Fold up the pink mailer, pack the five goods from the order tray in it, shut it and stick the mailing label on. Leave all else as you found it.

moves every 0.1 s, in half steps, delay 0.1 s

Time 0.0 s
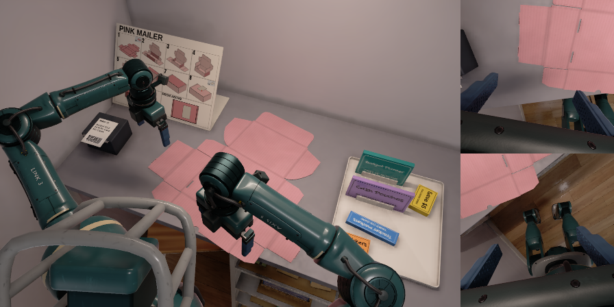C551 R496683338500600501572500430110e555654299 L442702429500600501572500431110e381650384

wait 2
L501502498500502500500
L505502496499506497500
L509504494500510496500
L513506491500514496500e494518506
L515508488499518494500e493524507
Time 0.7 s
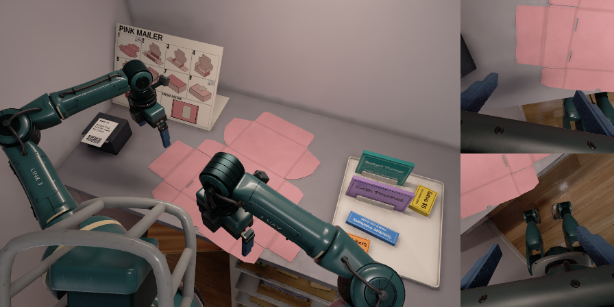C551 R496683338500600501572500430110e555654299 L443703428502600501568499427110e380652385

L517508485498522492500e491526506
L518506483501526491500e490530505
L519508481502530489500e489536507
L520508479503532488500e487540506
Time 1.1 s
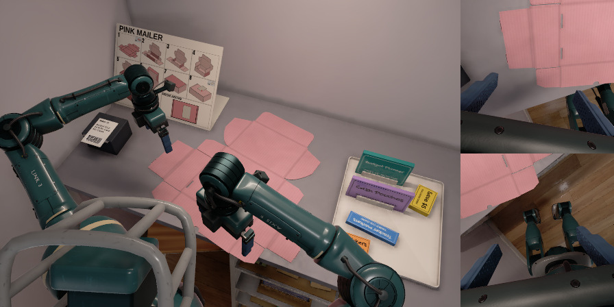C551 R496683338500600501572500430110e555654299 L447704424508600500554496416110e378659386

L521504478504534486500e483542504
L519502477506536483500e483546501
L518500476507538481500e481554500
L515498476512538481500e481558497
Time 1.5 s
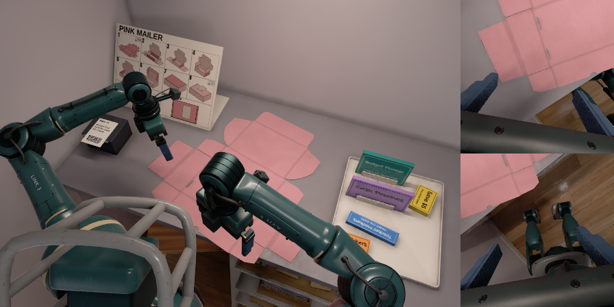C551 R496683338500600501572500430110e555654299 L452705419520598500529495404110e374669387

L509496478516538479500e479558492
L506492480518540478500
L503488483524538477500
L499486490529534476500e476570478
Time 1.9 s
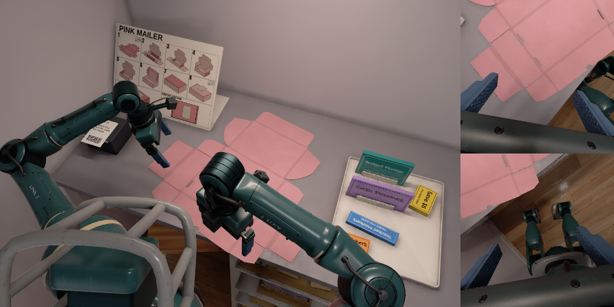C551 R496683338500600501572500430110e555653299 L453704415533594504503503400110e370679385

L497484501536532476500e478568472
L503480518546528472500e480574468
L526474542551520464500e494574475
L545476556547512463500e506558490
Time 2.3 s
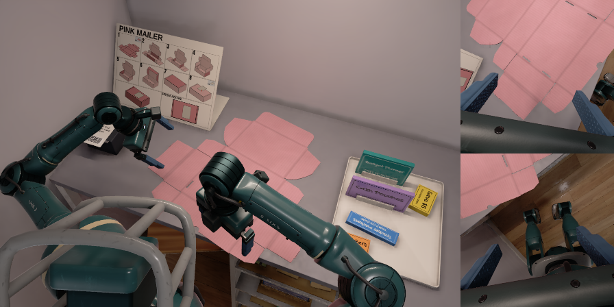C551 R496683338500600501572500430110e555653299 L454700417556580522482538409110e366699378

L555476558538506470500e516536505
L558478555532504475500e522526514
L559476549529504476500e525518516
L560476544528504478500e527518517
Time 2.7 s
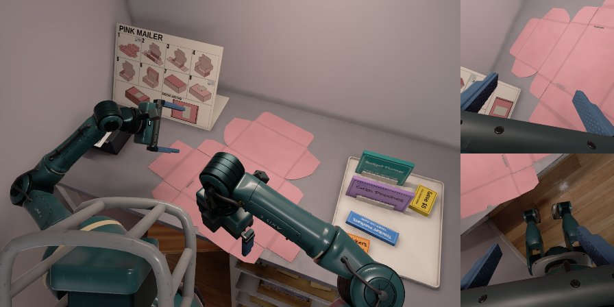C551 R496683338500600501572500430110e555654299 L465695429572557539488565425110e370705380

L559474542532504480500e524512518
L562470537534506479500e526512519
L564466530536506480500e529510521
L564464522538508481500
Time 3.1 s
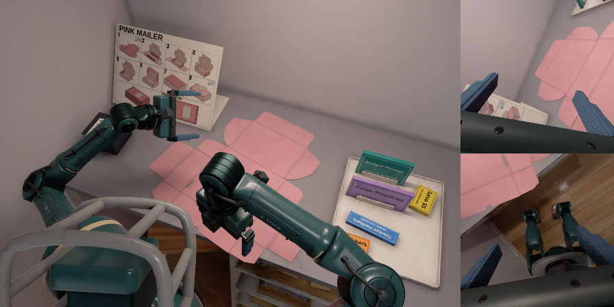C551 R496683338500600501572500430110e555654299 L478689438581535547496583444110e376707385

L567462514539510482500e534508521
L567460506541510483500e536504522
L566458496543512484500e531496522
L565460487545514485500e529492521
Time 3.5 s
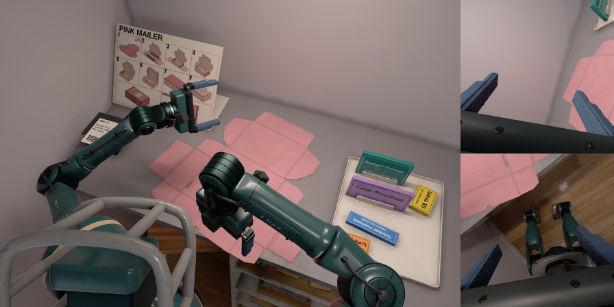C551 R496683338500600501572500430110e555654299 L493680440587510548504596473110e383708390

L565460475547516485500e529490521
L563462467546518486500e531486522
L561464456548518488500e531482522
L557468446550520489500e529478521
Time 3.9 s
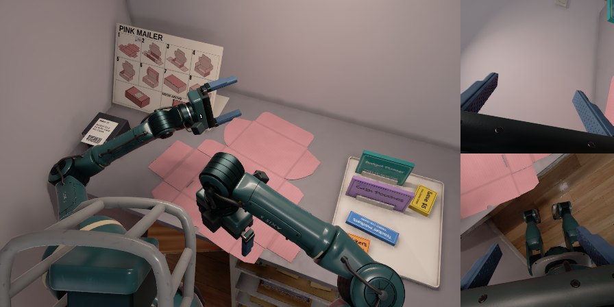C551 R496683338500600501572500430110e555654299 L507671434592486536512599507110e390705395

L554474437551522490500e526476519
L548480431552522492500
L544488422554524494500
L540496417558526494500
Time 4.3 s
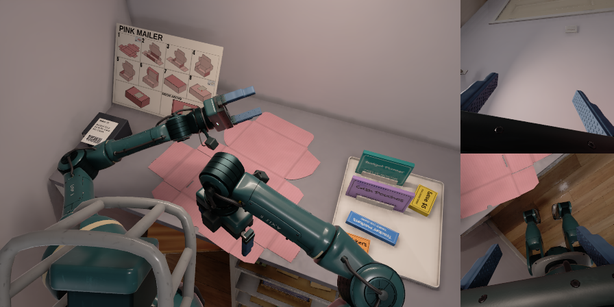C551 R496683338500600501572500430110e555654299 L519665420595471511522588542110e397700399

L535504411561526496500e525464516
L528514402569526496500e528458515
L524526397580526496500e529460514
L519540394591526494500e530460512
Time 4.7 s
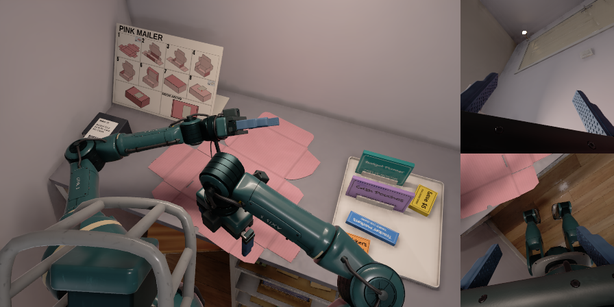C551 R496683338500600501572500430110e555654299 L526666403594470482534563570110e401694401

L514556395599528493500e531458510
L506568404602530491500e530454509
L498576421602532491500e530452505
L491582440600532492500e524450503
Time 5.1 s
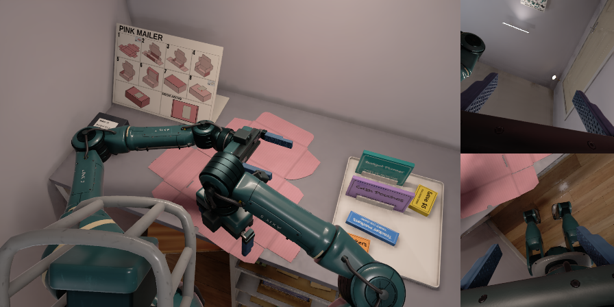C551 R496683338500600501572500430110e555654299 L529680378584498445554492584110e410683404

L486584458594534493500e525452502
L480586476589536494500e522454499
L475582494585536497500e521450497
L472578511582536497500e518452495
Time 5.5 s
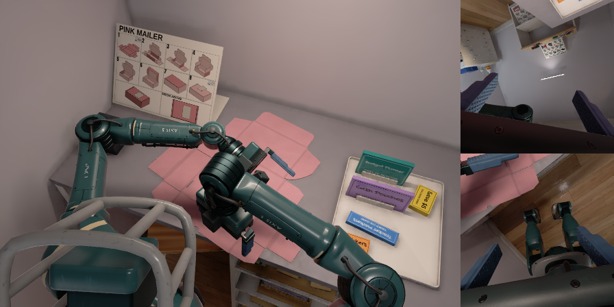C551 R496683338500600501572500430110e555654299 L526698370569537437570442542110e414673404

L470570526577536501500e516456493
L468564536572536502500e514458492
L467556548567534506500e513458491
L466546554561532508500e511460490
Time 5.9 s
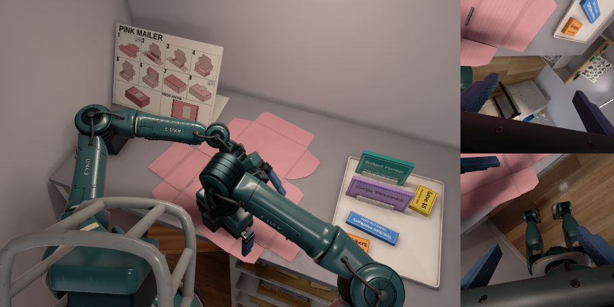C551 R496683338500600501572500430110e555654299 L519713376552570452575435486110e417664403

L466536559558530508500e506462490
L466528561553528510500e505466489
L469520561549526512500e505468489
L470512559544522513500e505470489
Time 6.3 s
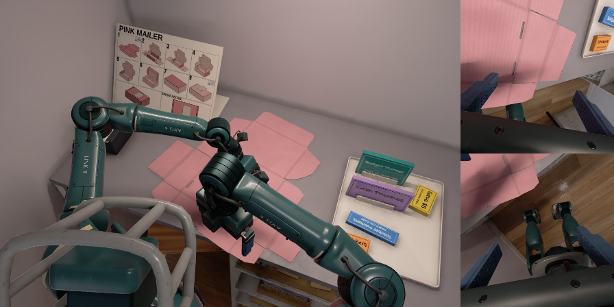C551 R496683338500600501572500430110e555654299 L512721389538589476571456445110e418656400

L472506556538520512500e504472490
L474504552533518511500e504476490
L477500547529514511500e501480491
L480496539525512509500e501482491
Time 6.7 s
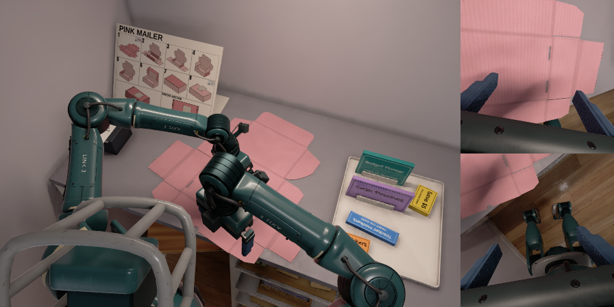C551 R496683338500600501572500430110e555654299 L505722401527596497564480426110e418651398

L483496532521510508500
L487496525516508508500
L491498518511504505500
L495498511505502503500
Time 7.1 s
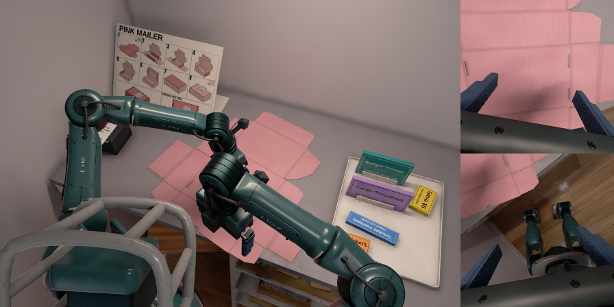C551 R496683338500600501572500430110e555654299 L502721407521597509559495420110e418649397

L497498505
hold
hold
hold
B502503505
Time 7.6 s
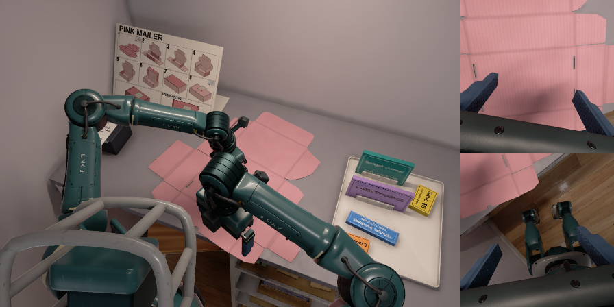C551 R496683338500600501572500430110e555654299 L501721408520597510559496419110e418649397

B506510517
B510518530
L497504505500500500500 B513526541
B515530548
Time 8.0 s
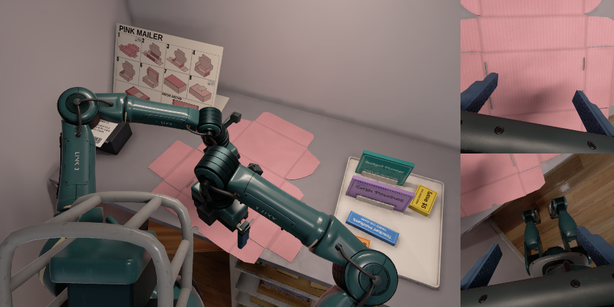C551 R491683346500600501576501435110e551654315 L491721417520597512564496423110e406649401

L500500500 B516531551
B516530549
B514527544
B511521535
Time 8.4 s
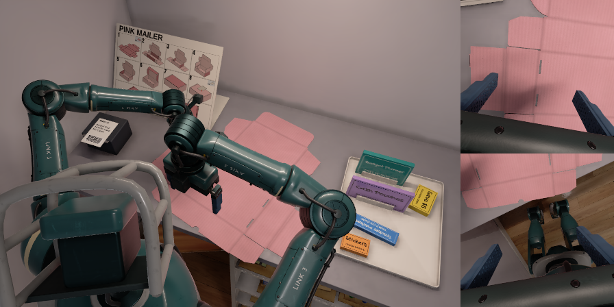C551 R475683365500600501585500447110e539654342 L465721435518597514575496434110e383649407

B507514522
B503506509
hold
hold
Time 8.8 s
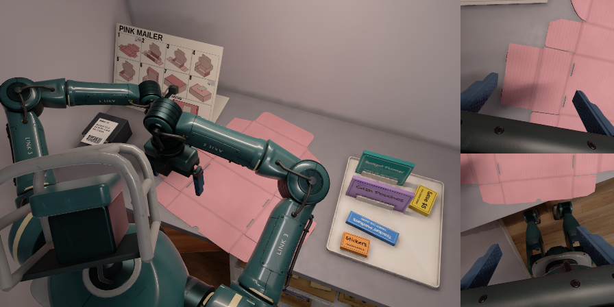C551 R468683372500600501588500452110e535654350 L454721441517597515578496438110e377649408

hold
hold
hold
L500500500
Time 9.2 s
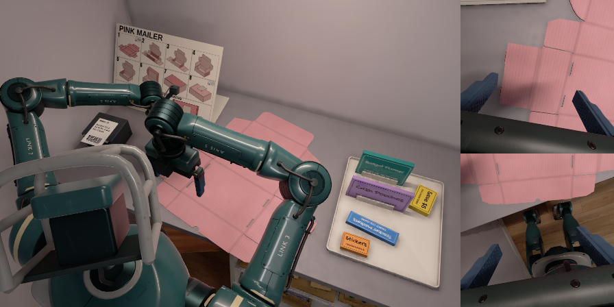C551 R468683371500600501588500452110e535654349 L455721440517597516578497438110e377649408

hold
hold
R517508503500500500460e515494488 L502500501500500500460
R537516509500502500460e533488474 L502500504499500502460e501510506
R566526515500504500460e552484455 L507498507499500502460e506514509
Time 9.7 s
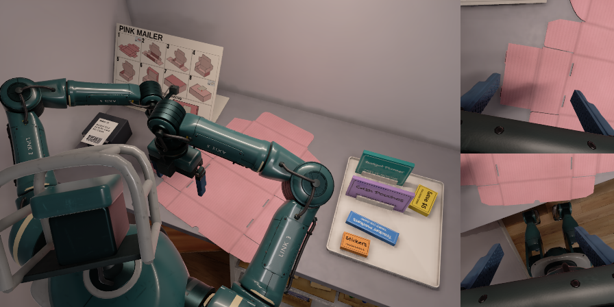C551 R472685372500600501587500451096e539652347 L455721441516597515578497438095e377649408

R588536522500504500460e564486443 L509500513498500503460e511514509
R597540523500504500460e565506446 L511498516497500505460e519512512
R599540522500506500460e561528456 L512498519495500504460e523512512
R599542522500506500460e555538461 L517498522494500506460e529516514
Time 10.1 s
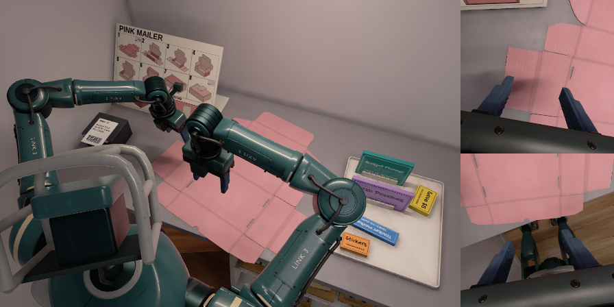C551 R492693377500600501586500448060e553654336 L457721444514598513578497438059e381652410

R600542525500506500460 L519498526493500507460
R600542525500504500460 L520500529493498507460
R599542522498504499460 L520498529494498506460
R599540522498506499467 L520498529494500506500
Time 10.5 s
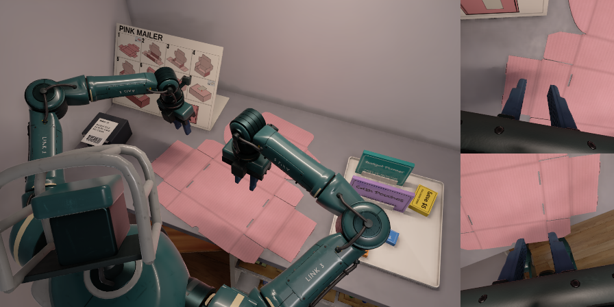C551 R514702383500600500584500445024e563663328 L461720450508599507579498439023e390655413

R598540524500506500500 L519498531495500508500
R598542524501504498500 L519498531495500508500
R598542524501504498500 L518496528494500506500
R598542524500506500500e513520482 L516498524494498506500
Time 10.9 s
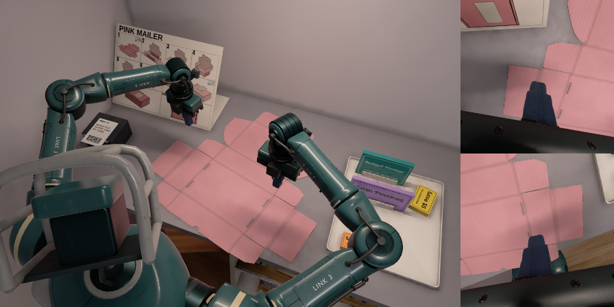C551 R535711388500600500582500442000e568669322 L465720457503600502579499439000e401657415

R595540522500506500500e509516489 L513498520497498505500
R583534519501504498500 L509500513498500503500
R561526515 L505500508
R532514509501502498500
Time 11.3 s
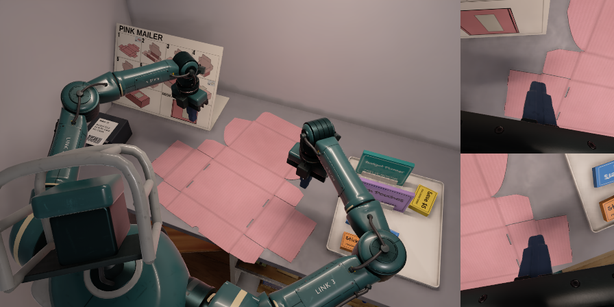C551 R553719393500600500580500440000e570673320 L467720460500600500579500439000e407659415

R510504504
hold
hold
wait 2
R502518501 L501512503
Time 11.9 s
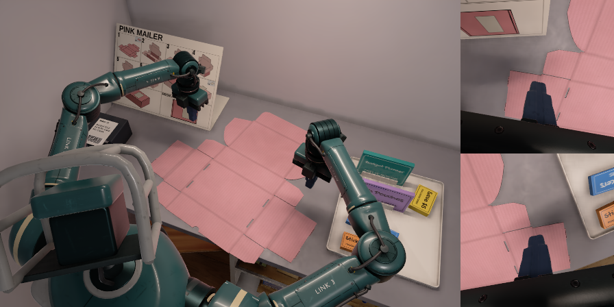C551 R554719393500600500579500439000e570673320 L467719460501600500579500439000e407659415

R505540503 L501528503
R508568505 L501552506
R510588506500498500500 L499572509
R510594506 L501582510500498500500
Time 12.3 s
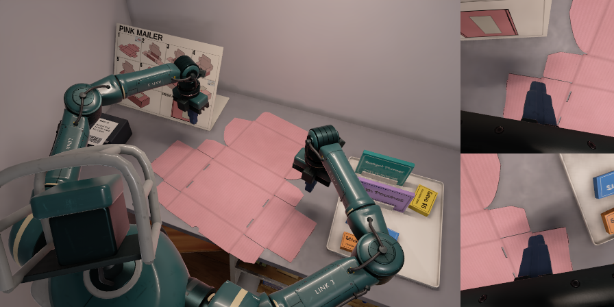C551 R555728394500600500579500439000e570677320 L467725461500600500579500439000e407661416

R510588506 L502582508
R507572504 L500574507e515536507
R503554502 L500566507e515528502
R502532501 L500550504
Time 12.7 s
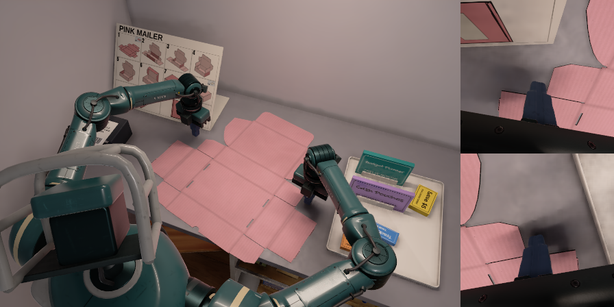C551 R558748395500600500580500440000e569686322 L467745463500600500580500440000e410672418

R500518500 L500534500
R500518500 L502522501
L503518502
hold
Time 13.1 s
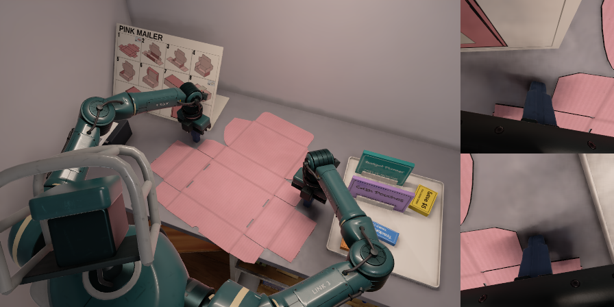C551 R558749395500600501580500440000e569687322 L467750463500600500580500440000e411674418

hold
R491510504 L506510494
R484504507 L510504488
R478502510499498502500 L515502483
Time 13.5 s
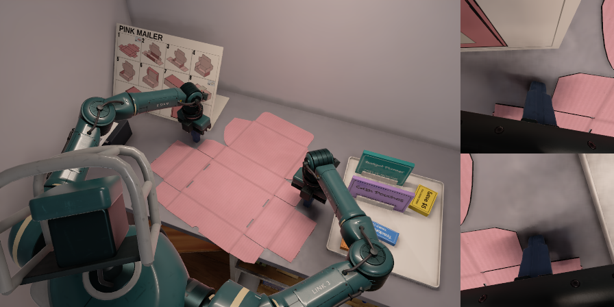C551 R557749395501600500580499439000e569687322 L467750462500600501580500440000e411673418

R479502511 L515502483
R485502509 L512502489
R489502507 L510502492
hold
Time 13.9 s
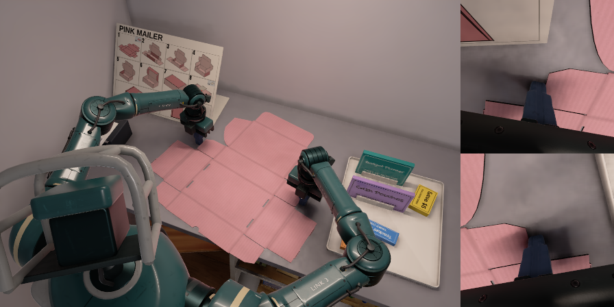C551 R554749397501600500580499440000e568687324 L469750460500600500580500440000e412673418

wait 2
R497502505
R500502514501496503500 L500502500498496499500
R505502529502492501500 L494502501498492499500
R511502550502486501500 L491502504498486499500
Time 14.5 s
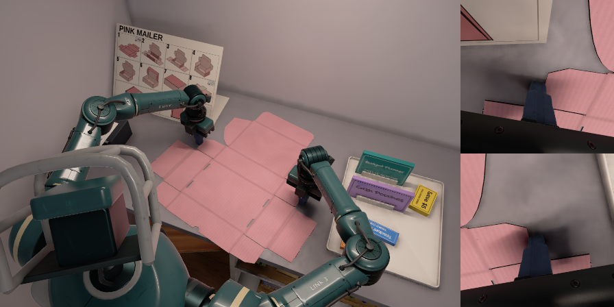C551 R555749398500600499581500442000e567687326 L469750460500600500581500442000e411673418

R514502561502482501500 L487502506500484500500
R511502554502486501500 L490502505500486500500
R505502541502490501500 L492500502498490499500
R501496524 L497496501498494499500
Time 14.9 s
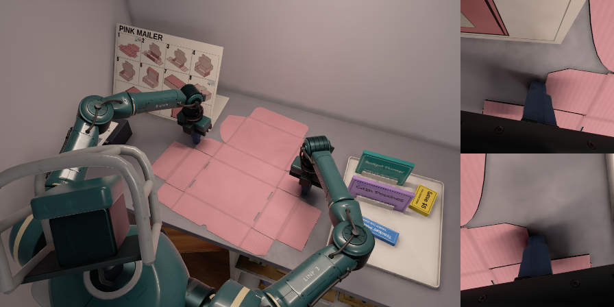C551 R558749408500600499587499450000e561688335 L466750461500600501587500450000e409672418

R499490513502496501500 L502488501
R497484505 L503482499
R493478503 L504478498
R492476505 L507478497
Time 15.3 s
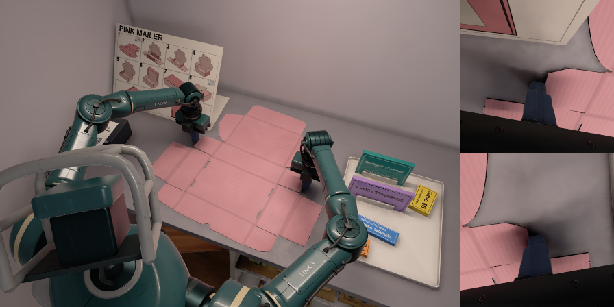C551 R558747410500600499588499452000e560686336 L466748461500600500588500452000e409671418

R491474506 L508476495
R489474507502500501500 L510474495
R486474508 L511474493
R485476509 L514476492
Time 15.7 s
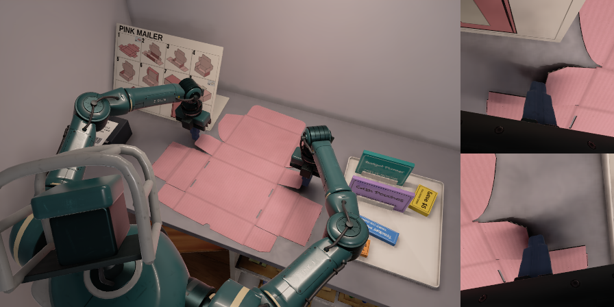C551 R557742411501600500587499452000e560684337 L467743461500600500588500452000e409669417

R486482508 L511482493
R500506500 L499506502
R514530492 L485530509
R518540490e508512491 L481542512
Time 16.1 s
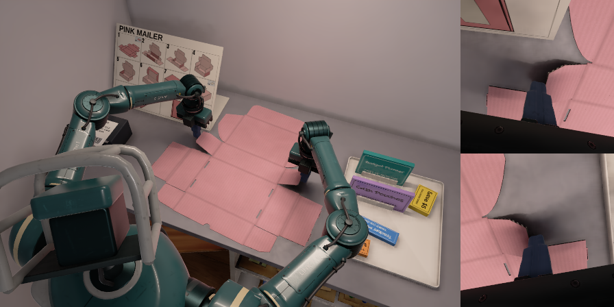C551 R557741411500600500588500452000e560685336 L467742460500600500588500452000e408669418

R515534491 L485536509
R502522497 L496520502
R491508504 L508506495
R489490507 L513492494
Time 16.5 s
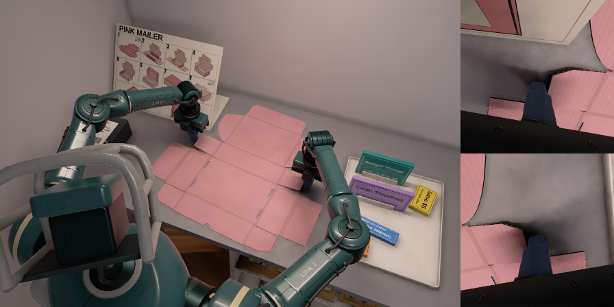C551 R558748410500600500588500452000e560686336 L465748462500600500588500452000e408671418

R491478506 L510480495
R485470509 L515470491
R478468512 L520468487
R468470518 L531468481
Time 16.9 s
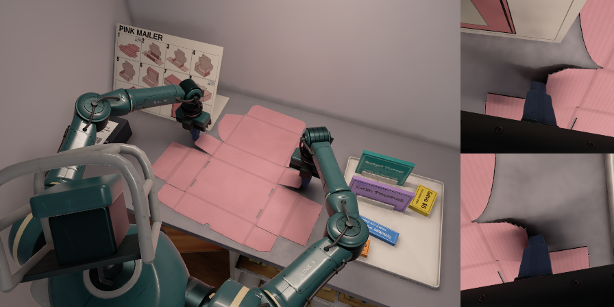C551 R557743411501600500587499452000e559683337 L467743460500600500588500452000e409669417

R457474523 L541472476
R445482532 L555482468
R434494537 L563496464
R439508537 L562510466e550498489
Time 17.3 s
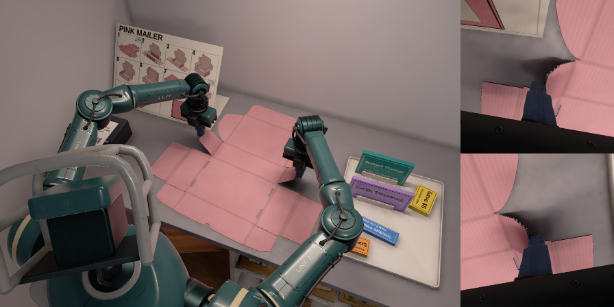C551 R548737416500600500588500452000e554681343 L476737455500600500588500452000e416667416

R448506531 L554506470e543498487
R451520526 L549518471
R455534523 L546534472
R465540523 L537544478
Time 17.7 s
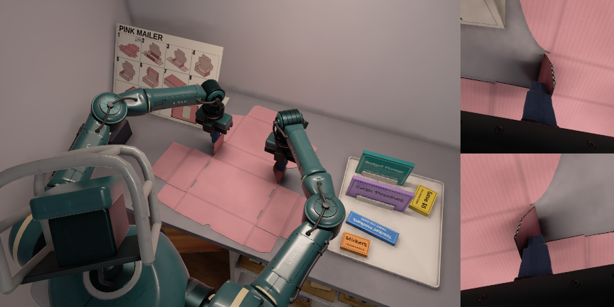C551 R536740422500600500588500452000e547683349 L487740449500600500588500452000e425668414

R472538518 L529540483
R478530512 L521532489
R487524506 L514522492
R496512502 L507512497
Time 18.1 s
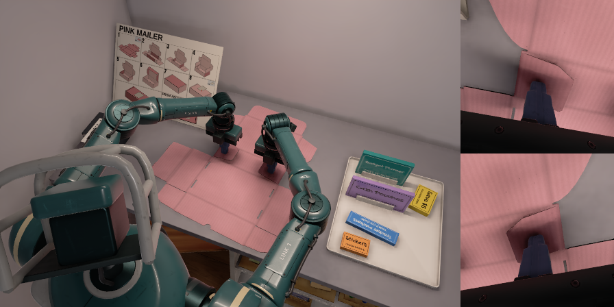C551 R531747425500600500588500452000e542687352 L493747446500600500588500452000e429673413

R499508502
hold
hold
R500490500 L501486498
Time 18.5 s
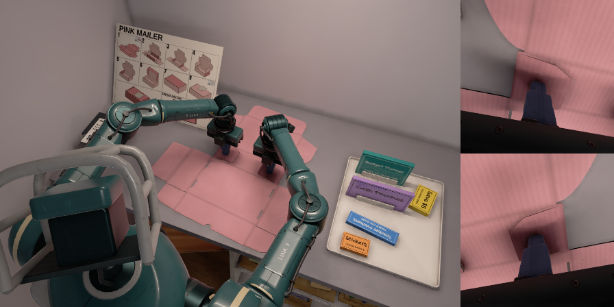C551 R531747425500600500588500452000e542687352 L493748446500600500588500452000e429673413

R503468499 L497466501
R512434496 L489436507
R519414488 L479416511
R528414475 L465412514
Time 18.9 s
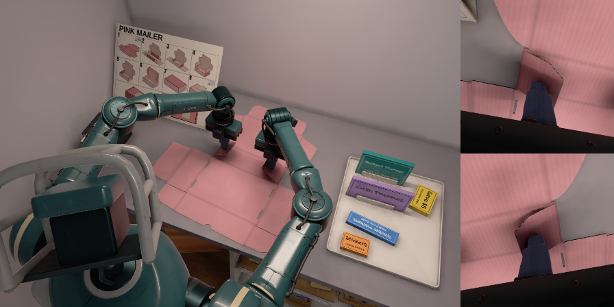C551 R533735424500600500588500452000e545681350 L491735447500600500588500452000e426666413

R534426460 L450426509
R532450438 L430452494e426450505
R523474415 L413474476e407454505
R519492401 L405490464
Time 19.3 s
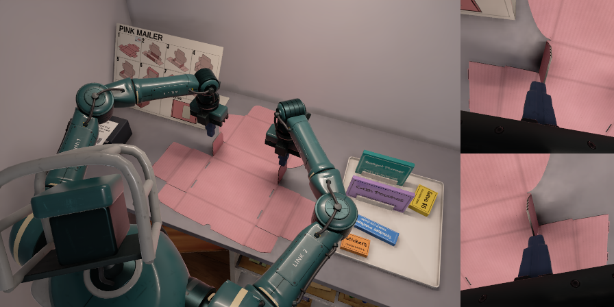C551 R539723411500600501588500452000e557675339 L477724446501600500588499452000e410656414

R515498396 L402498460
R511502396e554496414 L404502457
R504506396 L409506453
R494516397 L415516444
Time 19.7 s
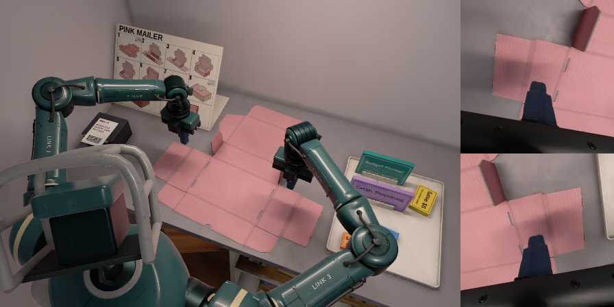C551 R542723389500600501588500452000e570675319 L456724436501600500588499452000e387653412

R483524399 L423522435e414518486
R474528401 L429528429e420528485
R471530406 L432530427e426528482
R473528422 L443528436e442524483
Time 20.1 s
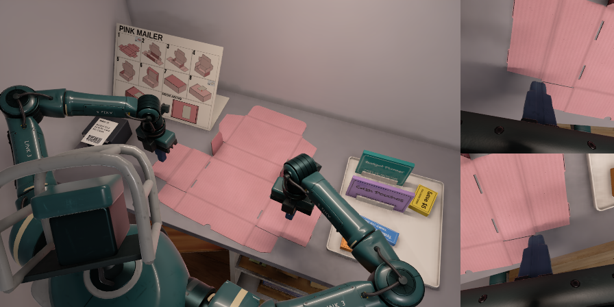C551 R537729367500600501588500452000e576677303 L441730421501600500588499452000e368658408

R481522441 L460520454e457530490
R490514468 L479510477e477524495
L493504493e494510499
hold
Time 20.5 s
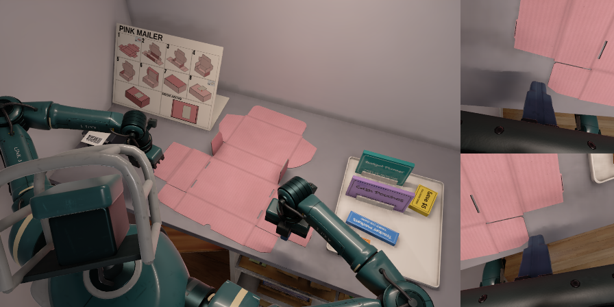C551 R535732359500600501588500452000e577679297 L435732414500600500588500452000e362662406

hold
R498512499 L500514500
R498530499 L500530500
R499550502 L503550499
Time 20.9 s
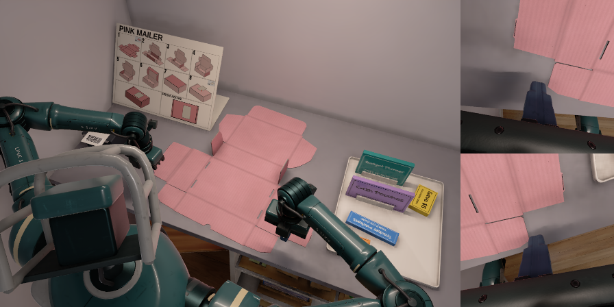C551 R535735359500600500588500452000e577680297 L435736414500600500588500452000e363663407

R499564502 L504562498
R497558501 L501558498
R497544501 L501544498e504532509
R496530502 L504530498
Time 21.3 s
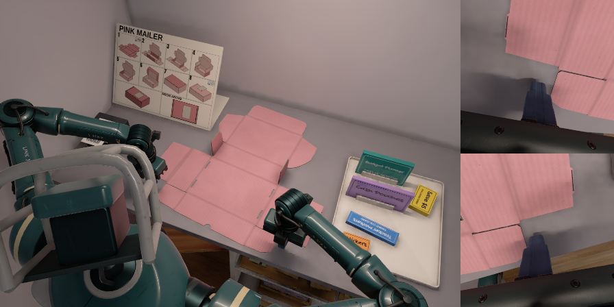C551 R534747360500600500588500452000e577685298 L436747414500600500588500452000e365669410

R493520503 L507520497
R490510505 L511510493
R486504508 L515504491
R486500508 L514500492
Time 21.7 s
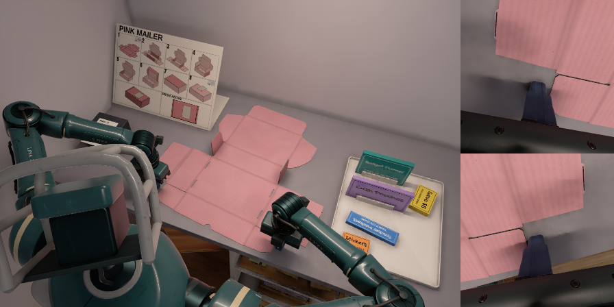C551 R532750361500600500588500452000e576686301 L438750413500600500588500452000e367670411

R489500507 L511500493
hold
R495500504
hold
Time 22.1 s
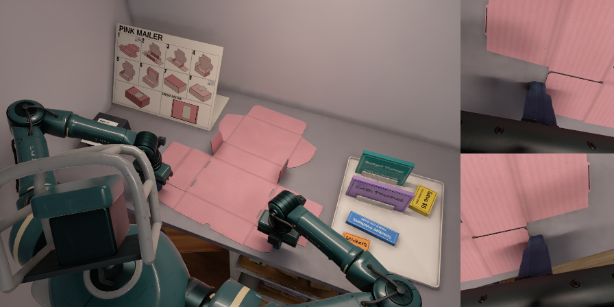C551 R531750361501600500588499452000e576686302 L439750412500600500588501452000e369670412

hold
R496500502
hold
R496494502 L503494499
R496488502 L503488499
R496482502 L504482498
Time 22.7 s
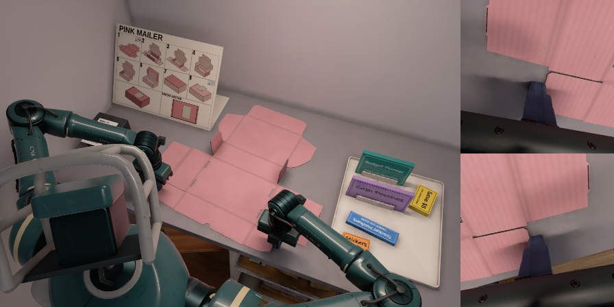C551 R531748362501600500588499452000e576686303 L439749412499600500588501452000e369669411

R496480502 L505480496
R493478503e500484504 L507478497
R492476505 L508476495
R490476505 L509476494
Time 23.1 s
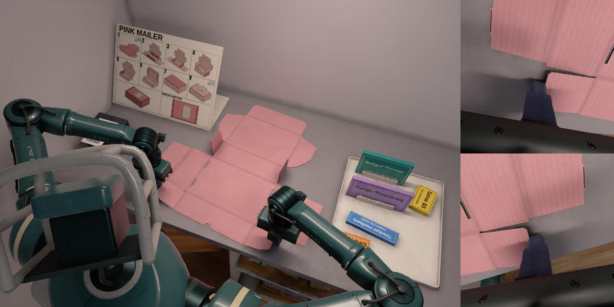C551 R530744362501600500588499452000e576683303 L440745412499600500588501452000e368668411

R489476507 L510476495
R486478508 L511478493
R489484507 L510484495
R501506498 L499506502e498496499
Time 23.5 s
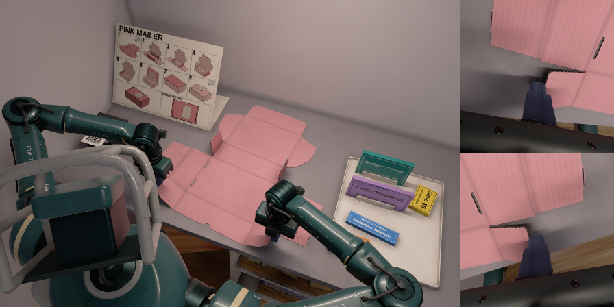C551 R529739363501600500588499452000e576681305 L441740411500600500588501452000e369666411

R515530491 L485530509
R519542488 L481540512
R515536491 L485536509
R504522498 L497522501
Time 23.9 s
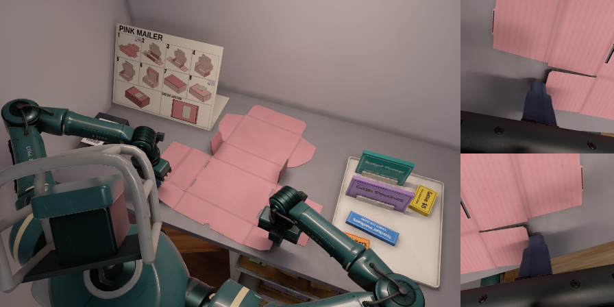C551 R532747361500600500588500452000e576684301 L438747413500600500588500452000e367669411

R491506506 L509506494
R489490507 L511492493
R490478505 L510480495
R486472508 L514470492
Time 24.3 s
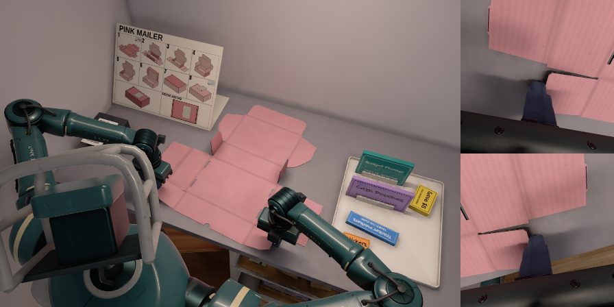C551 R530745362500600500588500452000e576684303 L440746412500600500588500452000e369668411

R479468511 L521466489
R468468518 L529468483
R457472523 L540472478
R446484530 L551482471e552478511
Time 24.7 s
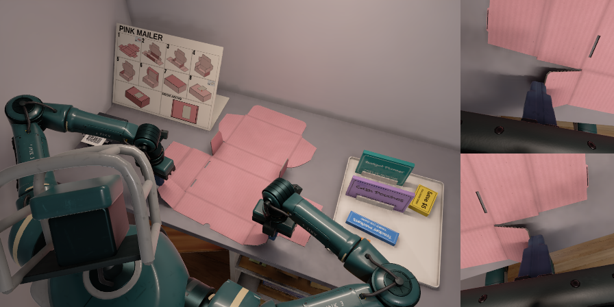C551 R526737364502600500587498451000e575681309 L444738409499600501588501452000e373664412

R438496534 L562496466
R443506535 L560508469
R448504531 L552506469
R451518526e476504549 L547516470
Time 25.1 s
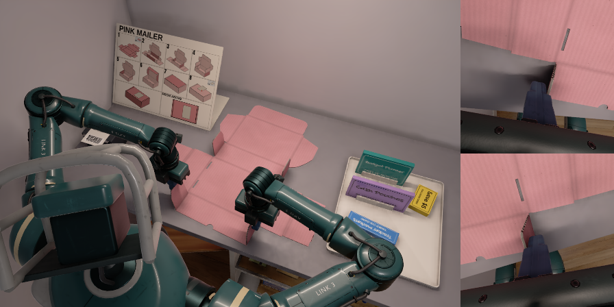C551 R513737371500600500588500452000e569681322 L457738403500600501588500452000e386662415

R456532525e477508544 L543534473
R466538521 L536550476
R472536518 L528542485
R479530511 L519532488
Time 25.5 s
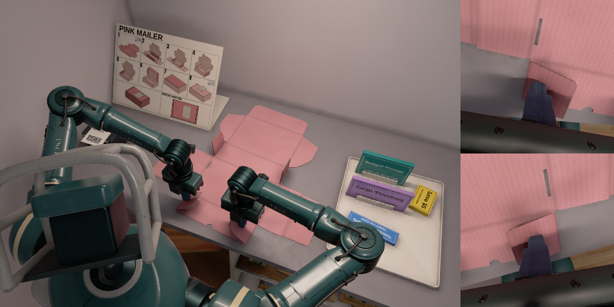C551 R505745376500600500588500452000e564684330 L465745398500600500588500452000e397665417

R486522508 L511522493
R493512503 L507512497
hold
hold
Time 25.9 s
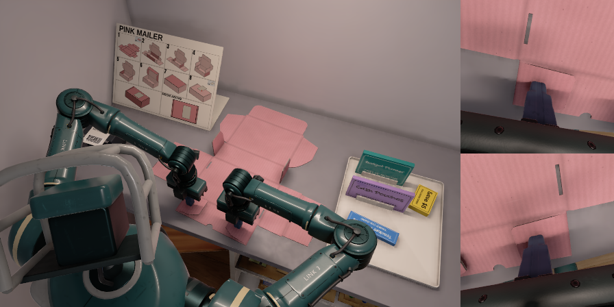C551 R504747377500600500588500452000e563685332 L466748397500600500588500452000e400666418

R500488500 L502484501
R503464499 L499460502e488474493
R511432493 L489432507
R522412488 L477412514
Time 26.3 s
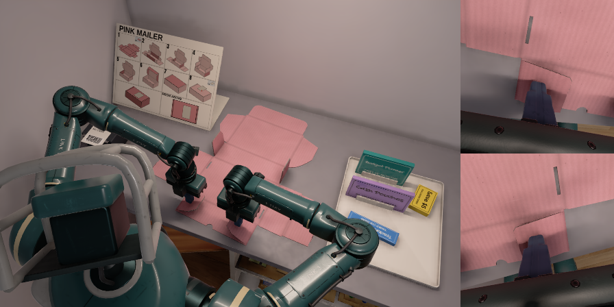C551 R505739376500600500588500452000e564682331 L466740398500600500588500452000e397661416

R538414484 L465412525
R558428482 L454428540
R580454482 L446456560
R597478485e531492428 L439480578e429508486
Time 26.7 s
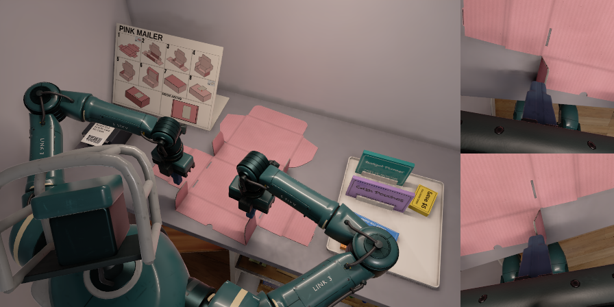C551 R517724372500600501588501452000e570675320 L456724406501600500588499452000e382658413

R606494489e529498428 L437494586e434512485
R610500491 L438498588
R609508495 L441506590
R605516502 L447516592
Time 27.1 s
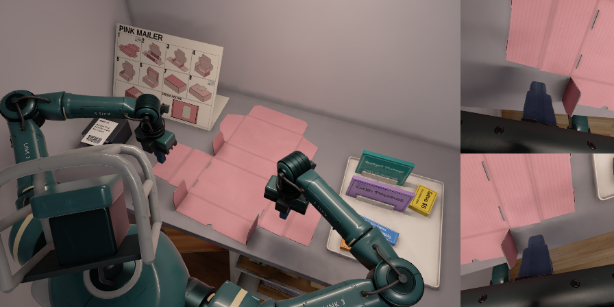C551 R540724371500600500588501452000e575676305 L442724425501600500588499452000e369662410

R602528510 L456528593
R598534517 L465534594
R582534516 L474534578e506514506
R563528513 L481528561e510506506
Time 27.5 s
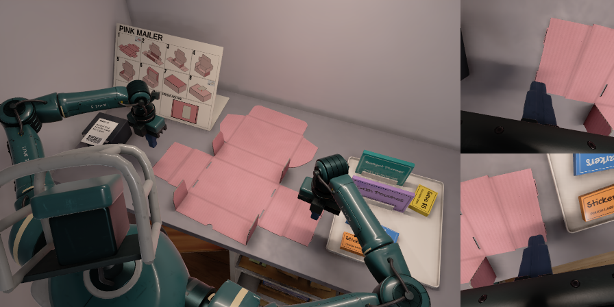C551 R561730374499600500588500452000e577680301 L433731444500600499588499452000e367667410

R533516507 L490514534
hold
hold
hold
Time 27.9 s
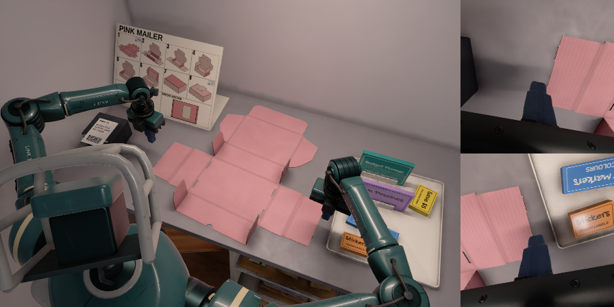C551 R565732375500600500588500452000e577681301 L432732448500600500588500452000e368667411

hold
hold
R501512503 L500514500
R501528503 L502530501
R502550504 L502550501
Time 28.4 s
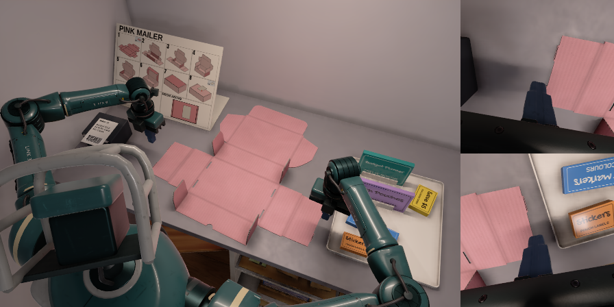C551 R565734375500600500588500452000e576682301 L432734448500600500588500452000e368668411

R504564505 L502564501
R502560504 L502558501
R500544504 L502544501
R496530502 L503530499
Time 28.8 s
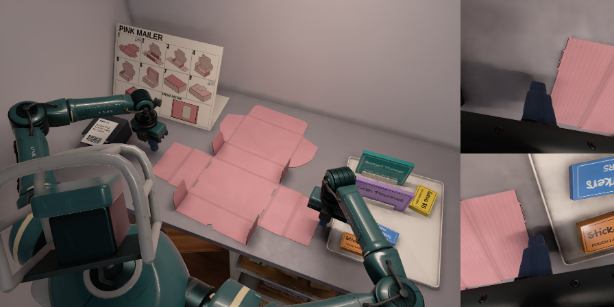C551 R566746376500600500588500452000e576686302 L432746448500600500588500452000e370673413

R494520501 L505522496
R490510505 L511510493500498500500
R485504509 L515504491
R485502509 L514502492
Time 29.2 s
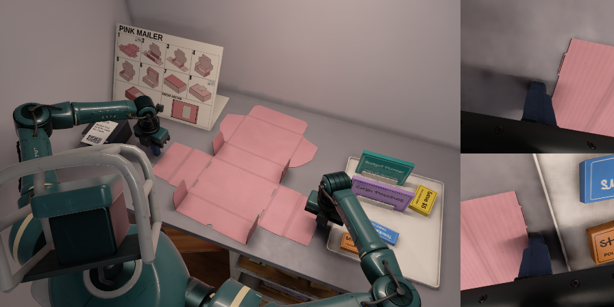C551 R564749377500600500588500452000e576687304 L434750447500600500588500453000e371673413

R487502506 L511502493
R490502505
hold
R490502505501498503500
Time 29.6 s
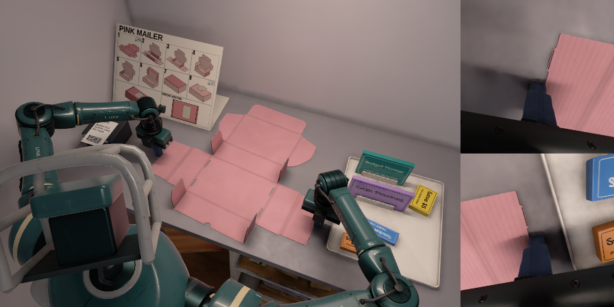C551 R563749377501600500587499451000e576687304 L435750447499600500588501453000e372673414

hold
R492502505
R493502503 L507502497
R496500502 L503500499
R496494502 L503492499
R496484502e501488498 L503484499
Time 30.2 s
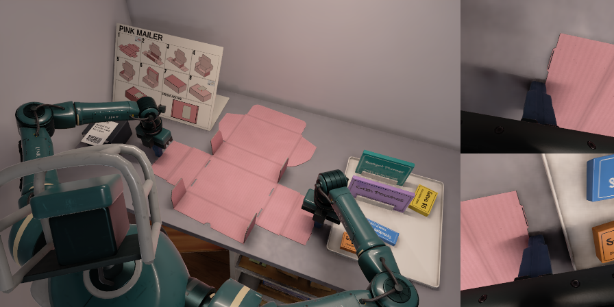C551 R563749377501600500588499452000e576687304 L435750447499600500588501453000e372673413

R494476501e500484500 L504476498e499484497
R493474503 L505474496
R492470505 L509470494
R490468508 L511468493
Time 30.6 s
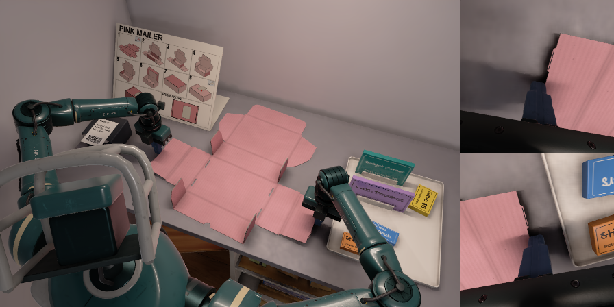C551 R563744378501600500588499452000e576684304 L435745447499600500588501453000e372671413

R485468509 L514468492
R481470512 L518470490
R478474512 L522474488
R477478514 L524478489
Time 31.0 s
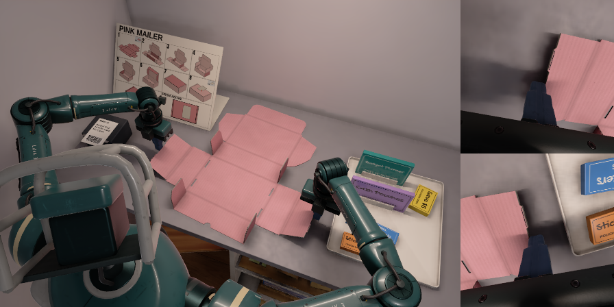C551 R560737379501600499588499452000e575682306 L438738445499600500588501453000e373668413

R476482516 L525482487
R480486513 L521486489
R498496503 L503494499
R518504490 L482504510
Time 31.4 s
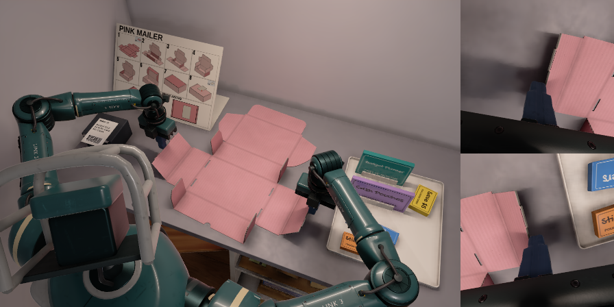C551 R557735380501600500588499452000e575681308 L441735444500600500588500453000e374667413

R533508481 L467508519
R536506480 L461506521
R513502494501500503500 L477500507498494499500
R478494512502500504500 L497494486498484499500
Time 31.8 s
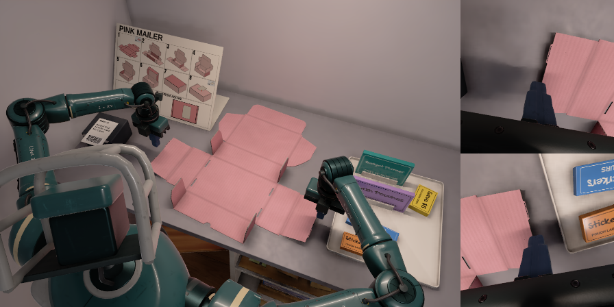C551 R563736377499600500588501452000e576682304 L434736447500600499589499454000e369669412

R444488533505500508500 L511484464496470500500
R420484544505500510500 L515474446492456497500e493484493
R410482550507500511500e484492551 L520470435489448498500e491482492
R407482550507500511500 L520468430489444498500e491482492
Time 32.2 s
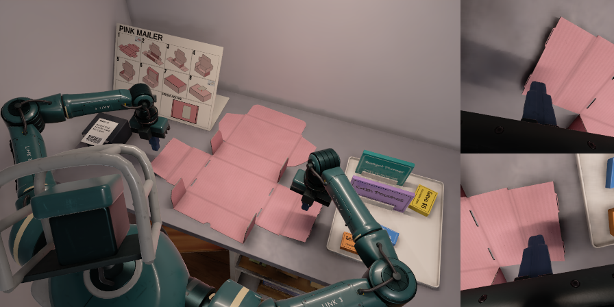C551 R547733386492600504588509452000e573681312 L437731436503600495598496483000e368666410

R408484553508500514500 L521468428489442498500e489484491
R408490553509500515500 L521472428488442497500e489486491
R406500552512500519500 L520480427488444497500
R406506552514500523500 L520488427490444496500
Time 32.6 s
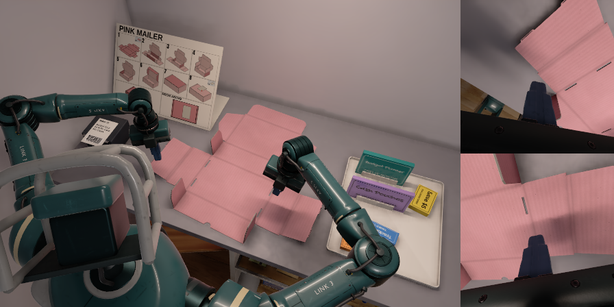C551 R526730397481598510586522454000e568682324 L442725421508599489596495526000e366663408

R406514552515500526500 L516498425490446496500
R405518554515500526500 L515508427489448498500
R405520554515500526500 L513518426489448498500
R405520554516500527500 L512522425489448498500e497496498
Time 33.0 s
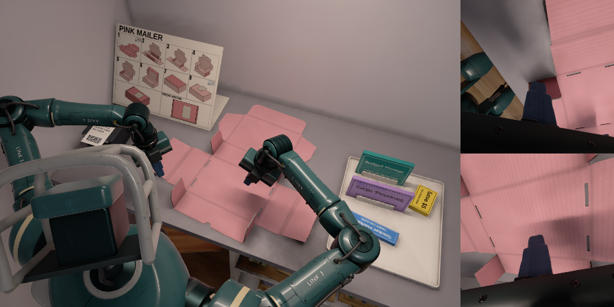C551 R505734409463591520580542457000e562689332 L446727404515598487579496562000e364663407

R406518552516502527500 L510524424490448496500e499494497
R410518550515500526500 L512522428490452496500e504494500
R423514544514500523500 L510518443492462497500
R444510533511500516500 L506512461494474499500
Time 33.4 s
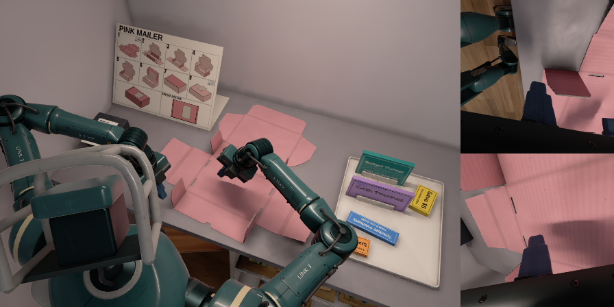C551 R486737419446580528570561462000e555698340 L449731390522597488553499585000e365661408

R471506517506500509500 L503506481496486500500
hold
L500500500
R502500501
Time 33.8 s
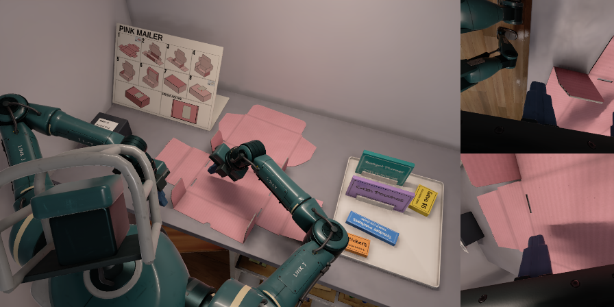C551 R482738421443577530568564464000e553700341 L449732387523597487548500588000e365661408

R499502502
R496508502 L501504503
R491516504 L503512507
R485528509 L505520510
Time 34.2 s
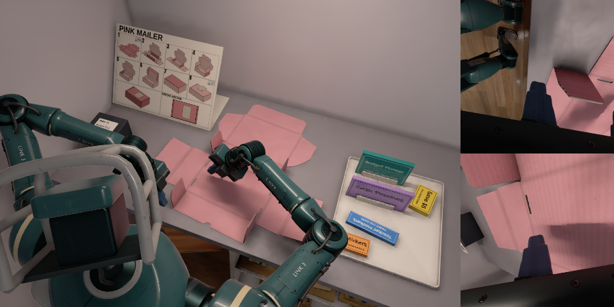C551 R481740422443577530568564464000e552701341 L450733388523597487548500588000e366662408

R482536510 L508524514
R486536508 L509520515
R493530503 L511512516
R497522501 L509506513
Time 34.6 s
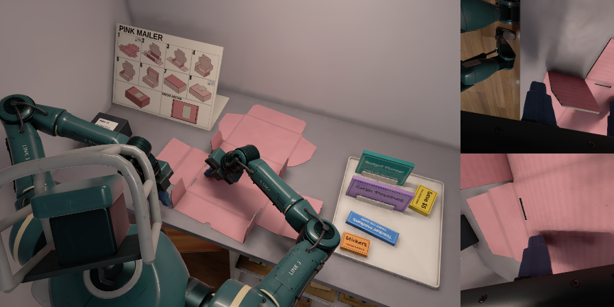C551 R478747423443577530568564464000e549704343 L451737391523597487548500588000e368664410

R500514500 L505500510
R500516500 L505494510
L508488514
L509482520
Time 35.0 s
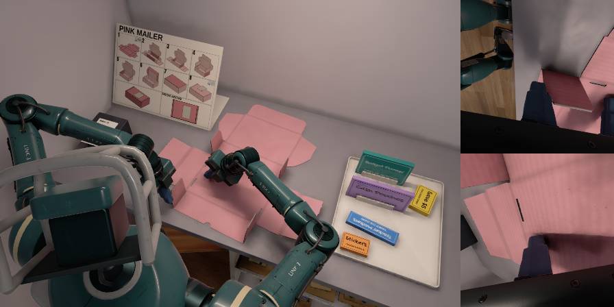C551 R478748423443576531567565464000e549705343 L453736393523597487548501588000e369663410

L513478525
L518476532
R500514500 L522476540e513486501
L526480545e517486503
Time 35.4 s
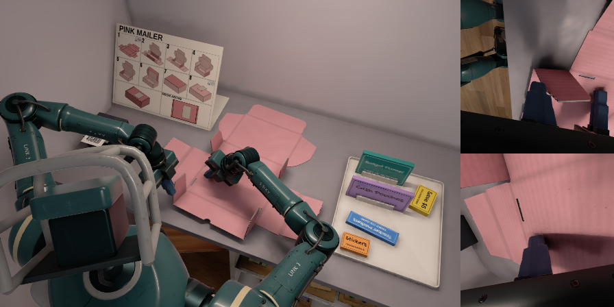C551 R478747423443576531567565464000e549705343 L456731398522597487548501588000e371661410

L527486548
L526494549
L526502549
L526510549
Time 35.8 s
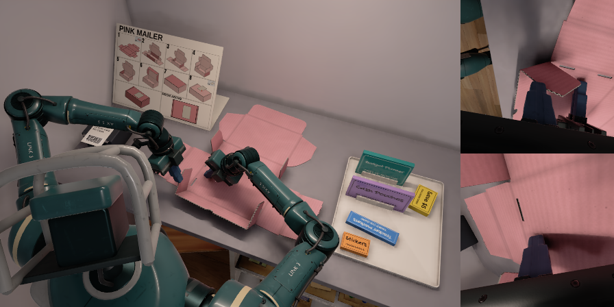C551 R478747423443576532567565464000e549705343 L461728408523596487548501588000e375661412

L523518545
L519522538
L515524533
L511524524
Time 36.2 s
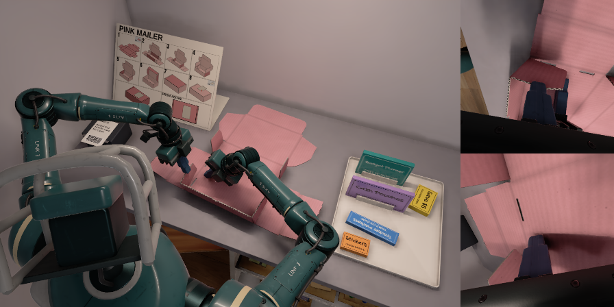C551 R478747423443576531567565464000e549705343 L465730416523596487548500588000e380662414

L504520512
L495506497
L488490485
L486470477502500501500e483478489
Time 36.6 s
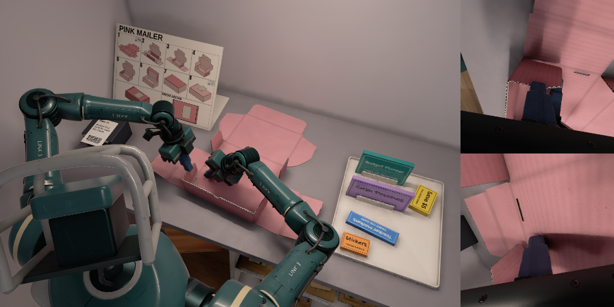C551 R478748423443576531567565464000e549705343 L465730416523597487548500588000e380662414

L491454485e484472488
L513454525505500496500e501480494
L538466567508500495500
L551484588509500496500
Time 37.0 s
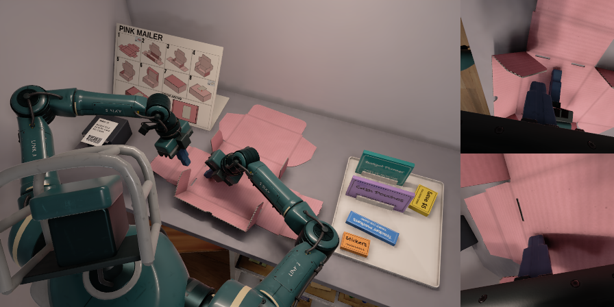C551 R478748423443576531567565464000e549705343 L467721421525596492548495588000e381658413

L555500593510500495500
L554508595509500494500
L554510598509500494500e562514510
L554510598510500495500
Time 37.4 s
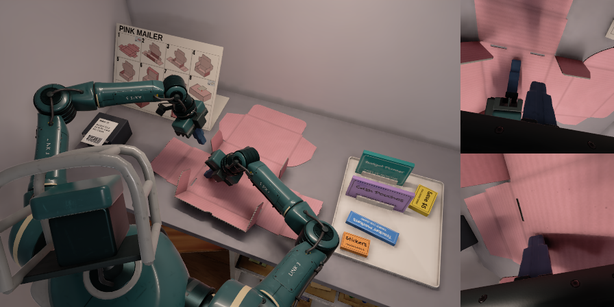C551 R478748423443576531567565464000e549705343 L479721441529596497547488587000e394661416

L555510596510500495500
L551518588510500495500
L544528580509500494500
L532548558
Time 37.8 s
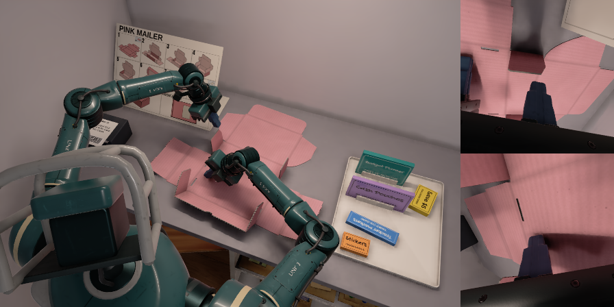C551 R478747423443576531567565464000e549705343 L489724460532595503547481586000e409667417

L520566536504498498500
L509560515
L499542502
L494522491
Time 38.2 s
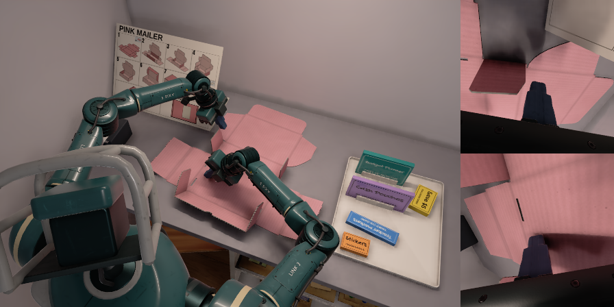C551 R478748423443576531567565464000e549705343 L491735464533594505546479586000e414674417

L491508487
L491496487
L491490487
L490484482
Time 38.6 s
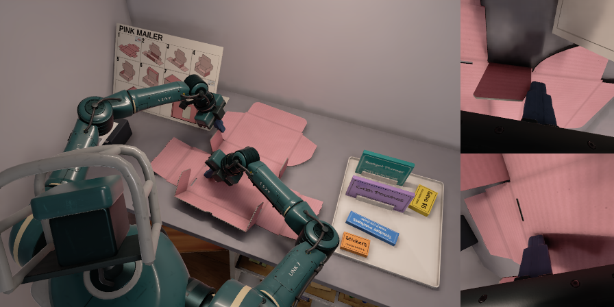C551 R478748423443576531567565464000e549705343 L490735462533594506546478586000e409673418

L485480474
L482480468e472472499
L478480463
L477482457
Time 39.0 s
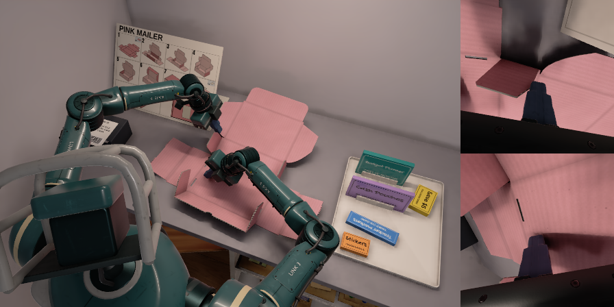C551 R478747423443576531567565464000e549705343 L487730456533594507546478586000e403667418

L474488455
L472496454
L472502454
L474510455
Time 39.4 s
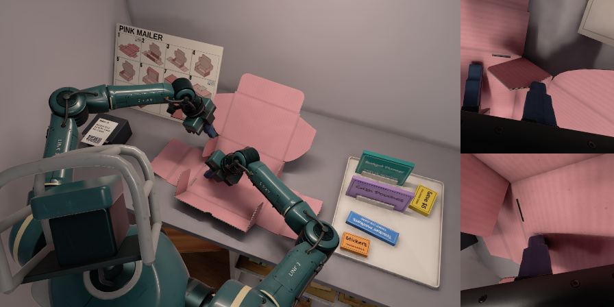C551 R478748423443576531567565464000e549705343 L482728447534594507546477586000e394664417

L474516458
L477520462
L481522469
L487520480
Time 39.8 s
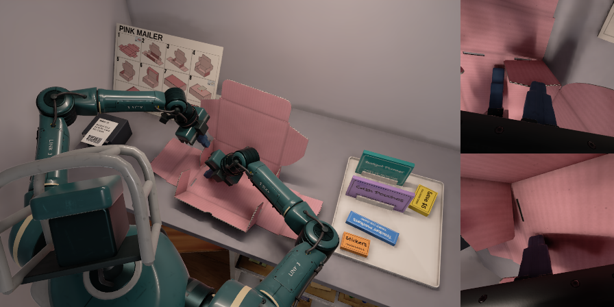C551 R478747423443576531567565464000e549705343 L478730439534594506546478586000e389663416

L490516489
L494512494
hold
hold
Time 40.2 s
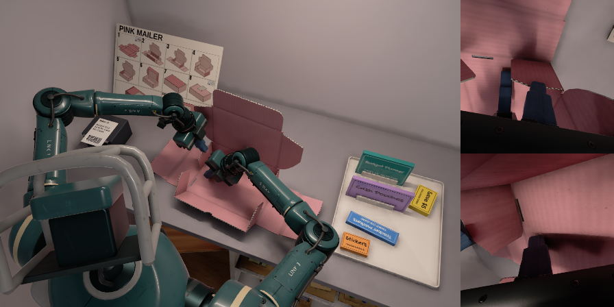C551 R478747423443576531567565464000e549705343 L477731437533594506546478586000e388663416

hold
R508502495 L499508502
R515488491 L499510502
R528464485
R535438482e533460481
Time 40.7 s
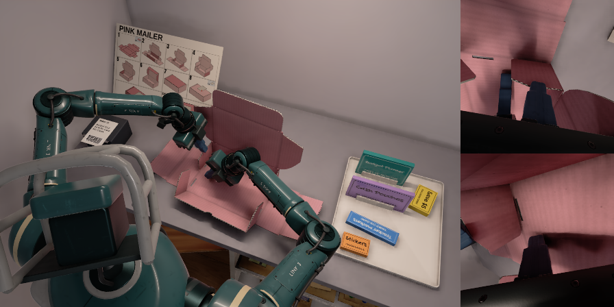C551 R480746422443577530567564464000e552703341 L476732437533594506546478586000e387664416

R542432474498500496500e536454476
R543436466495500492500
R546440453491500487500
R550446439487500480500
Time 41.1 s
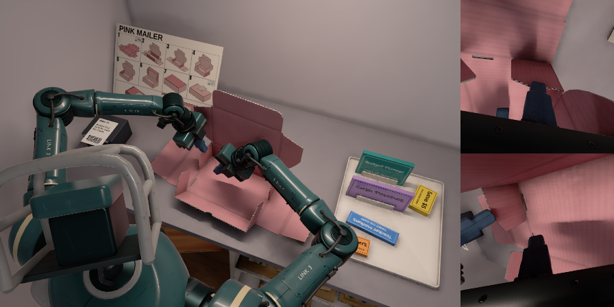C551 R489731415447579529570561462000e560693335 L476732437533594506546479586000e388663416

R551452426484500473500
R552458417482500468500
R551464414481498467500
R549472415480498468500
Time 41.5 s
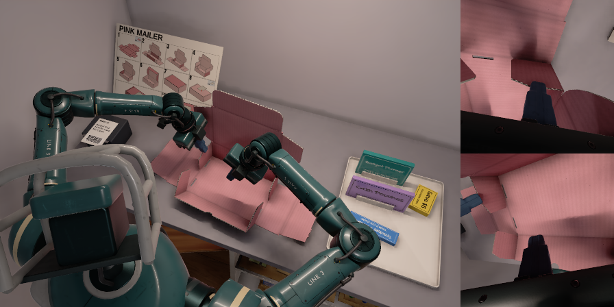C551 R501721399465591520580540456000e566681328 L476732437533594506546479586000e388663416

R540490417481500469500
R531506416481500469500
R523520418482500472500
R520530423484500473500e505482484
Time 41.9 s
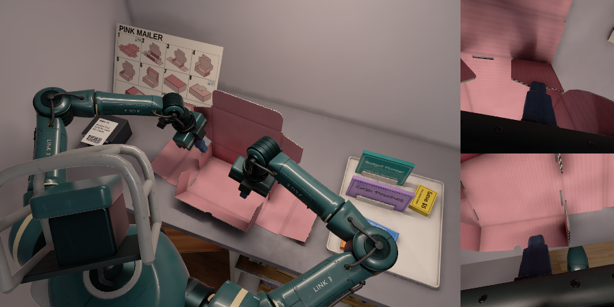C551 R509719380487599508587516453000e569675323 L476732437533594506546479586000e388663416

R520534446487500480500
R516532475491500487500
R513526499
R510520511497498498500
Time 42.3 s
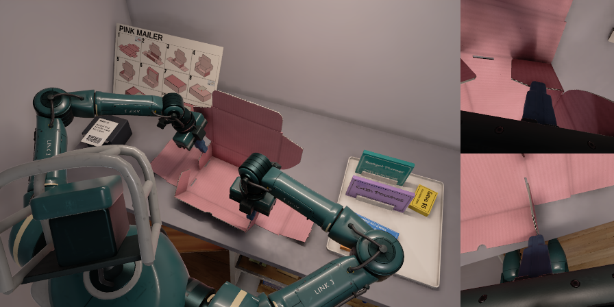C551 R513726371500600501588501452000e569675321 L476732437533594506546479586000e387664416

R512514522
R515508528500500500500
R519508533
R522512537
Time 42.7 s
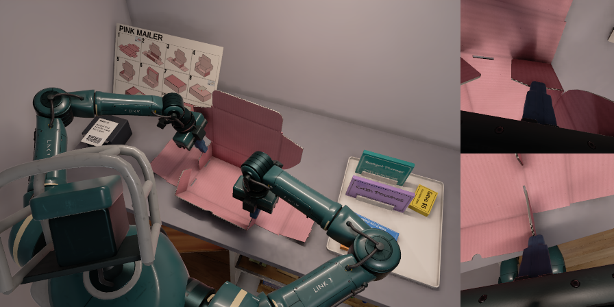C551 R515727375500600500588500452000e569676322 L476732437533594506546479586000e388664416

R521516539
R520520536 L501510503499500502500
R518524532
R516524527
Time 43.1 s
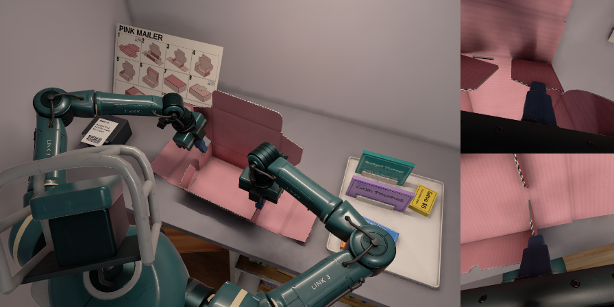C551 R520729383500600501588500452000e567677326 L476732437533594505546479586000e388664416

R512522519
R507520511
R503516507
hold
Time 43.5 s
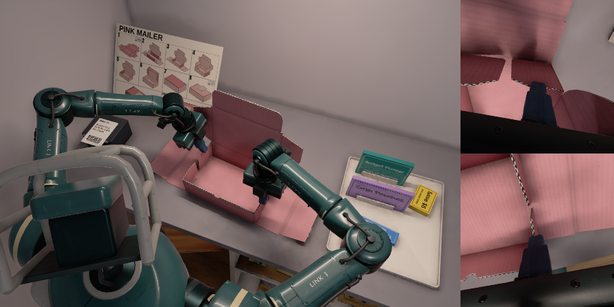C551 R522731387500600501588500452000e566678327 L476732437533594505546479586000e388664416

hold
hold
L494508494494500506540
L491508485487500509540e509496501
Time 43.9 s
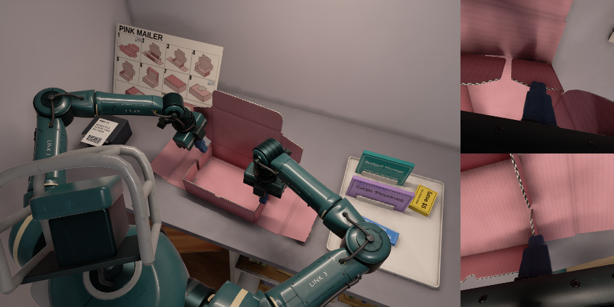C551 R522731388500600501588500452000e566678327 L476732436532595504546481587003e388664416

L490506482484500511540
L491502485484500511540
L492502486485500509540
L493502484486502508540
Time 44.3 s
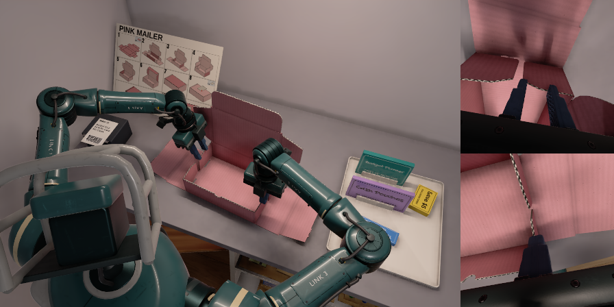C551 R522731388500600501588500452000e566678327 L474732433526596493547494588039e390664416

L491502485490502505540
L491504485493500503532
L491504487
L492506486
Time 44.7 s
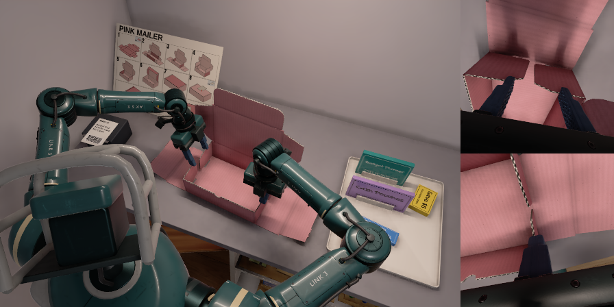C551 R522731388500600501588500452000e566678327 L473731430524596489547499588074e389664416

L492510486498500503500
L494510491
hold
L498508496
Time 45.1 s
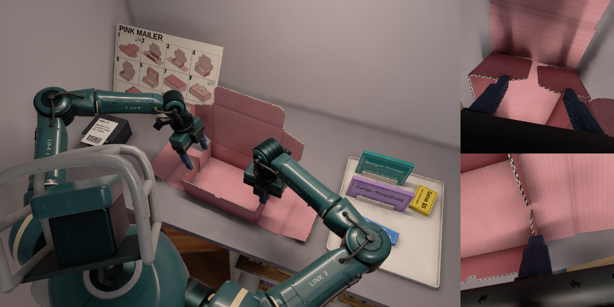C551 R522731388500600501588500452000e566678327 L472731428524596488547499588080e388663416

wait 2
R498502496
R499490494
R503472492
R511458493
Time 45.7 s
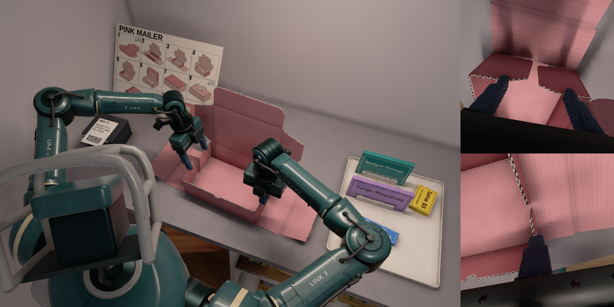C551 R522730387500600500588500452000e567677326 L472731428523596488547500588080e388663416

R539468491
R570486490
R590500488
R594508486
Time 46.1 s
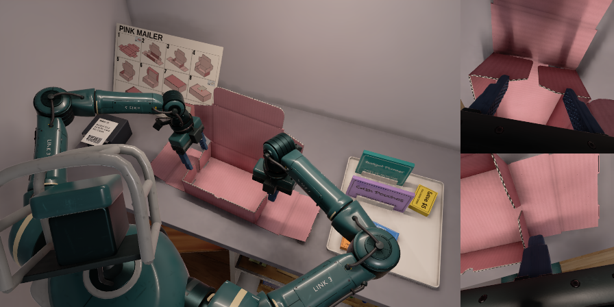C551 R533724385500600500588500452000e571676319 L472731428523596488547500588080e388663416

R592516482
R589526478e519510448
R587536474e515512453
R581542473e514516452
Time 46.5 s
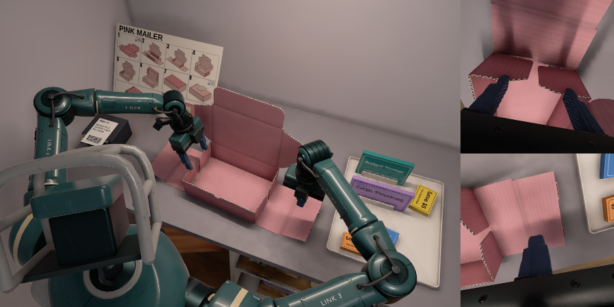C551 R553728381500600500588500452000e575678308 L472731428523596488547500588080e388663416

R563540475e509512463
R547530482e506512475
R524514492e502504489
Re501502494
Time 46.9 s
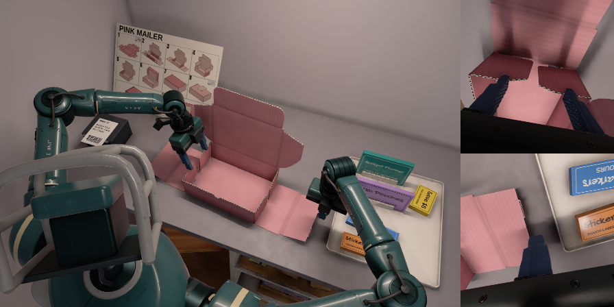C551 R565735376500600500588500452000e576681302 L472731428523596488547500588080e388663416

R500500500
hold
R500504500
R499514502
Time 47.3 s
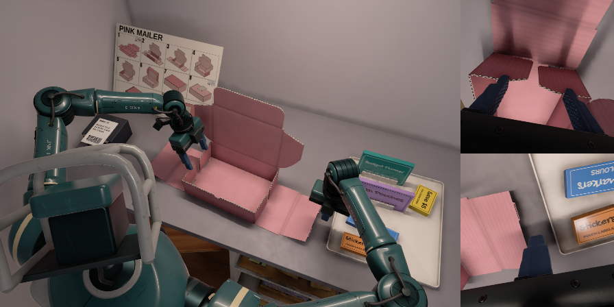C551 R566736376500600500588500452000e576681302 L472731428523596488547500588080e388663416

R499526502
R500544500
R500556500
R497548501
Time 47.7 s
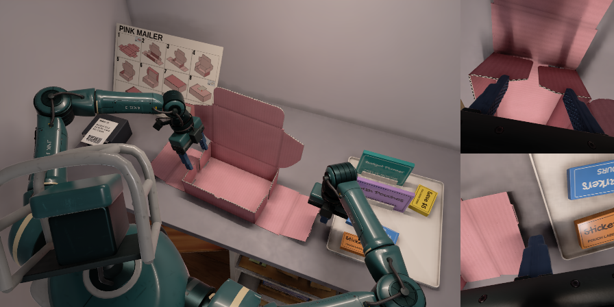C551 R566743376500600500588500452000e576684302 L472731428523596488547500588080e388663416

R493528503
R487512509
R481500512
R480476513
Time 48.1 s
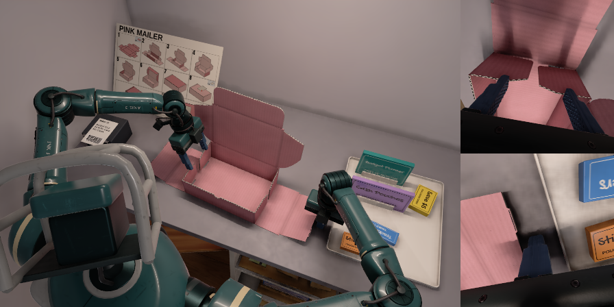C551 R564748377500600500588500452000e576686304 L472731428523596488547500588080e388663416

R481454512
R477442514
R469438519
R456432525e491466530
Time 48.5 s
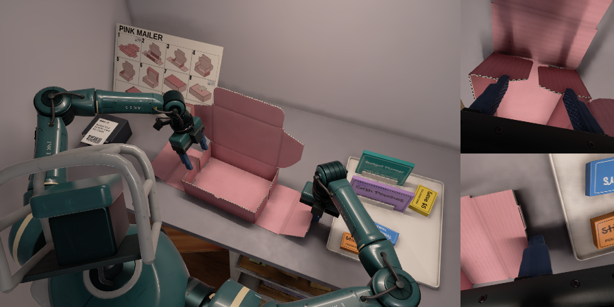C551 R559739379500600500588500452000e575682307 L472731428523597488547500588080e388663416

R445432532
R436444538
R430458541
R428472540
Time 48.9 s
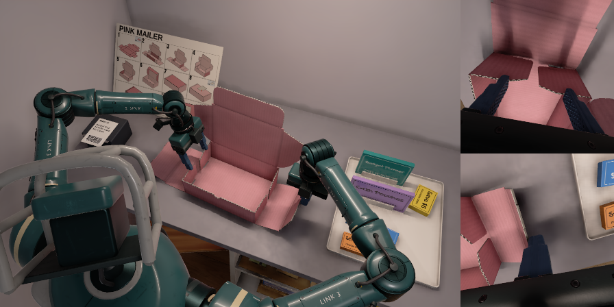C551 R549727385500600500588500452000e572677314 L472731428523597488547500588080e388664416

R430482541
R433490538
R443494535
R466498521
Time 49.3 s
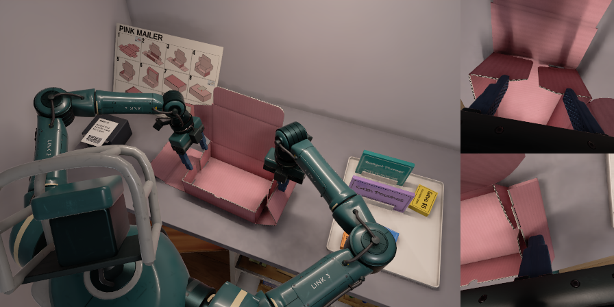C551 R532722394500600500588500452000e565674329 L472731428523596488547500588080e388664416

hold
R499502502
hold
R499502502500500500540
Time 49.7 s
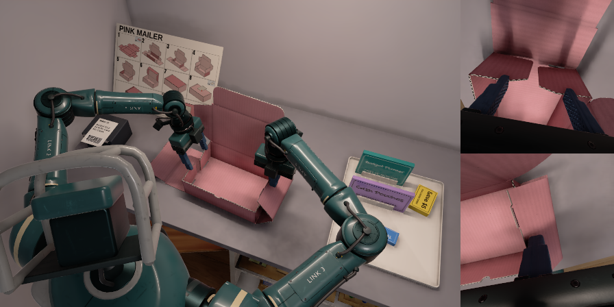C551 R529721396500600500588500452000e564674330 L472731428523597488547500588080e388664416

R492504505500500500540
R484506511500500500540
R476512516500500500540
R473518516500500500540
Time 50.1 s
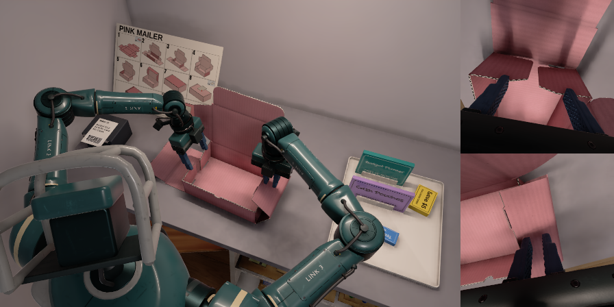C551 R526722397500600500588500452025e562674332 L472731428523596488547500588080e388664416

R480522513504500498540
R487522509508500495536
R495524504513500494500
R501526503517500492500
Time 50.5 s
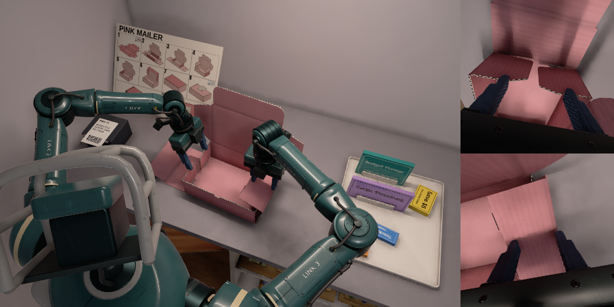C551 R523727399503600506588500452062e562676333 L472731428523596488547500588080e388664416

R504532500522500488500
R506540501526500485500
R509544501527500484500
R514544497527500484500
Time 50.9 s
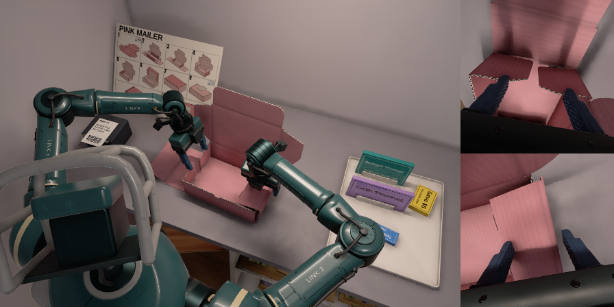C551 R524734400513596525588500452071e565679329 L471731428523596488547500588080e388664416

R515542495524500484500
R515536495523500486500
R512528496519500488500e510510485
R509520496513500491500
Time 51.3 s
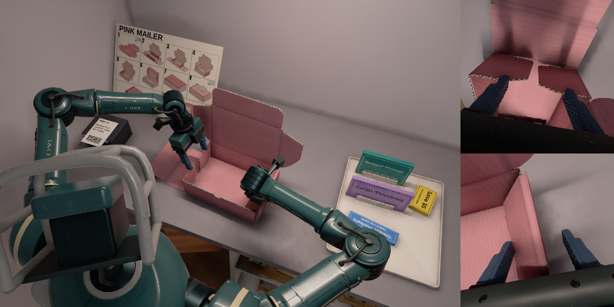C551 R526742399522588542588500452071e568683325 L471731428523596487547500588080e388663416

R506512499
R503506499501500498500
L500508500
hold
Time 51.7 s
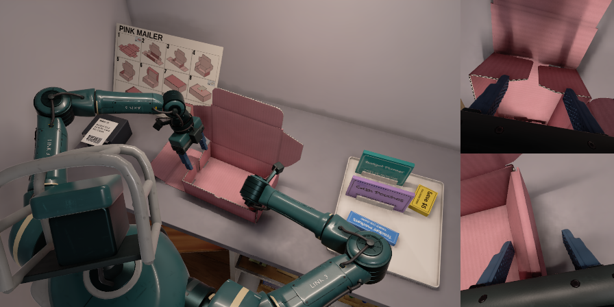C551 R527743398524586544588500452071e568683324 L472731428523596488547500588080e388663416

R500502500500500500460
R500502500500500500460
R502500501498500499460
hold
R502500501500500500500
R502500501500500500460
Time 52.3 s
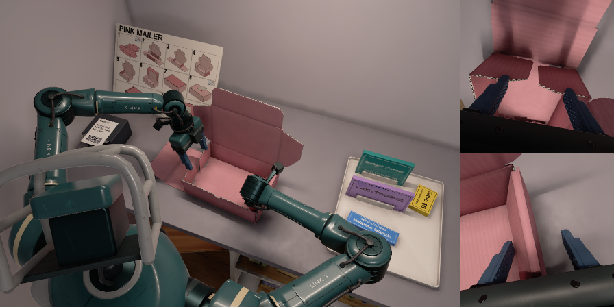C551 R527743398524587544588500452065e568683324 L472731428523596488547500588080e388663416

R501500498500500500460
R500500500500500500460
R502500501500500500462
hold
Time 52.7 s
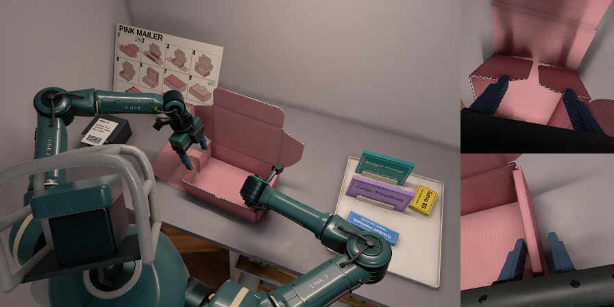C551 R527743398524587544588500452024e568683324 L472731428523596488547500588080e388663416

hold
hold
hold
hold
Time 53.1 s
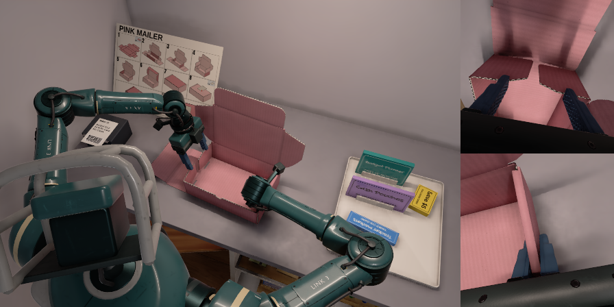C551 R527743398524586544588500453009e568683324 L472731428523596488547500588080e388663416

R499504502500500500497
R499510502
R497516501
R497522501498502499507
R497528501
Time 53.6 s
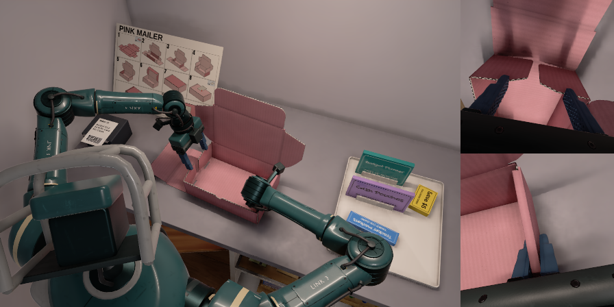C551 R527743398524586545588500453010e568684324 L472731428523596488547500588080e388663416

R497530501
R499530502
R499526502
R499526502499502502507
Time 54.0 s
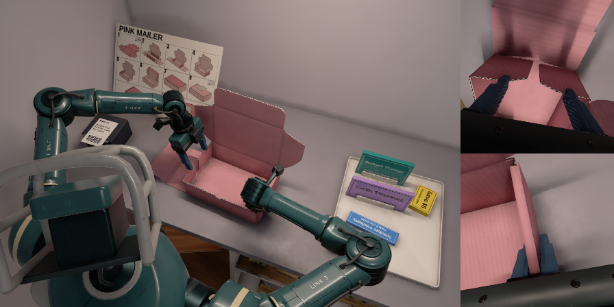C551 R527745398524586544588500453010e568684324 L471731428523596488547500588080e388663416

R499524502
hold
hold
R499518502 L499486502500502500460
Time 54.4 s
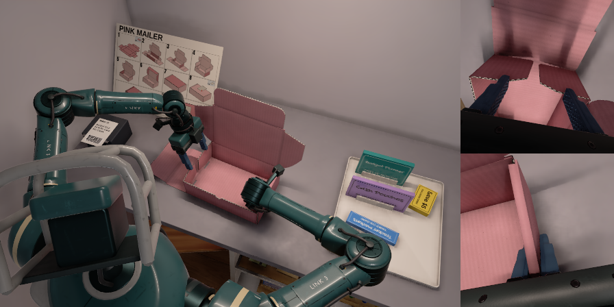C551 R527746398523587544588500453010e568685324 L471731428523596488547500588080e388663416

R499514502 L493466503502508501460
R499510502 L469462511506534501460
R499506502 L440476521512562503460e465494492
L422490531515580502460e458502492
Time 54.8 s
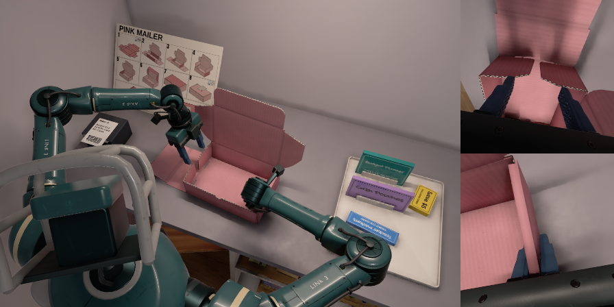C551 R527746398523587544588500453010e568685324 L466725429520597487562498578056e383662415

L417502535517590503460e458510492
L418516541516594505460e462514493
L421528547517594506467
L425538552517592506500
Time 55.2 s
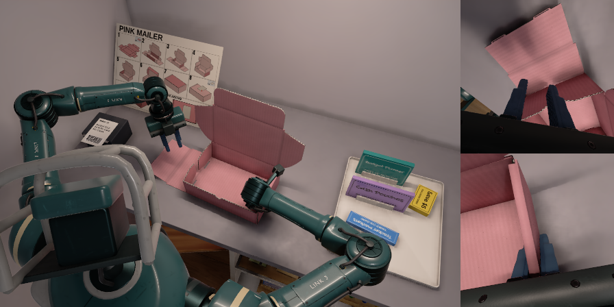C551 R527746398523587544588500453010e568685324 L448726437508599489597494522020e375665413

L431544554516590505500
L443540549514578504500
L456530536512560503500
L476516520506534501500
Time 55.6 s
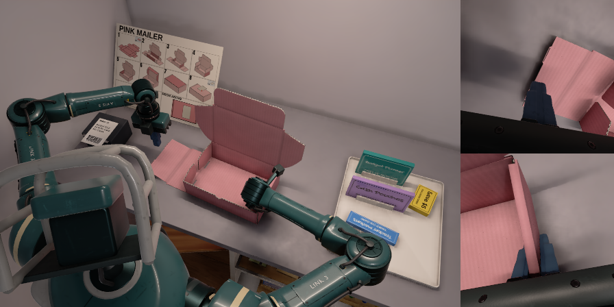C551 R527746398523587544588500453010e568685324 L434735447501600498592498461000e368670411

hold
hold
hold
hold
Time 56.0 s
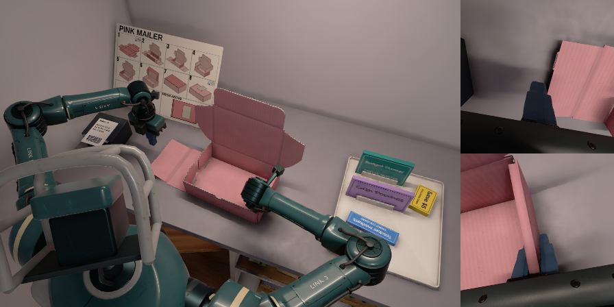C551 R527746398523587544588500453010e568685324 L432736448500600500588499453000e368670411

hold
L502502501
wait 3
L500514500e502498501
L500528500e505504503
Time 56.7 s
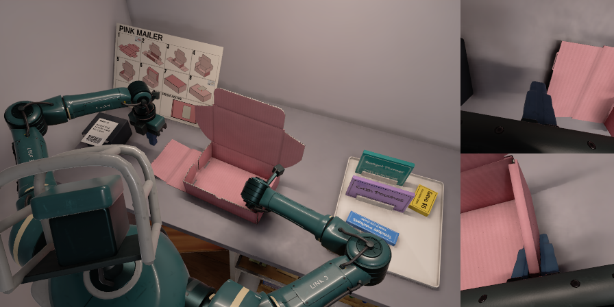C551 R527746398523587544588500453010e568684324 L432737448500600500588500453000e368670412

L503546499e507510504
L503556499
L503546499
L506530499
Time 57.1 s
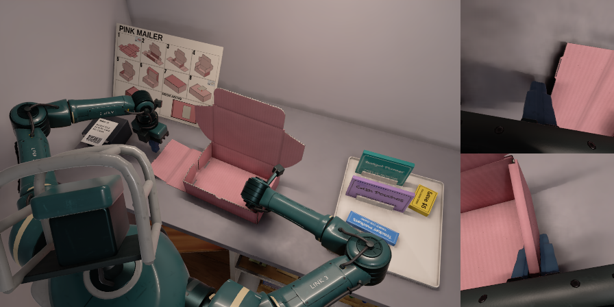C551 R527746398523587544588500453010e568685324 L433747448500600499588500453000e370673413

L513514494
L519500488
L519476488
L518456490
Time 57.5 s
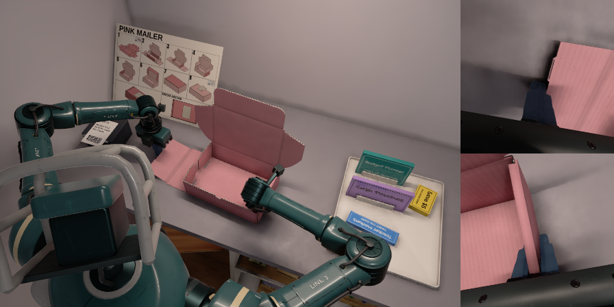C551 R527746398523587544588500453010e568685324 L436747446500600500588500453000e372673413

L525444487
L532438482
L544432475
L554430470
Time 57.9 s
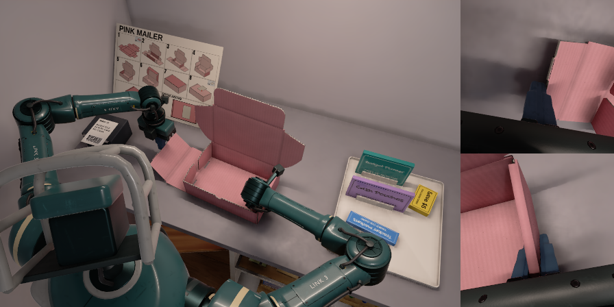C551 R527746398523587544588500453010e568685324 L442734443500600500588500453000e374668414

L564442465e546464505
L569460461
L570474459
L569482461
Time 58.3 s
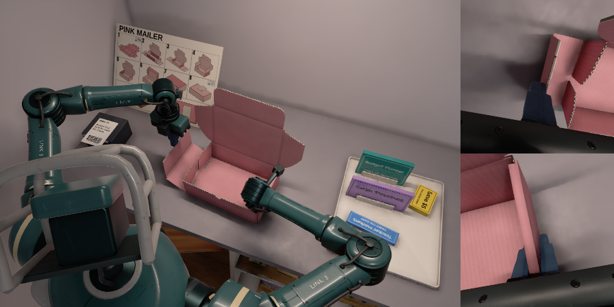C551 R527746398523587544588501453010e568685324 L457724435500600500588500453000e385662415

L566490463
L559496466500500500500
L534500479
L511500493
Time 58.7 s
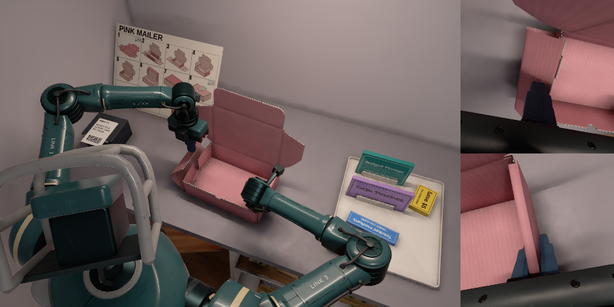C551 R527746398523587544588501453010e568685324 L469722429500600500588500453000e395660416

hold
hold
L509504496500502500540
L518508490500502500540
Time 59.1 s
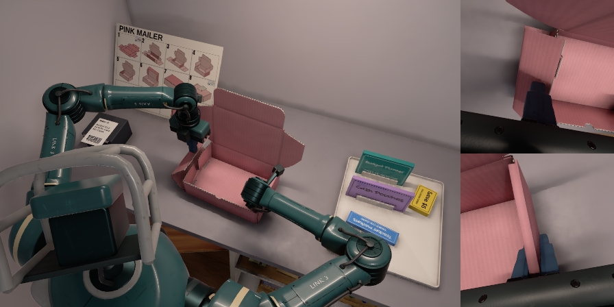C551 R527746398523587544588500453010e568685324 L469722428500600500588500452000e396660416

L526512485500500500540e524496499
L526518485500500500540
L521522489501500498540
L514524492505500496540
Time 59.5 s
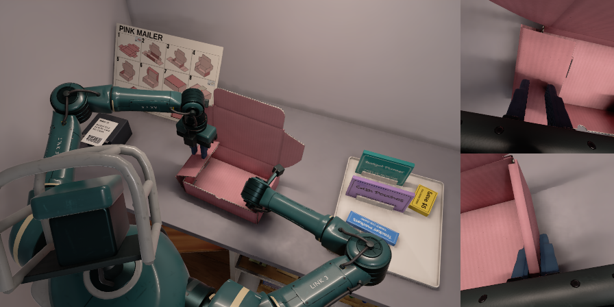C551 R527746398523587544588501453010e568685324 L475725426501600501588500452034e401661416

L506524499511500493536
L501526503518500490500
L497532505525500487500
L497538505526500485500
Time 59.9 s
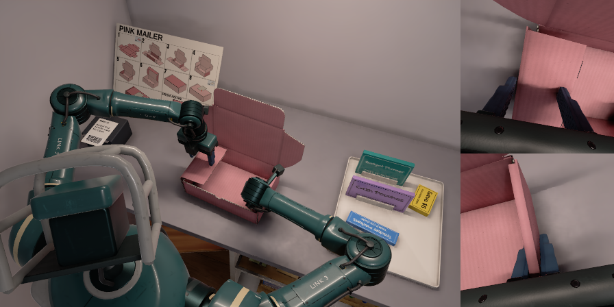C551 R527746398523587544588501453010e568685324 L475731426508599515588500453069e398661416

L496542507527500484500
L492544509527500484500
L487542509525500487500
L487536509524500489500
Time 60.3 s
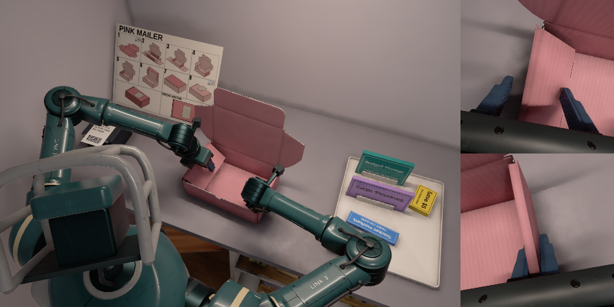C551 R527746398523587544588501453010e568685324 L474739427519592534588499453070e393664417

L490528508520500491500e492508502
L494520506513500494500
L497510505507500497500
hold
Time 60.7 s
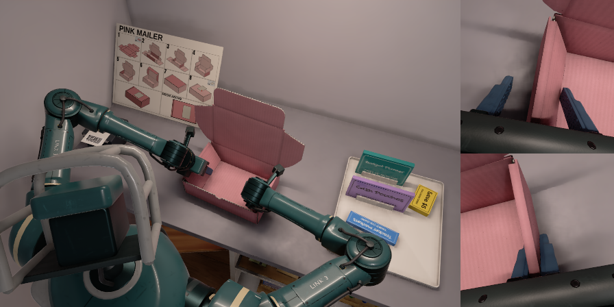C551 R527746398523587544588501453010e568685324 L473744428524586544588500453070e392666417

L499502502
hold
L499502502499500502460
L499502502500500500460
L499500502500500500460
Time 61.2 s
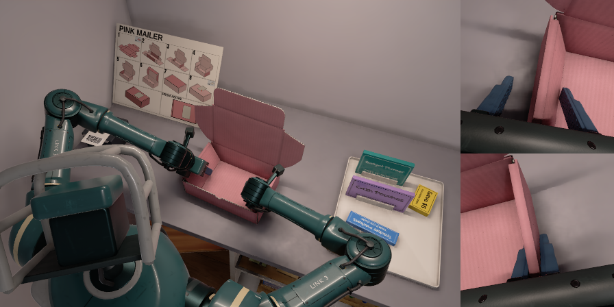C551 R527746398523587544588501453010e568685324 L472744428524587544588499453059e392666417

L499500502500500500460
L501498503502500501460
L499500502502500501460
hold
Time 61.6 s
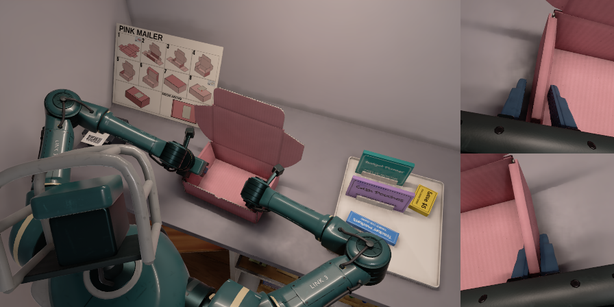C551 R526746398522587544588501453010e568685324 L473744428525586544588499452024e392666417

hold
hold
R504506500501500498500
hold
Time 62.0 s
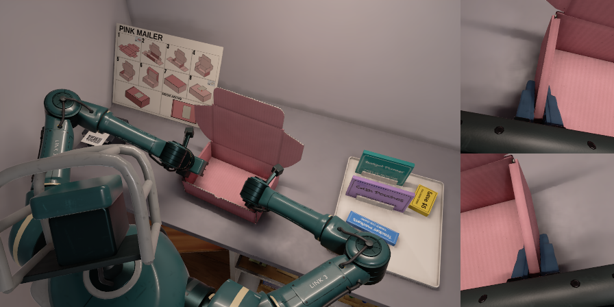C551 R526746398523587544588501453009e568685324 L472744428523586545588500453009e392666417

hold
L503504499498502499507
L503508499
L503516499
R504508500 L501522498
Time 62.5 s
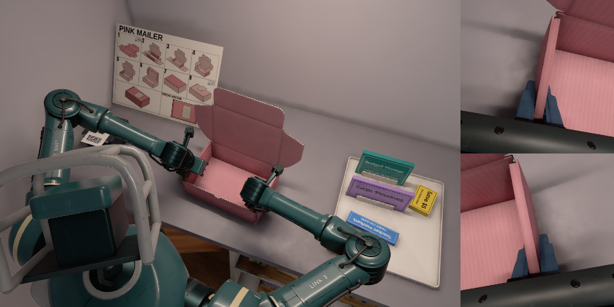C551 R527746398523587544588501453009e568685324 L472744428524586545588500453010e392666417

R504512500 L501528498
R504518500 L501534498497502501507
R504524500 L501534498
R504530500 L503534499
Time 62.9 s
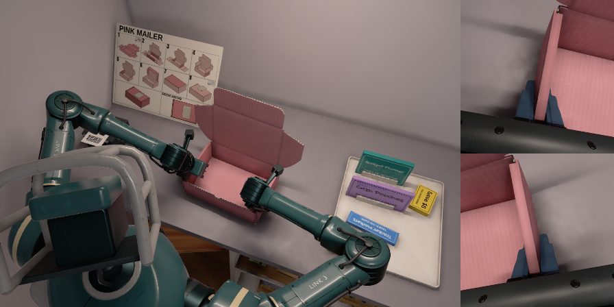C551 R527746398523587544588501453010e568685324 L472746428523586545589500454010e393668417

R504536500 L503538499
R504542500 L502540501
R504542500 L502542501
hold
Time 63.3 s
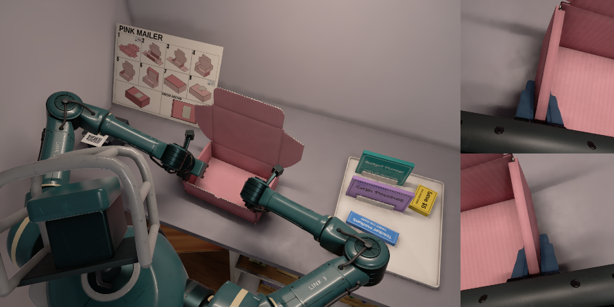C551 R526746398523587543588501453010e568685324 L472747428523587544589500454010e393668418

hold
L503540502
hold
hold
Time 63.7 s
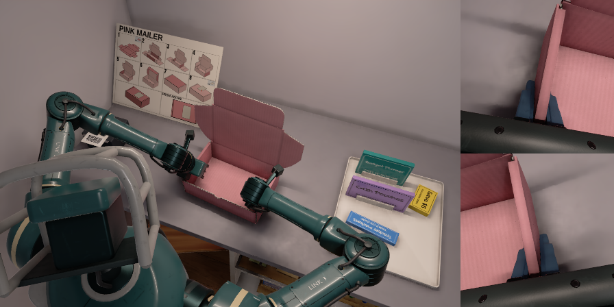C551 R526746398523587543588501453010e568685324 L472747428523587543589500454010e393668418

R504532500 L503530502
R504522500 L503522502
R504512500 L503512502
R504504500 L503504502
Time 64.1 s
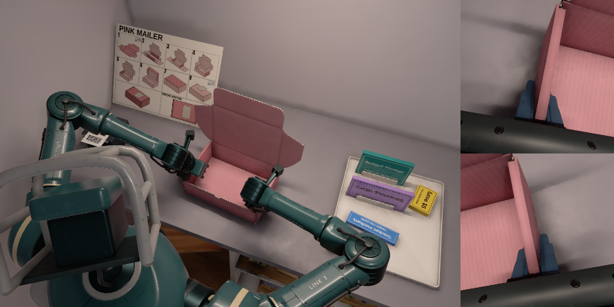C551 R526746398522587543588501453010e568685324 L472747428522588543589500454010e393668417

R505502503 L503502502
hold
hold
R503504502
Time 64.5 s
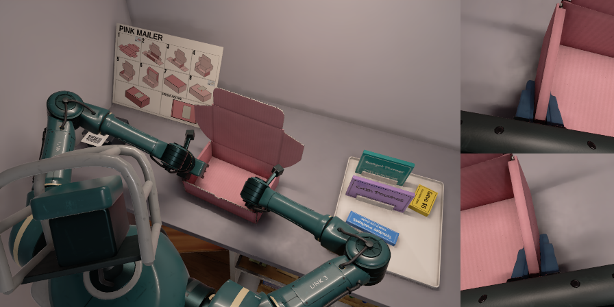C551 R527746398523587543588501453010e568685324 L472747428523587543589500454010e393668417

hold
B500497503
B499492508
B499487514
B499482520
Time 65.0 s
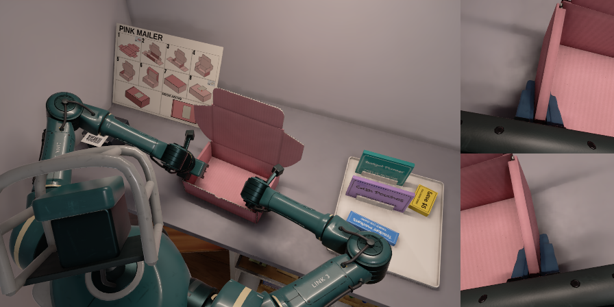C551 R527746398522587544589500454010e570685325 L472746427522587544589500455010e393668415

B499477525
B499473529
B499470532
B499468535
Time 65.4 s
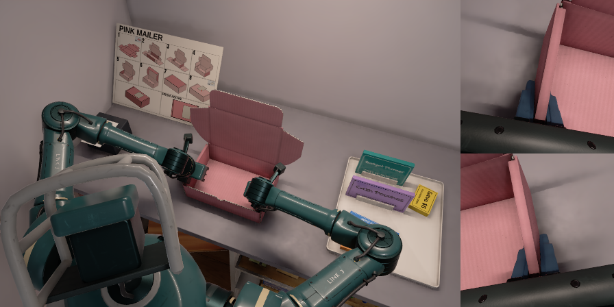C551 R528746399518587546593500462010e577685330 L471746424518587545593500463010e393668404

B499465538
L502504501503502499500 B499464539
B499464539
B499464539
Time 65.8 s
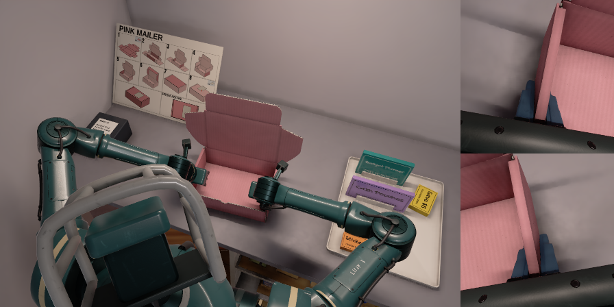C551 R530746401513587548596500473010e587685338 L470746418513587547597500474010e395668390

B499465537
B498468535
B498471532
B499474528
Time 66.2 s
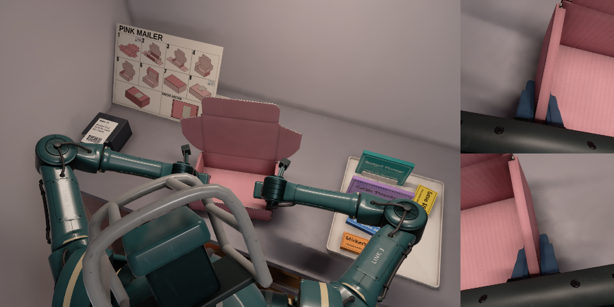C551 R531746403508587549599500484010e595685346 L470746413508587548599500484010e398668377

B500478524
B499483519
B499488513
B500493508
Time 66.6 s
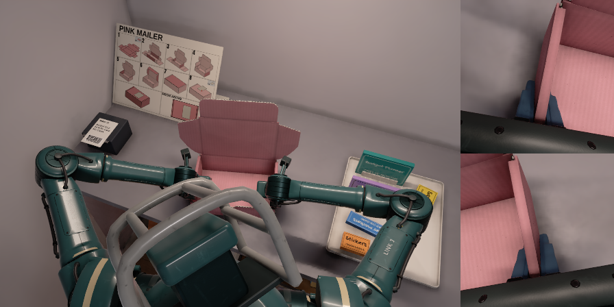C551 R532746404505587549599500490010e599685351 L470746411505587549600500490010e401668370

hold
hold
hold
hold
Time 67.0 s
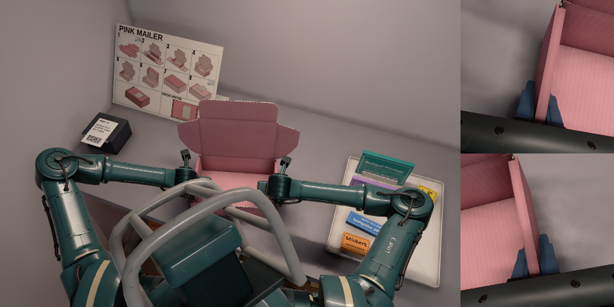C551 R532746404504587549600500490010e599685352 L470746411504587549600500491010e401668370

R500500500500500500533 L500500500500500500527
hold
L501500503
hold
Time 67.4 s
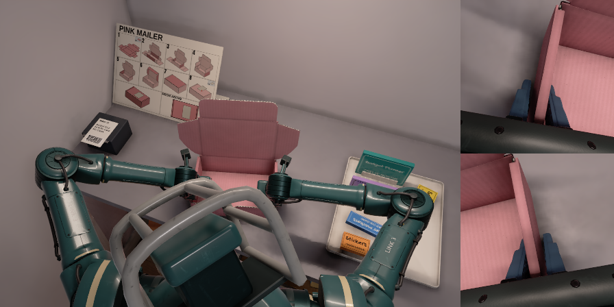C551 R532746404504587548600500490028e599685352 L470746410504588548600500491029e401668370

hold
hold
L500502500
R499490494 L499492494
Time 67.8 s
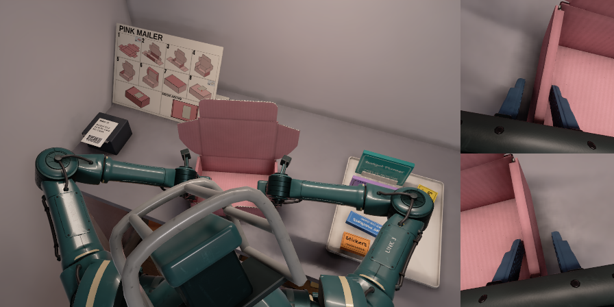C551 R532746404504587549600500490043e599685352 L470746411504587548600500491037e401668370

R499474487 L499478487
R497448475 L498452477
R496426465 L497430467
R506418464499508502500 L490420463497500501500
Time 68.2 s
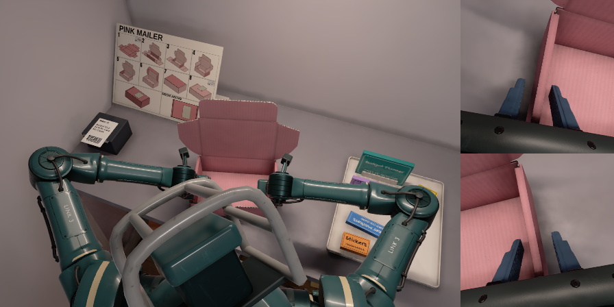C551 R532735399504587549600501490043e601680350 L470737406505587549600500491037e398663367

R520422468497522505500 L482422465492500502500
R555434485492550514500 L462428478479500503500
R590446500486580522500 L439434488464500505500
R609454507484594525500 L425436495454500506500
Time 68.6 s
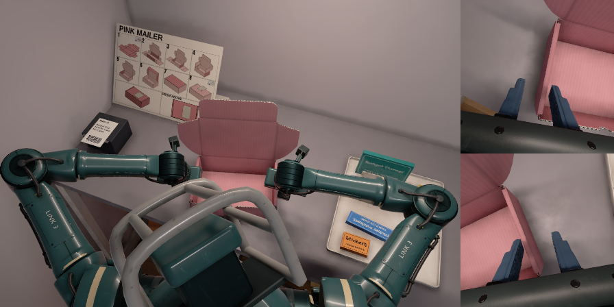C551 R543721395511591541589509456043e606674344 L462721400503594535600500491037e390656358

R613460507484596525500 L422438496451500507500
R614468506484592525500e535492456 L431446497455500505500e484490480
R617476505485588524500e534496453 L446456497465500504500
R624486505487580520500e531504454 L468472499479500503500
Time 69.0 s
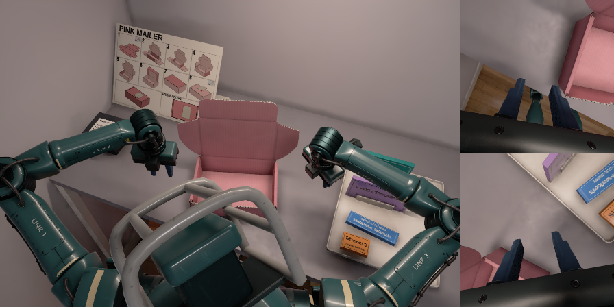C551 R568713396514597519537513408043e614673335 L447709399501600503600500490037e386655354

R627498501488572519500e529508454 L488490500
R629502501488570519500
R628504503488568519500 L500500500500500500500
R612504502490558515500
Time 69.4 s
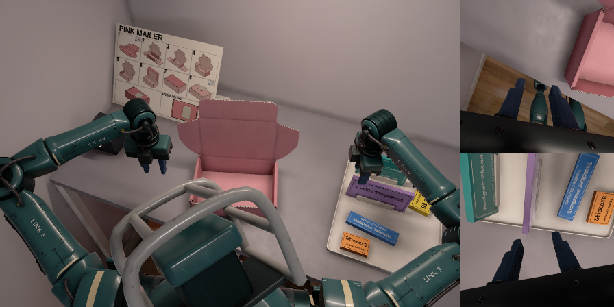C551 R596713397505600504482505402043e620675326 L446707398500600500600500490037e386655353

R586504502494546510500
R551502501495528504500
hold
hold
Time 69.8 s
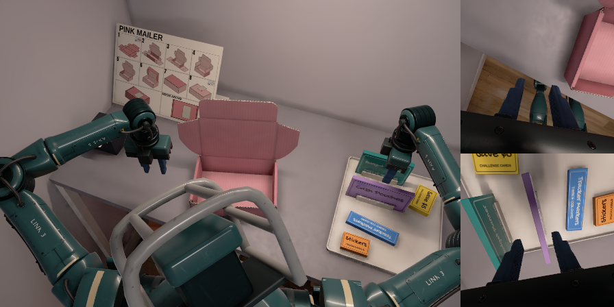C551 R609714397500600499460499408043e620675325 L446707398500600500600500490037e386655353

hold
R500500500
R501510498
R503534495500498500500
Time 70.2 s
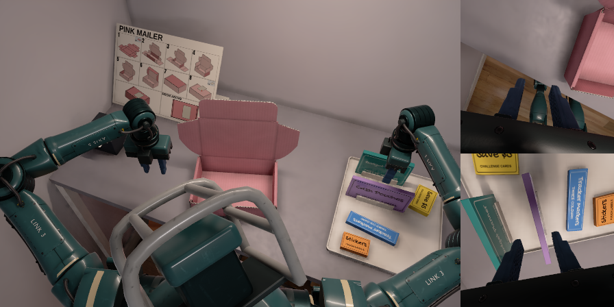C551 R609714397500600500461500408043e620676325 L446708398500600500600500490037e386655354

R503554492
R503562492500498500500
R502560497
R500548500
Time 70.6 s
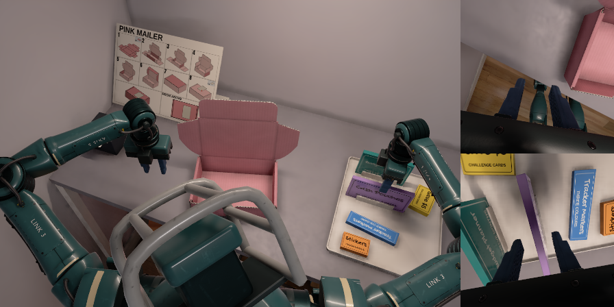C551 R609727396500600500462500407043e622680323 L446707398500600500600500490037e386655354

R500534500
hold
hold
hold
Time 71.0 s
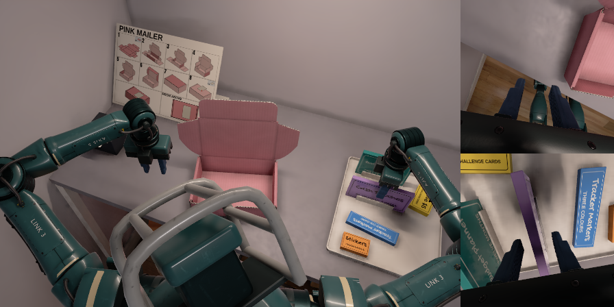C551 R609731396500600500462500407043e622681323 L446708398500600500600500490037e386655354

R500500500502500501466
hold
hold
hold
hold
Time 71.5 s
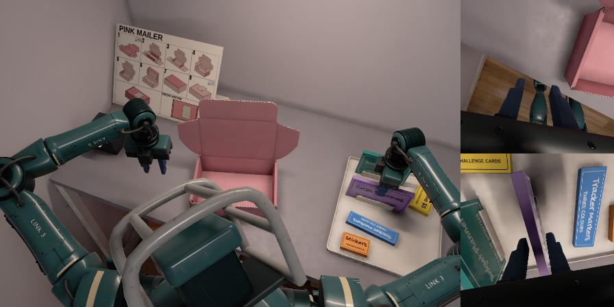C551 R609731396500600500462500407018e622681322 L446708398500600500600500490037e386655353

hold
hold
hold
R500500500500500500496
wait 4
R500490500
R500476500
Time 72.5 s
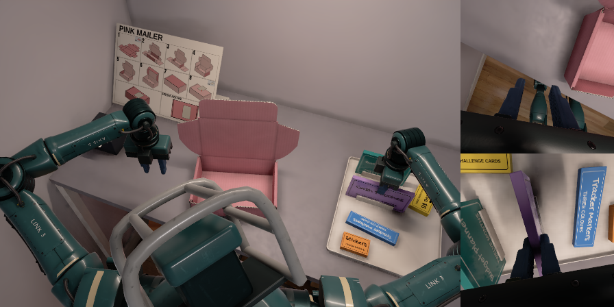C551 R609730396500600500462500407011e622681322 L446708398500600500600500490037e386655353

R499458502
R496442500
R481432497e495470508
R465430495e494470510
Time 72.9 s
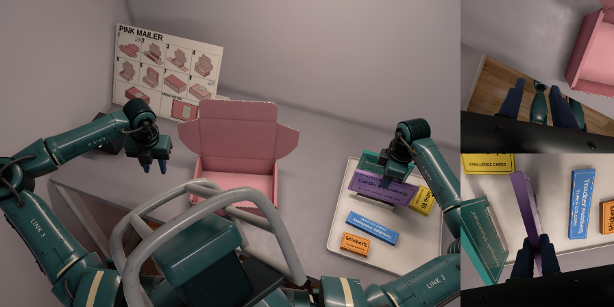C551 R608719396500600500462500407011e621677323 L446708398500600500600500490037e386655354

R461440494
R465456495
R481476497
R493492500
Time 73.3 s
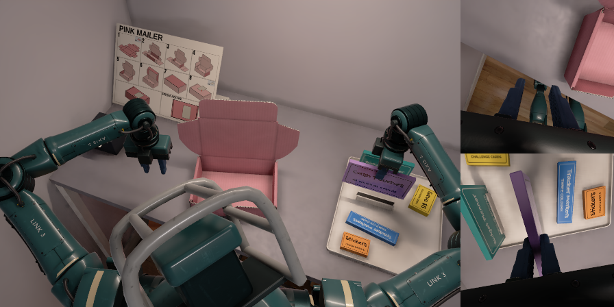C551 R601709394500600500462500407011e620674325 L446708398500600500600500490037e386655354

hold
hold
R476500504500494500500
R448496512503488499500
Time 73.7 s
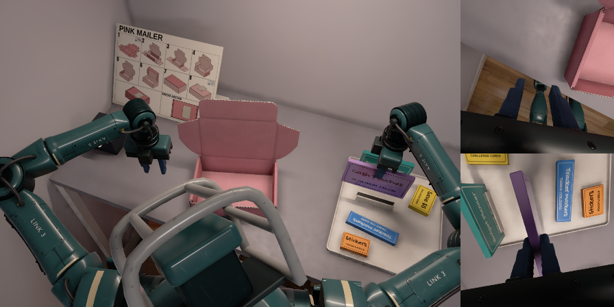C551 R599709395500600500464500407011e620674326 L446707398500600500600500490037e386655354

R412492520506482499500
R383492525508476498500
R369494524511478497500
R366494522513482499500e458482556
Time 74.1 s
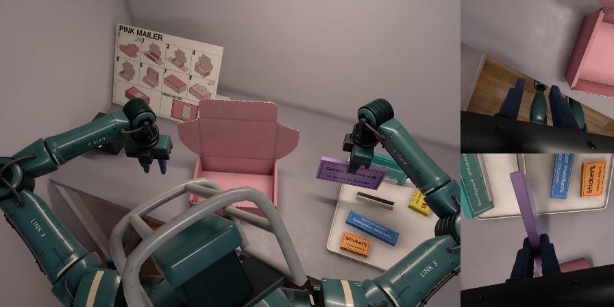C551 R575707399501600507478507403011e614672335 L446708398500600500600500490037e386655354

R366496518515488498500
R363498515517492496500
R363498515517494499500
R365498517517494499500
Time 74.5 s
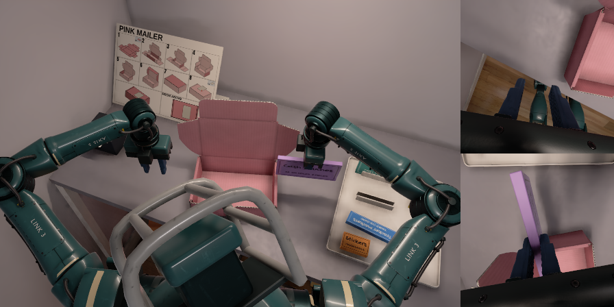C551 R545707403503598518486518403011e602669348 L446708398500600500600500490037e386655354

R366500515518494497500
R367502513518494497500
R377510515523496498500
R392524517527496498500
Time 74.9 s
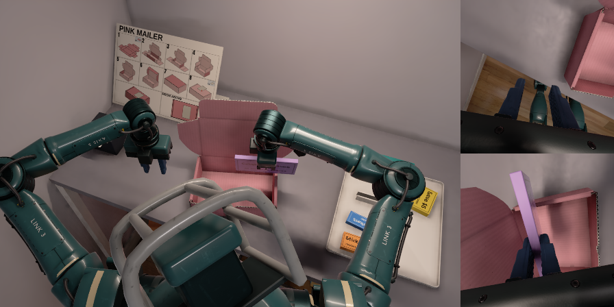C551 R517708406504594533490533406011e583666359 L446708398500600500600500490037e386655354

R420546518534498498500
R445566520538500496500e462520519
R467570519533500497500e473522514
R480566516525498497500
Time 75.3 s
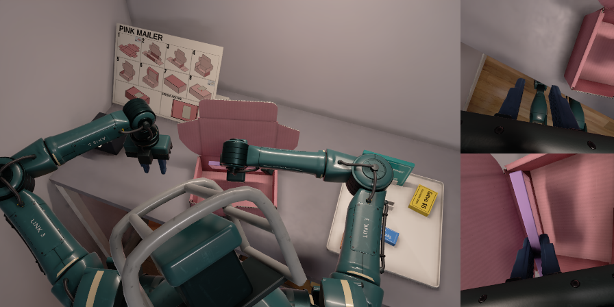C551 R503720410506583555492555417011e573670364 L446708398500600500600500490037e386655354

R494558513517498499500
R501552510510500499500 L500500500
R504542509507500500500
R502534508506500499500
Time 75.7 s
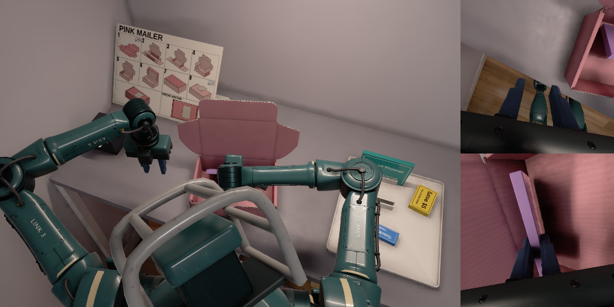C551 R502732412506577563493563423011e572676365 L446708398500600500600500490037e386655353

R500518504
R500506500
hold
hold
R502498501493500500540
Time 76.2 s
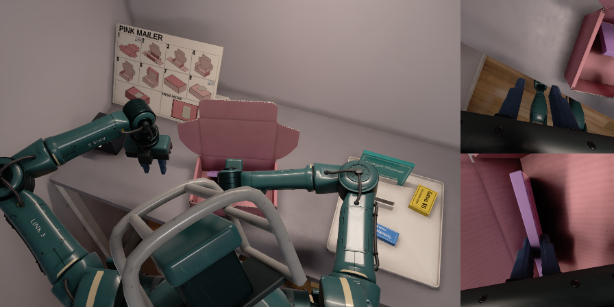C551 R502734413506577564493564424011e571677366 L446708398500600500600500490037e386655353

R502500501487500501540
R500506500485500502540
R499512494482500503540
R497518493482500503536
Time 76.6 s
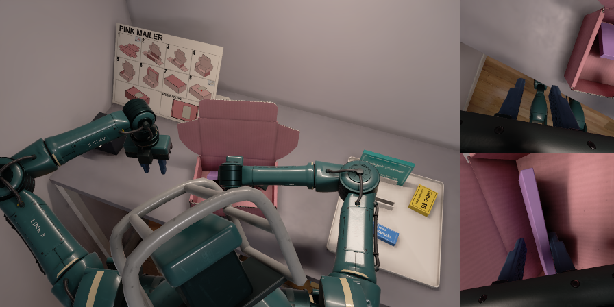C551 R502735412505584554492555417043e571678366 L446708398500600500600500490037e386655354

R498520492480500502500
R499524490480500502500
R499526487482500503500
R497524482482500503500
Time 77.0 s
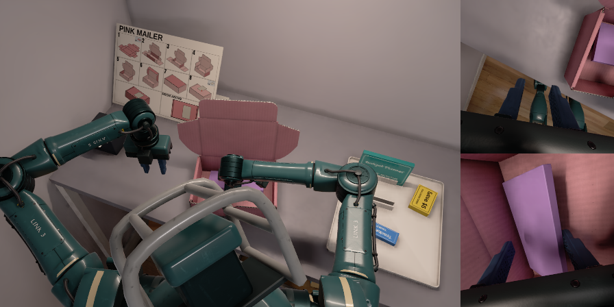C551 R502740410504591542491542410070e571681366 L446708398500600500600500490037e386655353

R498520480483500501500
R498514485486500500500
R497508489490500501500
R500504493494500501500
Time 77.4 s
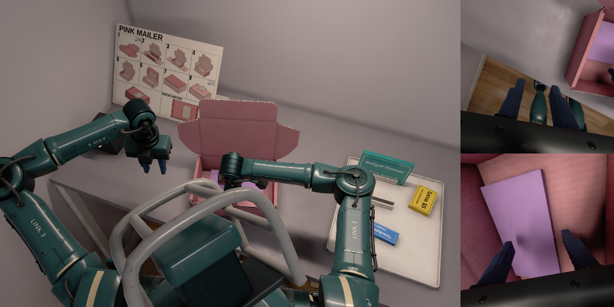C551 R501744407503595532491532406070e570683366 L446708398500600500600500490037e386655354

R502502497497500501500
hold
R500500500
R500496500500500500474
R499480497498502499500
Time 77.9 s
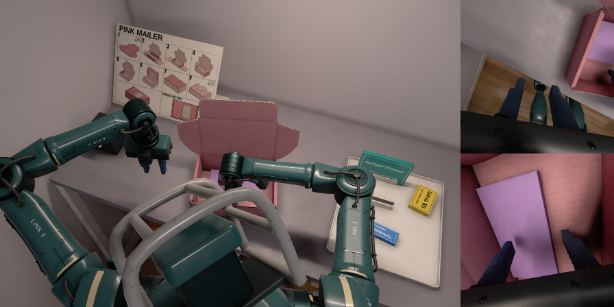C551 R502744406503595531491531405069e571683366 L446708398500600500600500490037e386655354

R500456496497502501500
R499424494496504502500
R506402490494506501500
R535408489493506500500
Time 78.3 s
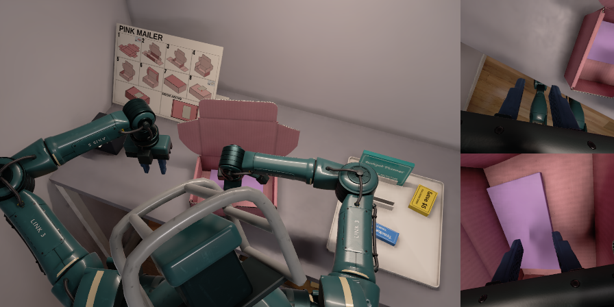C551 R502731405503596528488528405044e571675365 L446708398500600500600500490037e386655354

R571430488492508502500
R605450490491508504500
R624464490492508502500
R631470490490508501500
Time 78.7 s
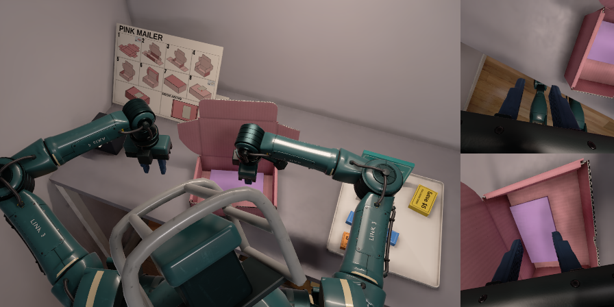C551 R519717403502597523483523404044e588671358 L446708398500600500600500490037e386655353

R631470490490508501500
R633470491492508502500
R632470493492508502500e569494435
R631476502490508501500e556496441
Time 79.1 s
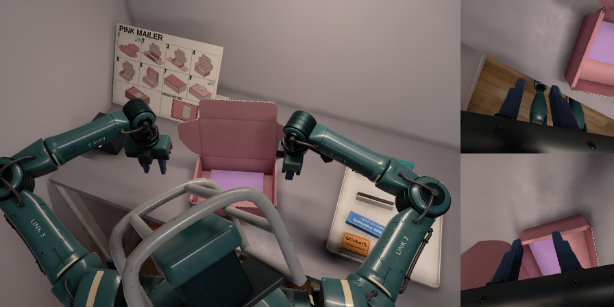C551 R548710401502599516477516404044e606671344 L446708398500600500600500490037e386655354

R630486511490508501500e541504453
R628496521492508502500e528506466
R629502531493508500500
R629506539493508500500
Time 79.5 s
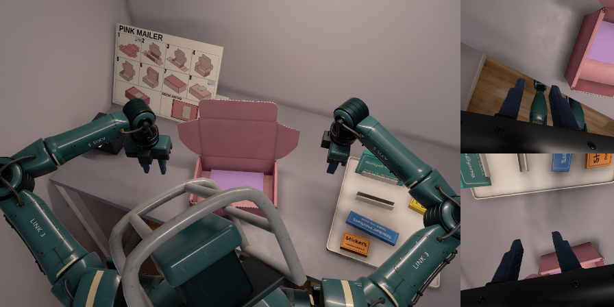C551 R573708404501599510472510405044e612671337 L446708398500600500600500490037e386655354

R625510541492508502500
R623512542493508500500
R617512540494506499500
R603510536494506499500
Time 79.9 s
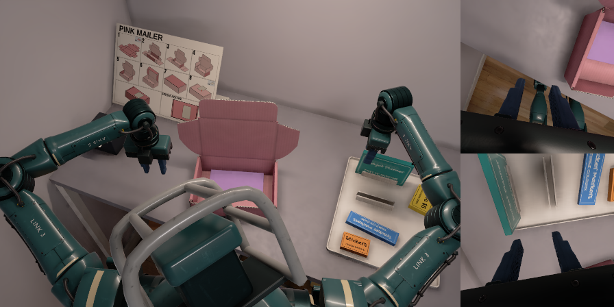C551 R604710413500600503465503406044e610672340 L446708398500600500600500490037e386655354

R584508531496504500500
R549504519498502499500
R518502509499502497500
hold
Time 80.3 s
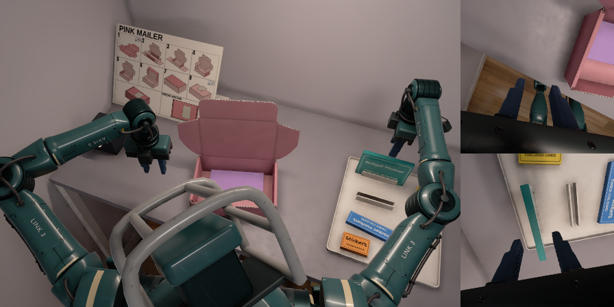C551 R619711419499600500463499407044e603671347 L446708399500600500600500490037e386654354

hold
hold
hold
R500526500
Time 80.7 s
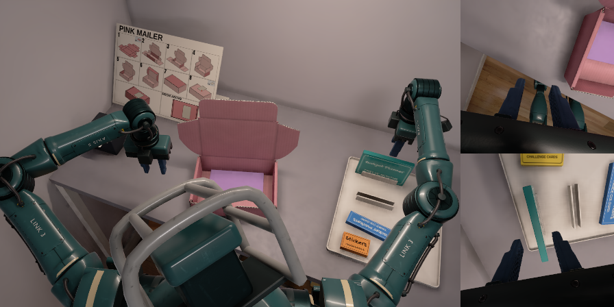C551 R619711419500600500463500407044e603671347 L446708398500600500600500490037e386654354

R499552502500502500500
R500566500
R499562502
R498550499
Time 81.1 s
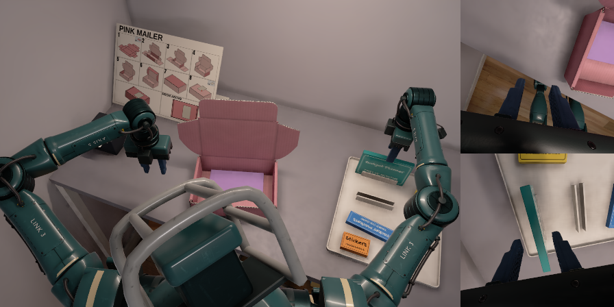C551 R619722419500600500462500408044e605677346 L446708398500600500600500490037e386655354

R498538499
R500520500
R500506500
hold
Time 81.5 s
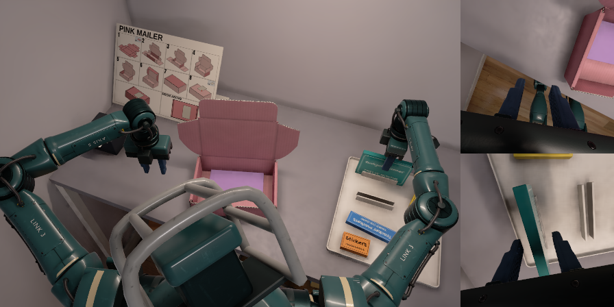C551 R618729419500600500462500408044e606679345 L446708398500600500600500490037e386655354

hold
R500500500500500500465
hold
hold
hold
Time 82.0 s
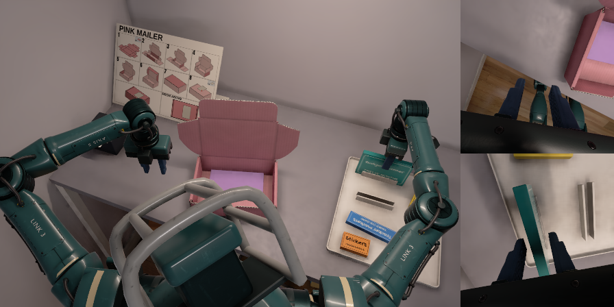C551 R618729419500600500462500408025e606679345 L446708398500600500600500490037e386655354

hold
hold
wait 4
R500490500
R500476500
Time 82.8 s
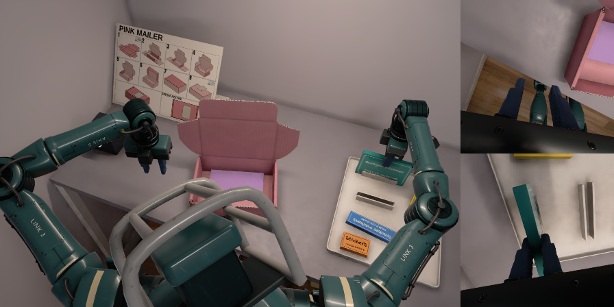C551 R618729419500600500462500408014e606679345 L446708398500600500600500490037e386655354

R500456500
R496440500
R483430494
R469430485
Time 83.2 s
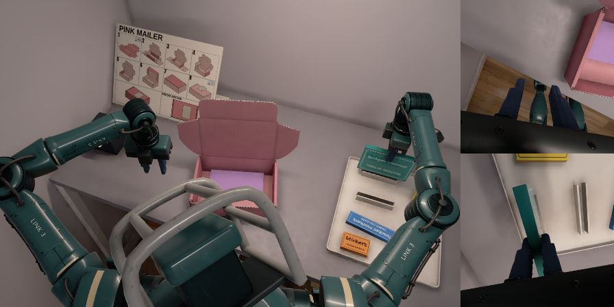C551 R618718419500600500462500408014e605674345 L446708398500600500600500490037e386654354

R464440482
R467456484
R482476491
hold
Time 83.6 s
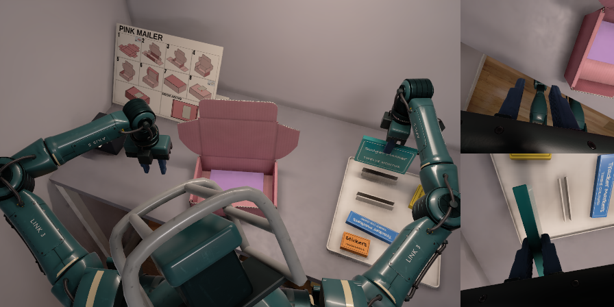C551 R611707415500600500462500408014e607671343 L446708398500600500600500490037e386655354

hold
hold
R478498493500496500500
R454496483503492499500
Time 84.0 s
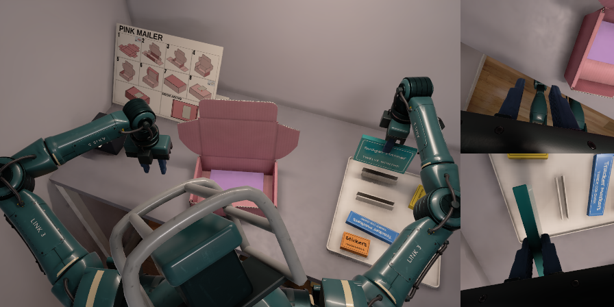C551 R609707415500600500463500407014e608671342 L446708399500600500600500490037e386655354

R423494468504488500500e525498471
R396494459504484500500
R383492457506482499500
R378494461506484499500
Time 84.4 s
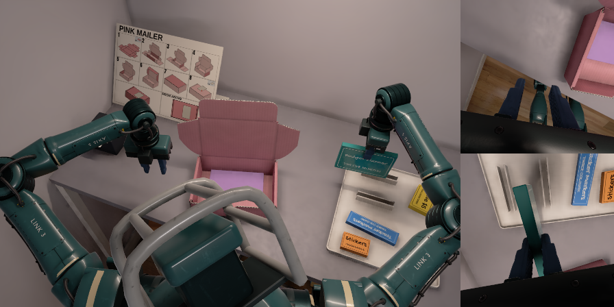C551 R589705407501600504473505404014e613671337 L446708398500600500600500490037e386655354

R377494470507486500500
R373496480510486499500
R372496493513490499500e468486536
R370498504513492499500e454480547
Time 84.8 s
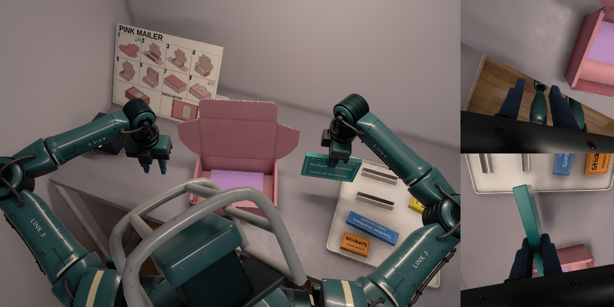C551 R562705402502599512483512402014e609669341 L446708398500600500600500490037e386654354

R370498508515494498500
R370498511517494499500
R369496513517494499500
R371498514518494497500
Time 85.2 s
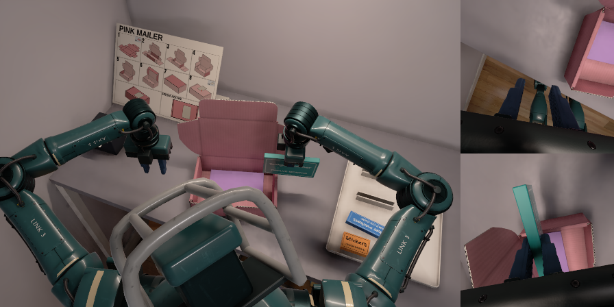C551 R533704404503597524487524404014e595666353 L446708398500600500600500490037e386655354

R378504513518496497500
R388514513521496497500
R412536513530496497500
R435556513537498497500
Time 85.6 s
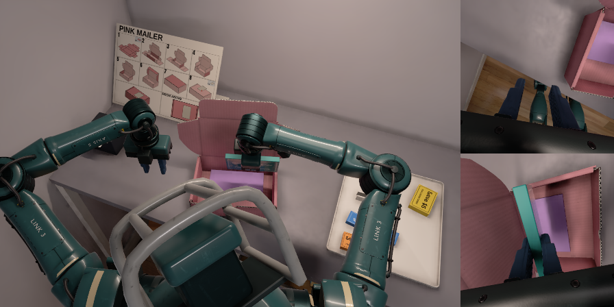C551 R509708406504591540491541409014e578665361 L445708398500600500600500490037e386655354

R457564513535500496500
R470566514530500497500
R484560514523498498500
R497552512514498500500
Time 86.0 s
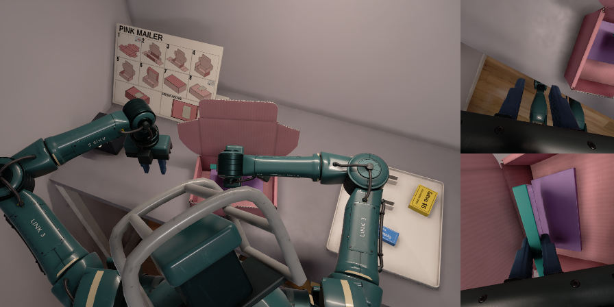C551 R502722409506580560492560420014e572671365 L446708398500600500600500490037e386655354

R501540510510500499500
R503530507
R501516506503500499500
hold
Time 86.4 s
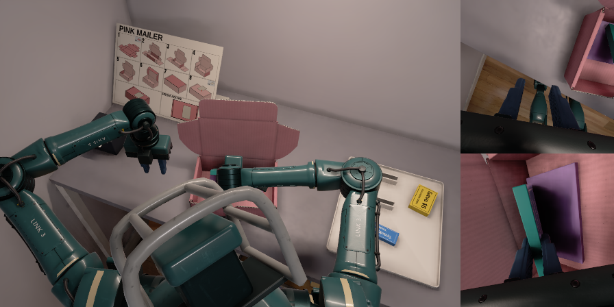C551 R502729411506577564493564423014e572675365 L446708398500600500600500490037e386655354

hold
hold
R501500498493500500540
R501502498487500501540
R499510497485500502540
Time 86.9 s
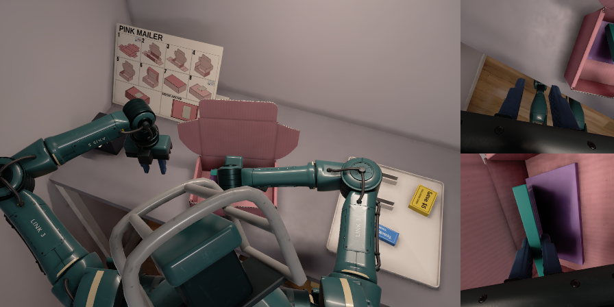C551 R502729411506579561492561421022e572675365 L446708398500600500600500490037e386655354

R499518494483500501540
R498524492482500503535
R497528489480500502500
R499530487480500502500
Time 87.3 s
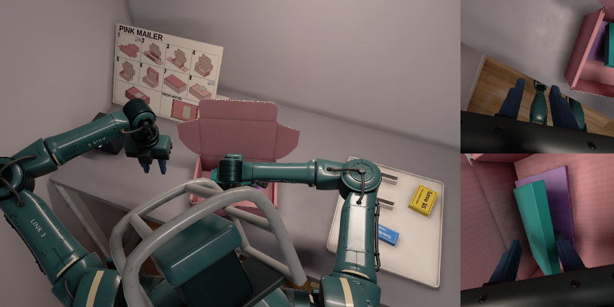C551 R502732410505585552492552415053e572676365 L446708398500600500600500490037e386655354

R498532485482500503500
R498530480482500503500
R498524480482500503500
R497516482485500502500
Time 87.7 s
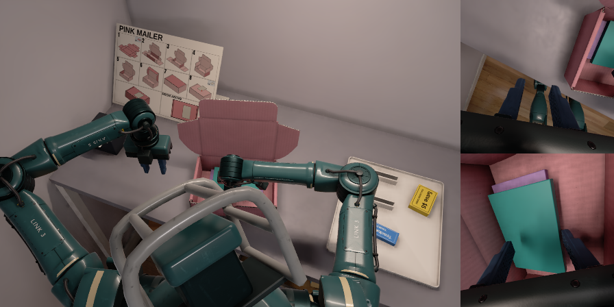C551 R502740406503593537491537408070e571681366 L446708398500600500600500490037e386655354

R498510485490500501500
R500504493496500500500
R499502497497500501500
R500500500
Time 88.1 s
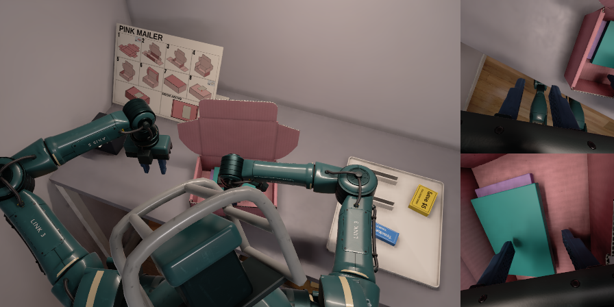C551 R501742403503595531491531405070e571682366 L446708398500600500600500490037e386655354

hold
hold
hold
R500482500500502500539
R499460497497504501500
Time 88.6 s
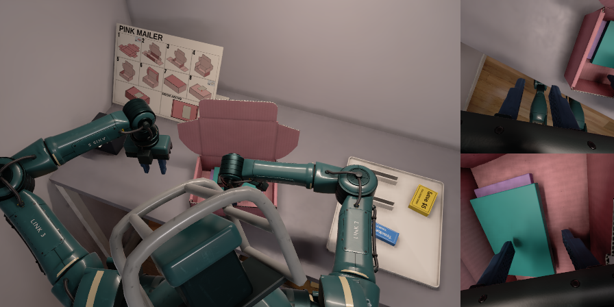C551 R501742403503595530491530405070e571681366 L446708398500600500600500490037e386655354

R501430494494508501500e499456497
R507412493494510501500e503450495
R535422493493512503500
R570448494492514502500
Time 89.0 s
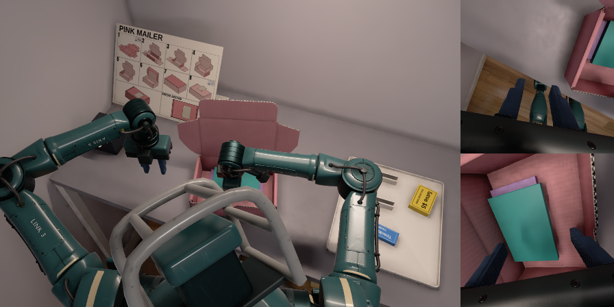C551 R502726402503596527485527405101e574673364 L445708398500600500600500490037e386655354

R602474495492514502500
R619488494492514502500
R627494493491514504500
R626494494491512504500
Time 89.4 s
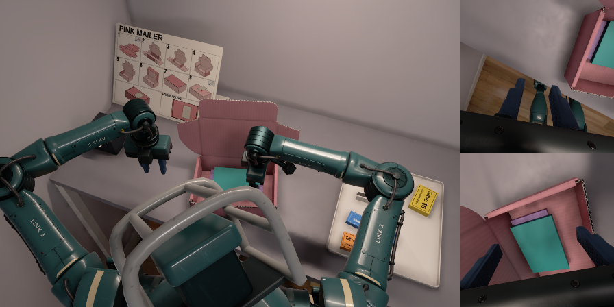C551 R525720401504598521474521406109e593673355 L446708398500600500600500490037e386655354

R626494494492512502500
R626494494492514502500
R626498494493514503500
R628502495494512501500e554504437
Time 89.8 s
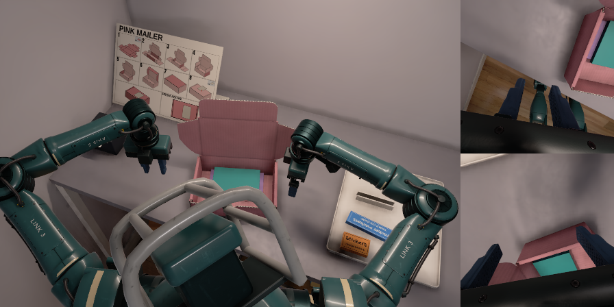C551 R553719400503599515464515408109e609675341 L446708398500600500600500490037e386655354

R625506496493512500500e543502442
R624510498493512500500
R627514497494510501500
R627516497494508501500
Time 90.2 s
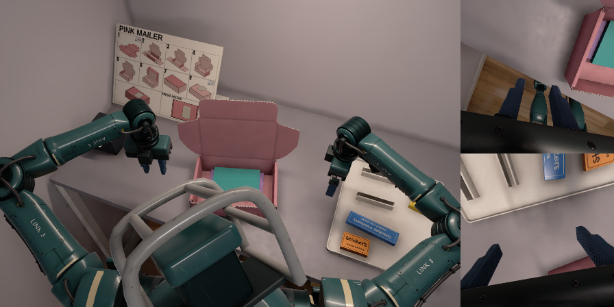C551 R577720400503599510457510410109e616676332 L446708398500600500600500490037e386655353

R627518497494510501500
R625518496494510501500
R625518496494510501500
R625518496494510501500
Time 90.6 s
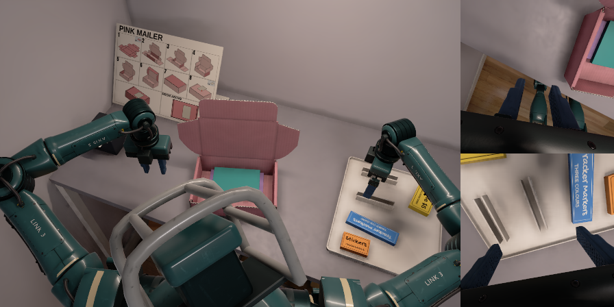C551 R609724399501600505450505414109e622679323 L446708398500600500600500490037e386655353

R624518498494510501500
R621516498496508500500
R601514497497506501500e491496522
R575510497498506499500
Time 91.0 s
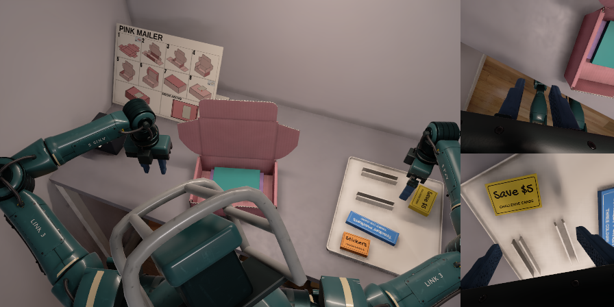C551 R635728399500600501444500417109e620680326 L446708398500600500600500490037e386655353

R541504502
hold
hold
R497498501500500500500
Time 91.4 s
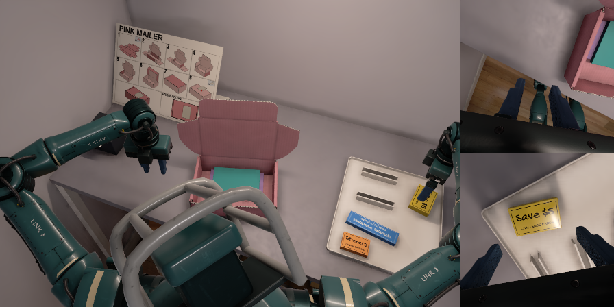C551 R643729399500600500443500418109e619679328 L446708398500600500600500490037e386655354

hold
R500502500
R504512498
R509526494
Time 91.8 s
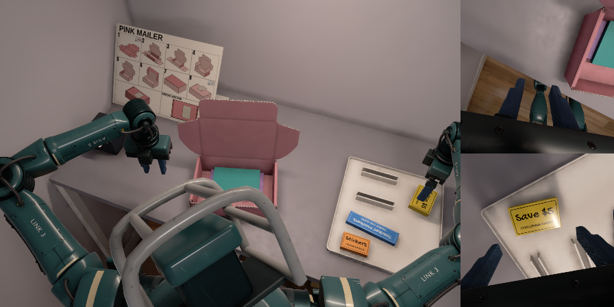C551 R643730399500600500442500418109e619680327 L446708398500600500600500490037e386655354

R515544488
R518558486500502500500
R515560488
R508554495
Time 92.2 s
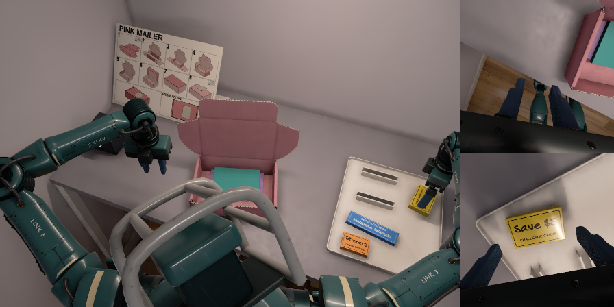C551 R646740396500600500442500419109e620684326 L446708398500600500600500490037e386655354

R501540498
R500528500
R500514500
hold
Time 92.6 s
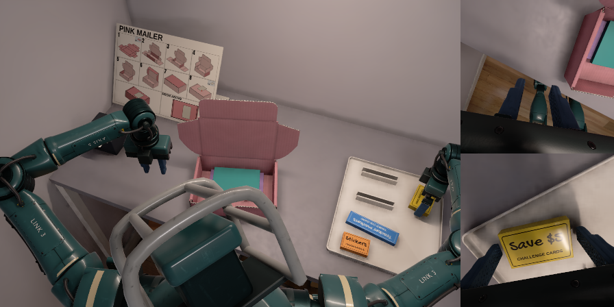C551 R647748396500600500442500419109e620686326 L446708398500600500600500490037e386655354

hold
hold
R501500498500500500477
hold
R500500500
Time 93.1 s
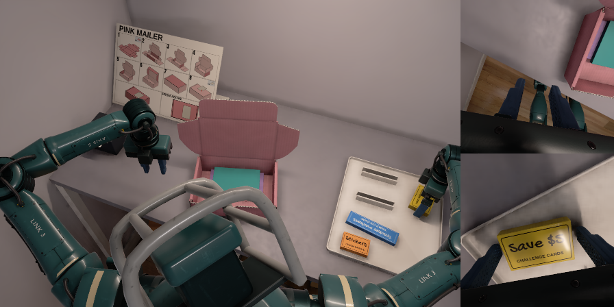C551 R647748396500600500442500419104e620686326 L446708398500600500600500490037e386655354

hold
hold
hold
R500500500500500500494
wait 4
R500490500
R500476500
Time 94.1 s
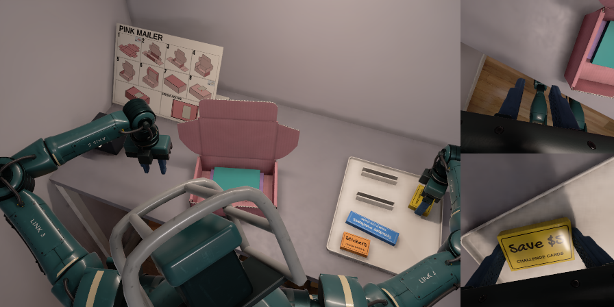C551 R647748396500600500442500419091e620686326 L446708398500600500600500490037e386655354

R499456502
R497442501
R482432498
R464432497
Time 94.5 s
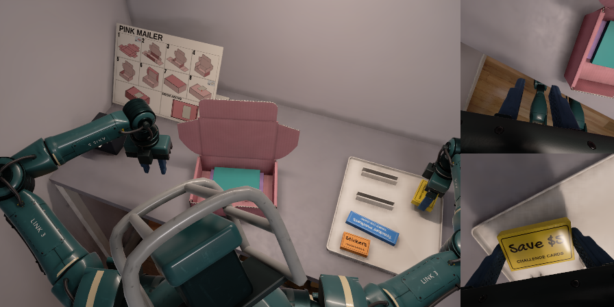C551 R646738396500600500442500419091e621682324 L446708398500600500600500490037e386655354

R460442496
R466456498
R479476499
hold
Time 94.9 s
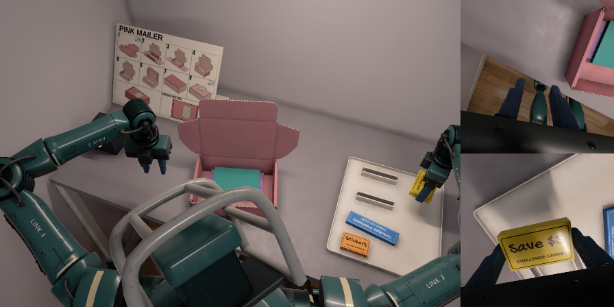C551 R638726395500600500442500419091e622679322 L446708398500600500600500490037e386655354

hold
R500500500
R496500500
R478498501500496500500
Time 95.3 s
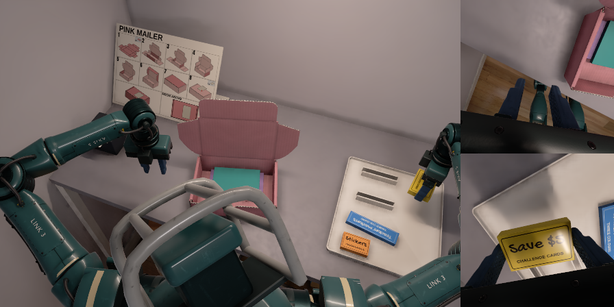C551 R638726395500600500442500419091e622679322 L446708398500600500600500490037e386655354

R453496499500492500500
R419494497500488500500
R389494496500484500500e504496490
R373494496499480502500e499492502
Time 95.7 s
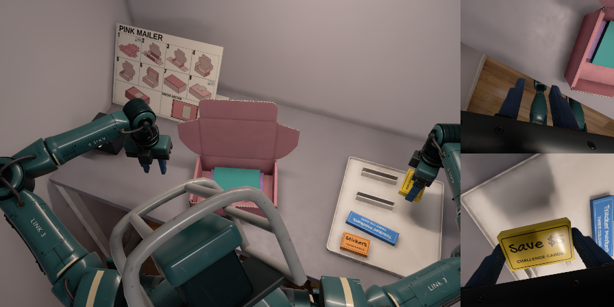C551 R625725394501600500448501415091e623679320 L446708398500600500600500490037e386654354

R370492496499480502500e494492513
R370492496499480502500e490494524
R368492495499480502500
R370494496499480502500
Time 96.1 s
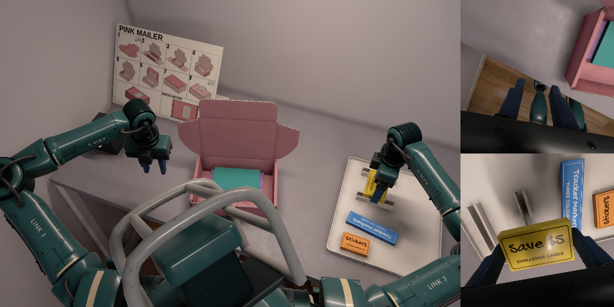C551 R597724393500600500461500408091e621678324 L446708398500600500600500490037e386655354

R371494499499480502500
R371494506499484502500
R371496514500486500500
R372498519500488500500e445486572
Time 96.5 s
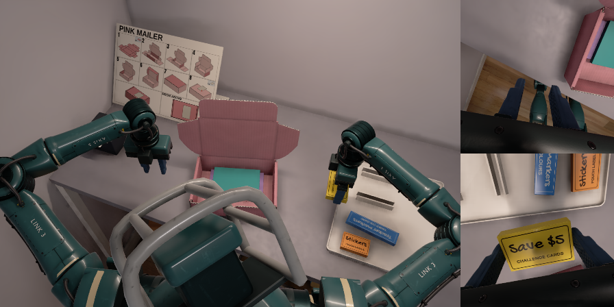C551 R569722393500600500474500404091e613677337 L446708398500600500600500490037e386655354

R372498524500490500500
R374498527502492501500
R376500528501494503500
R376500528502494501500
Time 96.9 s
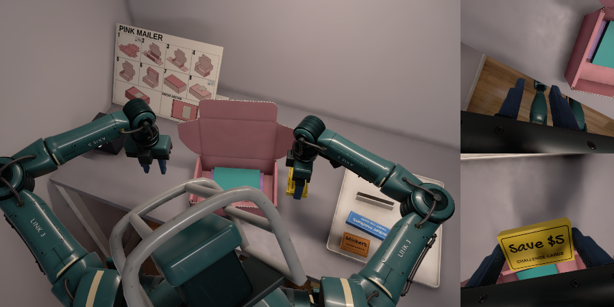C551 R541722398500600500481500402091e596675353 L446708398500600500600500490037e386654354

R373500529500492500500
R373500529500492500500
R376500528502492501500
R380502529502494501500
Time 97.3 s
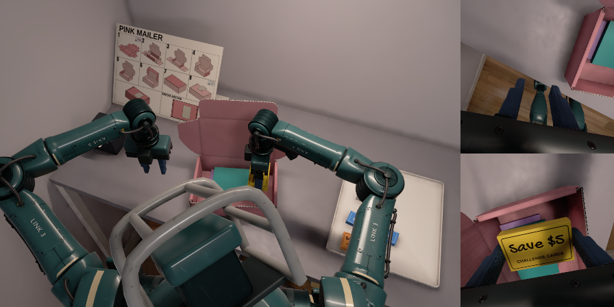C551 R513722404500600499486499401091e572674365 L446708398500600500600500490037e386654354

R390510528502494501500
R420534518
R453558511502496501500
R481570507502498501500
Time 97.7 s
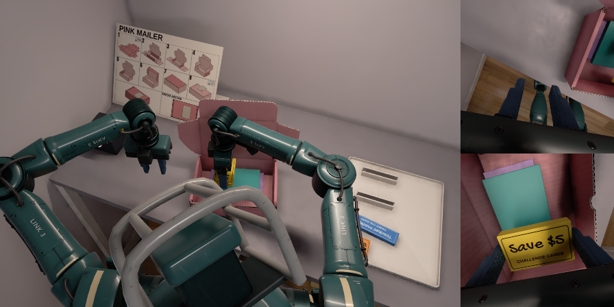C551 R492727408500600499490499401091e554678368 L445708398500600500600500490037e386654354

R495570504
R500556500
R503534499
R503516499
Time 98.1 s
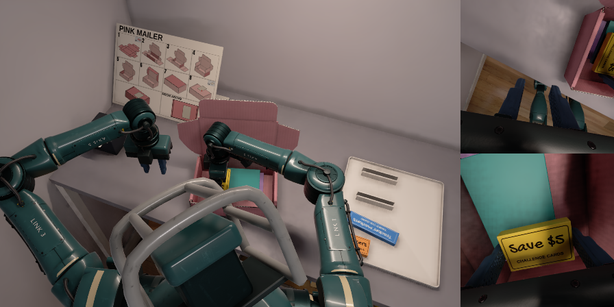C551 R490741409500600500490500400091e554684368 L446708398500600500600500490037e386654354

hold
hold
R500502500500500500515
hold
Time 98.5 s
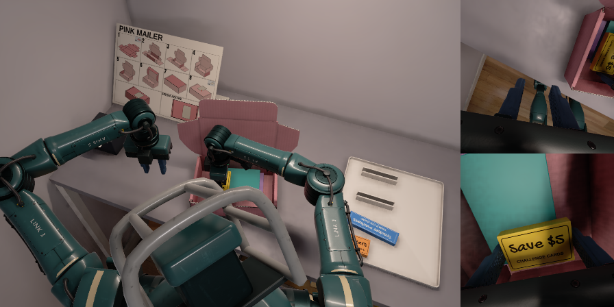C551 R491742409500600500490500400092e554684368 L446708398500600500600500490037e386654354

hold
hold
hold
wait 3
R500478500500494500500
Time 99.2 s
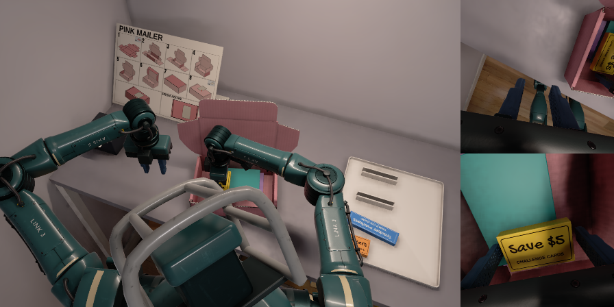C551 R491742409500600500490500400106e554684368 L446708398500600500600500490037e386655354

R501454498500488500500
R501424494500480500500
R510408488500472500500
R540424473500470500500
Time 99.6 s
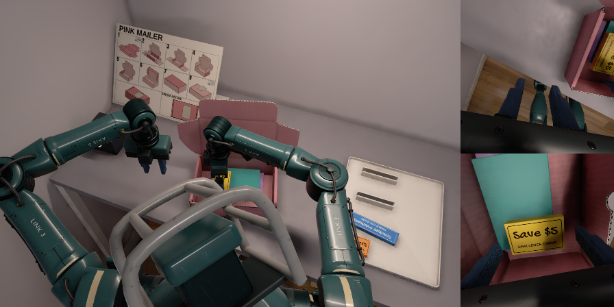C551 R492727408500600500505500400106e555676368 L446708398500600500600500490037e386654354

R575454455498470499500
R602478443497472501500
R614490435499472502500e623492462
R618496432498472499500
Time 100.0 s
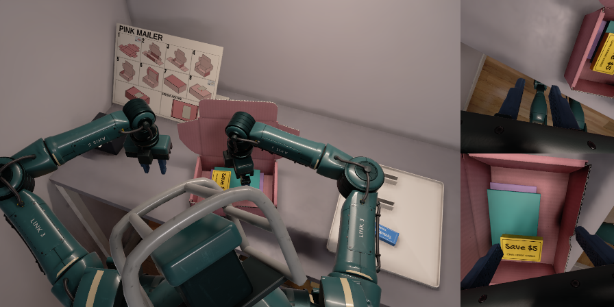C551 R512720396499600501527501404106e579673363 L446708398500600500600500490037e386655354

R619496431498472499500
R619496431497472501500
R621496432498472499500
R620498433498472499500
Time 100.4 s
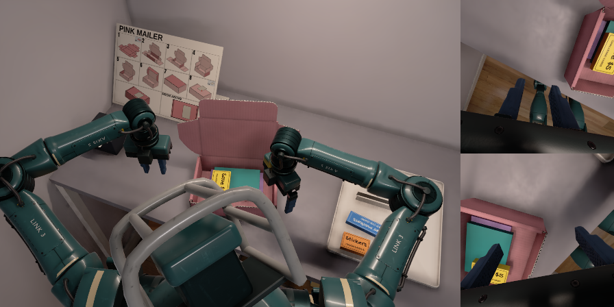C551 R534719384499600501544501410106e598674352 L446708398500600500600500490037e386655353

R619500431498470499500
R618508432497464501500
R615518433497456501500
R615532433498446499500
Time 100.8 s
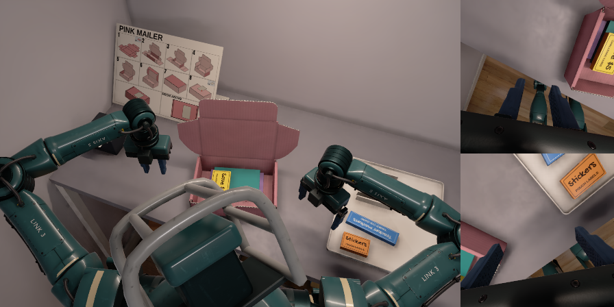C551 R563720368499600501569501428106e622679322 L446708398500600500600500490037e386655354

R609542436498440499500
R592540444498446499500
R570532456498458499500
R538518477498476499500
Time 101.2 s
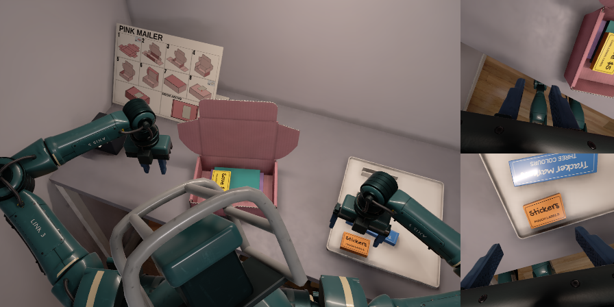C551 R583728356500600500591500459106e628682297 L446708398500600500600500490037e386655354

R513506491
hold
hold
R502512508500500500487
R505526515
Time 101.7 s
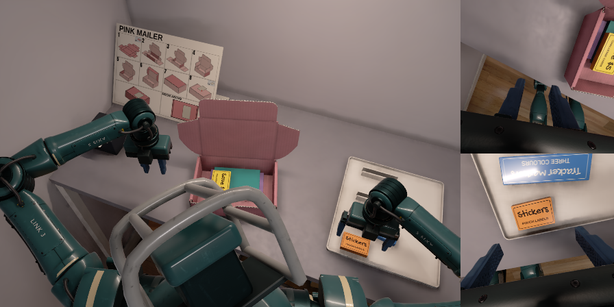C551 R585729355500600500593500463106e628682295 L446708398500600500600500490037e386655354

R508546521
R508558524
R505560518
R504554509
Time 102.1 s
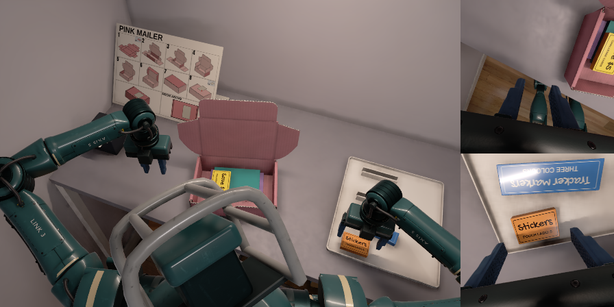C551 R586740360500600499593500463093e628684299 L446708398500600500600500490037e386655354

R502540504
R502528501
R500514500
hold
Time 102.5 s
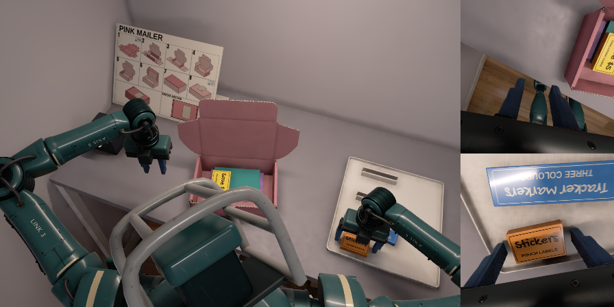C551 R587748361500600499593500463093e628686299 L446708398500600500600500490037e386655354

hold
R500500500500500500476
hold
hold
hold
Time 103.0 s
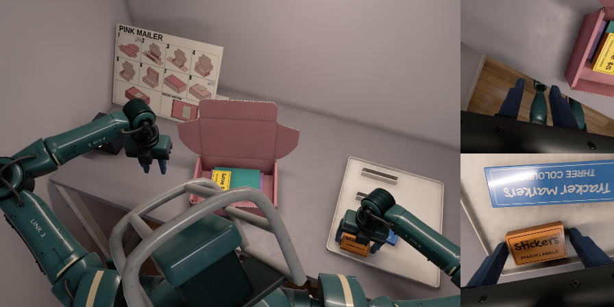C551 R587748361500600500593500463080e628686299 L446708398500600500600500490037e386655354

hold
hold
hold
R500500500500500500495
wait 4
R500490500
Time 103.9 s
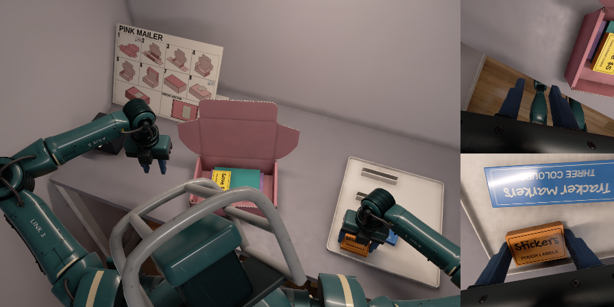C551 R587748361500600500593500463074e628686299 L446708398500600500600500490037e386655354

R500476500
R500458500
R497442501
R485432512e499482521 Le500500500
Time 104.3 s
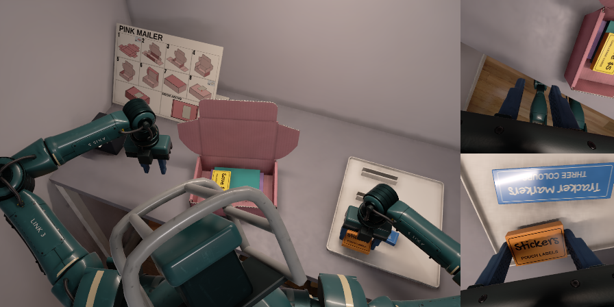C551 R586739361500600500593500463074e628684299 L446708398500600500600500490037e386655354

R472432522
R468442525
R471456520
R483476513
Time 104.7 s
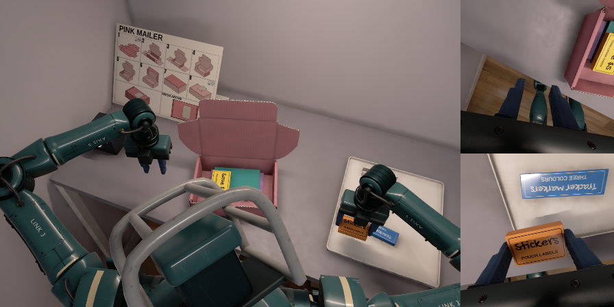C551 R580727365500600500593500463074e627681307 L446708398500600500600500490037e386655354

hold
R500500500
hold
R499500502500504500500
R491498511500516500500
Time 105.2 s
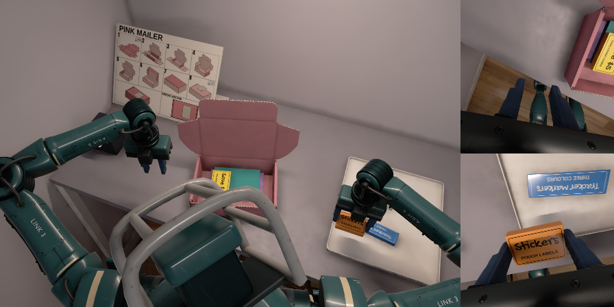C551 R579726366500600500593500462074e627681309 L446708398500600500600500490037e386655354

R482496522501532498500
R468492539501556498500
R454488554500578500500
R443488561500584500500
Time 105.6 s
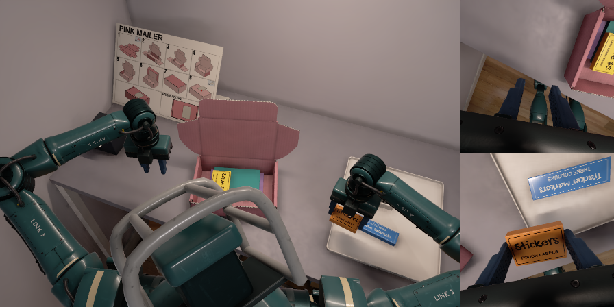C551 R574725372500600500576500435074e623680320 L446708398500600500600500490037e386655354

R434490560501578498500e460484583
R422492560501566498500e451482585
R412494558502554501500e441486586
R400498558502544501500
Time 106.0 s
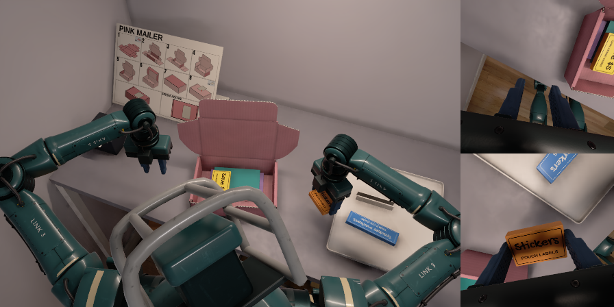C551 R558723385500600499531499405074e612677339 L446708398500600500600500490037e386655354

R391498557500534500500
R385500555500528500500
R385502555503524499500
R389506553503524499500
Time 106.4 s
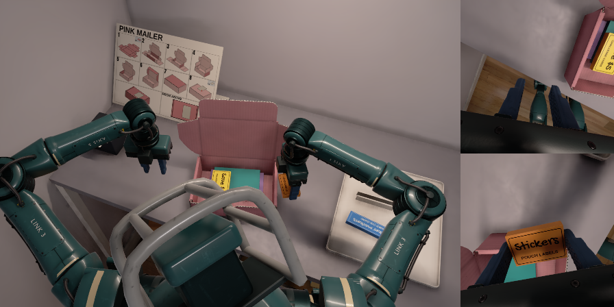C551 R534722397500600499506499400074e592676356 L446708398500600500600500490037e386655354

R398512549502522501500
R426534536502516501500
R456558522502510501500
R482572510
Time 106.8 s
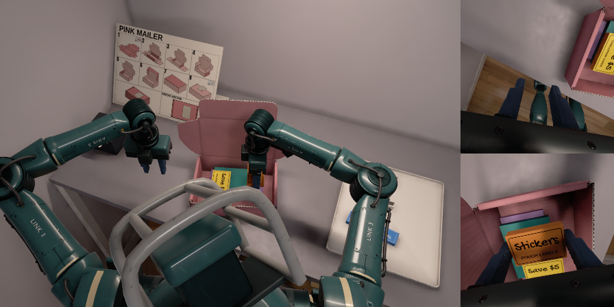C551 R515727406500600500491500400074e576679364 L445708398500600500600500490037e386655354

R496572502
R500554500
R501534498
R501516498
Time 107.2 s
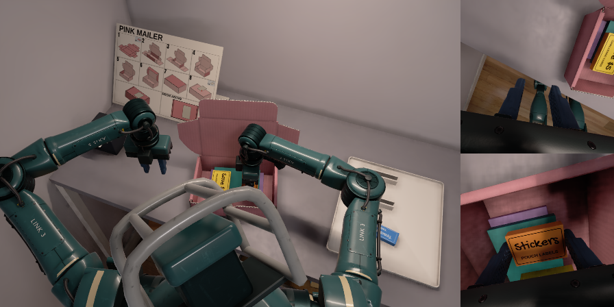C551 R514741407500600500490500400074e575685364 L446708398500600500600500490037e386655354

hold
hold
R500504500498500499516
hold
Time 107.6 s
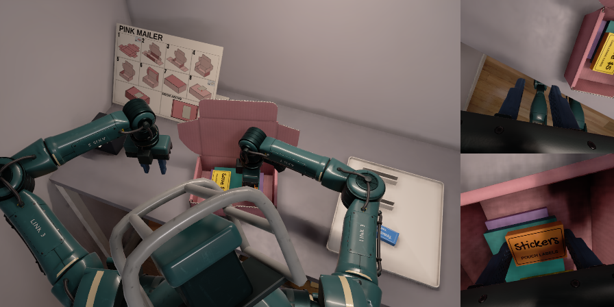C551 R514742407499600501490501400074e576685364 L446708398500600500600500490037e386655354

hold
hold
hold
hold
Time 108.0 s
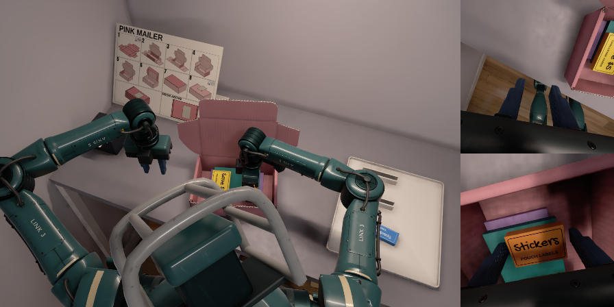C551 R514742407500600500490500400090e575685365 L446708398500600500600500490037e386655354

R500480500500502500500
R501456498500504500500
R501426494500508500500
R508408491500510500500
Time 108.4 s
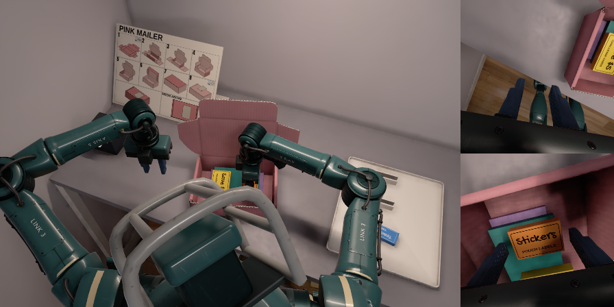C551 R514733406500600500487500401090e576681364 L446708398500600500600500490037e386655354

R538422481500512500500
R571448469498514499500e568470467
R601472459498516499500e588484454
R617486453500516500500e599496440
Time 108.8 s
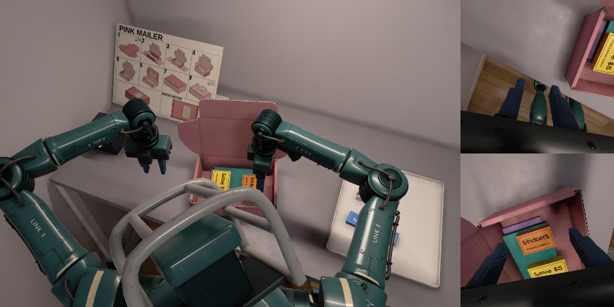C551 R528720400500600500477500403090e589674358 L446708398500600500600500490037e386655354

R621492451500516500500e600500428
R621494451498516499500
R622500452497516501500
R623508454497516501500
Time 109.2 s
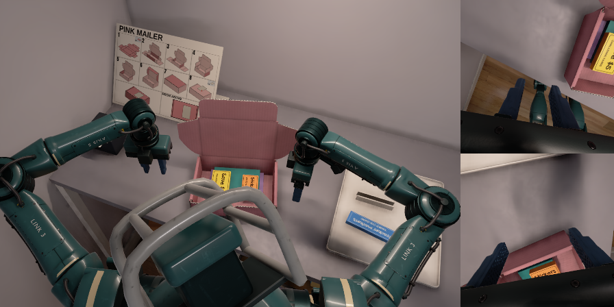C551 R554719390500600500465500406090e610675341 L446708398500600500600500490037e386655353

R621516458498516499500
R622524461498518499500
R622530461500520500500
R618534463500518500500
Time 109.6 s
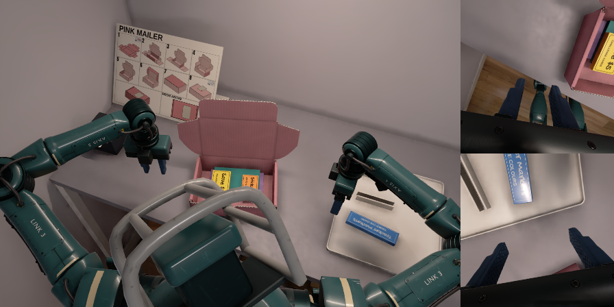C551 R581724381499600500453500412090e623680320 L446708398500600500600500490037e386655353

R599530470498516499500
R575524478499512497500
R540514489501506498500
hold
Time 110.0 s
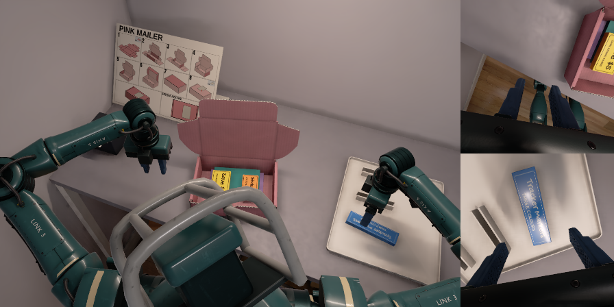C551 R597729377500600500445500416090e627682308 L446708398500600500600500490037e386655353

R501500498
R500500500
R500502500500500500473
R504510498
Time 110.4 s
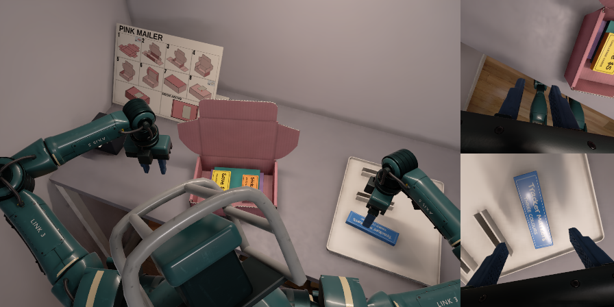C551 R597729376500600500445500416085e627682308 L446708398500600500600500490037e386655354

R510524492
R518542486500498500500
R522558481500496500500
R517560485
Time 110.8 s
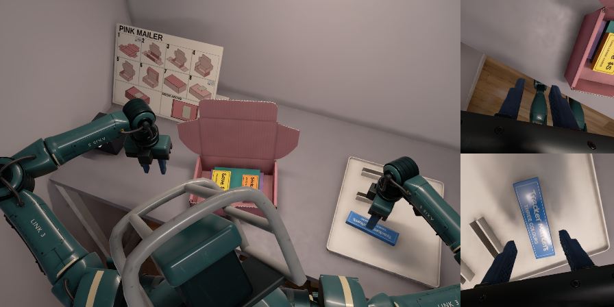C551 R601738374500600500446500416063e628684304 L446708398500600500600500490037e386655354

R510554492500498500500
R504542498
R501528498
R500514500
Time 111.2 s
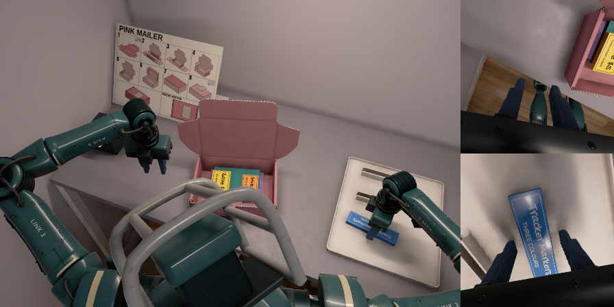C551 R602747373500600500447500415063e628685303 L446708398500600500600500490037e386655354

hold
hold
hold
R498500499500500500472
hold
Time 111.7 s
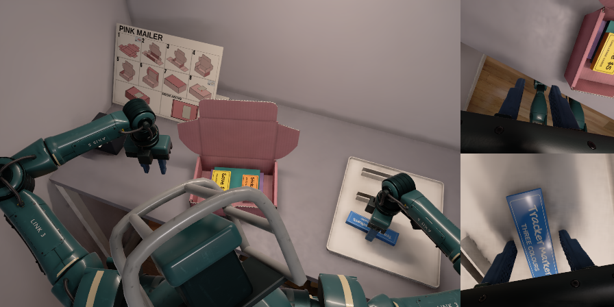C551 R602748373500600500447500415059e628685303 L446708398500600500600500490037e386655354

R500500500
hold
hold
hold
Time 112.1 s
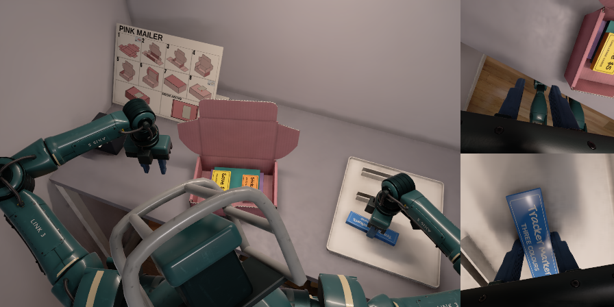C551 R602748373500600500447500415039e628685303 L446708398500600500600500490037e386655354

hold
R500500500500500500494
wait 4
R500490500
R500476500
R500458500e500486500 Le500500500
R498442503
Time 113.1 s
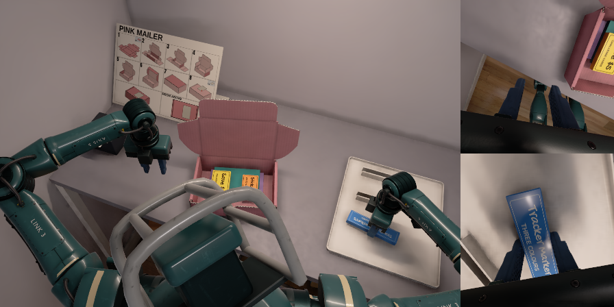C551 R602745373500600500447500415039e628684302 L446708398500600500600500490037e386655354

R481432507
R466432509
R460442511
R466456509
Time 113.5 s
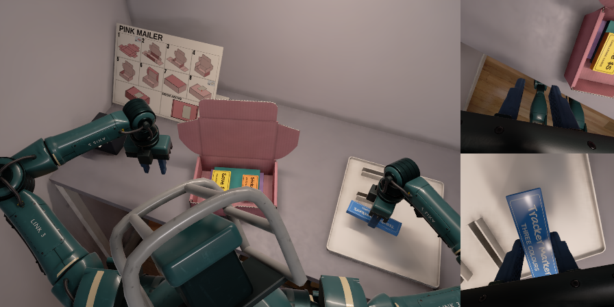C551 R597730374500600500447500415039e627681306 L446708398500600500600500490037e386655354

R480476506
hold
R500500500
hold
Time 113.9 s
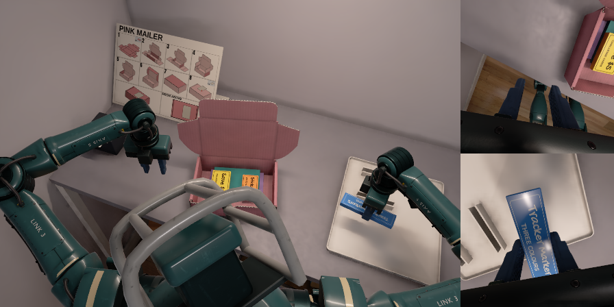C551 R593726375500600500447500415039e627681308 L446708398500600500600500490037e386655354

R499500502
R482498510500494500500
R459494519500486500500
R427490534500476500500
R399488548500468500500e469486587
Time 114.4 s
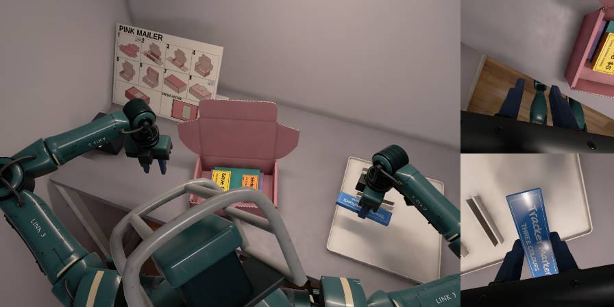C551 R587725378500600500453500412039e624680316 L446708398500600500600500490037e386655354

R386488554500468500500e457484598
R383488552500472500500e443484601
R381492546500478500500
R381494543502484501500
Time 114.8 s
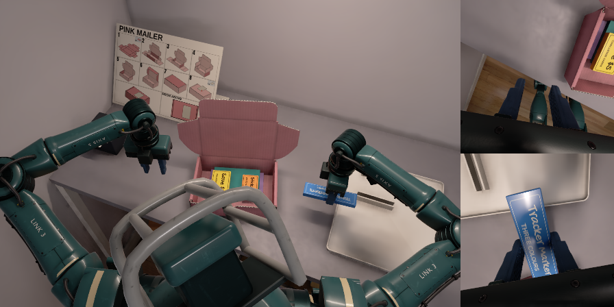C551 R562723389501600499475499403039e612677338 L446708398500600500600500490037e386655353

R377498541502488501500
R378500539502492501500
R378500539502492501500
R377500541502492501500
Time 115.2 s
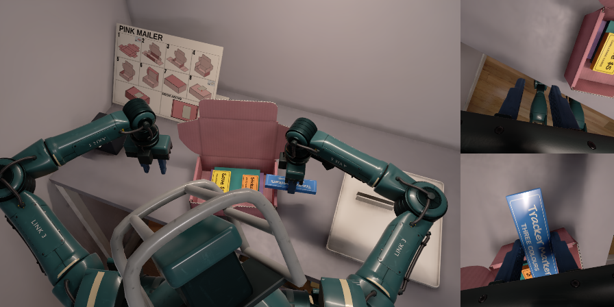C551 R536722397500600500483500401039e593676356 L446708398500600500600500490037e386655353

R377500541502492501500
R383502540502492501500
R401516534502494501500
R422534527502496501500
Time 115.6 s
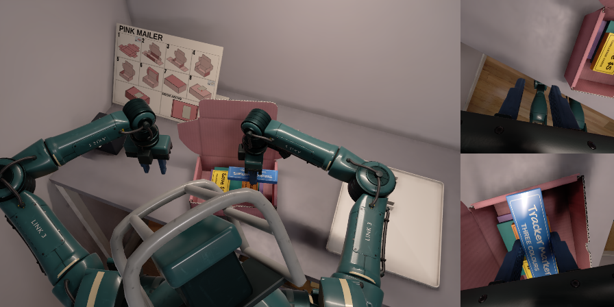C551 R509723405500600500489500401039e570676366 L446708398500600500600500490037e386655353

R457554516
R489564507
R503554499
R503534499
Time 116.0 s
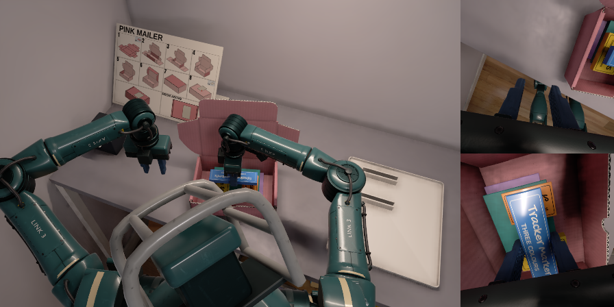C551 R501734408500600500490500400039e564682367 L446708398500600500600500490037e386655353

R502516501
R502506501
hold
hold
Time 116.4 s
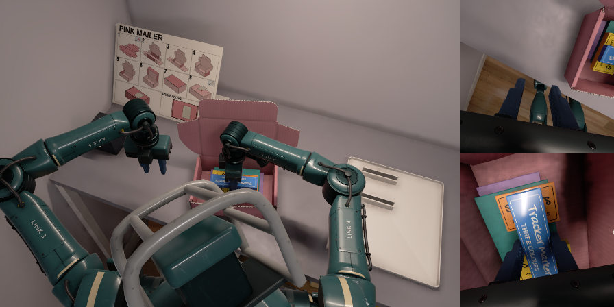C551 R501737408500600500490500400039e565683367 L446708398500600500600500490037e386655353

R502502501498500499515
hold
hold
hold
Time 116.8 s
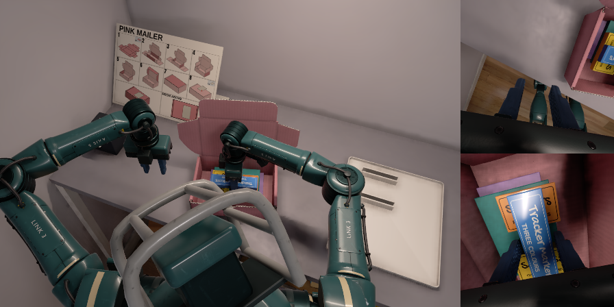C551 R502738408500600499490499400054e564683367 L446708398500600500600500490037e386655353

hold
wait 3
R500484500 L504496505498490499500
R500464500 L507490511497478498500
R504440500 L516482520490460496500
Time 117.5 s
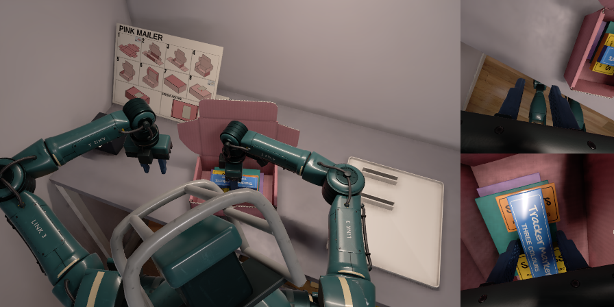C551 R502736408500600500490500400054e564682367 L446707399500600499600500493037e386655354

R513420501501500503500 L522474528487444494500e534478521
R539414501499500509500 L528468534486432496500
R569418499497500512500 L532464536484426495500
R590422500498500515500 L533466537485424493500
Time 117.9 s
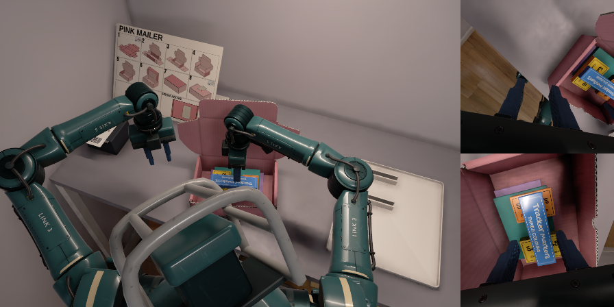C551 R508718408496600499490499400054e573673365 L451701405507599491592498539037e395651359

R596422501497502517500 L531466541485426493500
R600422499496502518500 L528468541485428493500e537486516
R599424501497500517500 L526470545487430494500e538486514
R592430511497500517500 L518474554487436494500e540494518
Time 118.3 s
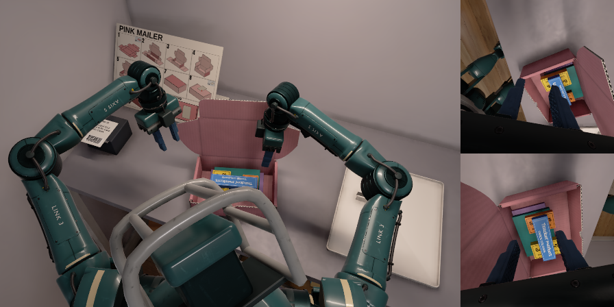C551 R529701408483598497490496401054e589669357 L457694415519597486557501582037e403648363

R582440523497500517500 L510484563489446495500
R564462552497500512500 L503492575492456495500
R547480576498502511500 L499496577493462496500
R528492576497502508500 L496500563495470497500
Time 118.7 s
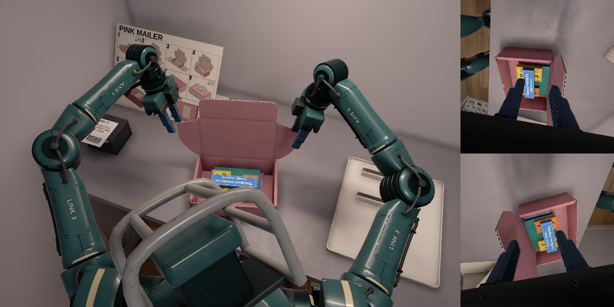C551 R545690416472596495491492401054e588666357 L459690429528595487522507597037e415651370

R517498563500500504500 L497500543498480499500
R508502536 L499498521500490500500
hold
hold
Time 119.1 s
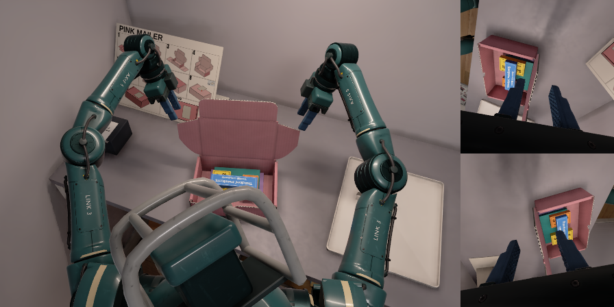C551 R549689427468595494491491401054e578664361 L458690437530595489509509599037e421653372

hold
hold
hold
L499500502
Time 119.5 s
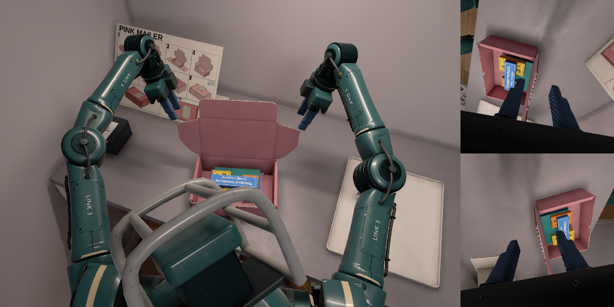C551 R548689427469595495491491401054e578664361 L458690437530595489509509599037e421653372

L496500502
hold
L500500500
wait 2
R498506499500500500482 L503506499
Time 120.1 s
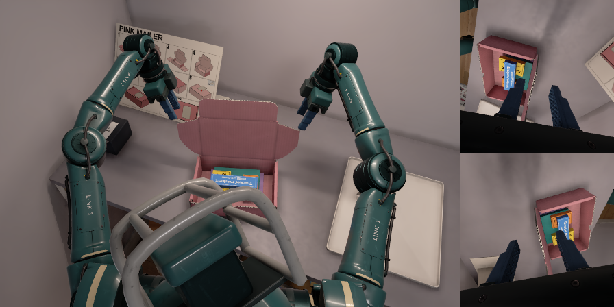C551 R548689427469595495491491401054e578664361 L458690437530595489509509599037e421653372

R496514500 L506514499
R491528499 L508528495
R488540497 L510540495
R485544498 L513544494
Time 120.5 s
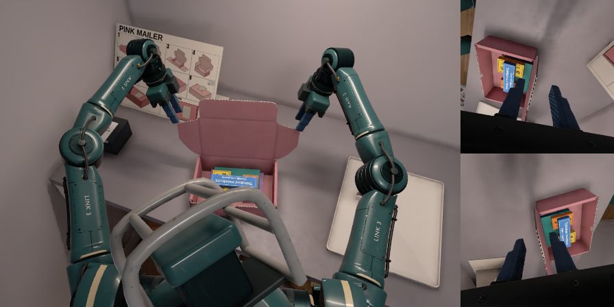C551 R547695427469595495491491401036e581668361 L460696436530595489509509599037e418654372

R485544498 L515544495
R488536497 L512536496
R491528499 L509526496
R496514500 L504514498
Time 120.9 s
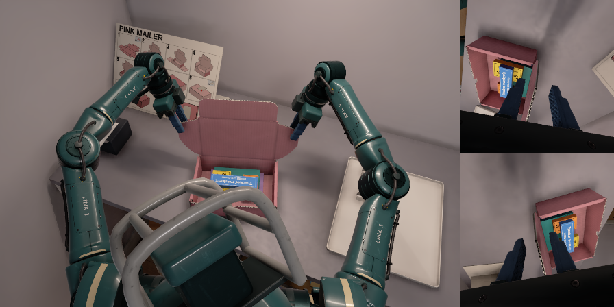C551 R544703426469595495490491401036e583672361 L463703435530595489510509599037e416657373

hold
hold
hold
R500500500500500500464 L500500500500500500464
hold
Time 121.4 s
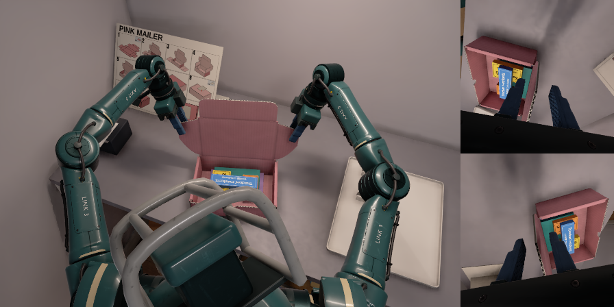C551 R544704426469595495490491401031e583673361 L463704435530595489509509599031e416657373

hold
hold
hold
hold
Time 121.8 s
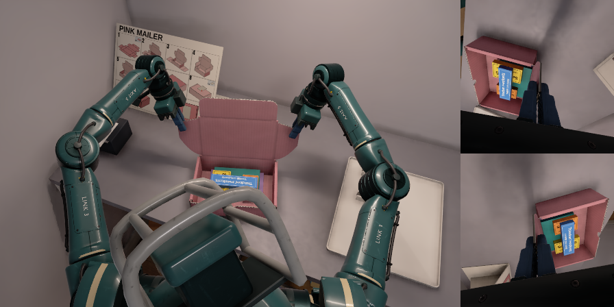C551 R544704426469595495490491401003e583673361 L463704435530595489510509599003e416657373

hold
hold
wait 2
R499500494500512500500 L499500497500488500500
R496500491499526497500 L499500490501474503500e476480485
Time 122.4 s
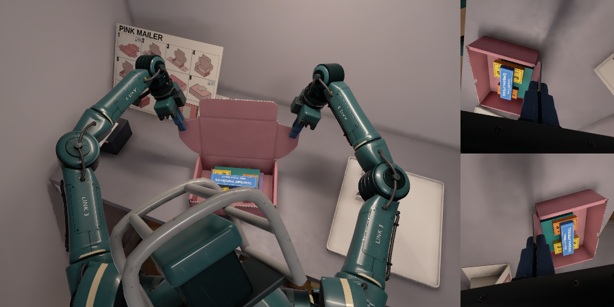C551 R544703426469595496487491401002e584673360 L463704435530595489507509599002e415657372

R495498485499542497500 L501498484502456504500e464468475
R492498479499556494500 L502498478501442506500
R487498475499568494500 L507498474501432506500
R483498475501572494500e535486475 L511500471503428507500
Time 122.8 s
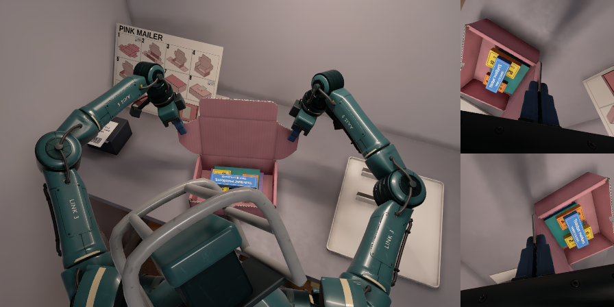C551 R542703422473596508449493414002e593673355 L463704430528596502467508594002e407650366

R479498477501574494500 L513500472503426507500
R476500478501574494500 L516500475501426506500e495468478
R474500481500574496500 L519502477501426506500e504478486
R472500485500572496500 L523502479504426505500e514478492
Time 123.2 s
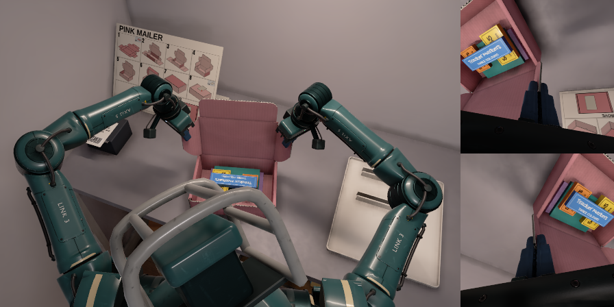C551 R538703417485596522411497454002e596669352 L467703424519596519422504562002e405642360

R472502487503572495500 L523504482505428503500e520482498
R471504489508568495500 L524504484508432503500e530478497
R475506491513562499500 L520508487513438499500e528480496
R479510492520552498500 L516512489519448496500e519484496
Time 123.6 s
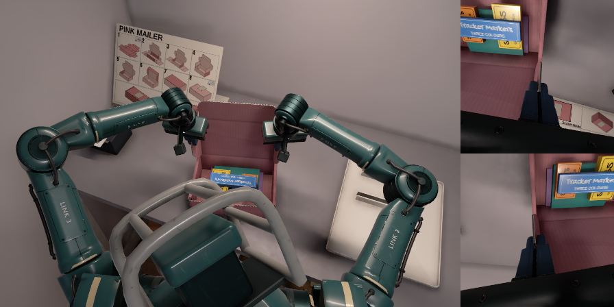C551 R532703414501595532400500503002e592665354 L472704421505595532401500516002e410637359

R486514492527534498500 L509516489527466495500e504490493
R494520491534516498500 L504522490534482495500e488502497
R500526493538506496500 L499526490538494496500e473520505
R501530494541500495500 L497532493540500497500e476526508
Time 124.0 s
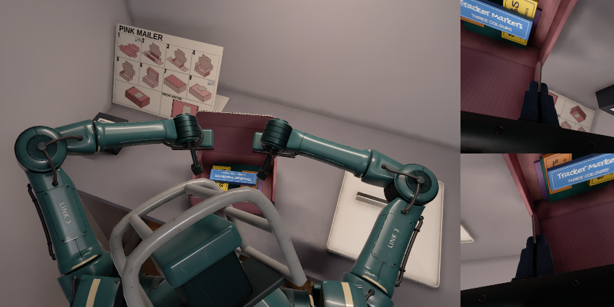C551 R530707412508585551402498519002e593665354 L474707419502585552400502501002e409636358

R502534497544498494500 L495536497543502496500e479538518
R504538498544496494500 L496538500542502498500e489546526
R503538502542496493500 L498538503542502498500e503544530
R505538503539498494500 L497538505539502498500e511542531
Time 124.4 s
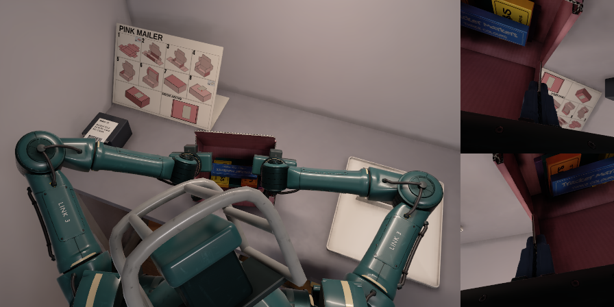C551 R530715411510560580401497514002e597671352 L473715418506559580400504505002e405647363

R505534503534498495500 L497534505532502499500
R503530502527498495500 L498528503526502500500
R501520503517498496500 L498518503514500500500
R501510503507500500500 L500508504506500499500
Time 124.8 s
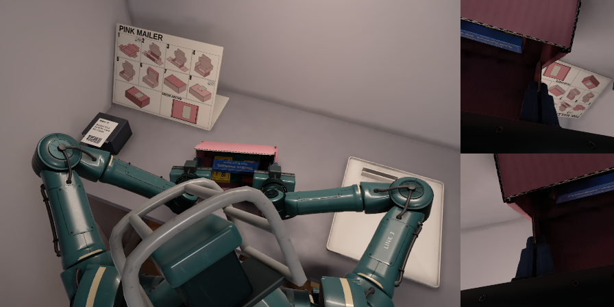C551 R530720412510541590401498512002e596678354 L473721418508541591400503508002e408655369

R501506503502500501500
hold
hold
L499502502497498501524
hold
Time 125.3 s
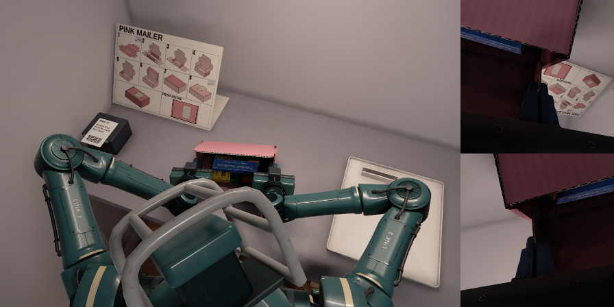C551 R530720412510541591401498512002e596678354 L473721418508540591400503508003e408655369

L502500501
L502500501500500500500
hold
hold
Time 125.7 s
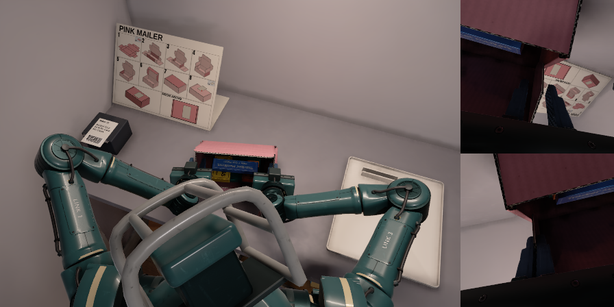C551 R530721412510540591401498512002e596678354 L473721418508541591400503507026e408655369

L500498496
L499494487
L495488473e497486493
L494482461e496482491
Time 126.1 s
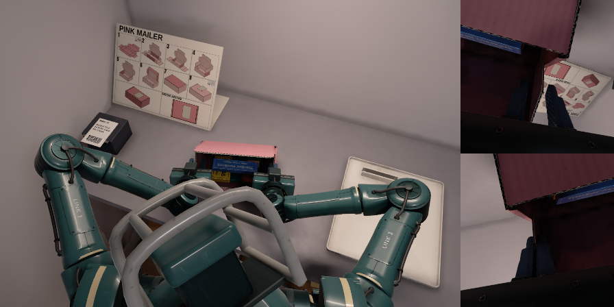C551 R530721412510540591401498512002e596678354 L473721416508541591400503507026e407654368

L476484466498500499500e464498482
L445490487495500497500e410526463
L437496503483504485500e371552435
L454498506466508467500e363566414
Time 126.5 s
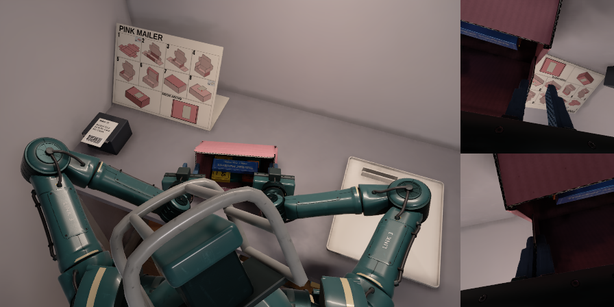C551 R530721412510540591401498512002e596679354 L465718411509544590400505508026e391659360

L473492505455512455500e384560406
L486488503452512453500
L493486500452512453500
L496484500453512454500
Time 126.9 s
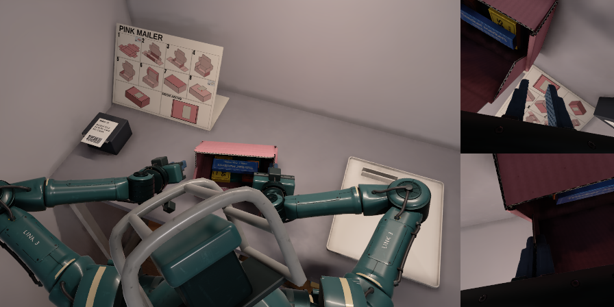C551 R530721412510540591401497512002e596679354 L459716412533563570409540508026e372667342

L496486500457510456500e475520465
L496484500458510457500e482536479
L498484499454512457500e488542493
L501482498452512453500e497544505
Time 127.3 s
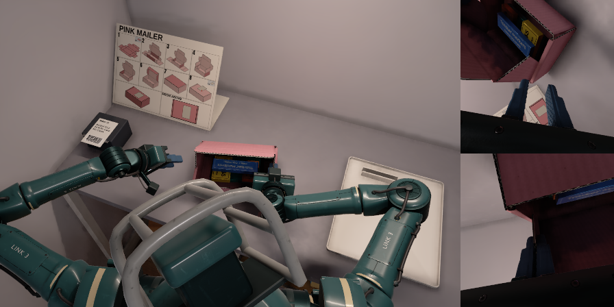C551 R530721412510540591401498512002e596679354 L458712411560566545428569496026e368673337

L505478496449512449500e503546514
L512472496444514446500e510540522
L519466496438518440500
L521462497436518436500
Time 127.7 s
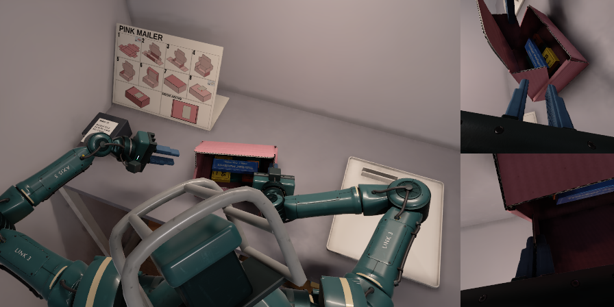C551 R530721412510540591401498512002e596679354 L459707411586548515457586471026e370682342

L518460497436516436500
L514466500447512445500
L511474502457510459500
L506484501476506478500
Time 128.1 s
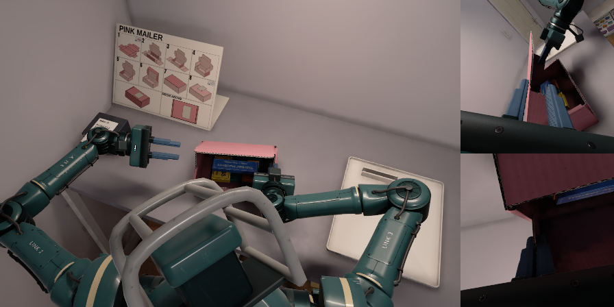C551 R530721412510540591401498512002e596679354 L462700411599507493490578439026e375690349

hold
L500500500498500499500
hold
L502502501500500500514
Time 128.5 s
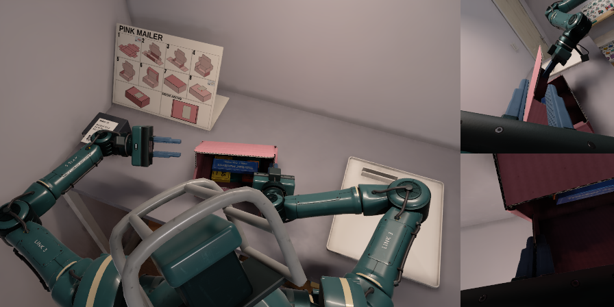C551 R530721412510540591401498512002e596679354 L463698411600500490494574433026e375690349

L507502500
L515500498
L527500495
L536500495
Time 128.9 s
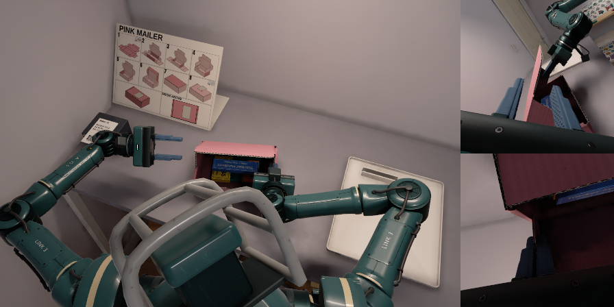C551 R530721412510540591401498512002e596679354 L465698410600500490494574433040e376691350

L542500493
L542500493
L535502496502500501500
L525502497
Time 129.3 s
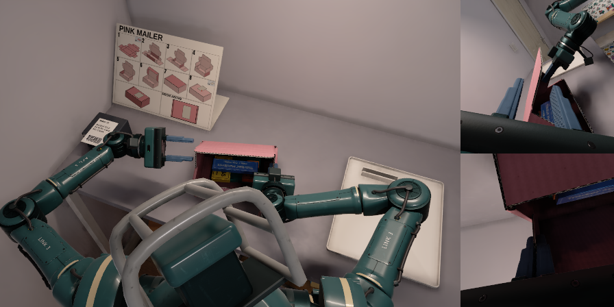C551 R530721412510540591401498512002e596679354 L474698409600500490493574433040e378691353

L513500499
hold
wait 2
L500500500500500500460
hold
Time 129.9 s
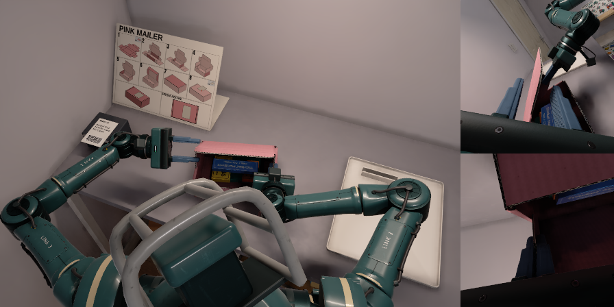C551 R530721412510540591401498512002e596679354 L476698409600500490493575434040e379691353

hold
hold
hold
hold
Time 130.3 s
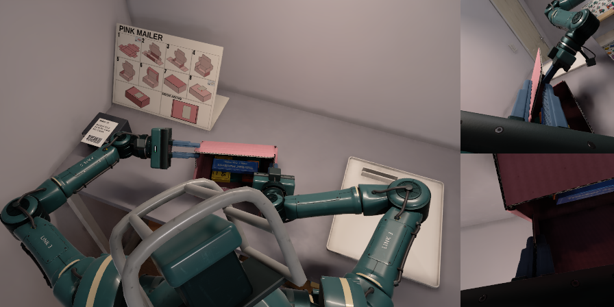C551 R530721412510540591401498512002e596679354 L476698409600500490493575434008e379691353

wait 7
L502502501
hold
hold
R501502503497500501520
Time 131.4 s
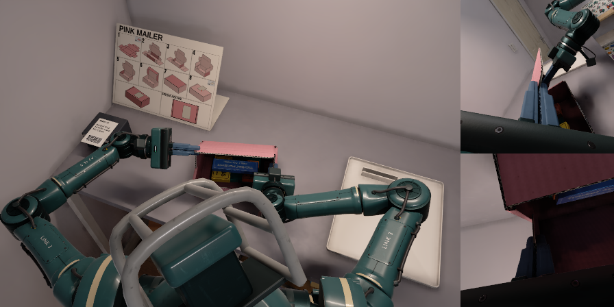C551 R530721412510540591401498512002e596679354 L476698409600500490493575434002e379691353

hold
hold
hold
hold
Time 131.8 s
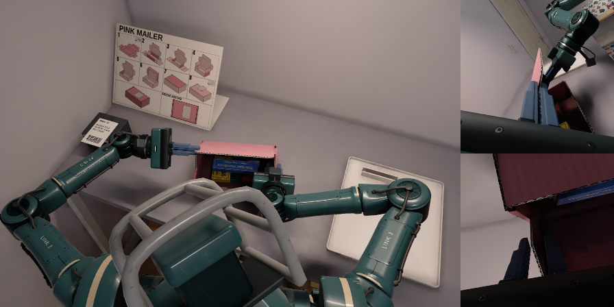C551 R530721412510541591401497512022e596679354 L476698409600500490493575434002e379691353

hold
R500498496
R499496490
R498492480
R497486467
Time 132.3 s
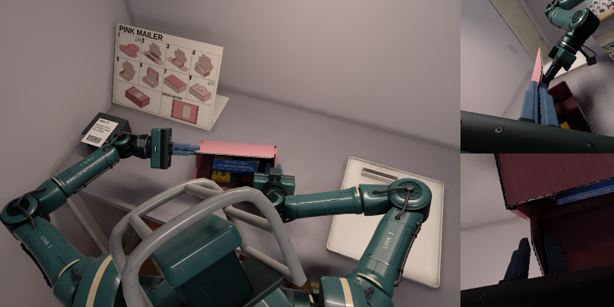C551 R530720410510541591401497512022e597678353 L476698409600500490493575434002e379691353

R506486464 L500504500506500499500
R526488469 L501506498514500497500
R538488484495490497500e553480453 L500510496531500496500
R535480501488472490500e568464429 L500516493554500494500e499514494
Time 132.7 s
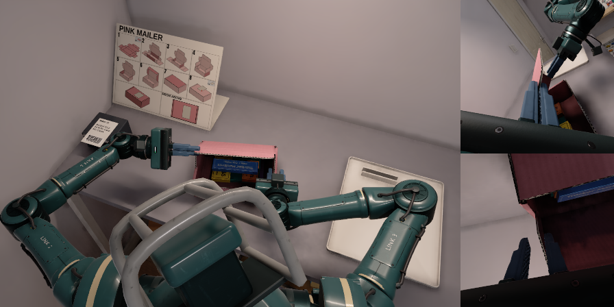C551 R533717403509541591401498511022e603676348 L476699408600500491494580440002e378693352

R523472512480452483500e571454413 L500524493572500491500e499518494
R507464519475438480500e557450413 L500528493586500490500e500524493
R497458519472434480500e537450429 L500528496589500490500e501528494
R495460516476440482500e515454453 L500524500579500491500e503524495
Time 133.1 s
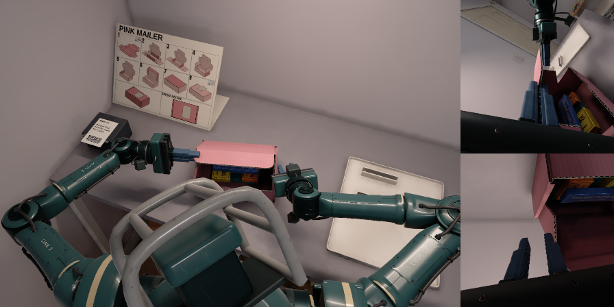C551 R537711406483556581404510473022e615666331 L476704406600500490499600491002e378698351

R496464514479446484500e502458475 L501522503569500491500
R497468512481448486500 L501522503569500491500
R495468511480448483500 L500524504572500491500
R492470509480448483500e482498529 L501526506572500491500
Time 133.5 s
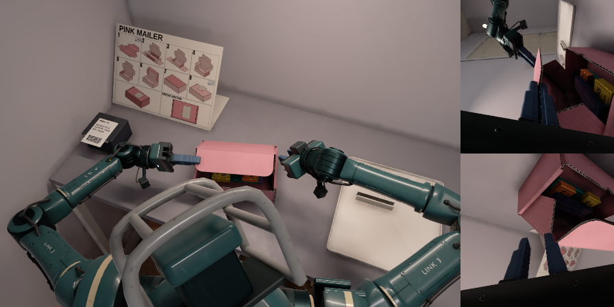C551 R537703409462570560424514436022e614658329 L476709407599500490504590543002e380703351

R470482507479446484500e470510552 L501528506577500490500
R446496504479446484500 L501530506580500489500
R423508502480450483500 L500532504574500492500
R410518500482454484500 L500534500562498492500
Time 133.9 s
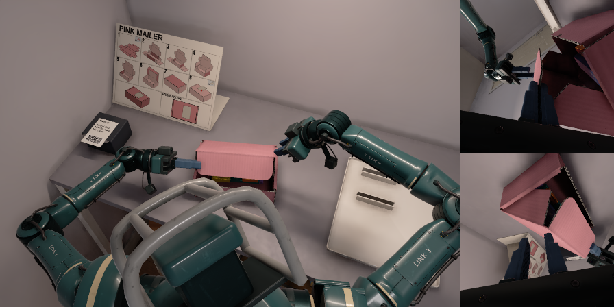C551 R529699411454583532456510411022e604659342 L476715408599500490509553584002e382710351

R407524501484458488500 L499534494548500495500
R415526501486462489500 L499530494535500496500
R433532501489474491500 L500528493524500496500
R452538501494486494500 L499528490515500498500e500508496
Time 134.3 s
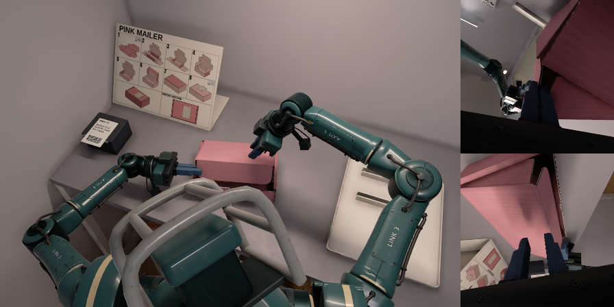C551 R510705411457590507486501401022e586661356 L476723407600500490509524597002e383714349

R471542501498494499500 L499522490506500499500
R480544502 L499516490494500501500
R485538502 L501510491490500501500
R490528501 L500506493490500501500
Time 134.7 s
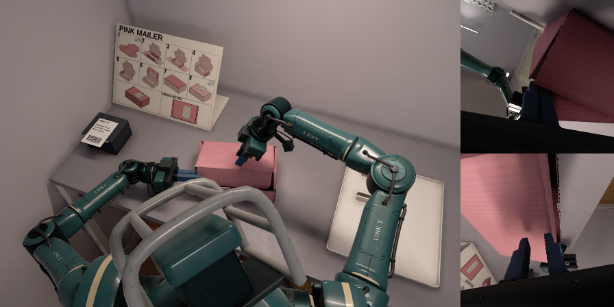C551 R503714411458591504490499400022e582665359 L476727406600500491509524597002e382715348

R496516500
L501500498497502501500
R497506501
hold
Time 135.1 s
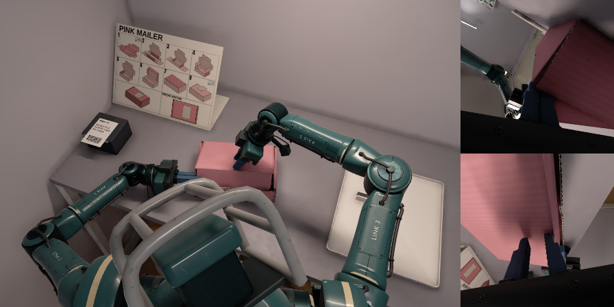C551 R502716411458591504490500400022e582665360 L476727405600500490509528596002e382715348

L500500500502500501514
L500498500502500501509
L499500502
hold
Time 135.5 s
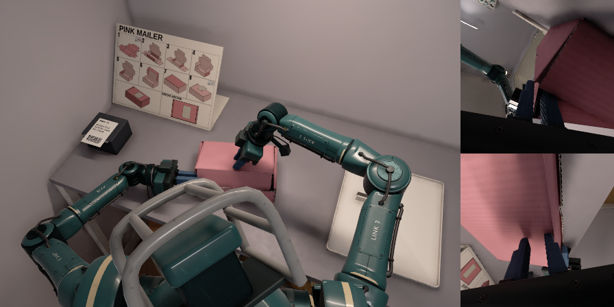C551 R502716411458591504490500400022e582665360 L476727405600500490509527596011e382714347

L499500502
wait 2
R499504502500500500478 L486500503
L471500505
L449500506
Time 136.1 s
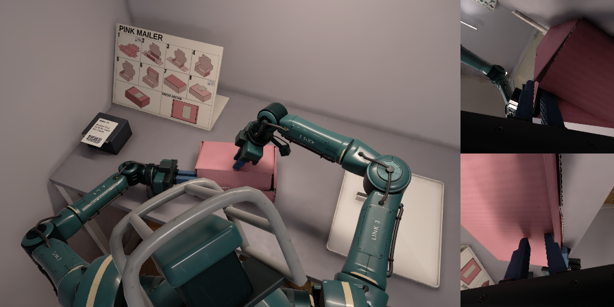C551 R502717411458591503491499400018e582665360 L474727405600500490509527596011e381714347

L434500508498500499500
L424498509497498501500
L416494509494492501500
R501502498 L401482511480474506500
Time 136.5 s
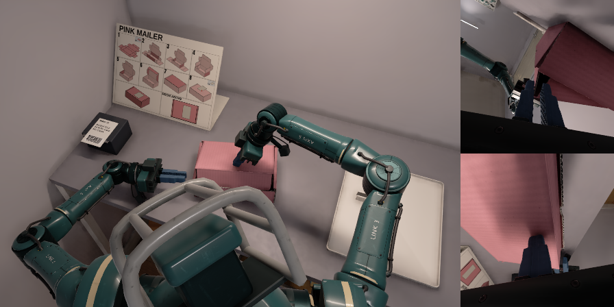C551 R502717411458591504490499400000e582666360 L459726407600501492507529595011e376710342

R499508497 L385470510466456509500
R499514494 L376462510459446512500
R498522492 L375462511455440512500
R498530492e503504499 L379458516452436505500
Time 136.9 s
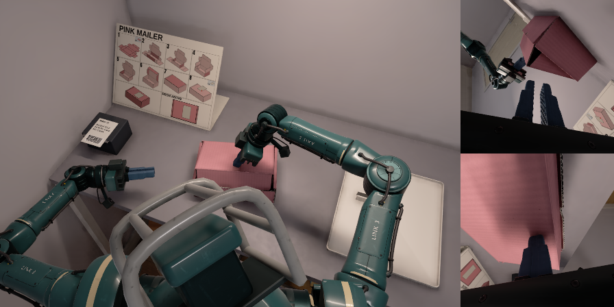C551 R502719411458591504490500400000e582667360 L433720408596510525474551582011e362692322

R498534492500500500500 L384458519448432500500
R500534493 L388462524448426493500e492410422
R499534494 L392470529450422485500e501426434
R500530496 L395480536451420476500
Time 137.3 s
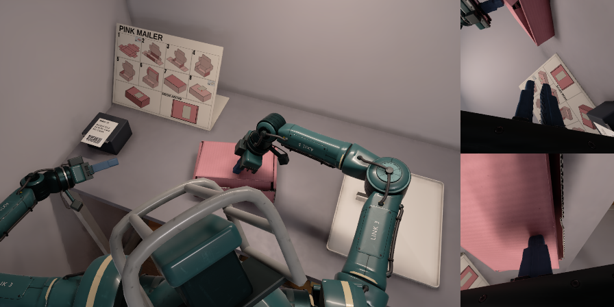C551 R502726409458591504490500400000e583668360 L408711412572525565444576533011e360672305

R499524497 L398492542454420469500
R500516500 L397508544460418458500
R500510500 L398522542467418455500
L412526535473430460500
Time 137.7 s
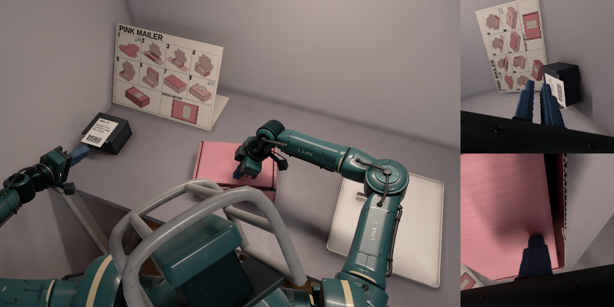C551 R502730409458591504490500400000e583670360 L386710421533536587465591476011e362663304

L434524527480446468500
L462516516488468481500
hold
hold
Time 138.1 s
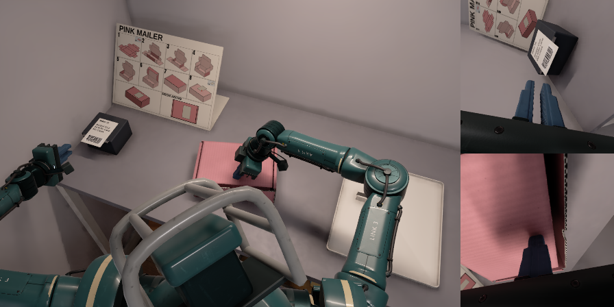C551 R502730409458591504490500400000e583670360 L374714425511542590495591458011e363660308

hold
R500484500 L504506505502500501529
R502464504 L509514513504500500500
R515448514 L518526523508498498500
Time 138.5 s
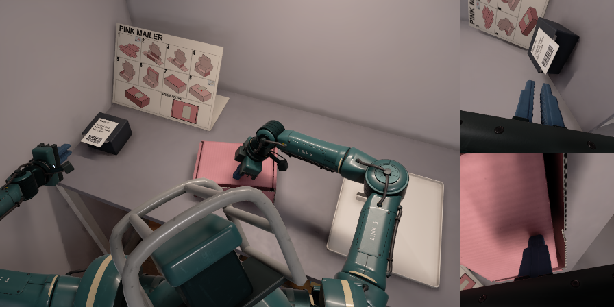C551 R502728409458591504490500400000e583669360 L374715426511542590495591459015e362664308

R531446522 L524532529511498497500
R546450529 L525530528510498499500
R551454535 L519520522507498500500
R555454537 L510510511
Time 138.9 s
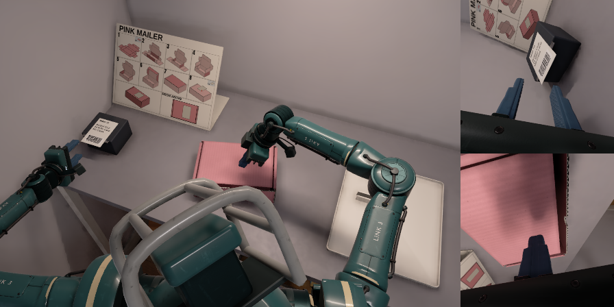C551 R509717414458591504490500400000e585666358 L379721432510535593497594465040e360678311

R553456536 L502504504
R543466529
R531476522
R517486511
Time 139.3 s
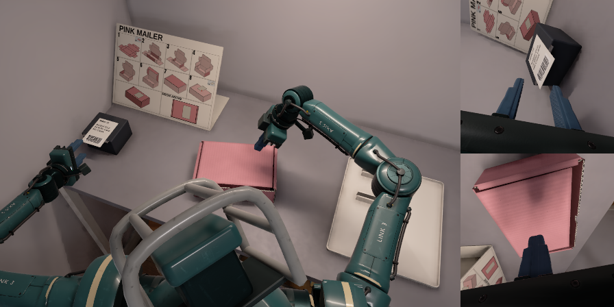C551 R520708421458591504490500400000e586664358 L379722433509534593497594466040e360679312

hold
R500500500
hold
L499502502502500501500
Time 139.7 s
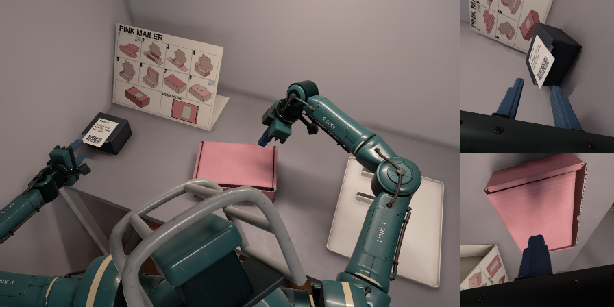C551 R521707422458591504490500400000e586664358 L379722433509534593497594466040e360679312

L499508506506500499500
L499516513510498499500
L499522521513498499500
L500524526513500499500
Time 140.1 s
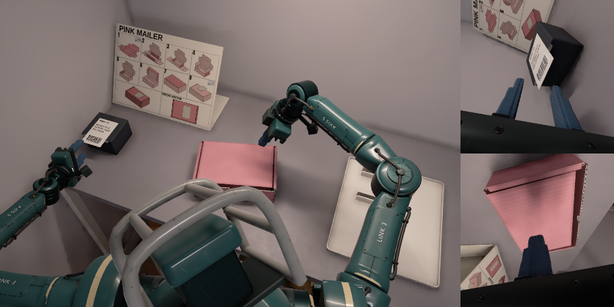C551 R521707422458591504490500400000e586664358 L379725435508529595497596472040e360683314

L503526525514500497500
L506522528513500499500
L510516532
L512510534
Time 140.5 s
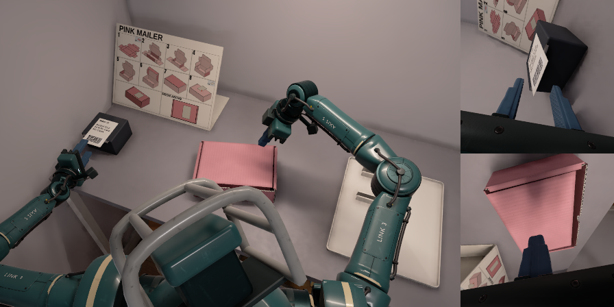C551 R521707422458591504490500400000e586664358 L380730442509521597498598479040e362690320

L511506528e508512529
L505506518e505504518
L502500508
hold
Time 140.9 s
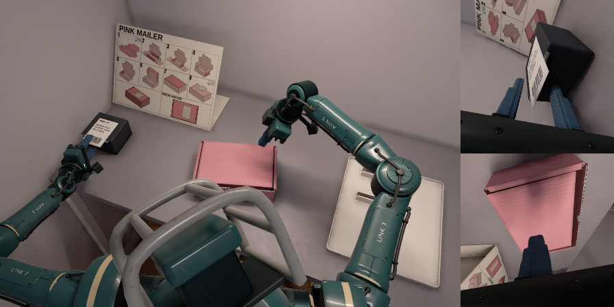C551 R521707422458591504490500400000e586664358 L381731446509521597498598479040e363692324

hold
L500500500500500500460
hold
hold
hold
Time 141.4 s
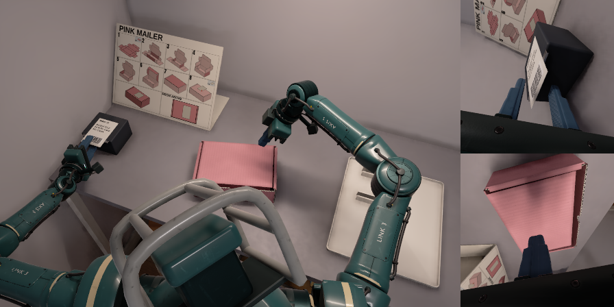C551 R521707422458591504490500400000e586664358 L381731446509521597498598479027e363692324

hold
hold
hold
hold
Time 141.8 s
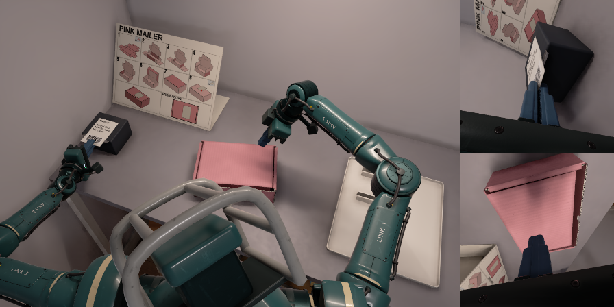C551 R521707422458591504490500400000e586664358 L381730446509520598498598480000e363692324

hold
hold
hold
L497508493
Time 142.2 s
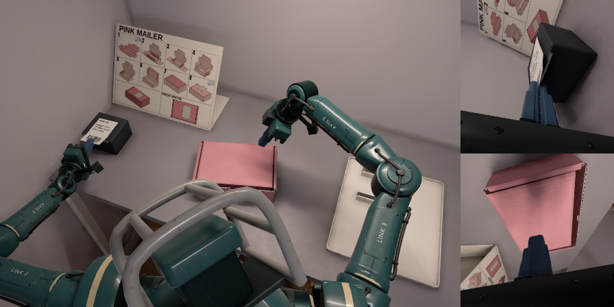C551 R521707422458591504490500400000e586664358 L381730446509519598498598481000e363692324

L495504485
L491496473
L485486460
L484472454
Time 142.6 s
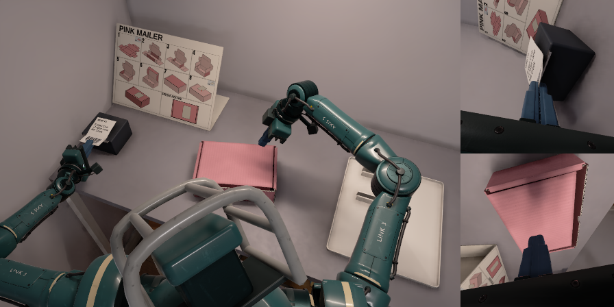C551 R521707422458591504490500400000e586664358 L380729442509521597498598480000e362689319

L484460450
L485454445
L485454445
L488462455
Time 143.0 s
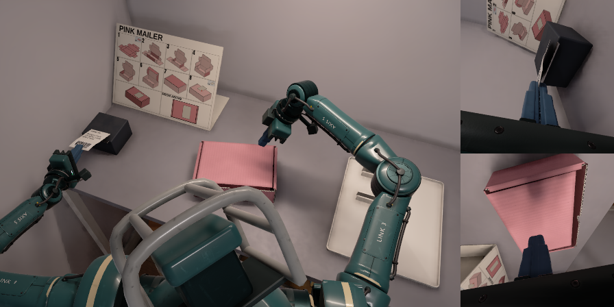C551 R521707422458591504490500400000e586664358 L377720431509521597498598479000e360679308

L492470467
L496484483
hold
hold
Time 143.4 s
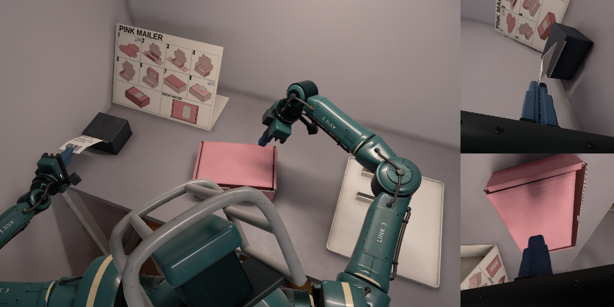C551 R521707422458591504490500400000e586664358 L375715425509521597498598479000e360675303

L533494516507500485500
L567488528511500471500
L591486536512502462500
L600484537512502458500
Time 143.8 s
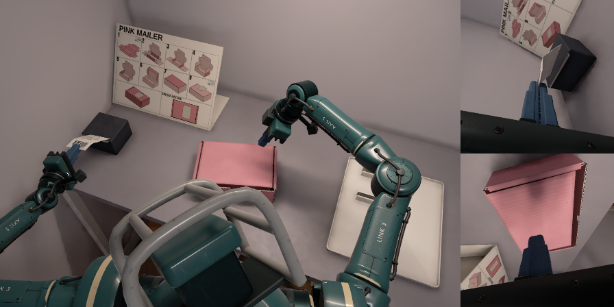C551 R521707422458591504490500400000e586664358 L385714429512514598512598484000e360680309

L613480538509500456500
L623482537504500455500
L634484535500502455500
L642486530496502457500
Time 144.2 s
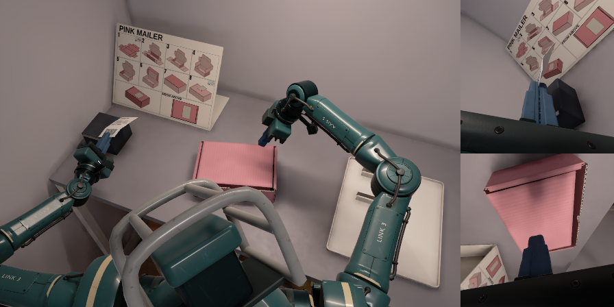C551 R521707422458591504490500400000e586664358 L410710438515504599544589490000e363692325

L654488521490504463500e550550597
L662494512486504470500
L668500499482504479500
L668510488476506490500e588532600
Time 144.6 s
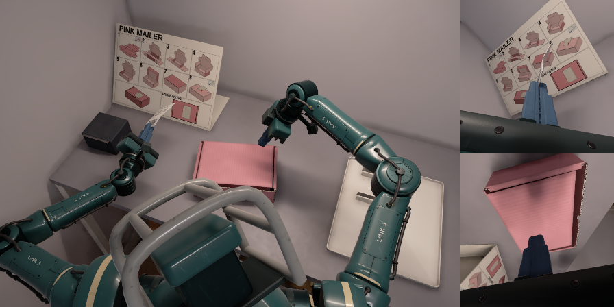C551 R521707422458591504490500400000e586664358 L444708443518507598565574483000e377703347

L661514473476506501500e597520594
L652518461476504511500e606512587
L637522451479502522500e610506576
L618522447484500533500e615500565
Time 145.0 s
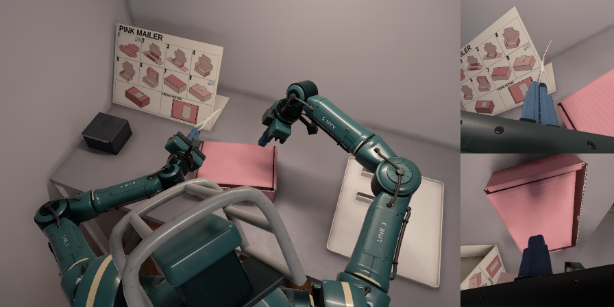C551 R521707422458591504490500400000e586664358 L479712437521525595563571468000e399706366

L594522444490498539500e609492552
L573518444495494542500
L553510449502492546500
L539502453506490546500
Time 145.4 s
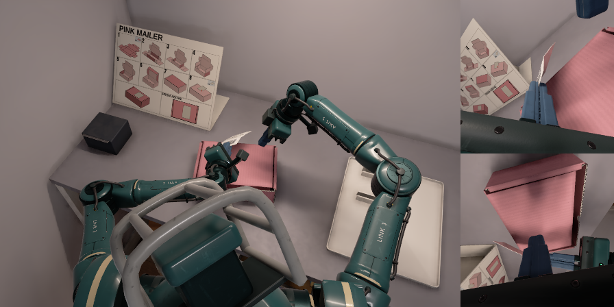C551 R521707422458591504490500400000e586664358 L499716425509536593540584464000e422704376

L524496458511488542500
L515492465513488539500
L510490473511490531500
L506490483511494521500
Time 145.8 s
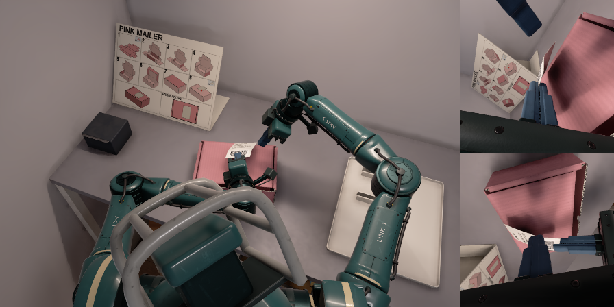C551 R521707422458591504490500400000e586664358 L504715416491528595514595473000e437701378

L510490485509496515500e532450509
L505492489508496514500e539388513
L496494495504496509500e526406507
L494498499501496503500
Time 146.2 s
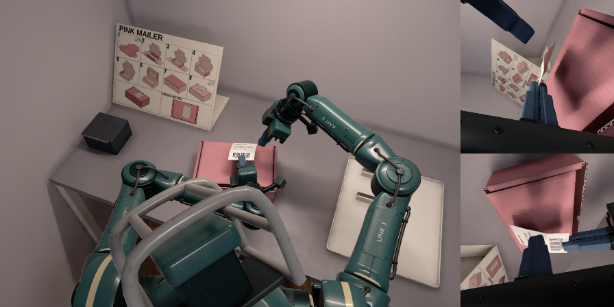C551 R521707422458591504490500400000e586664358 L505713413485520597503598480000e443685380

hold
hold
R495506504 L502510501
R485512509 L500524500
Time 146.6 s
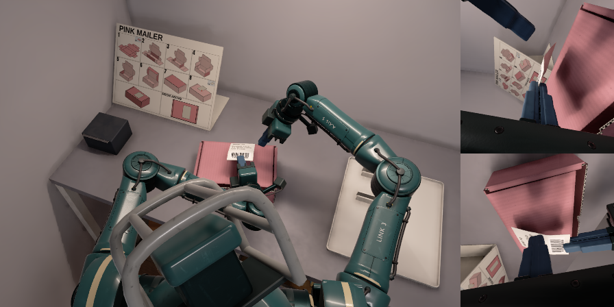C551 R521707422458591504490500400000e585664358 L505713413484521596503598479000e444685380

R471520517 L500536500
R462526523 L498542499
R457532527 L500538496
R457532527 L500532493
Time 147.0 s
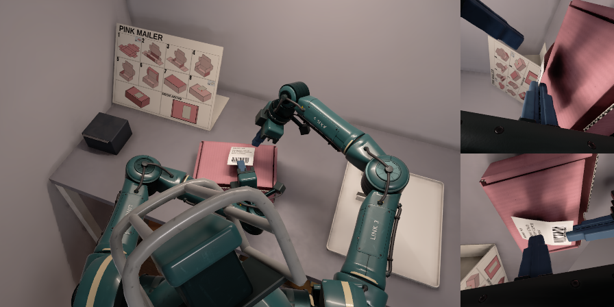C551 R514712426458591504490499400000e577667362 L505721413484521596503598479000e444690380

R462532523 L498528492
R468532520 L498528492
R480536513 L500524493
R490538505 L500516496
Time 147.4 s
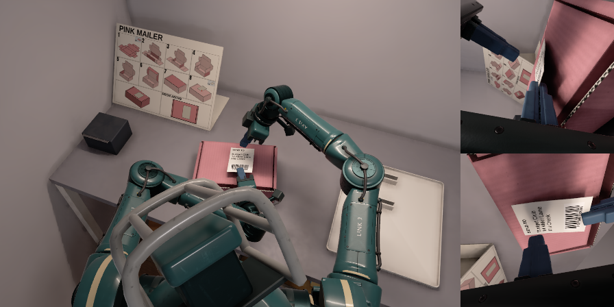C551 R506719431458591504490499400000e569672365 L505727411484521596503598479000e445694379

R496532502e497506501 L501508498
R499524502e501504498
R500524500
R501528498
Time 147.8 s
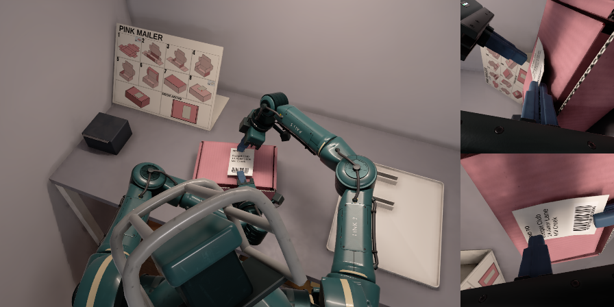C551 R506726431458591504490500400000e569674366 L505729411484521596503598479000e445694379

R500528500
R500520500
R500518500
hold
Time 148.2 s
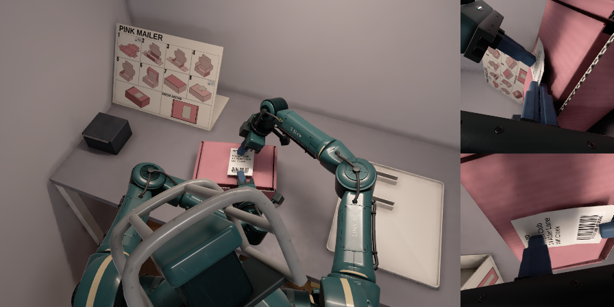C551 R506729431457590504490500400000e569675366 L505728411484521596503598480000e445694379

hold
L500502500500500500514
L500500500500500500508
hold
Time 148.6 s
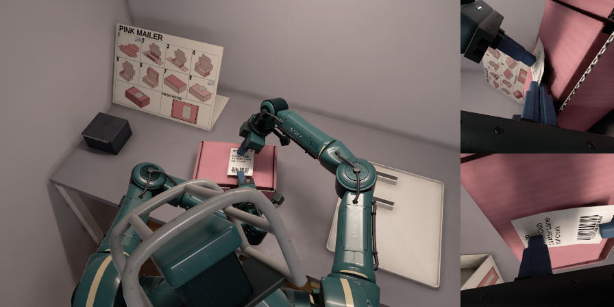C551 R506729431457590504490500400000e569676366 L505729411484520597503598480005e446694379

R500516500
L499502497498502499500
L498502492
L497500482500506500500e503480502
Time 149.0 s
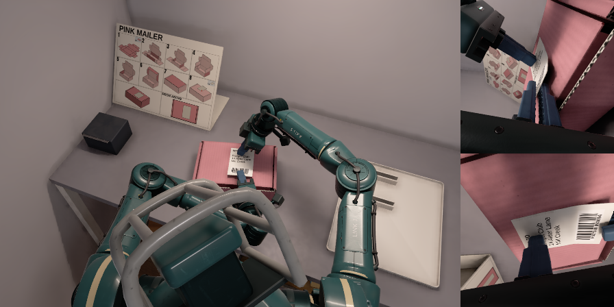C551 R506729431457590505490500400000e569676366 L505728410485521597503598479006e445694379

L497500470500510500500e514448504
L491494466498512499500e504442505
L481484469496516500500e481454504
R500508500 L470468481494520501500
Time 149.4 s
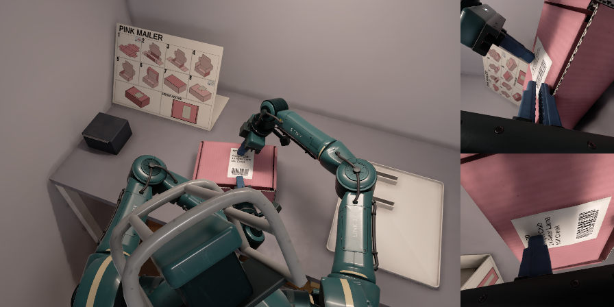C551 R506729431457590505490500400000e569676366 L503727403492521597502598479006e445684380

R499496497 L458454492492524502500
R499490483 L449448506491524499500
R495488459 L441446522493520500500
R495502459 L436448535494518501500
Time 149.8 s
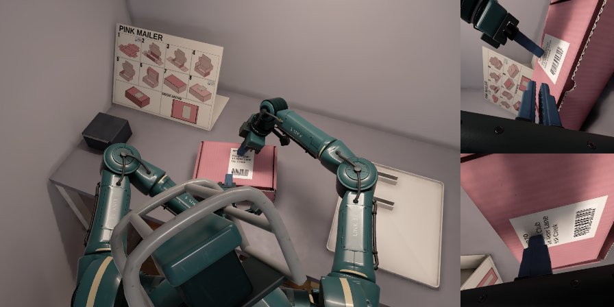C551 R505728428458591504490500400000e573674365 L494717403509527596498596473006e422672378

R498520480 L433450543494516501500e367446449
R500524496 L440456540496514500500e382458443
R500516500 L452464531497512501500
R499508497 L468480520497508501500
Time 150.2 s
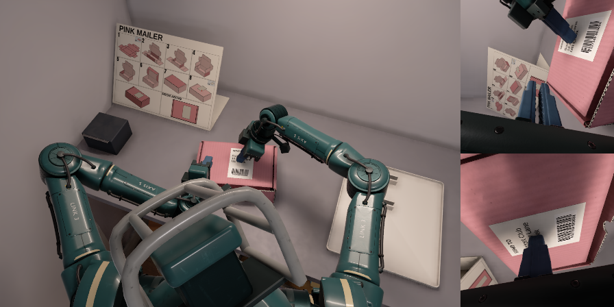C551 R505729424457590505490501401000e576674364 L480707410520530593494595471006e397663366

R499496497 L486492510
R497490482
R495488459
R496502457
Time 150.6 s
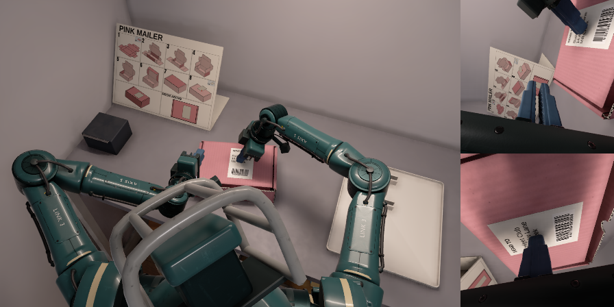C551 R505728421458591504490500400000e578672363 L477705412523531592493595470006e394663364

R498520480
R499524497
R500516500
R500508500
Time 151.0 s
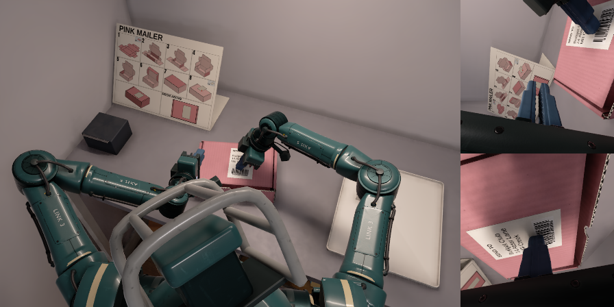C551 R504730417457590505490500401000e580673362 L477704412522531592493595470006e394663364

R499496497
R496490483
R494488461e520478487
R496502457
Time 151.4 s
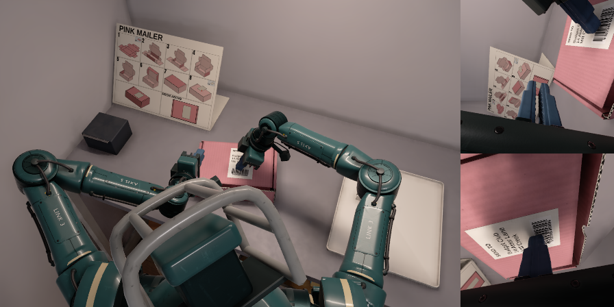C551 R504728415458591504490500400000e582670361 L477705412522531592493595470006e394663364

R499518478
R500524496
R501516503
hold
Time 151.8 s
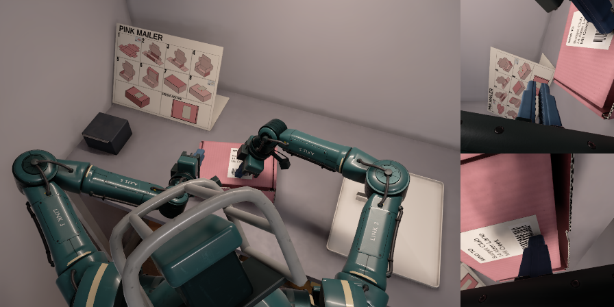C551 R503730410457590505490500400000e584670360 L477704412522531592493595470006e394663364

hold
hold
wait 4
R501502503499500497540 L500500504500500500534
R502484501
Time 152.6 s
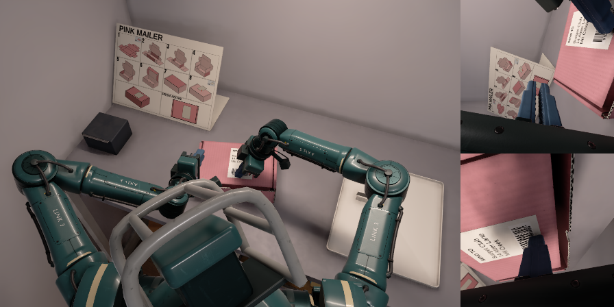C551 R504730410458591504490500400000e583670360 L477705412522531592493595470013e394663364

R508456503500500500500
R516430501 L501500498
R532422501
R547424501
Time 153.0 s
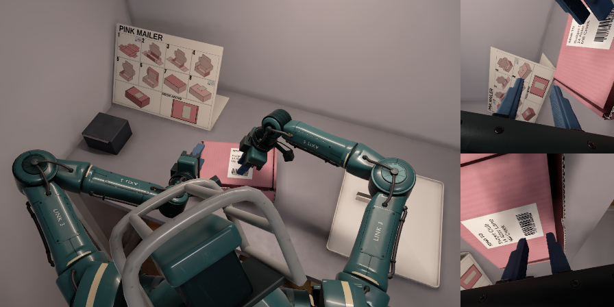C551 R507717410458591504490500400036e586665358 L477705412522531592493595470040e394663364

R556424502
R557424500
R545438500e518474478
R533456500e510478485
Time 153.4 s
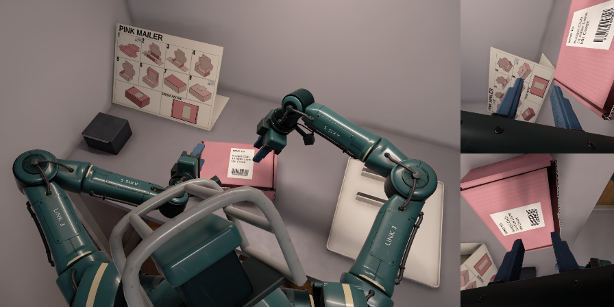C551 R518703410458591504490500401040e591661354 L477705412522531592493595470040e394663364

R519478500
hold
hold
hold
hold
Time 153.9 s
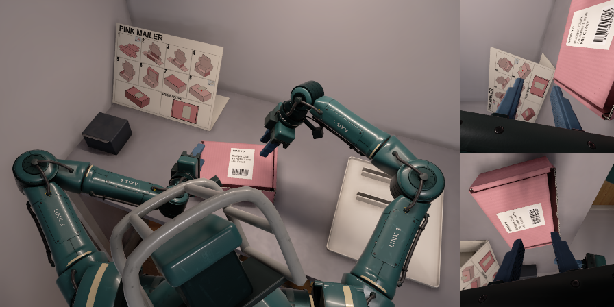C551 R521699410458591504490500400040e592658352 L477705412522531592493595470040e394663364

R500500500
L499500497
hold
hold
hold
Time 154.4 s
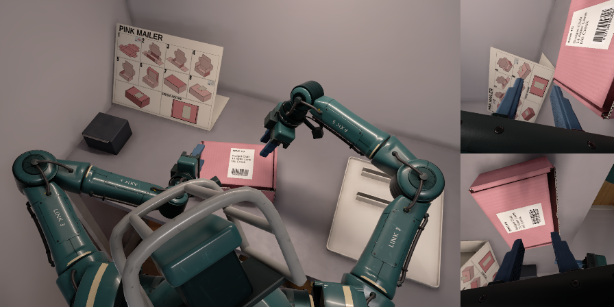C551 R521698410458591504490500400040e592658352 L477705412522531592493595470040e394663364

hold
hold
hold
hold
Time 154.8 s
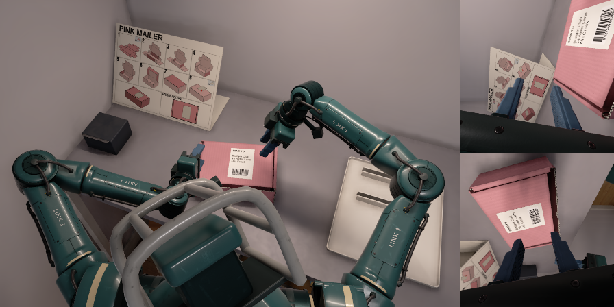C551 R521698410458591504490500400040e592658352 L477705412522531592493595470040e394663364

hold
hold
hold
hold
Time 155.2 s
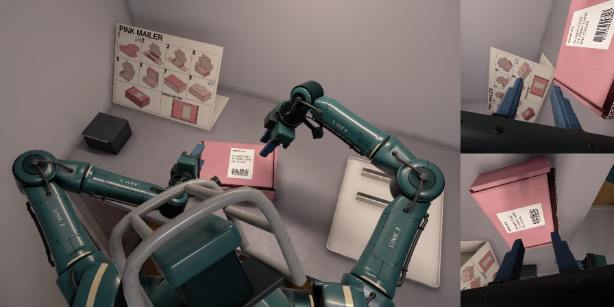C551 R521698410458591504490500400040e592658352 L477705412522531592493595470040e394663364

done
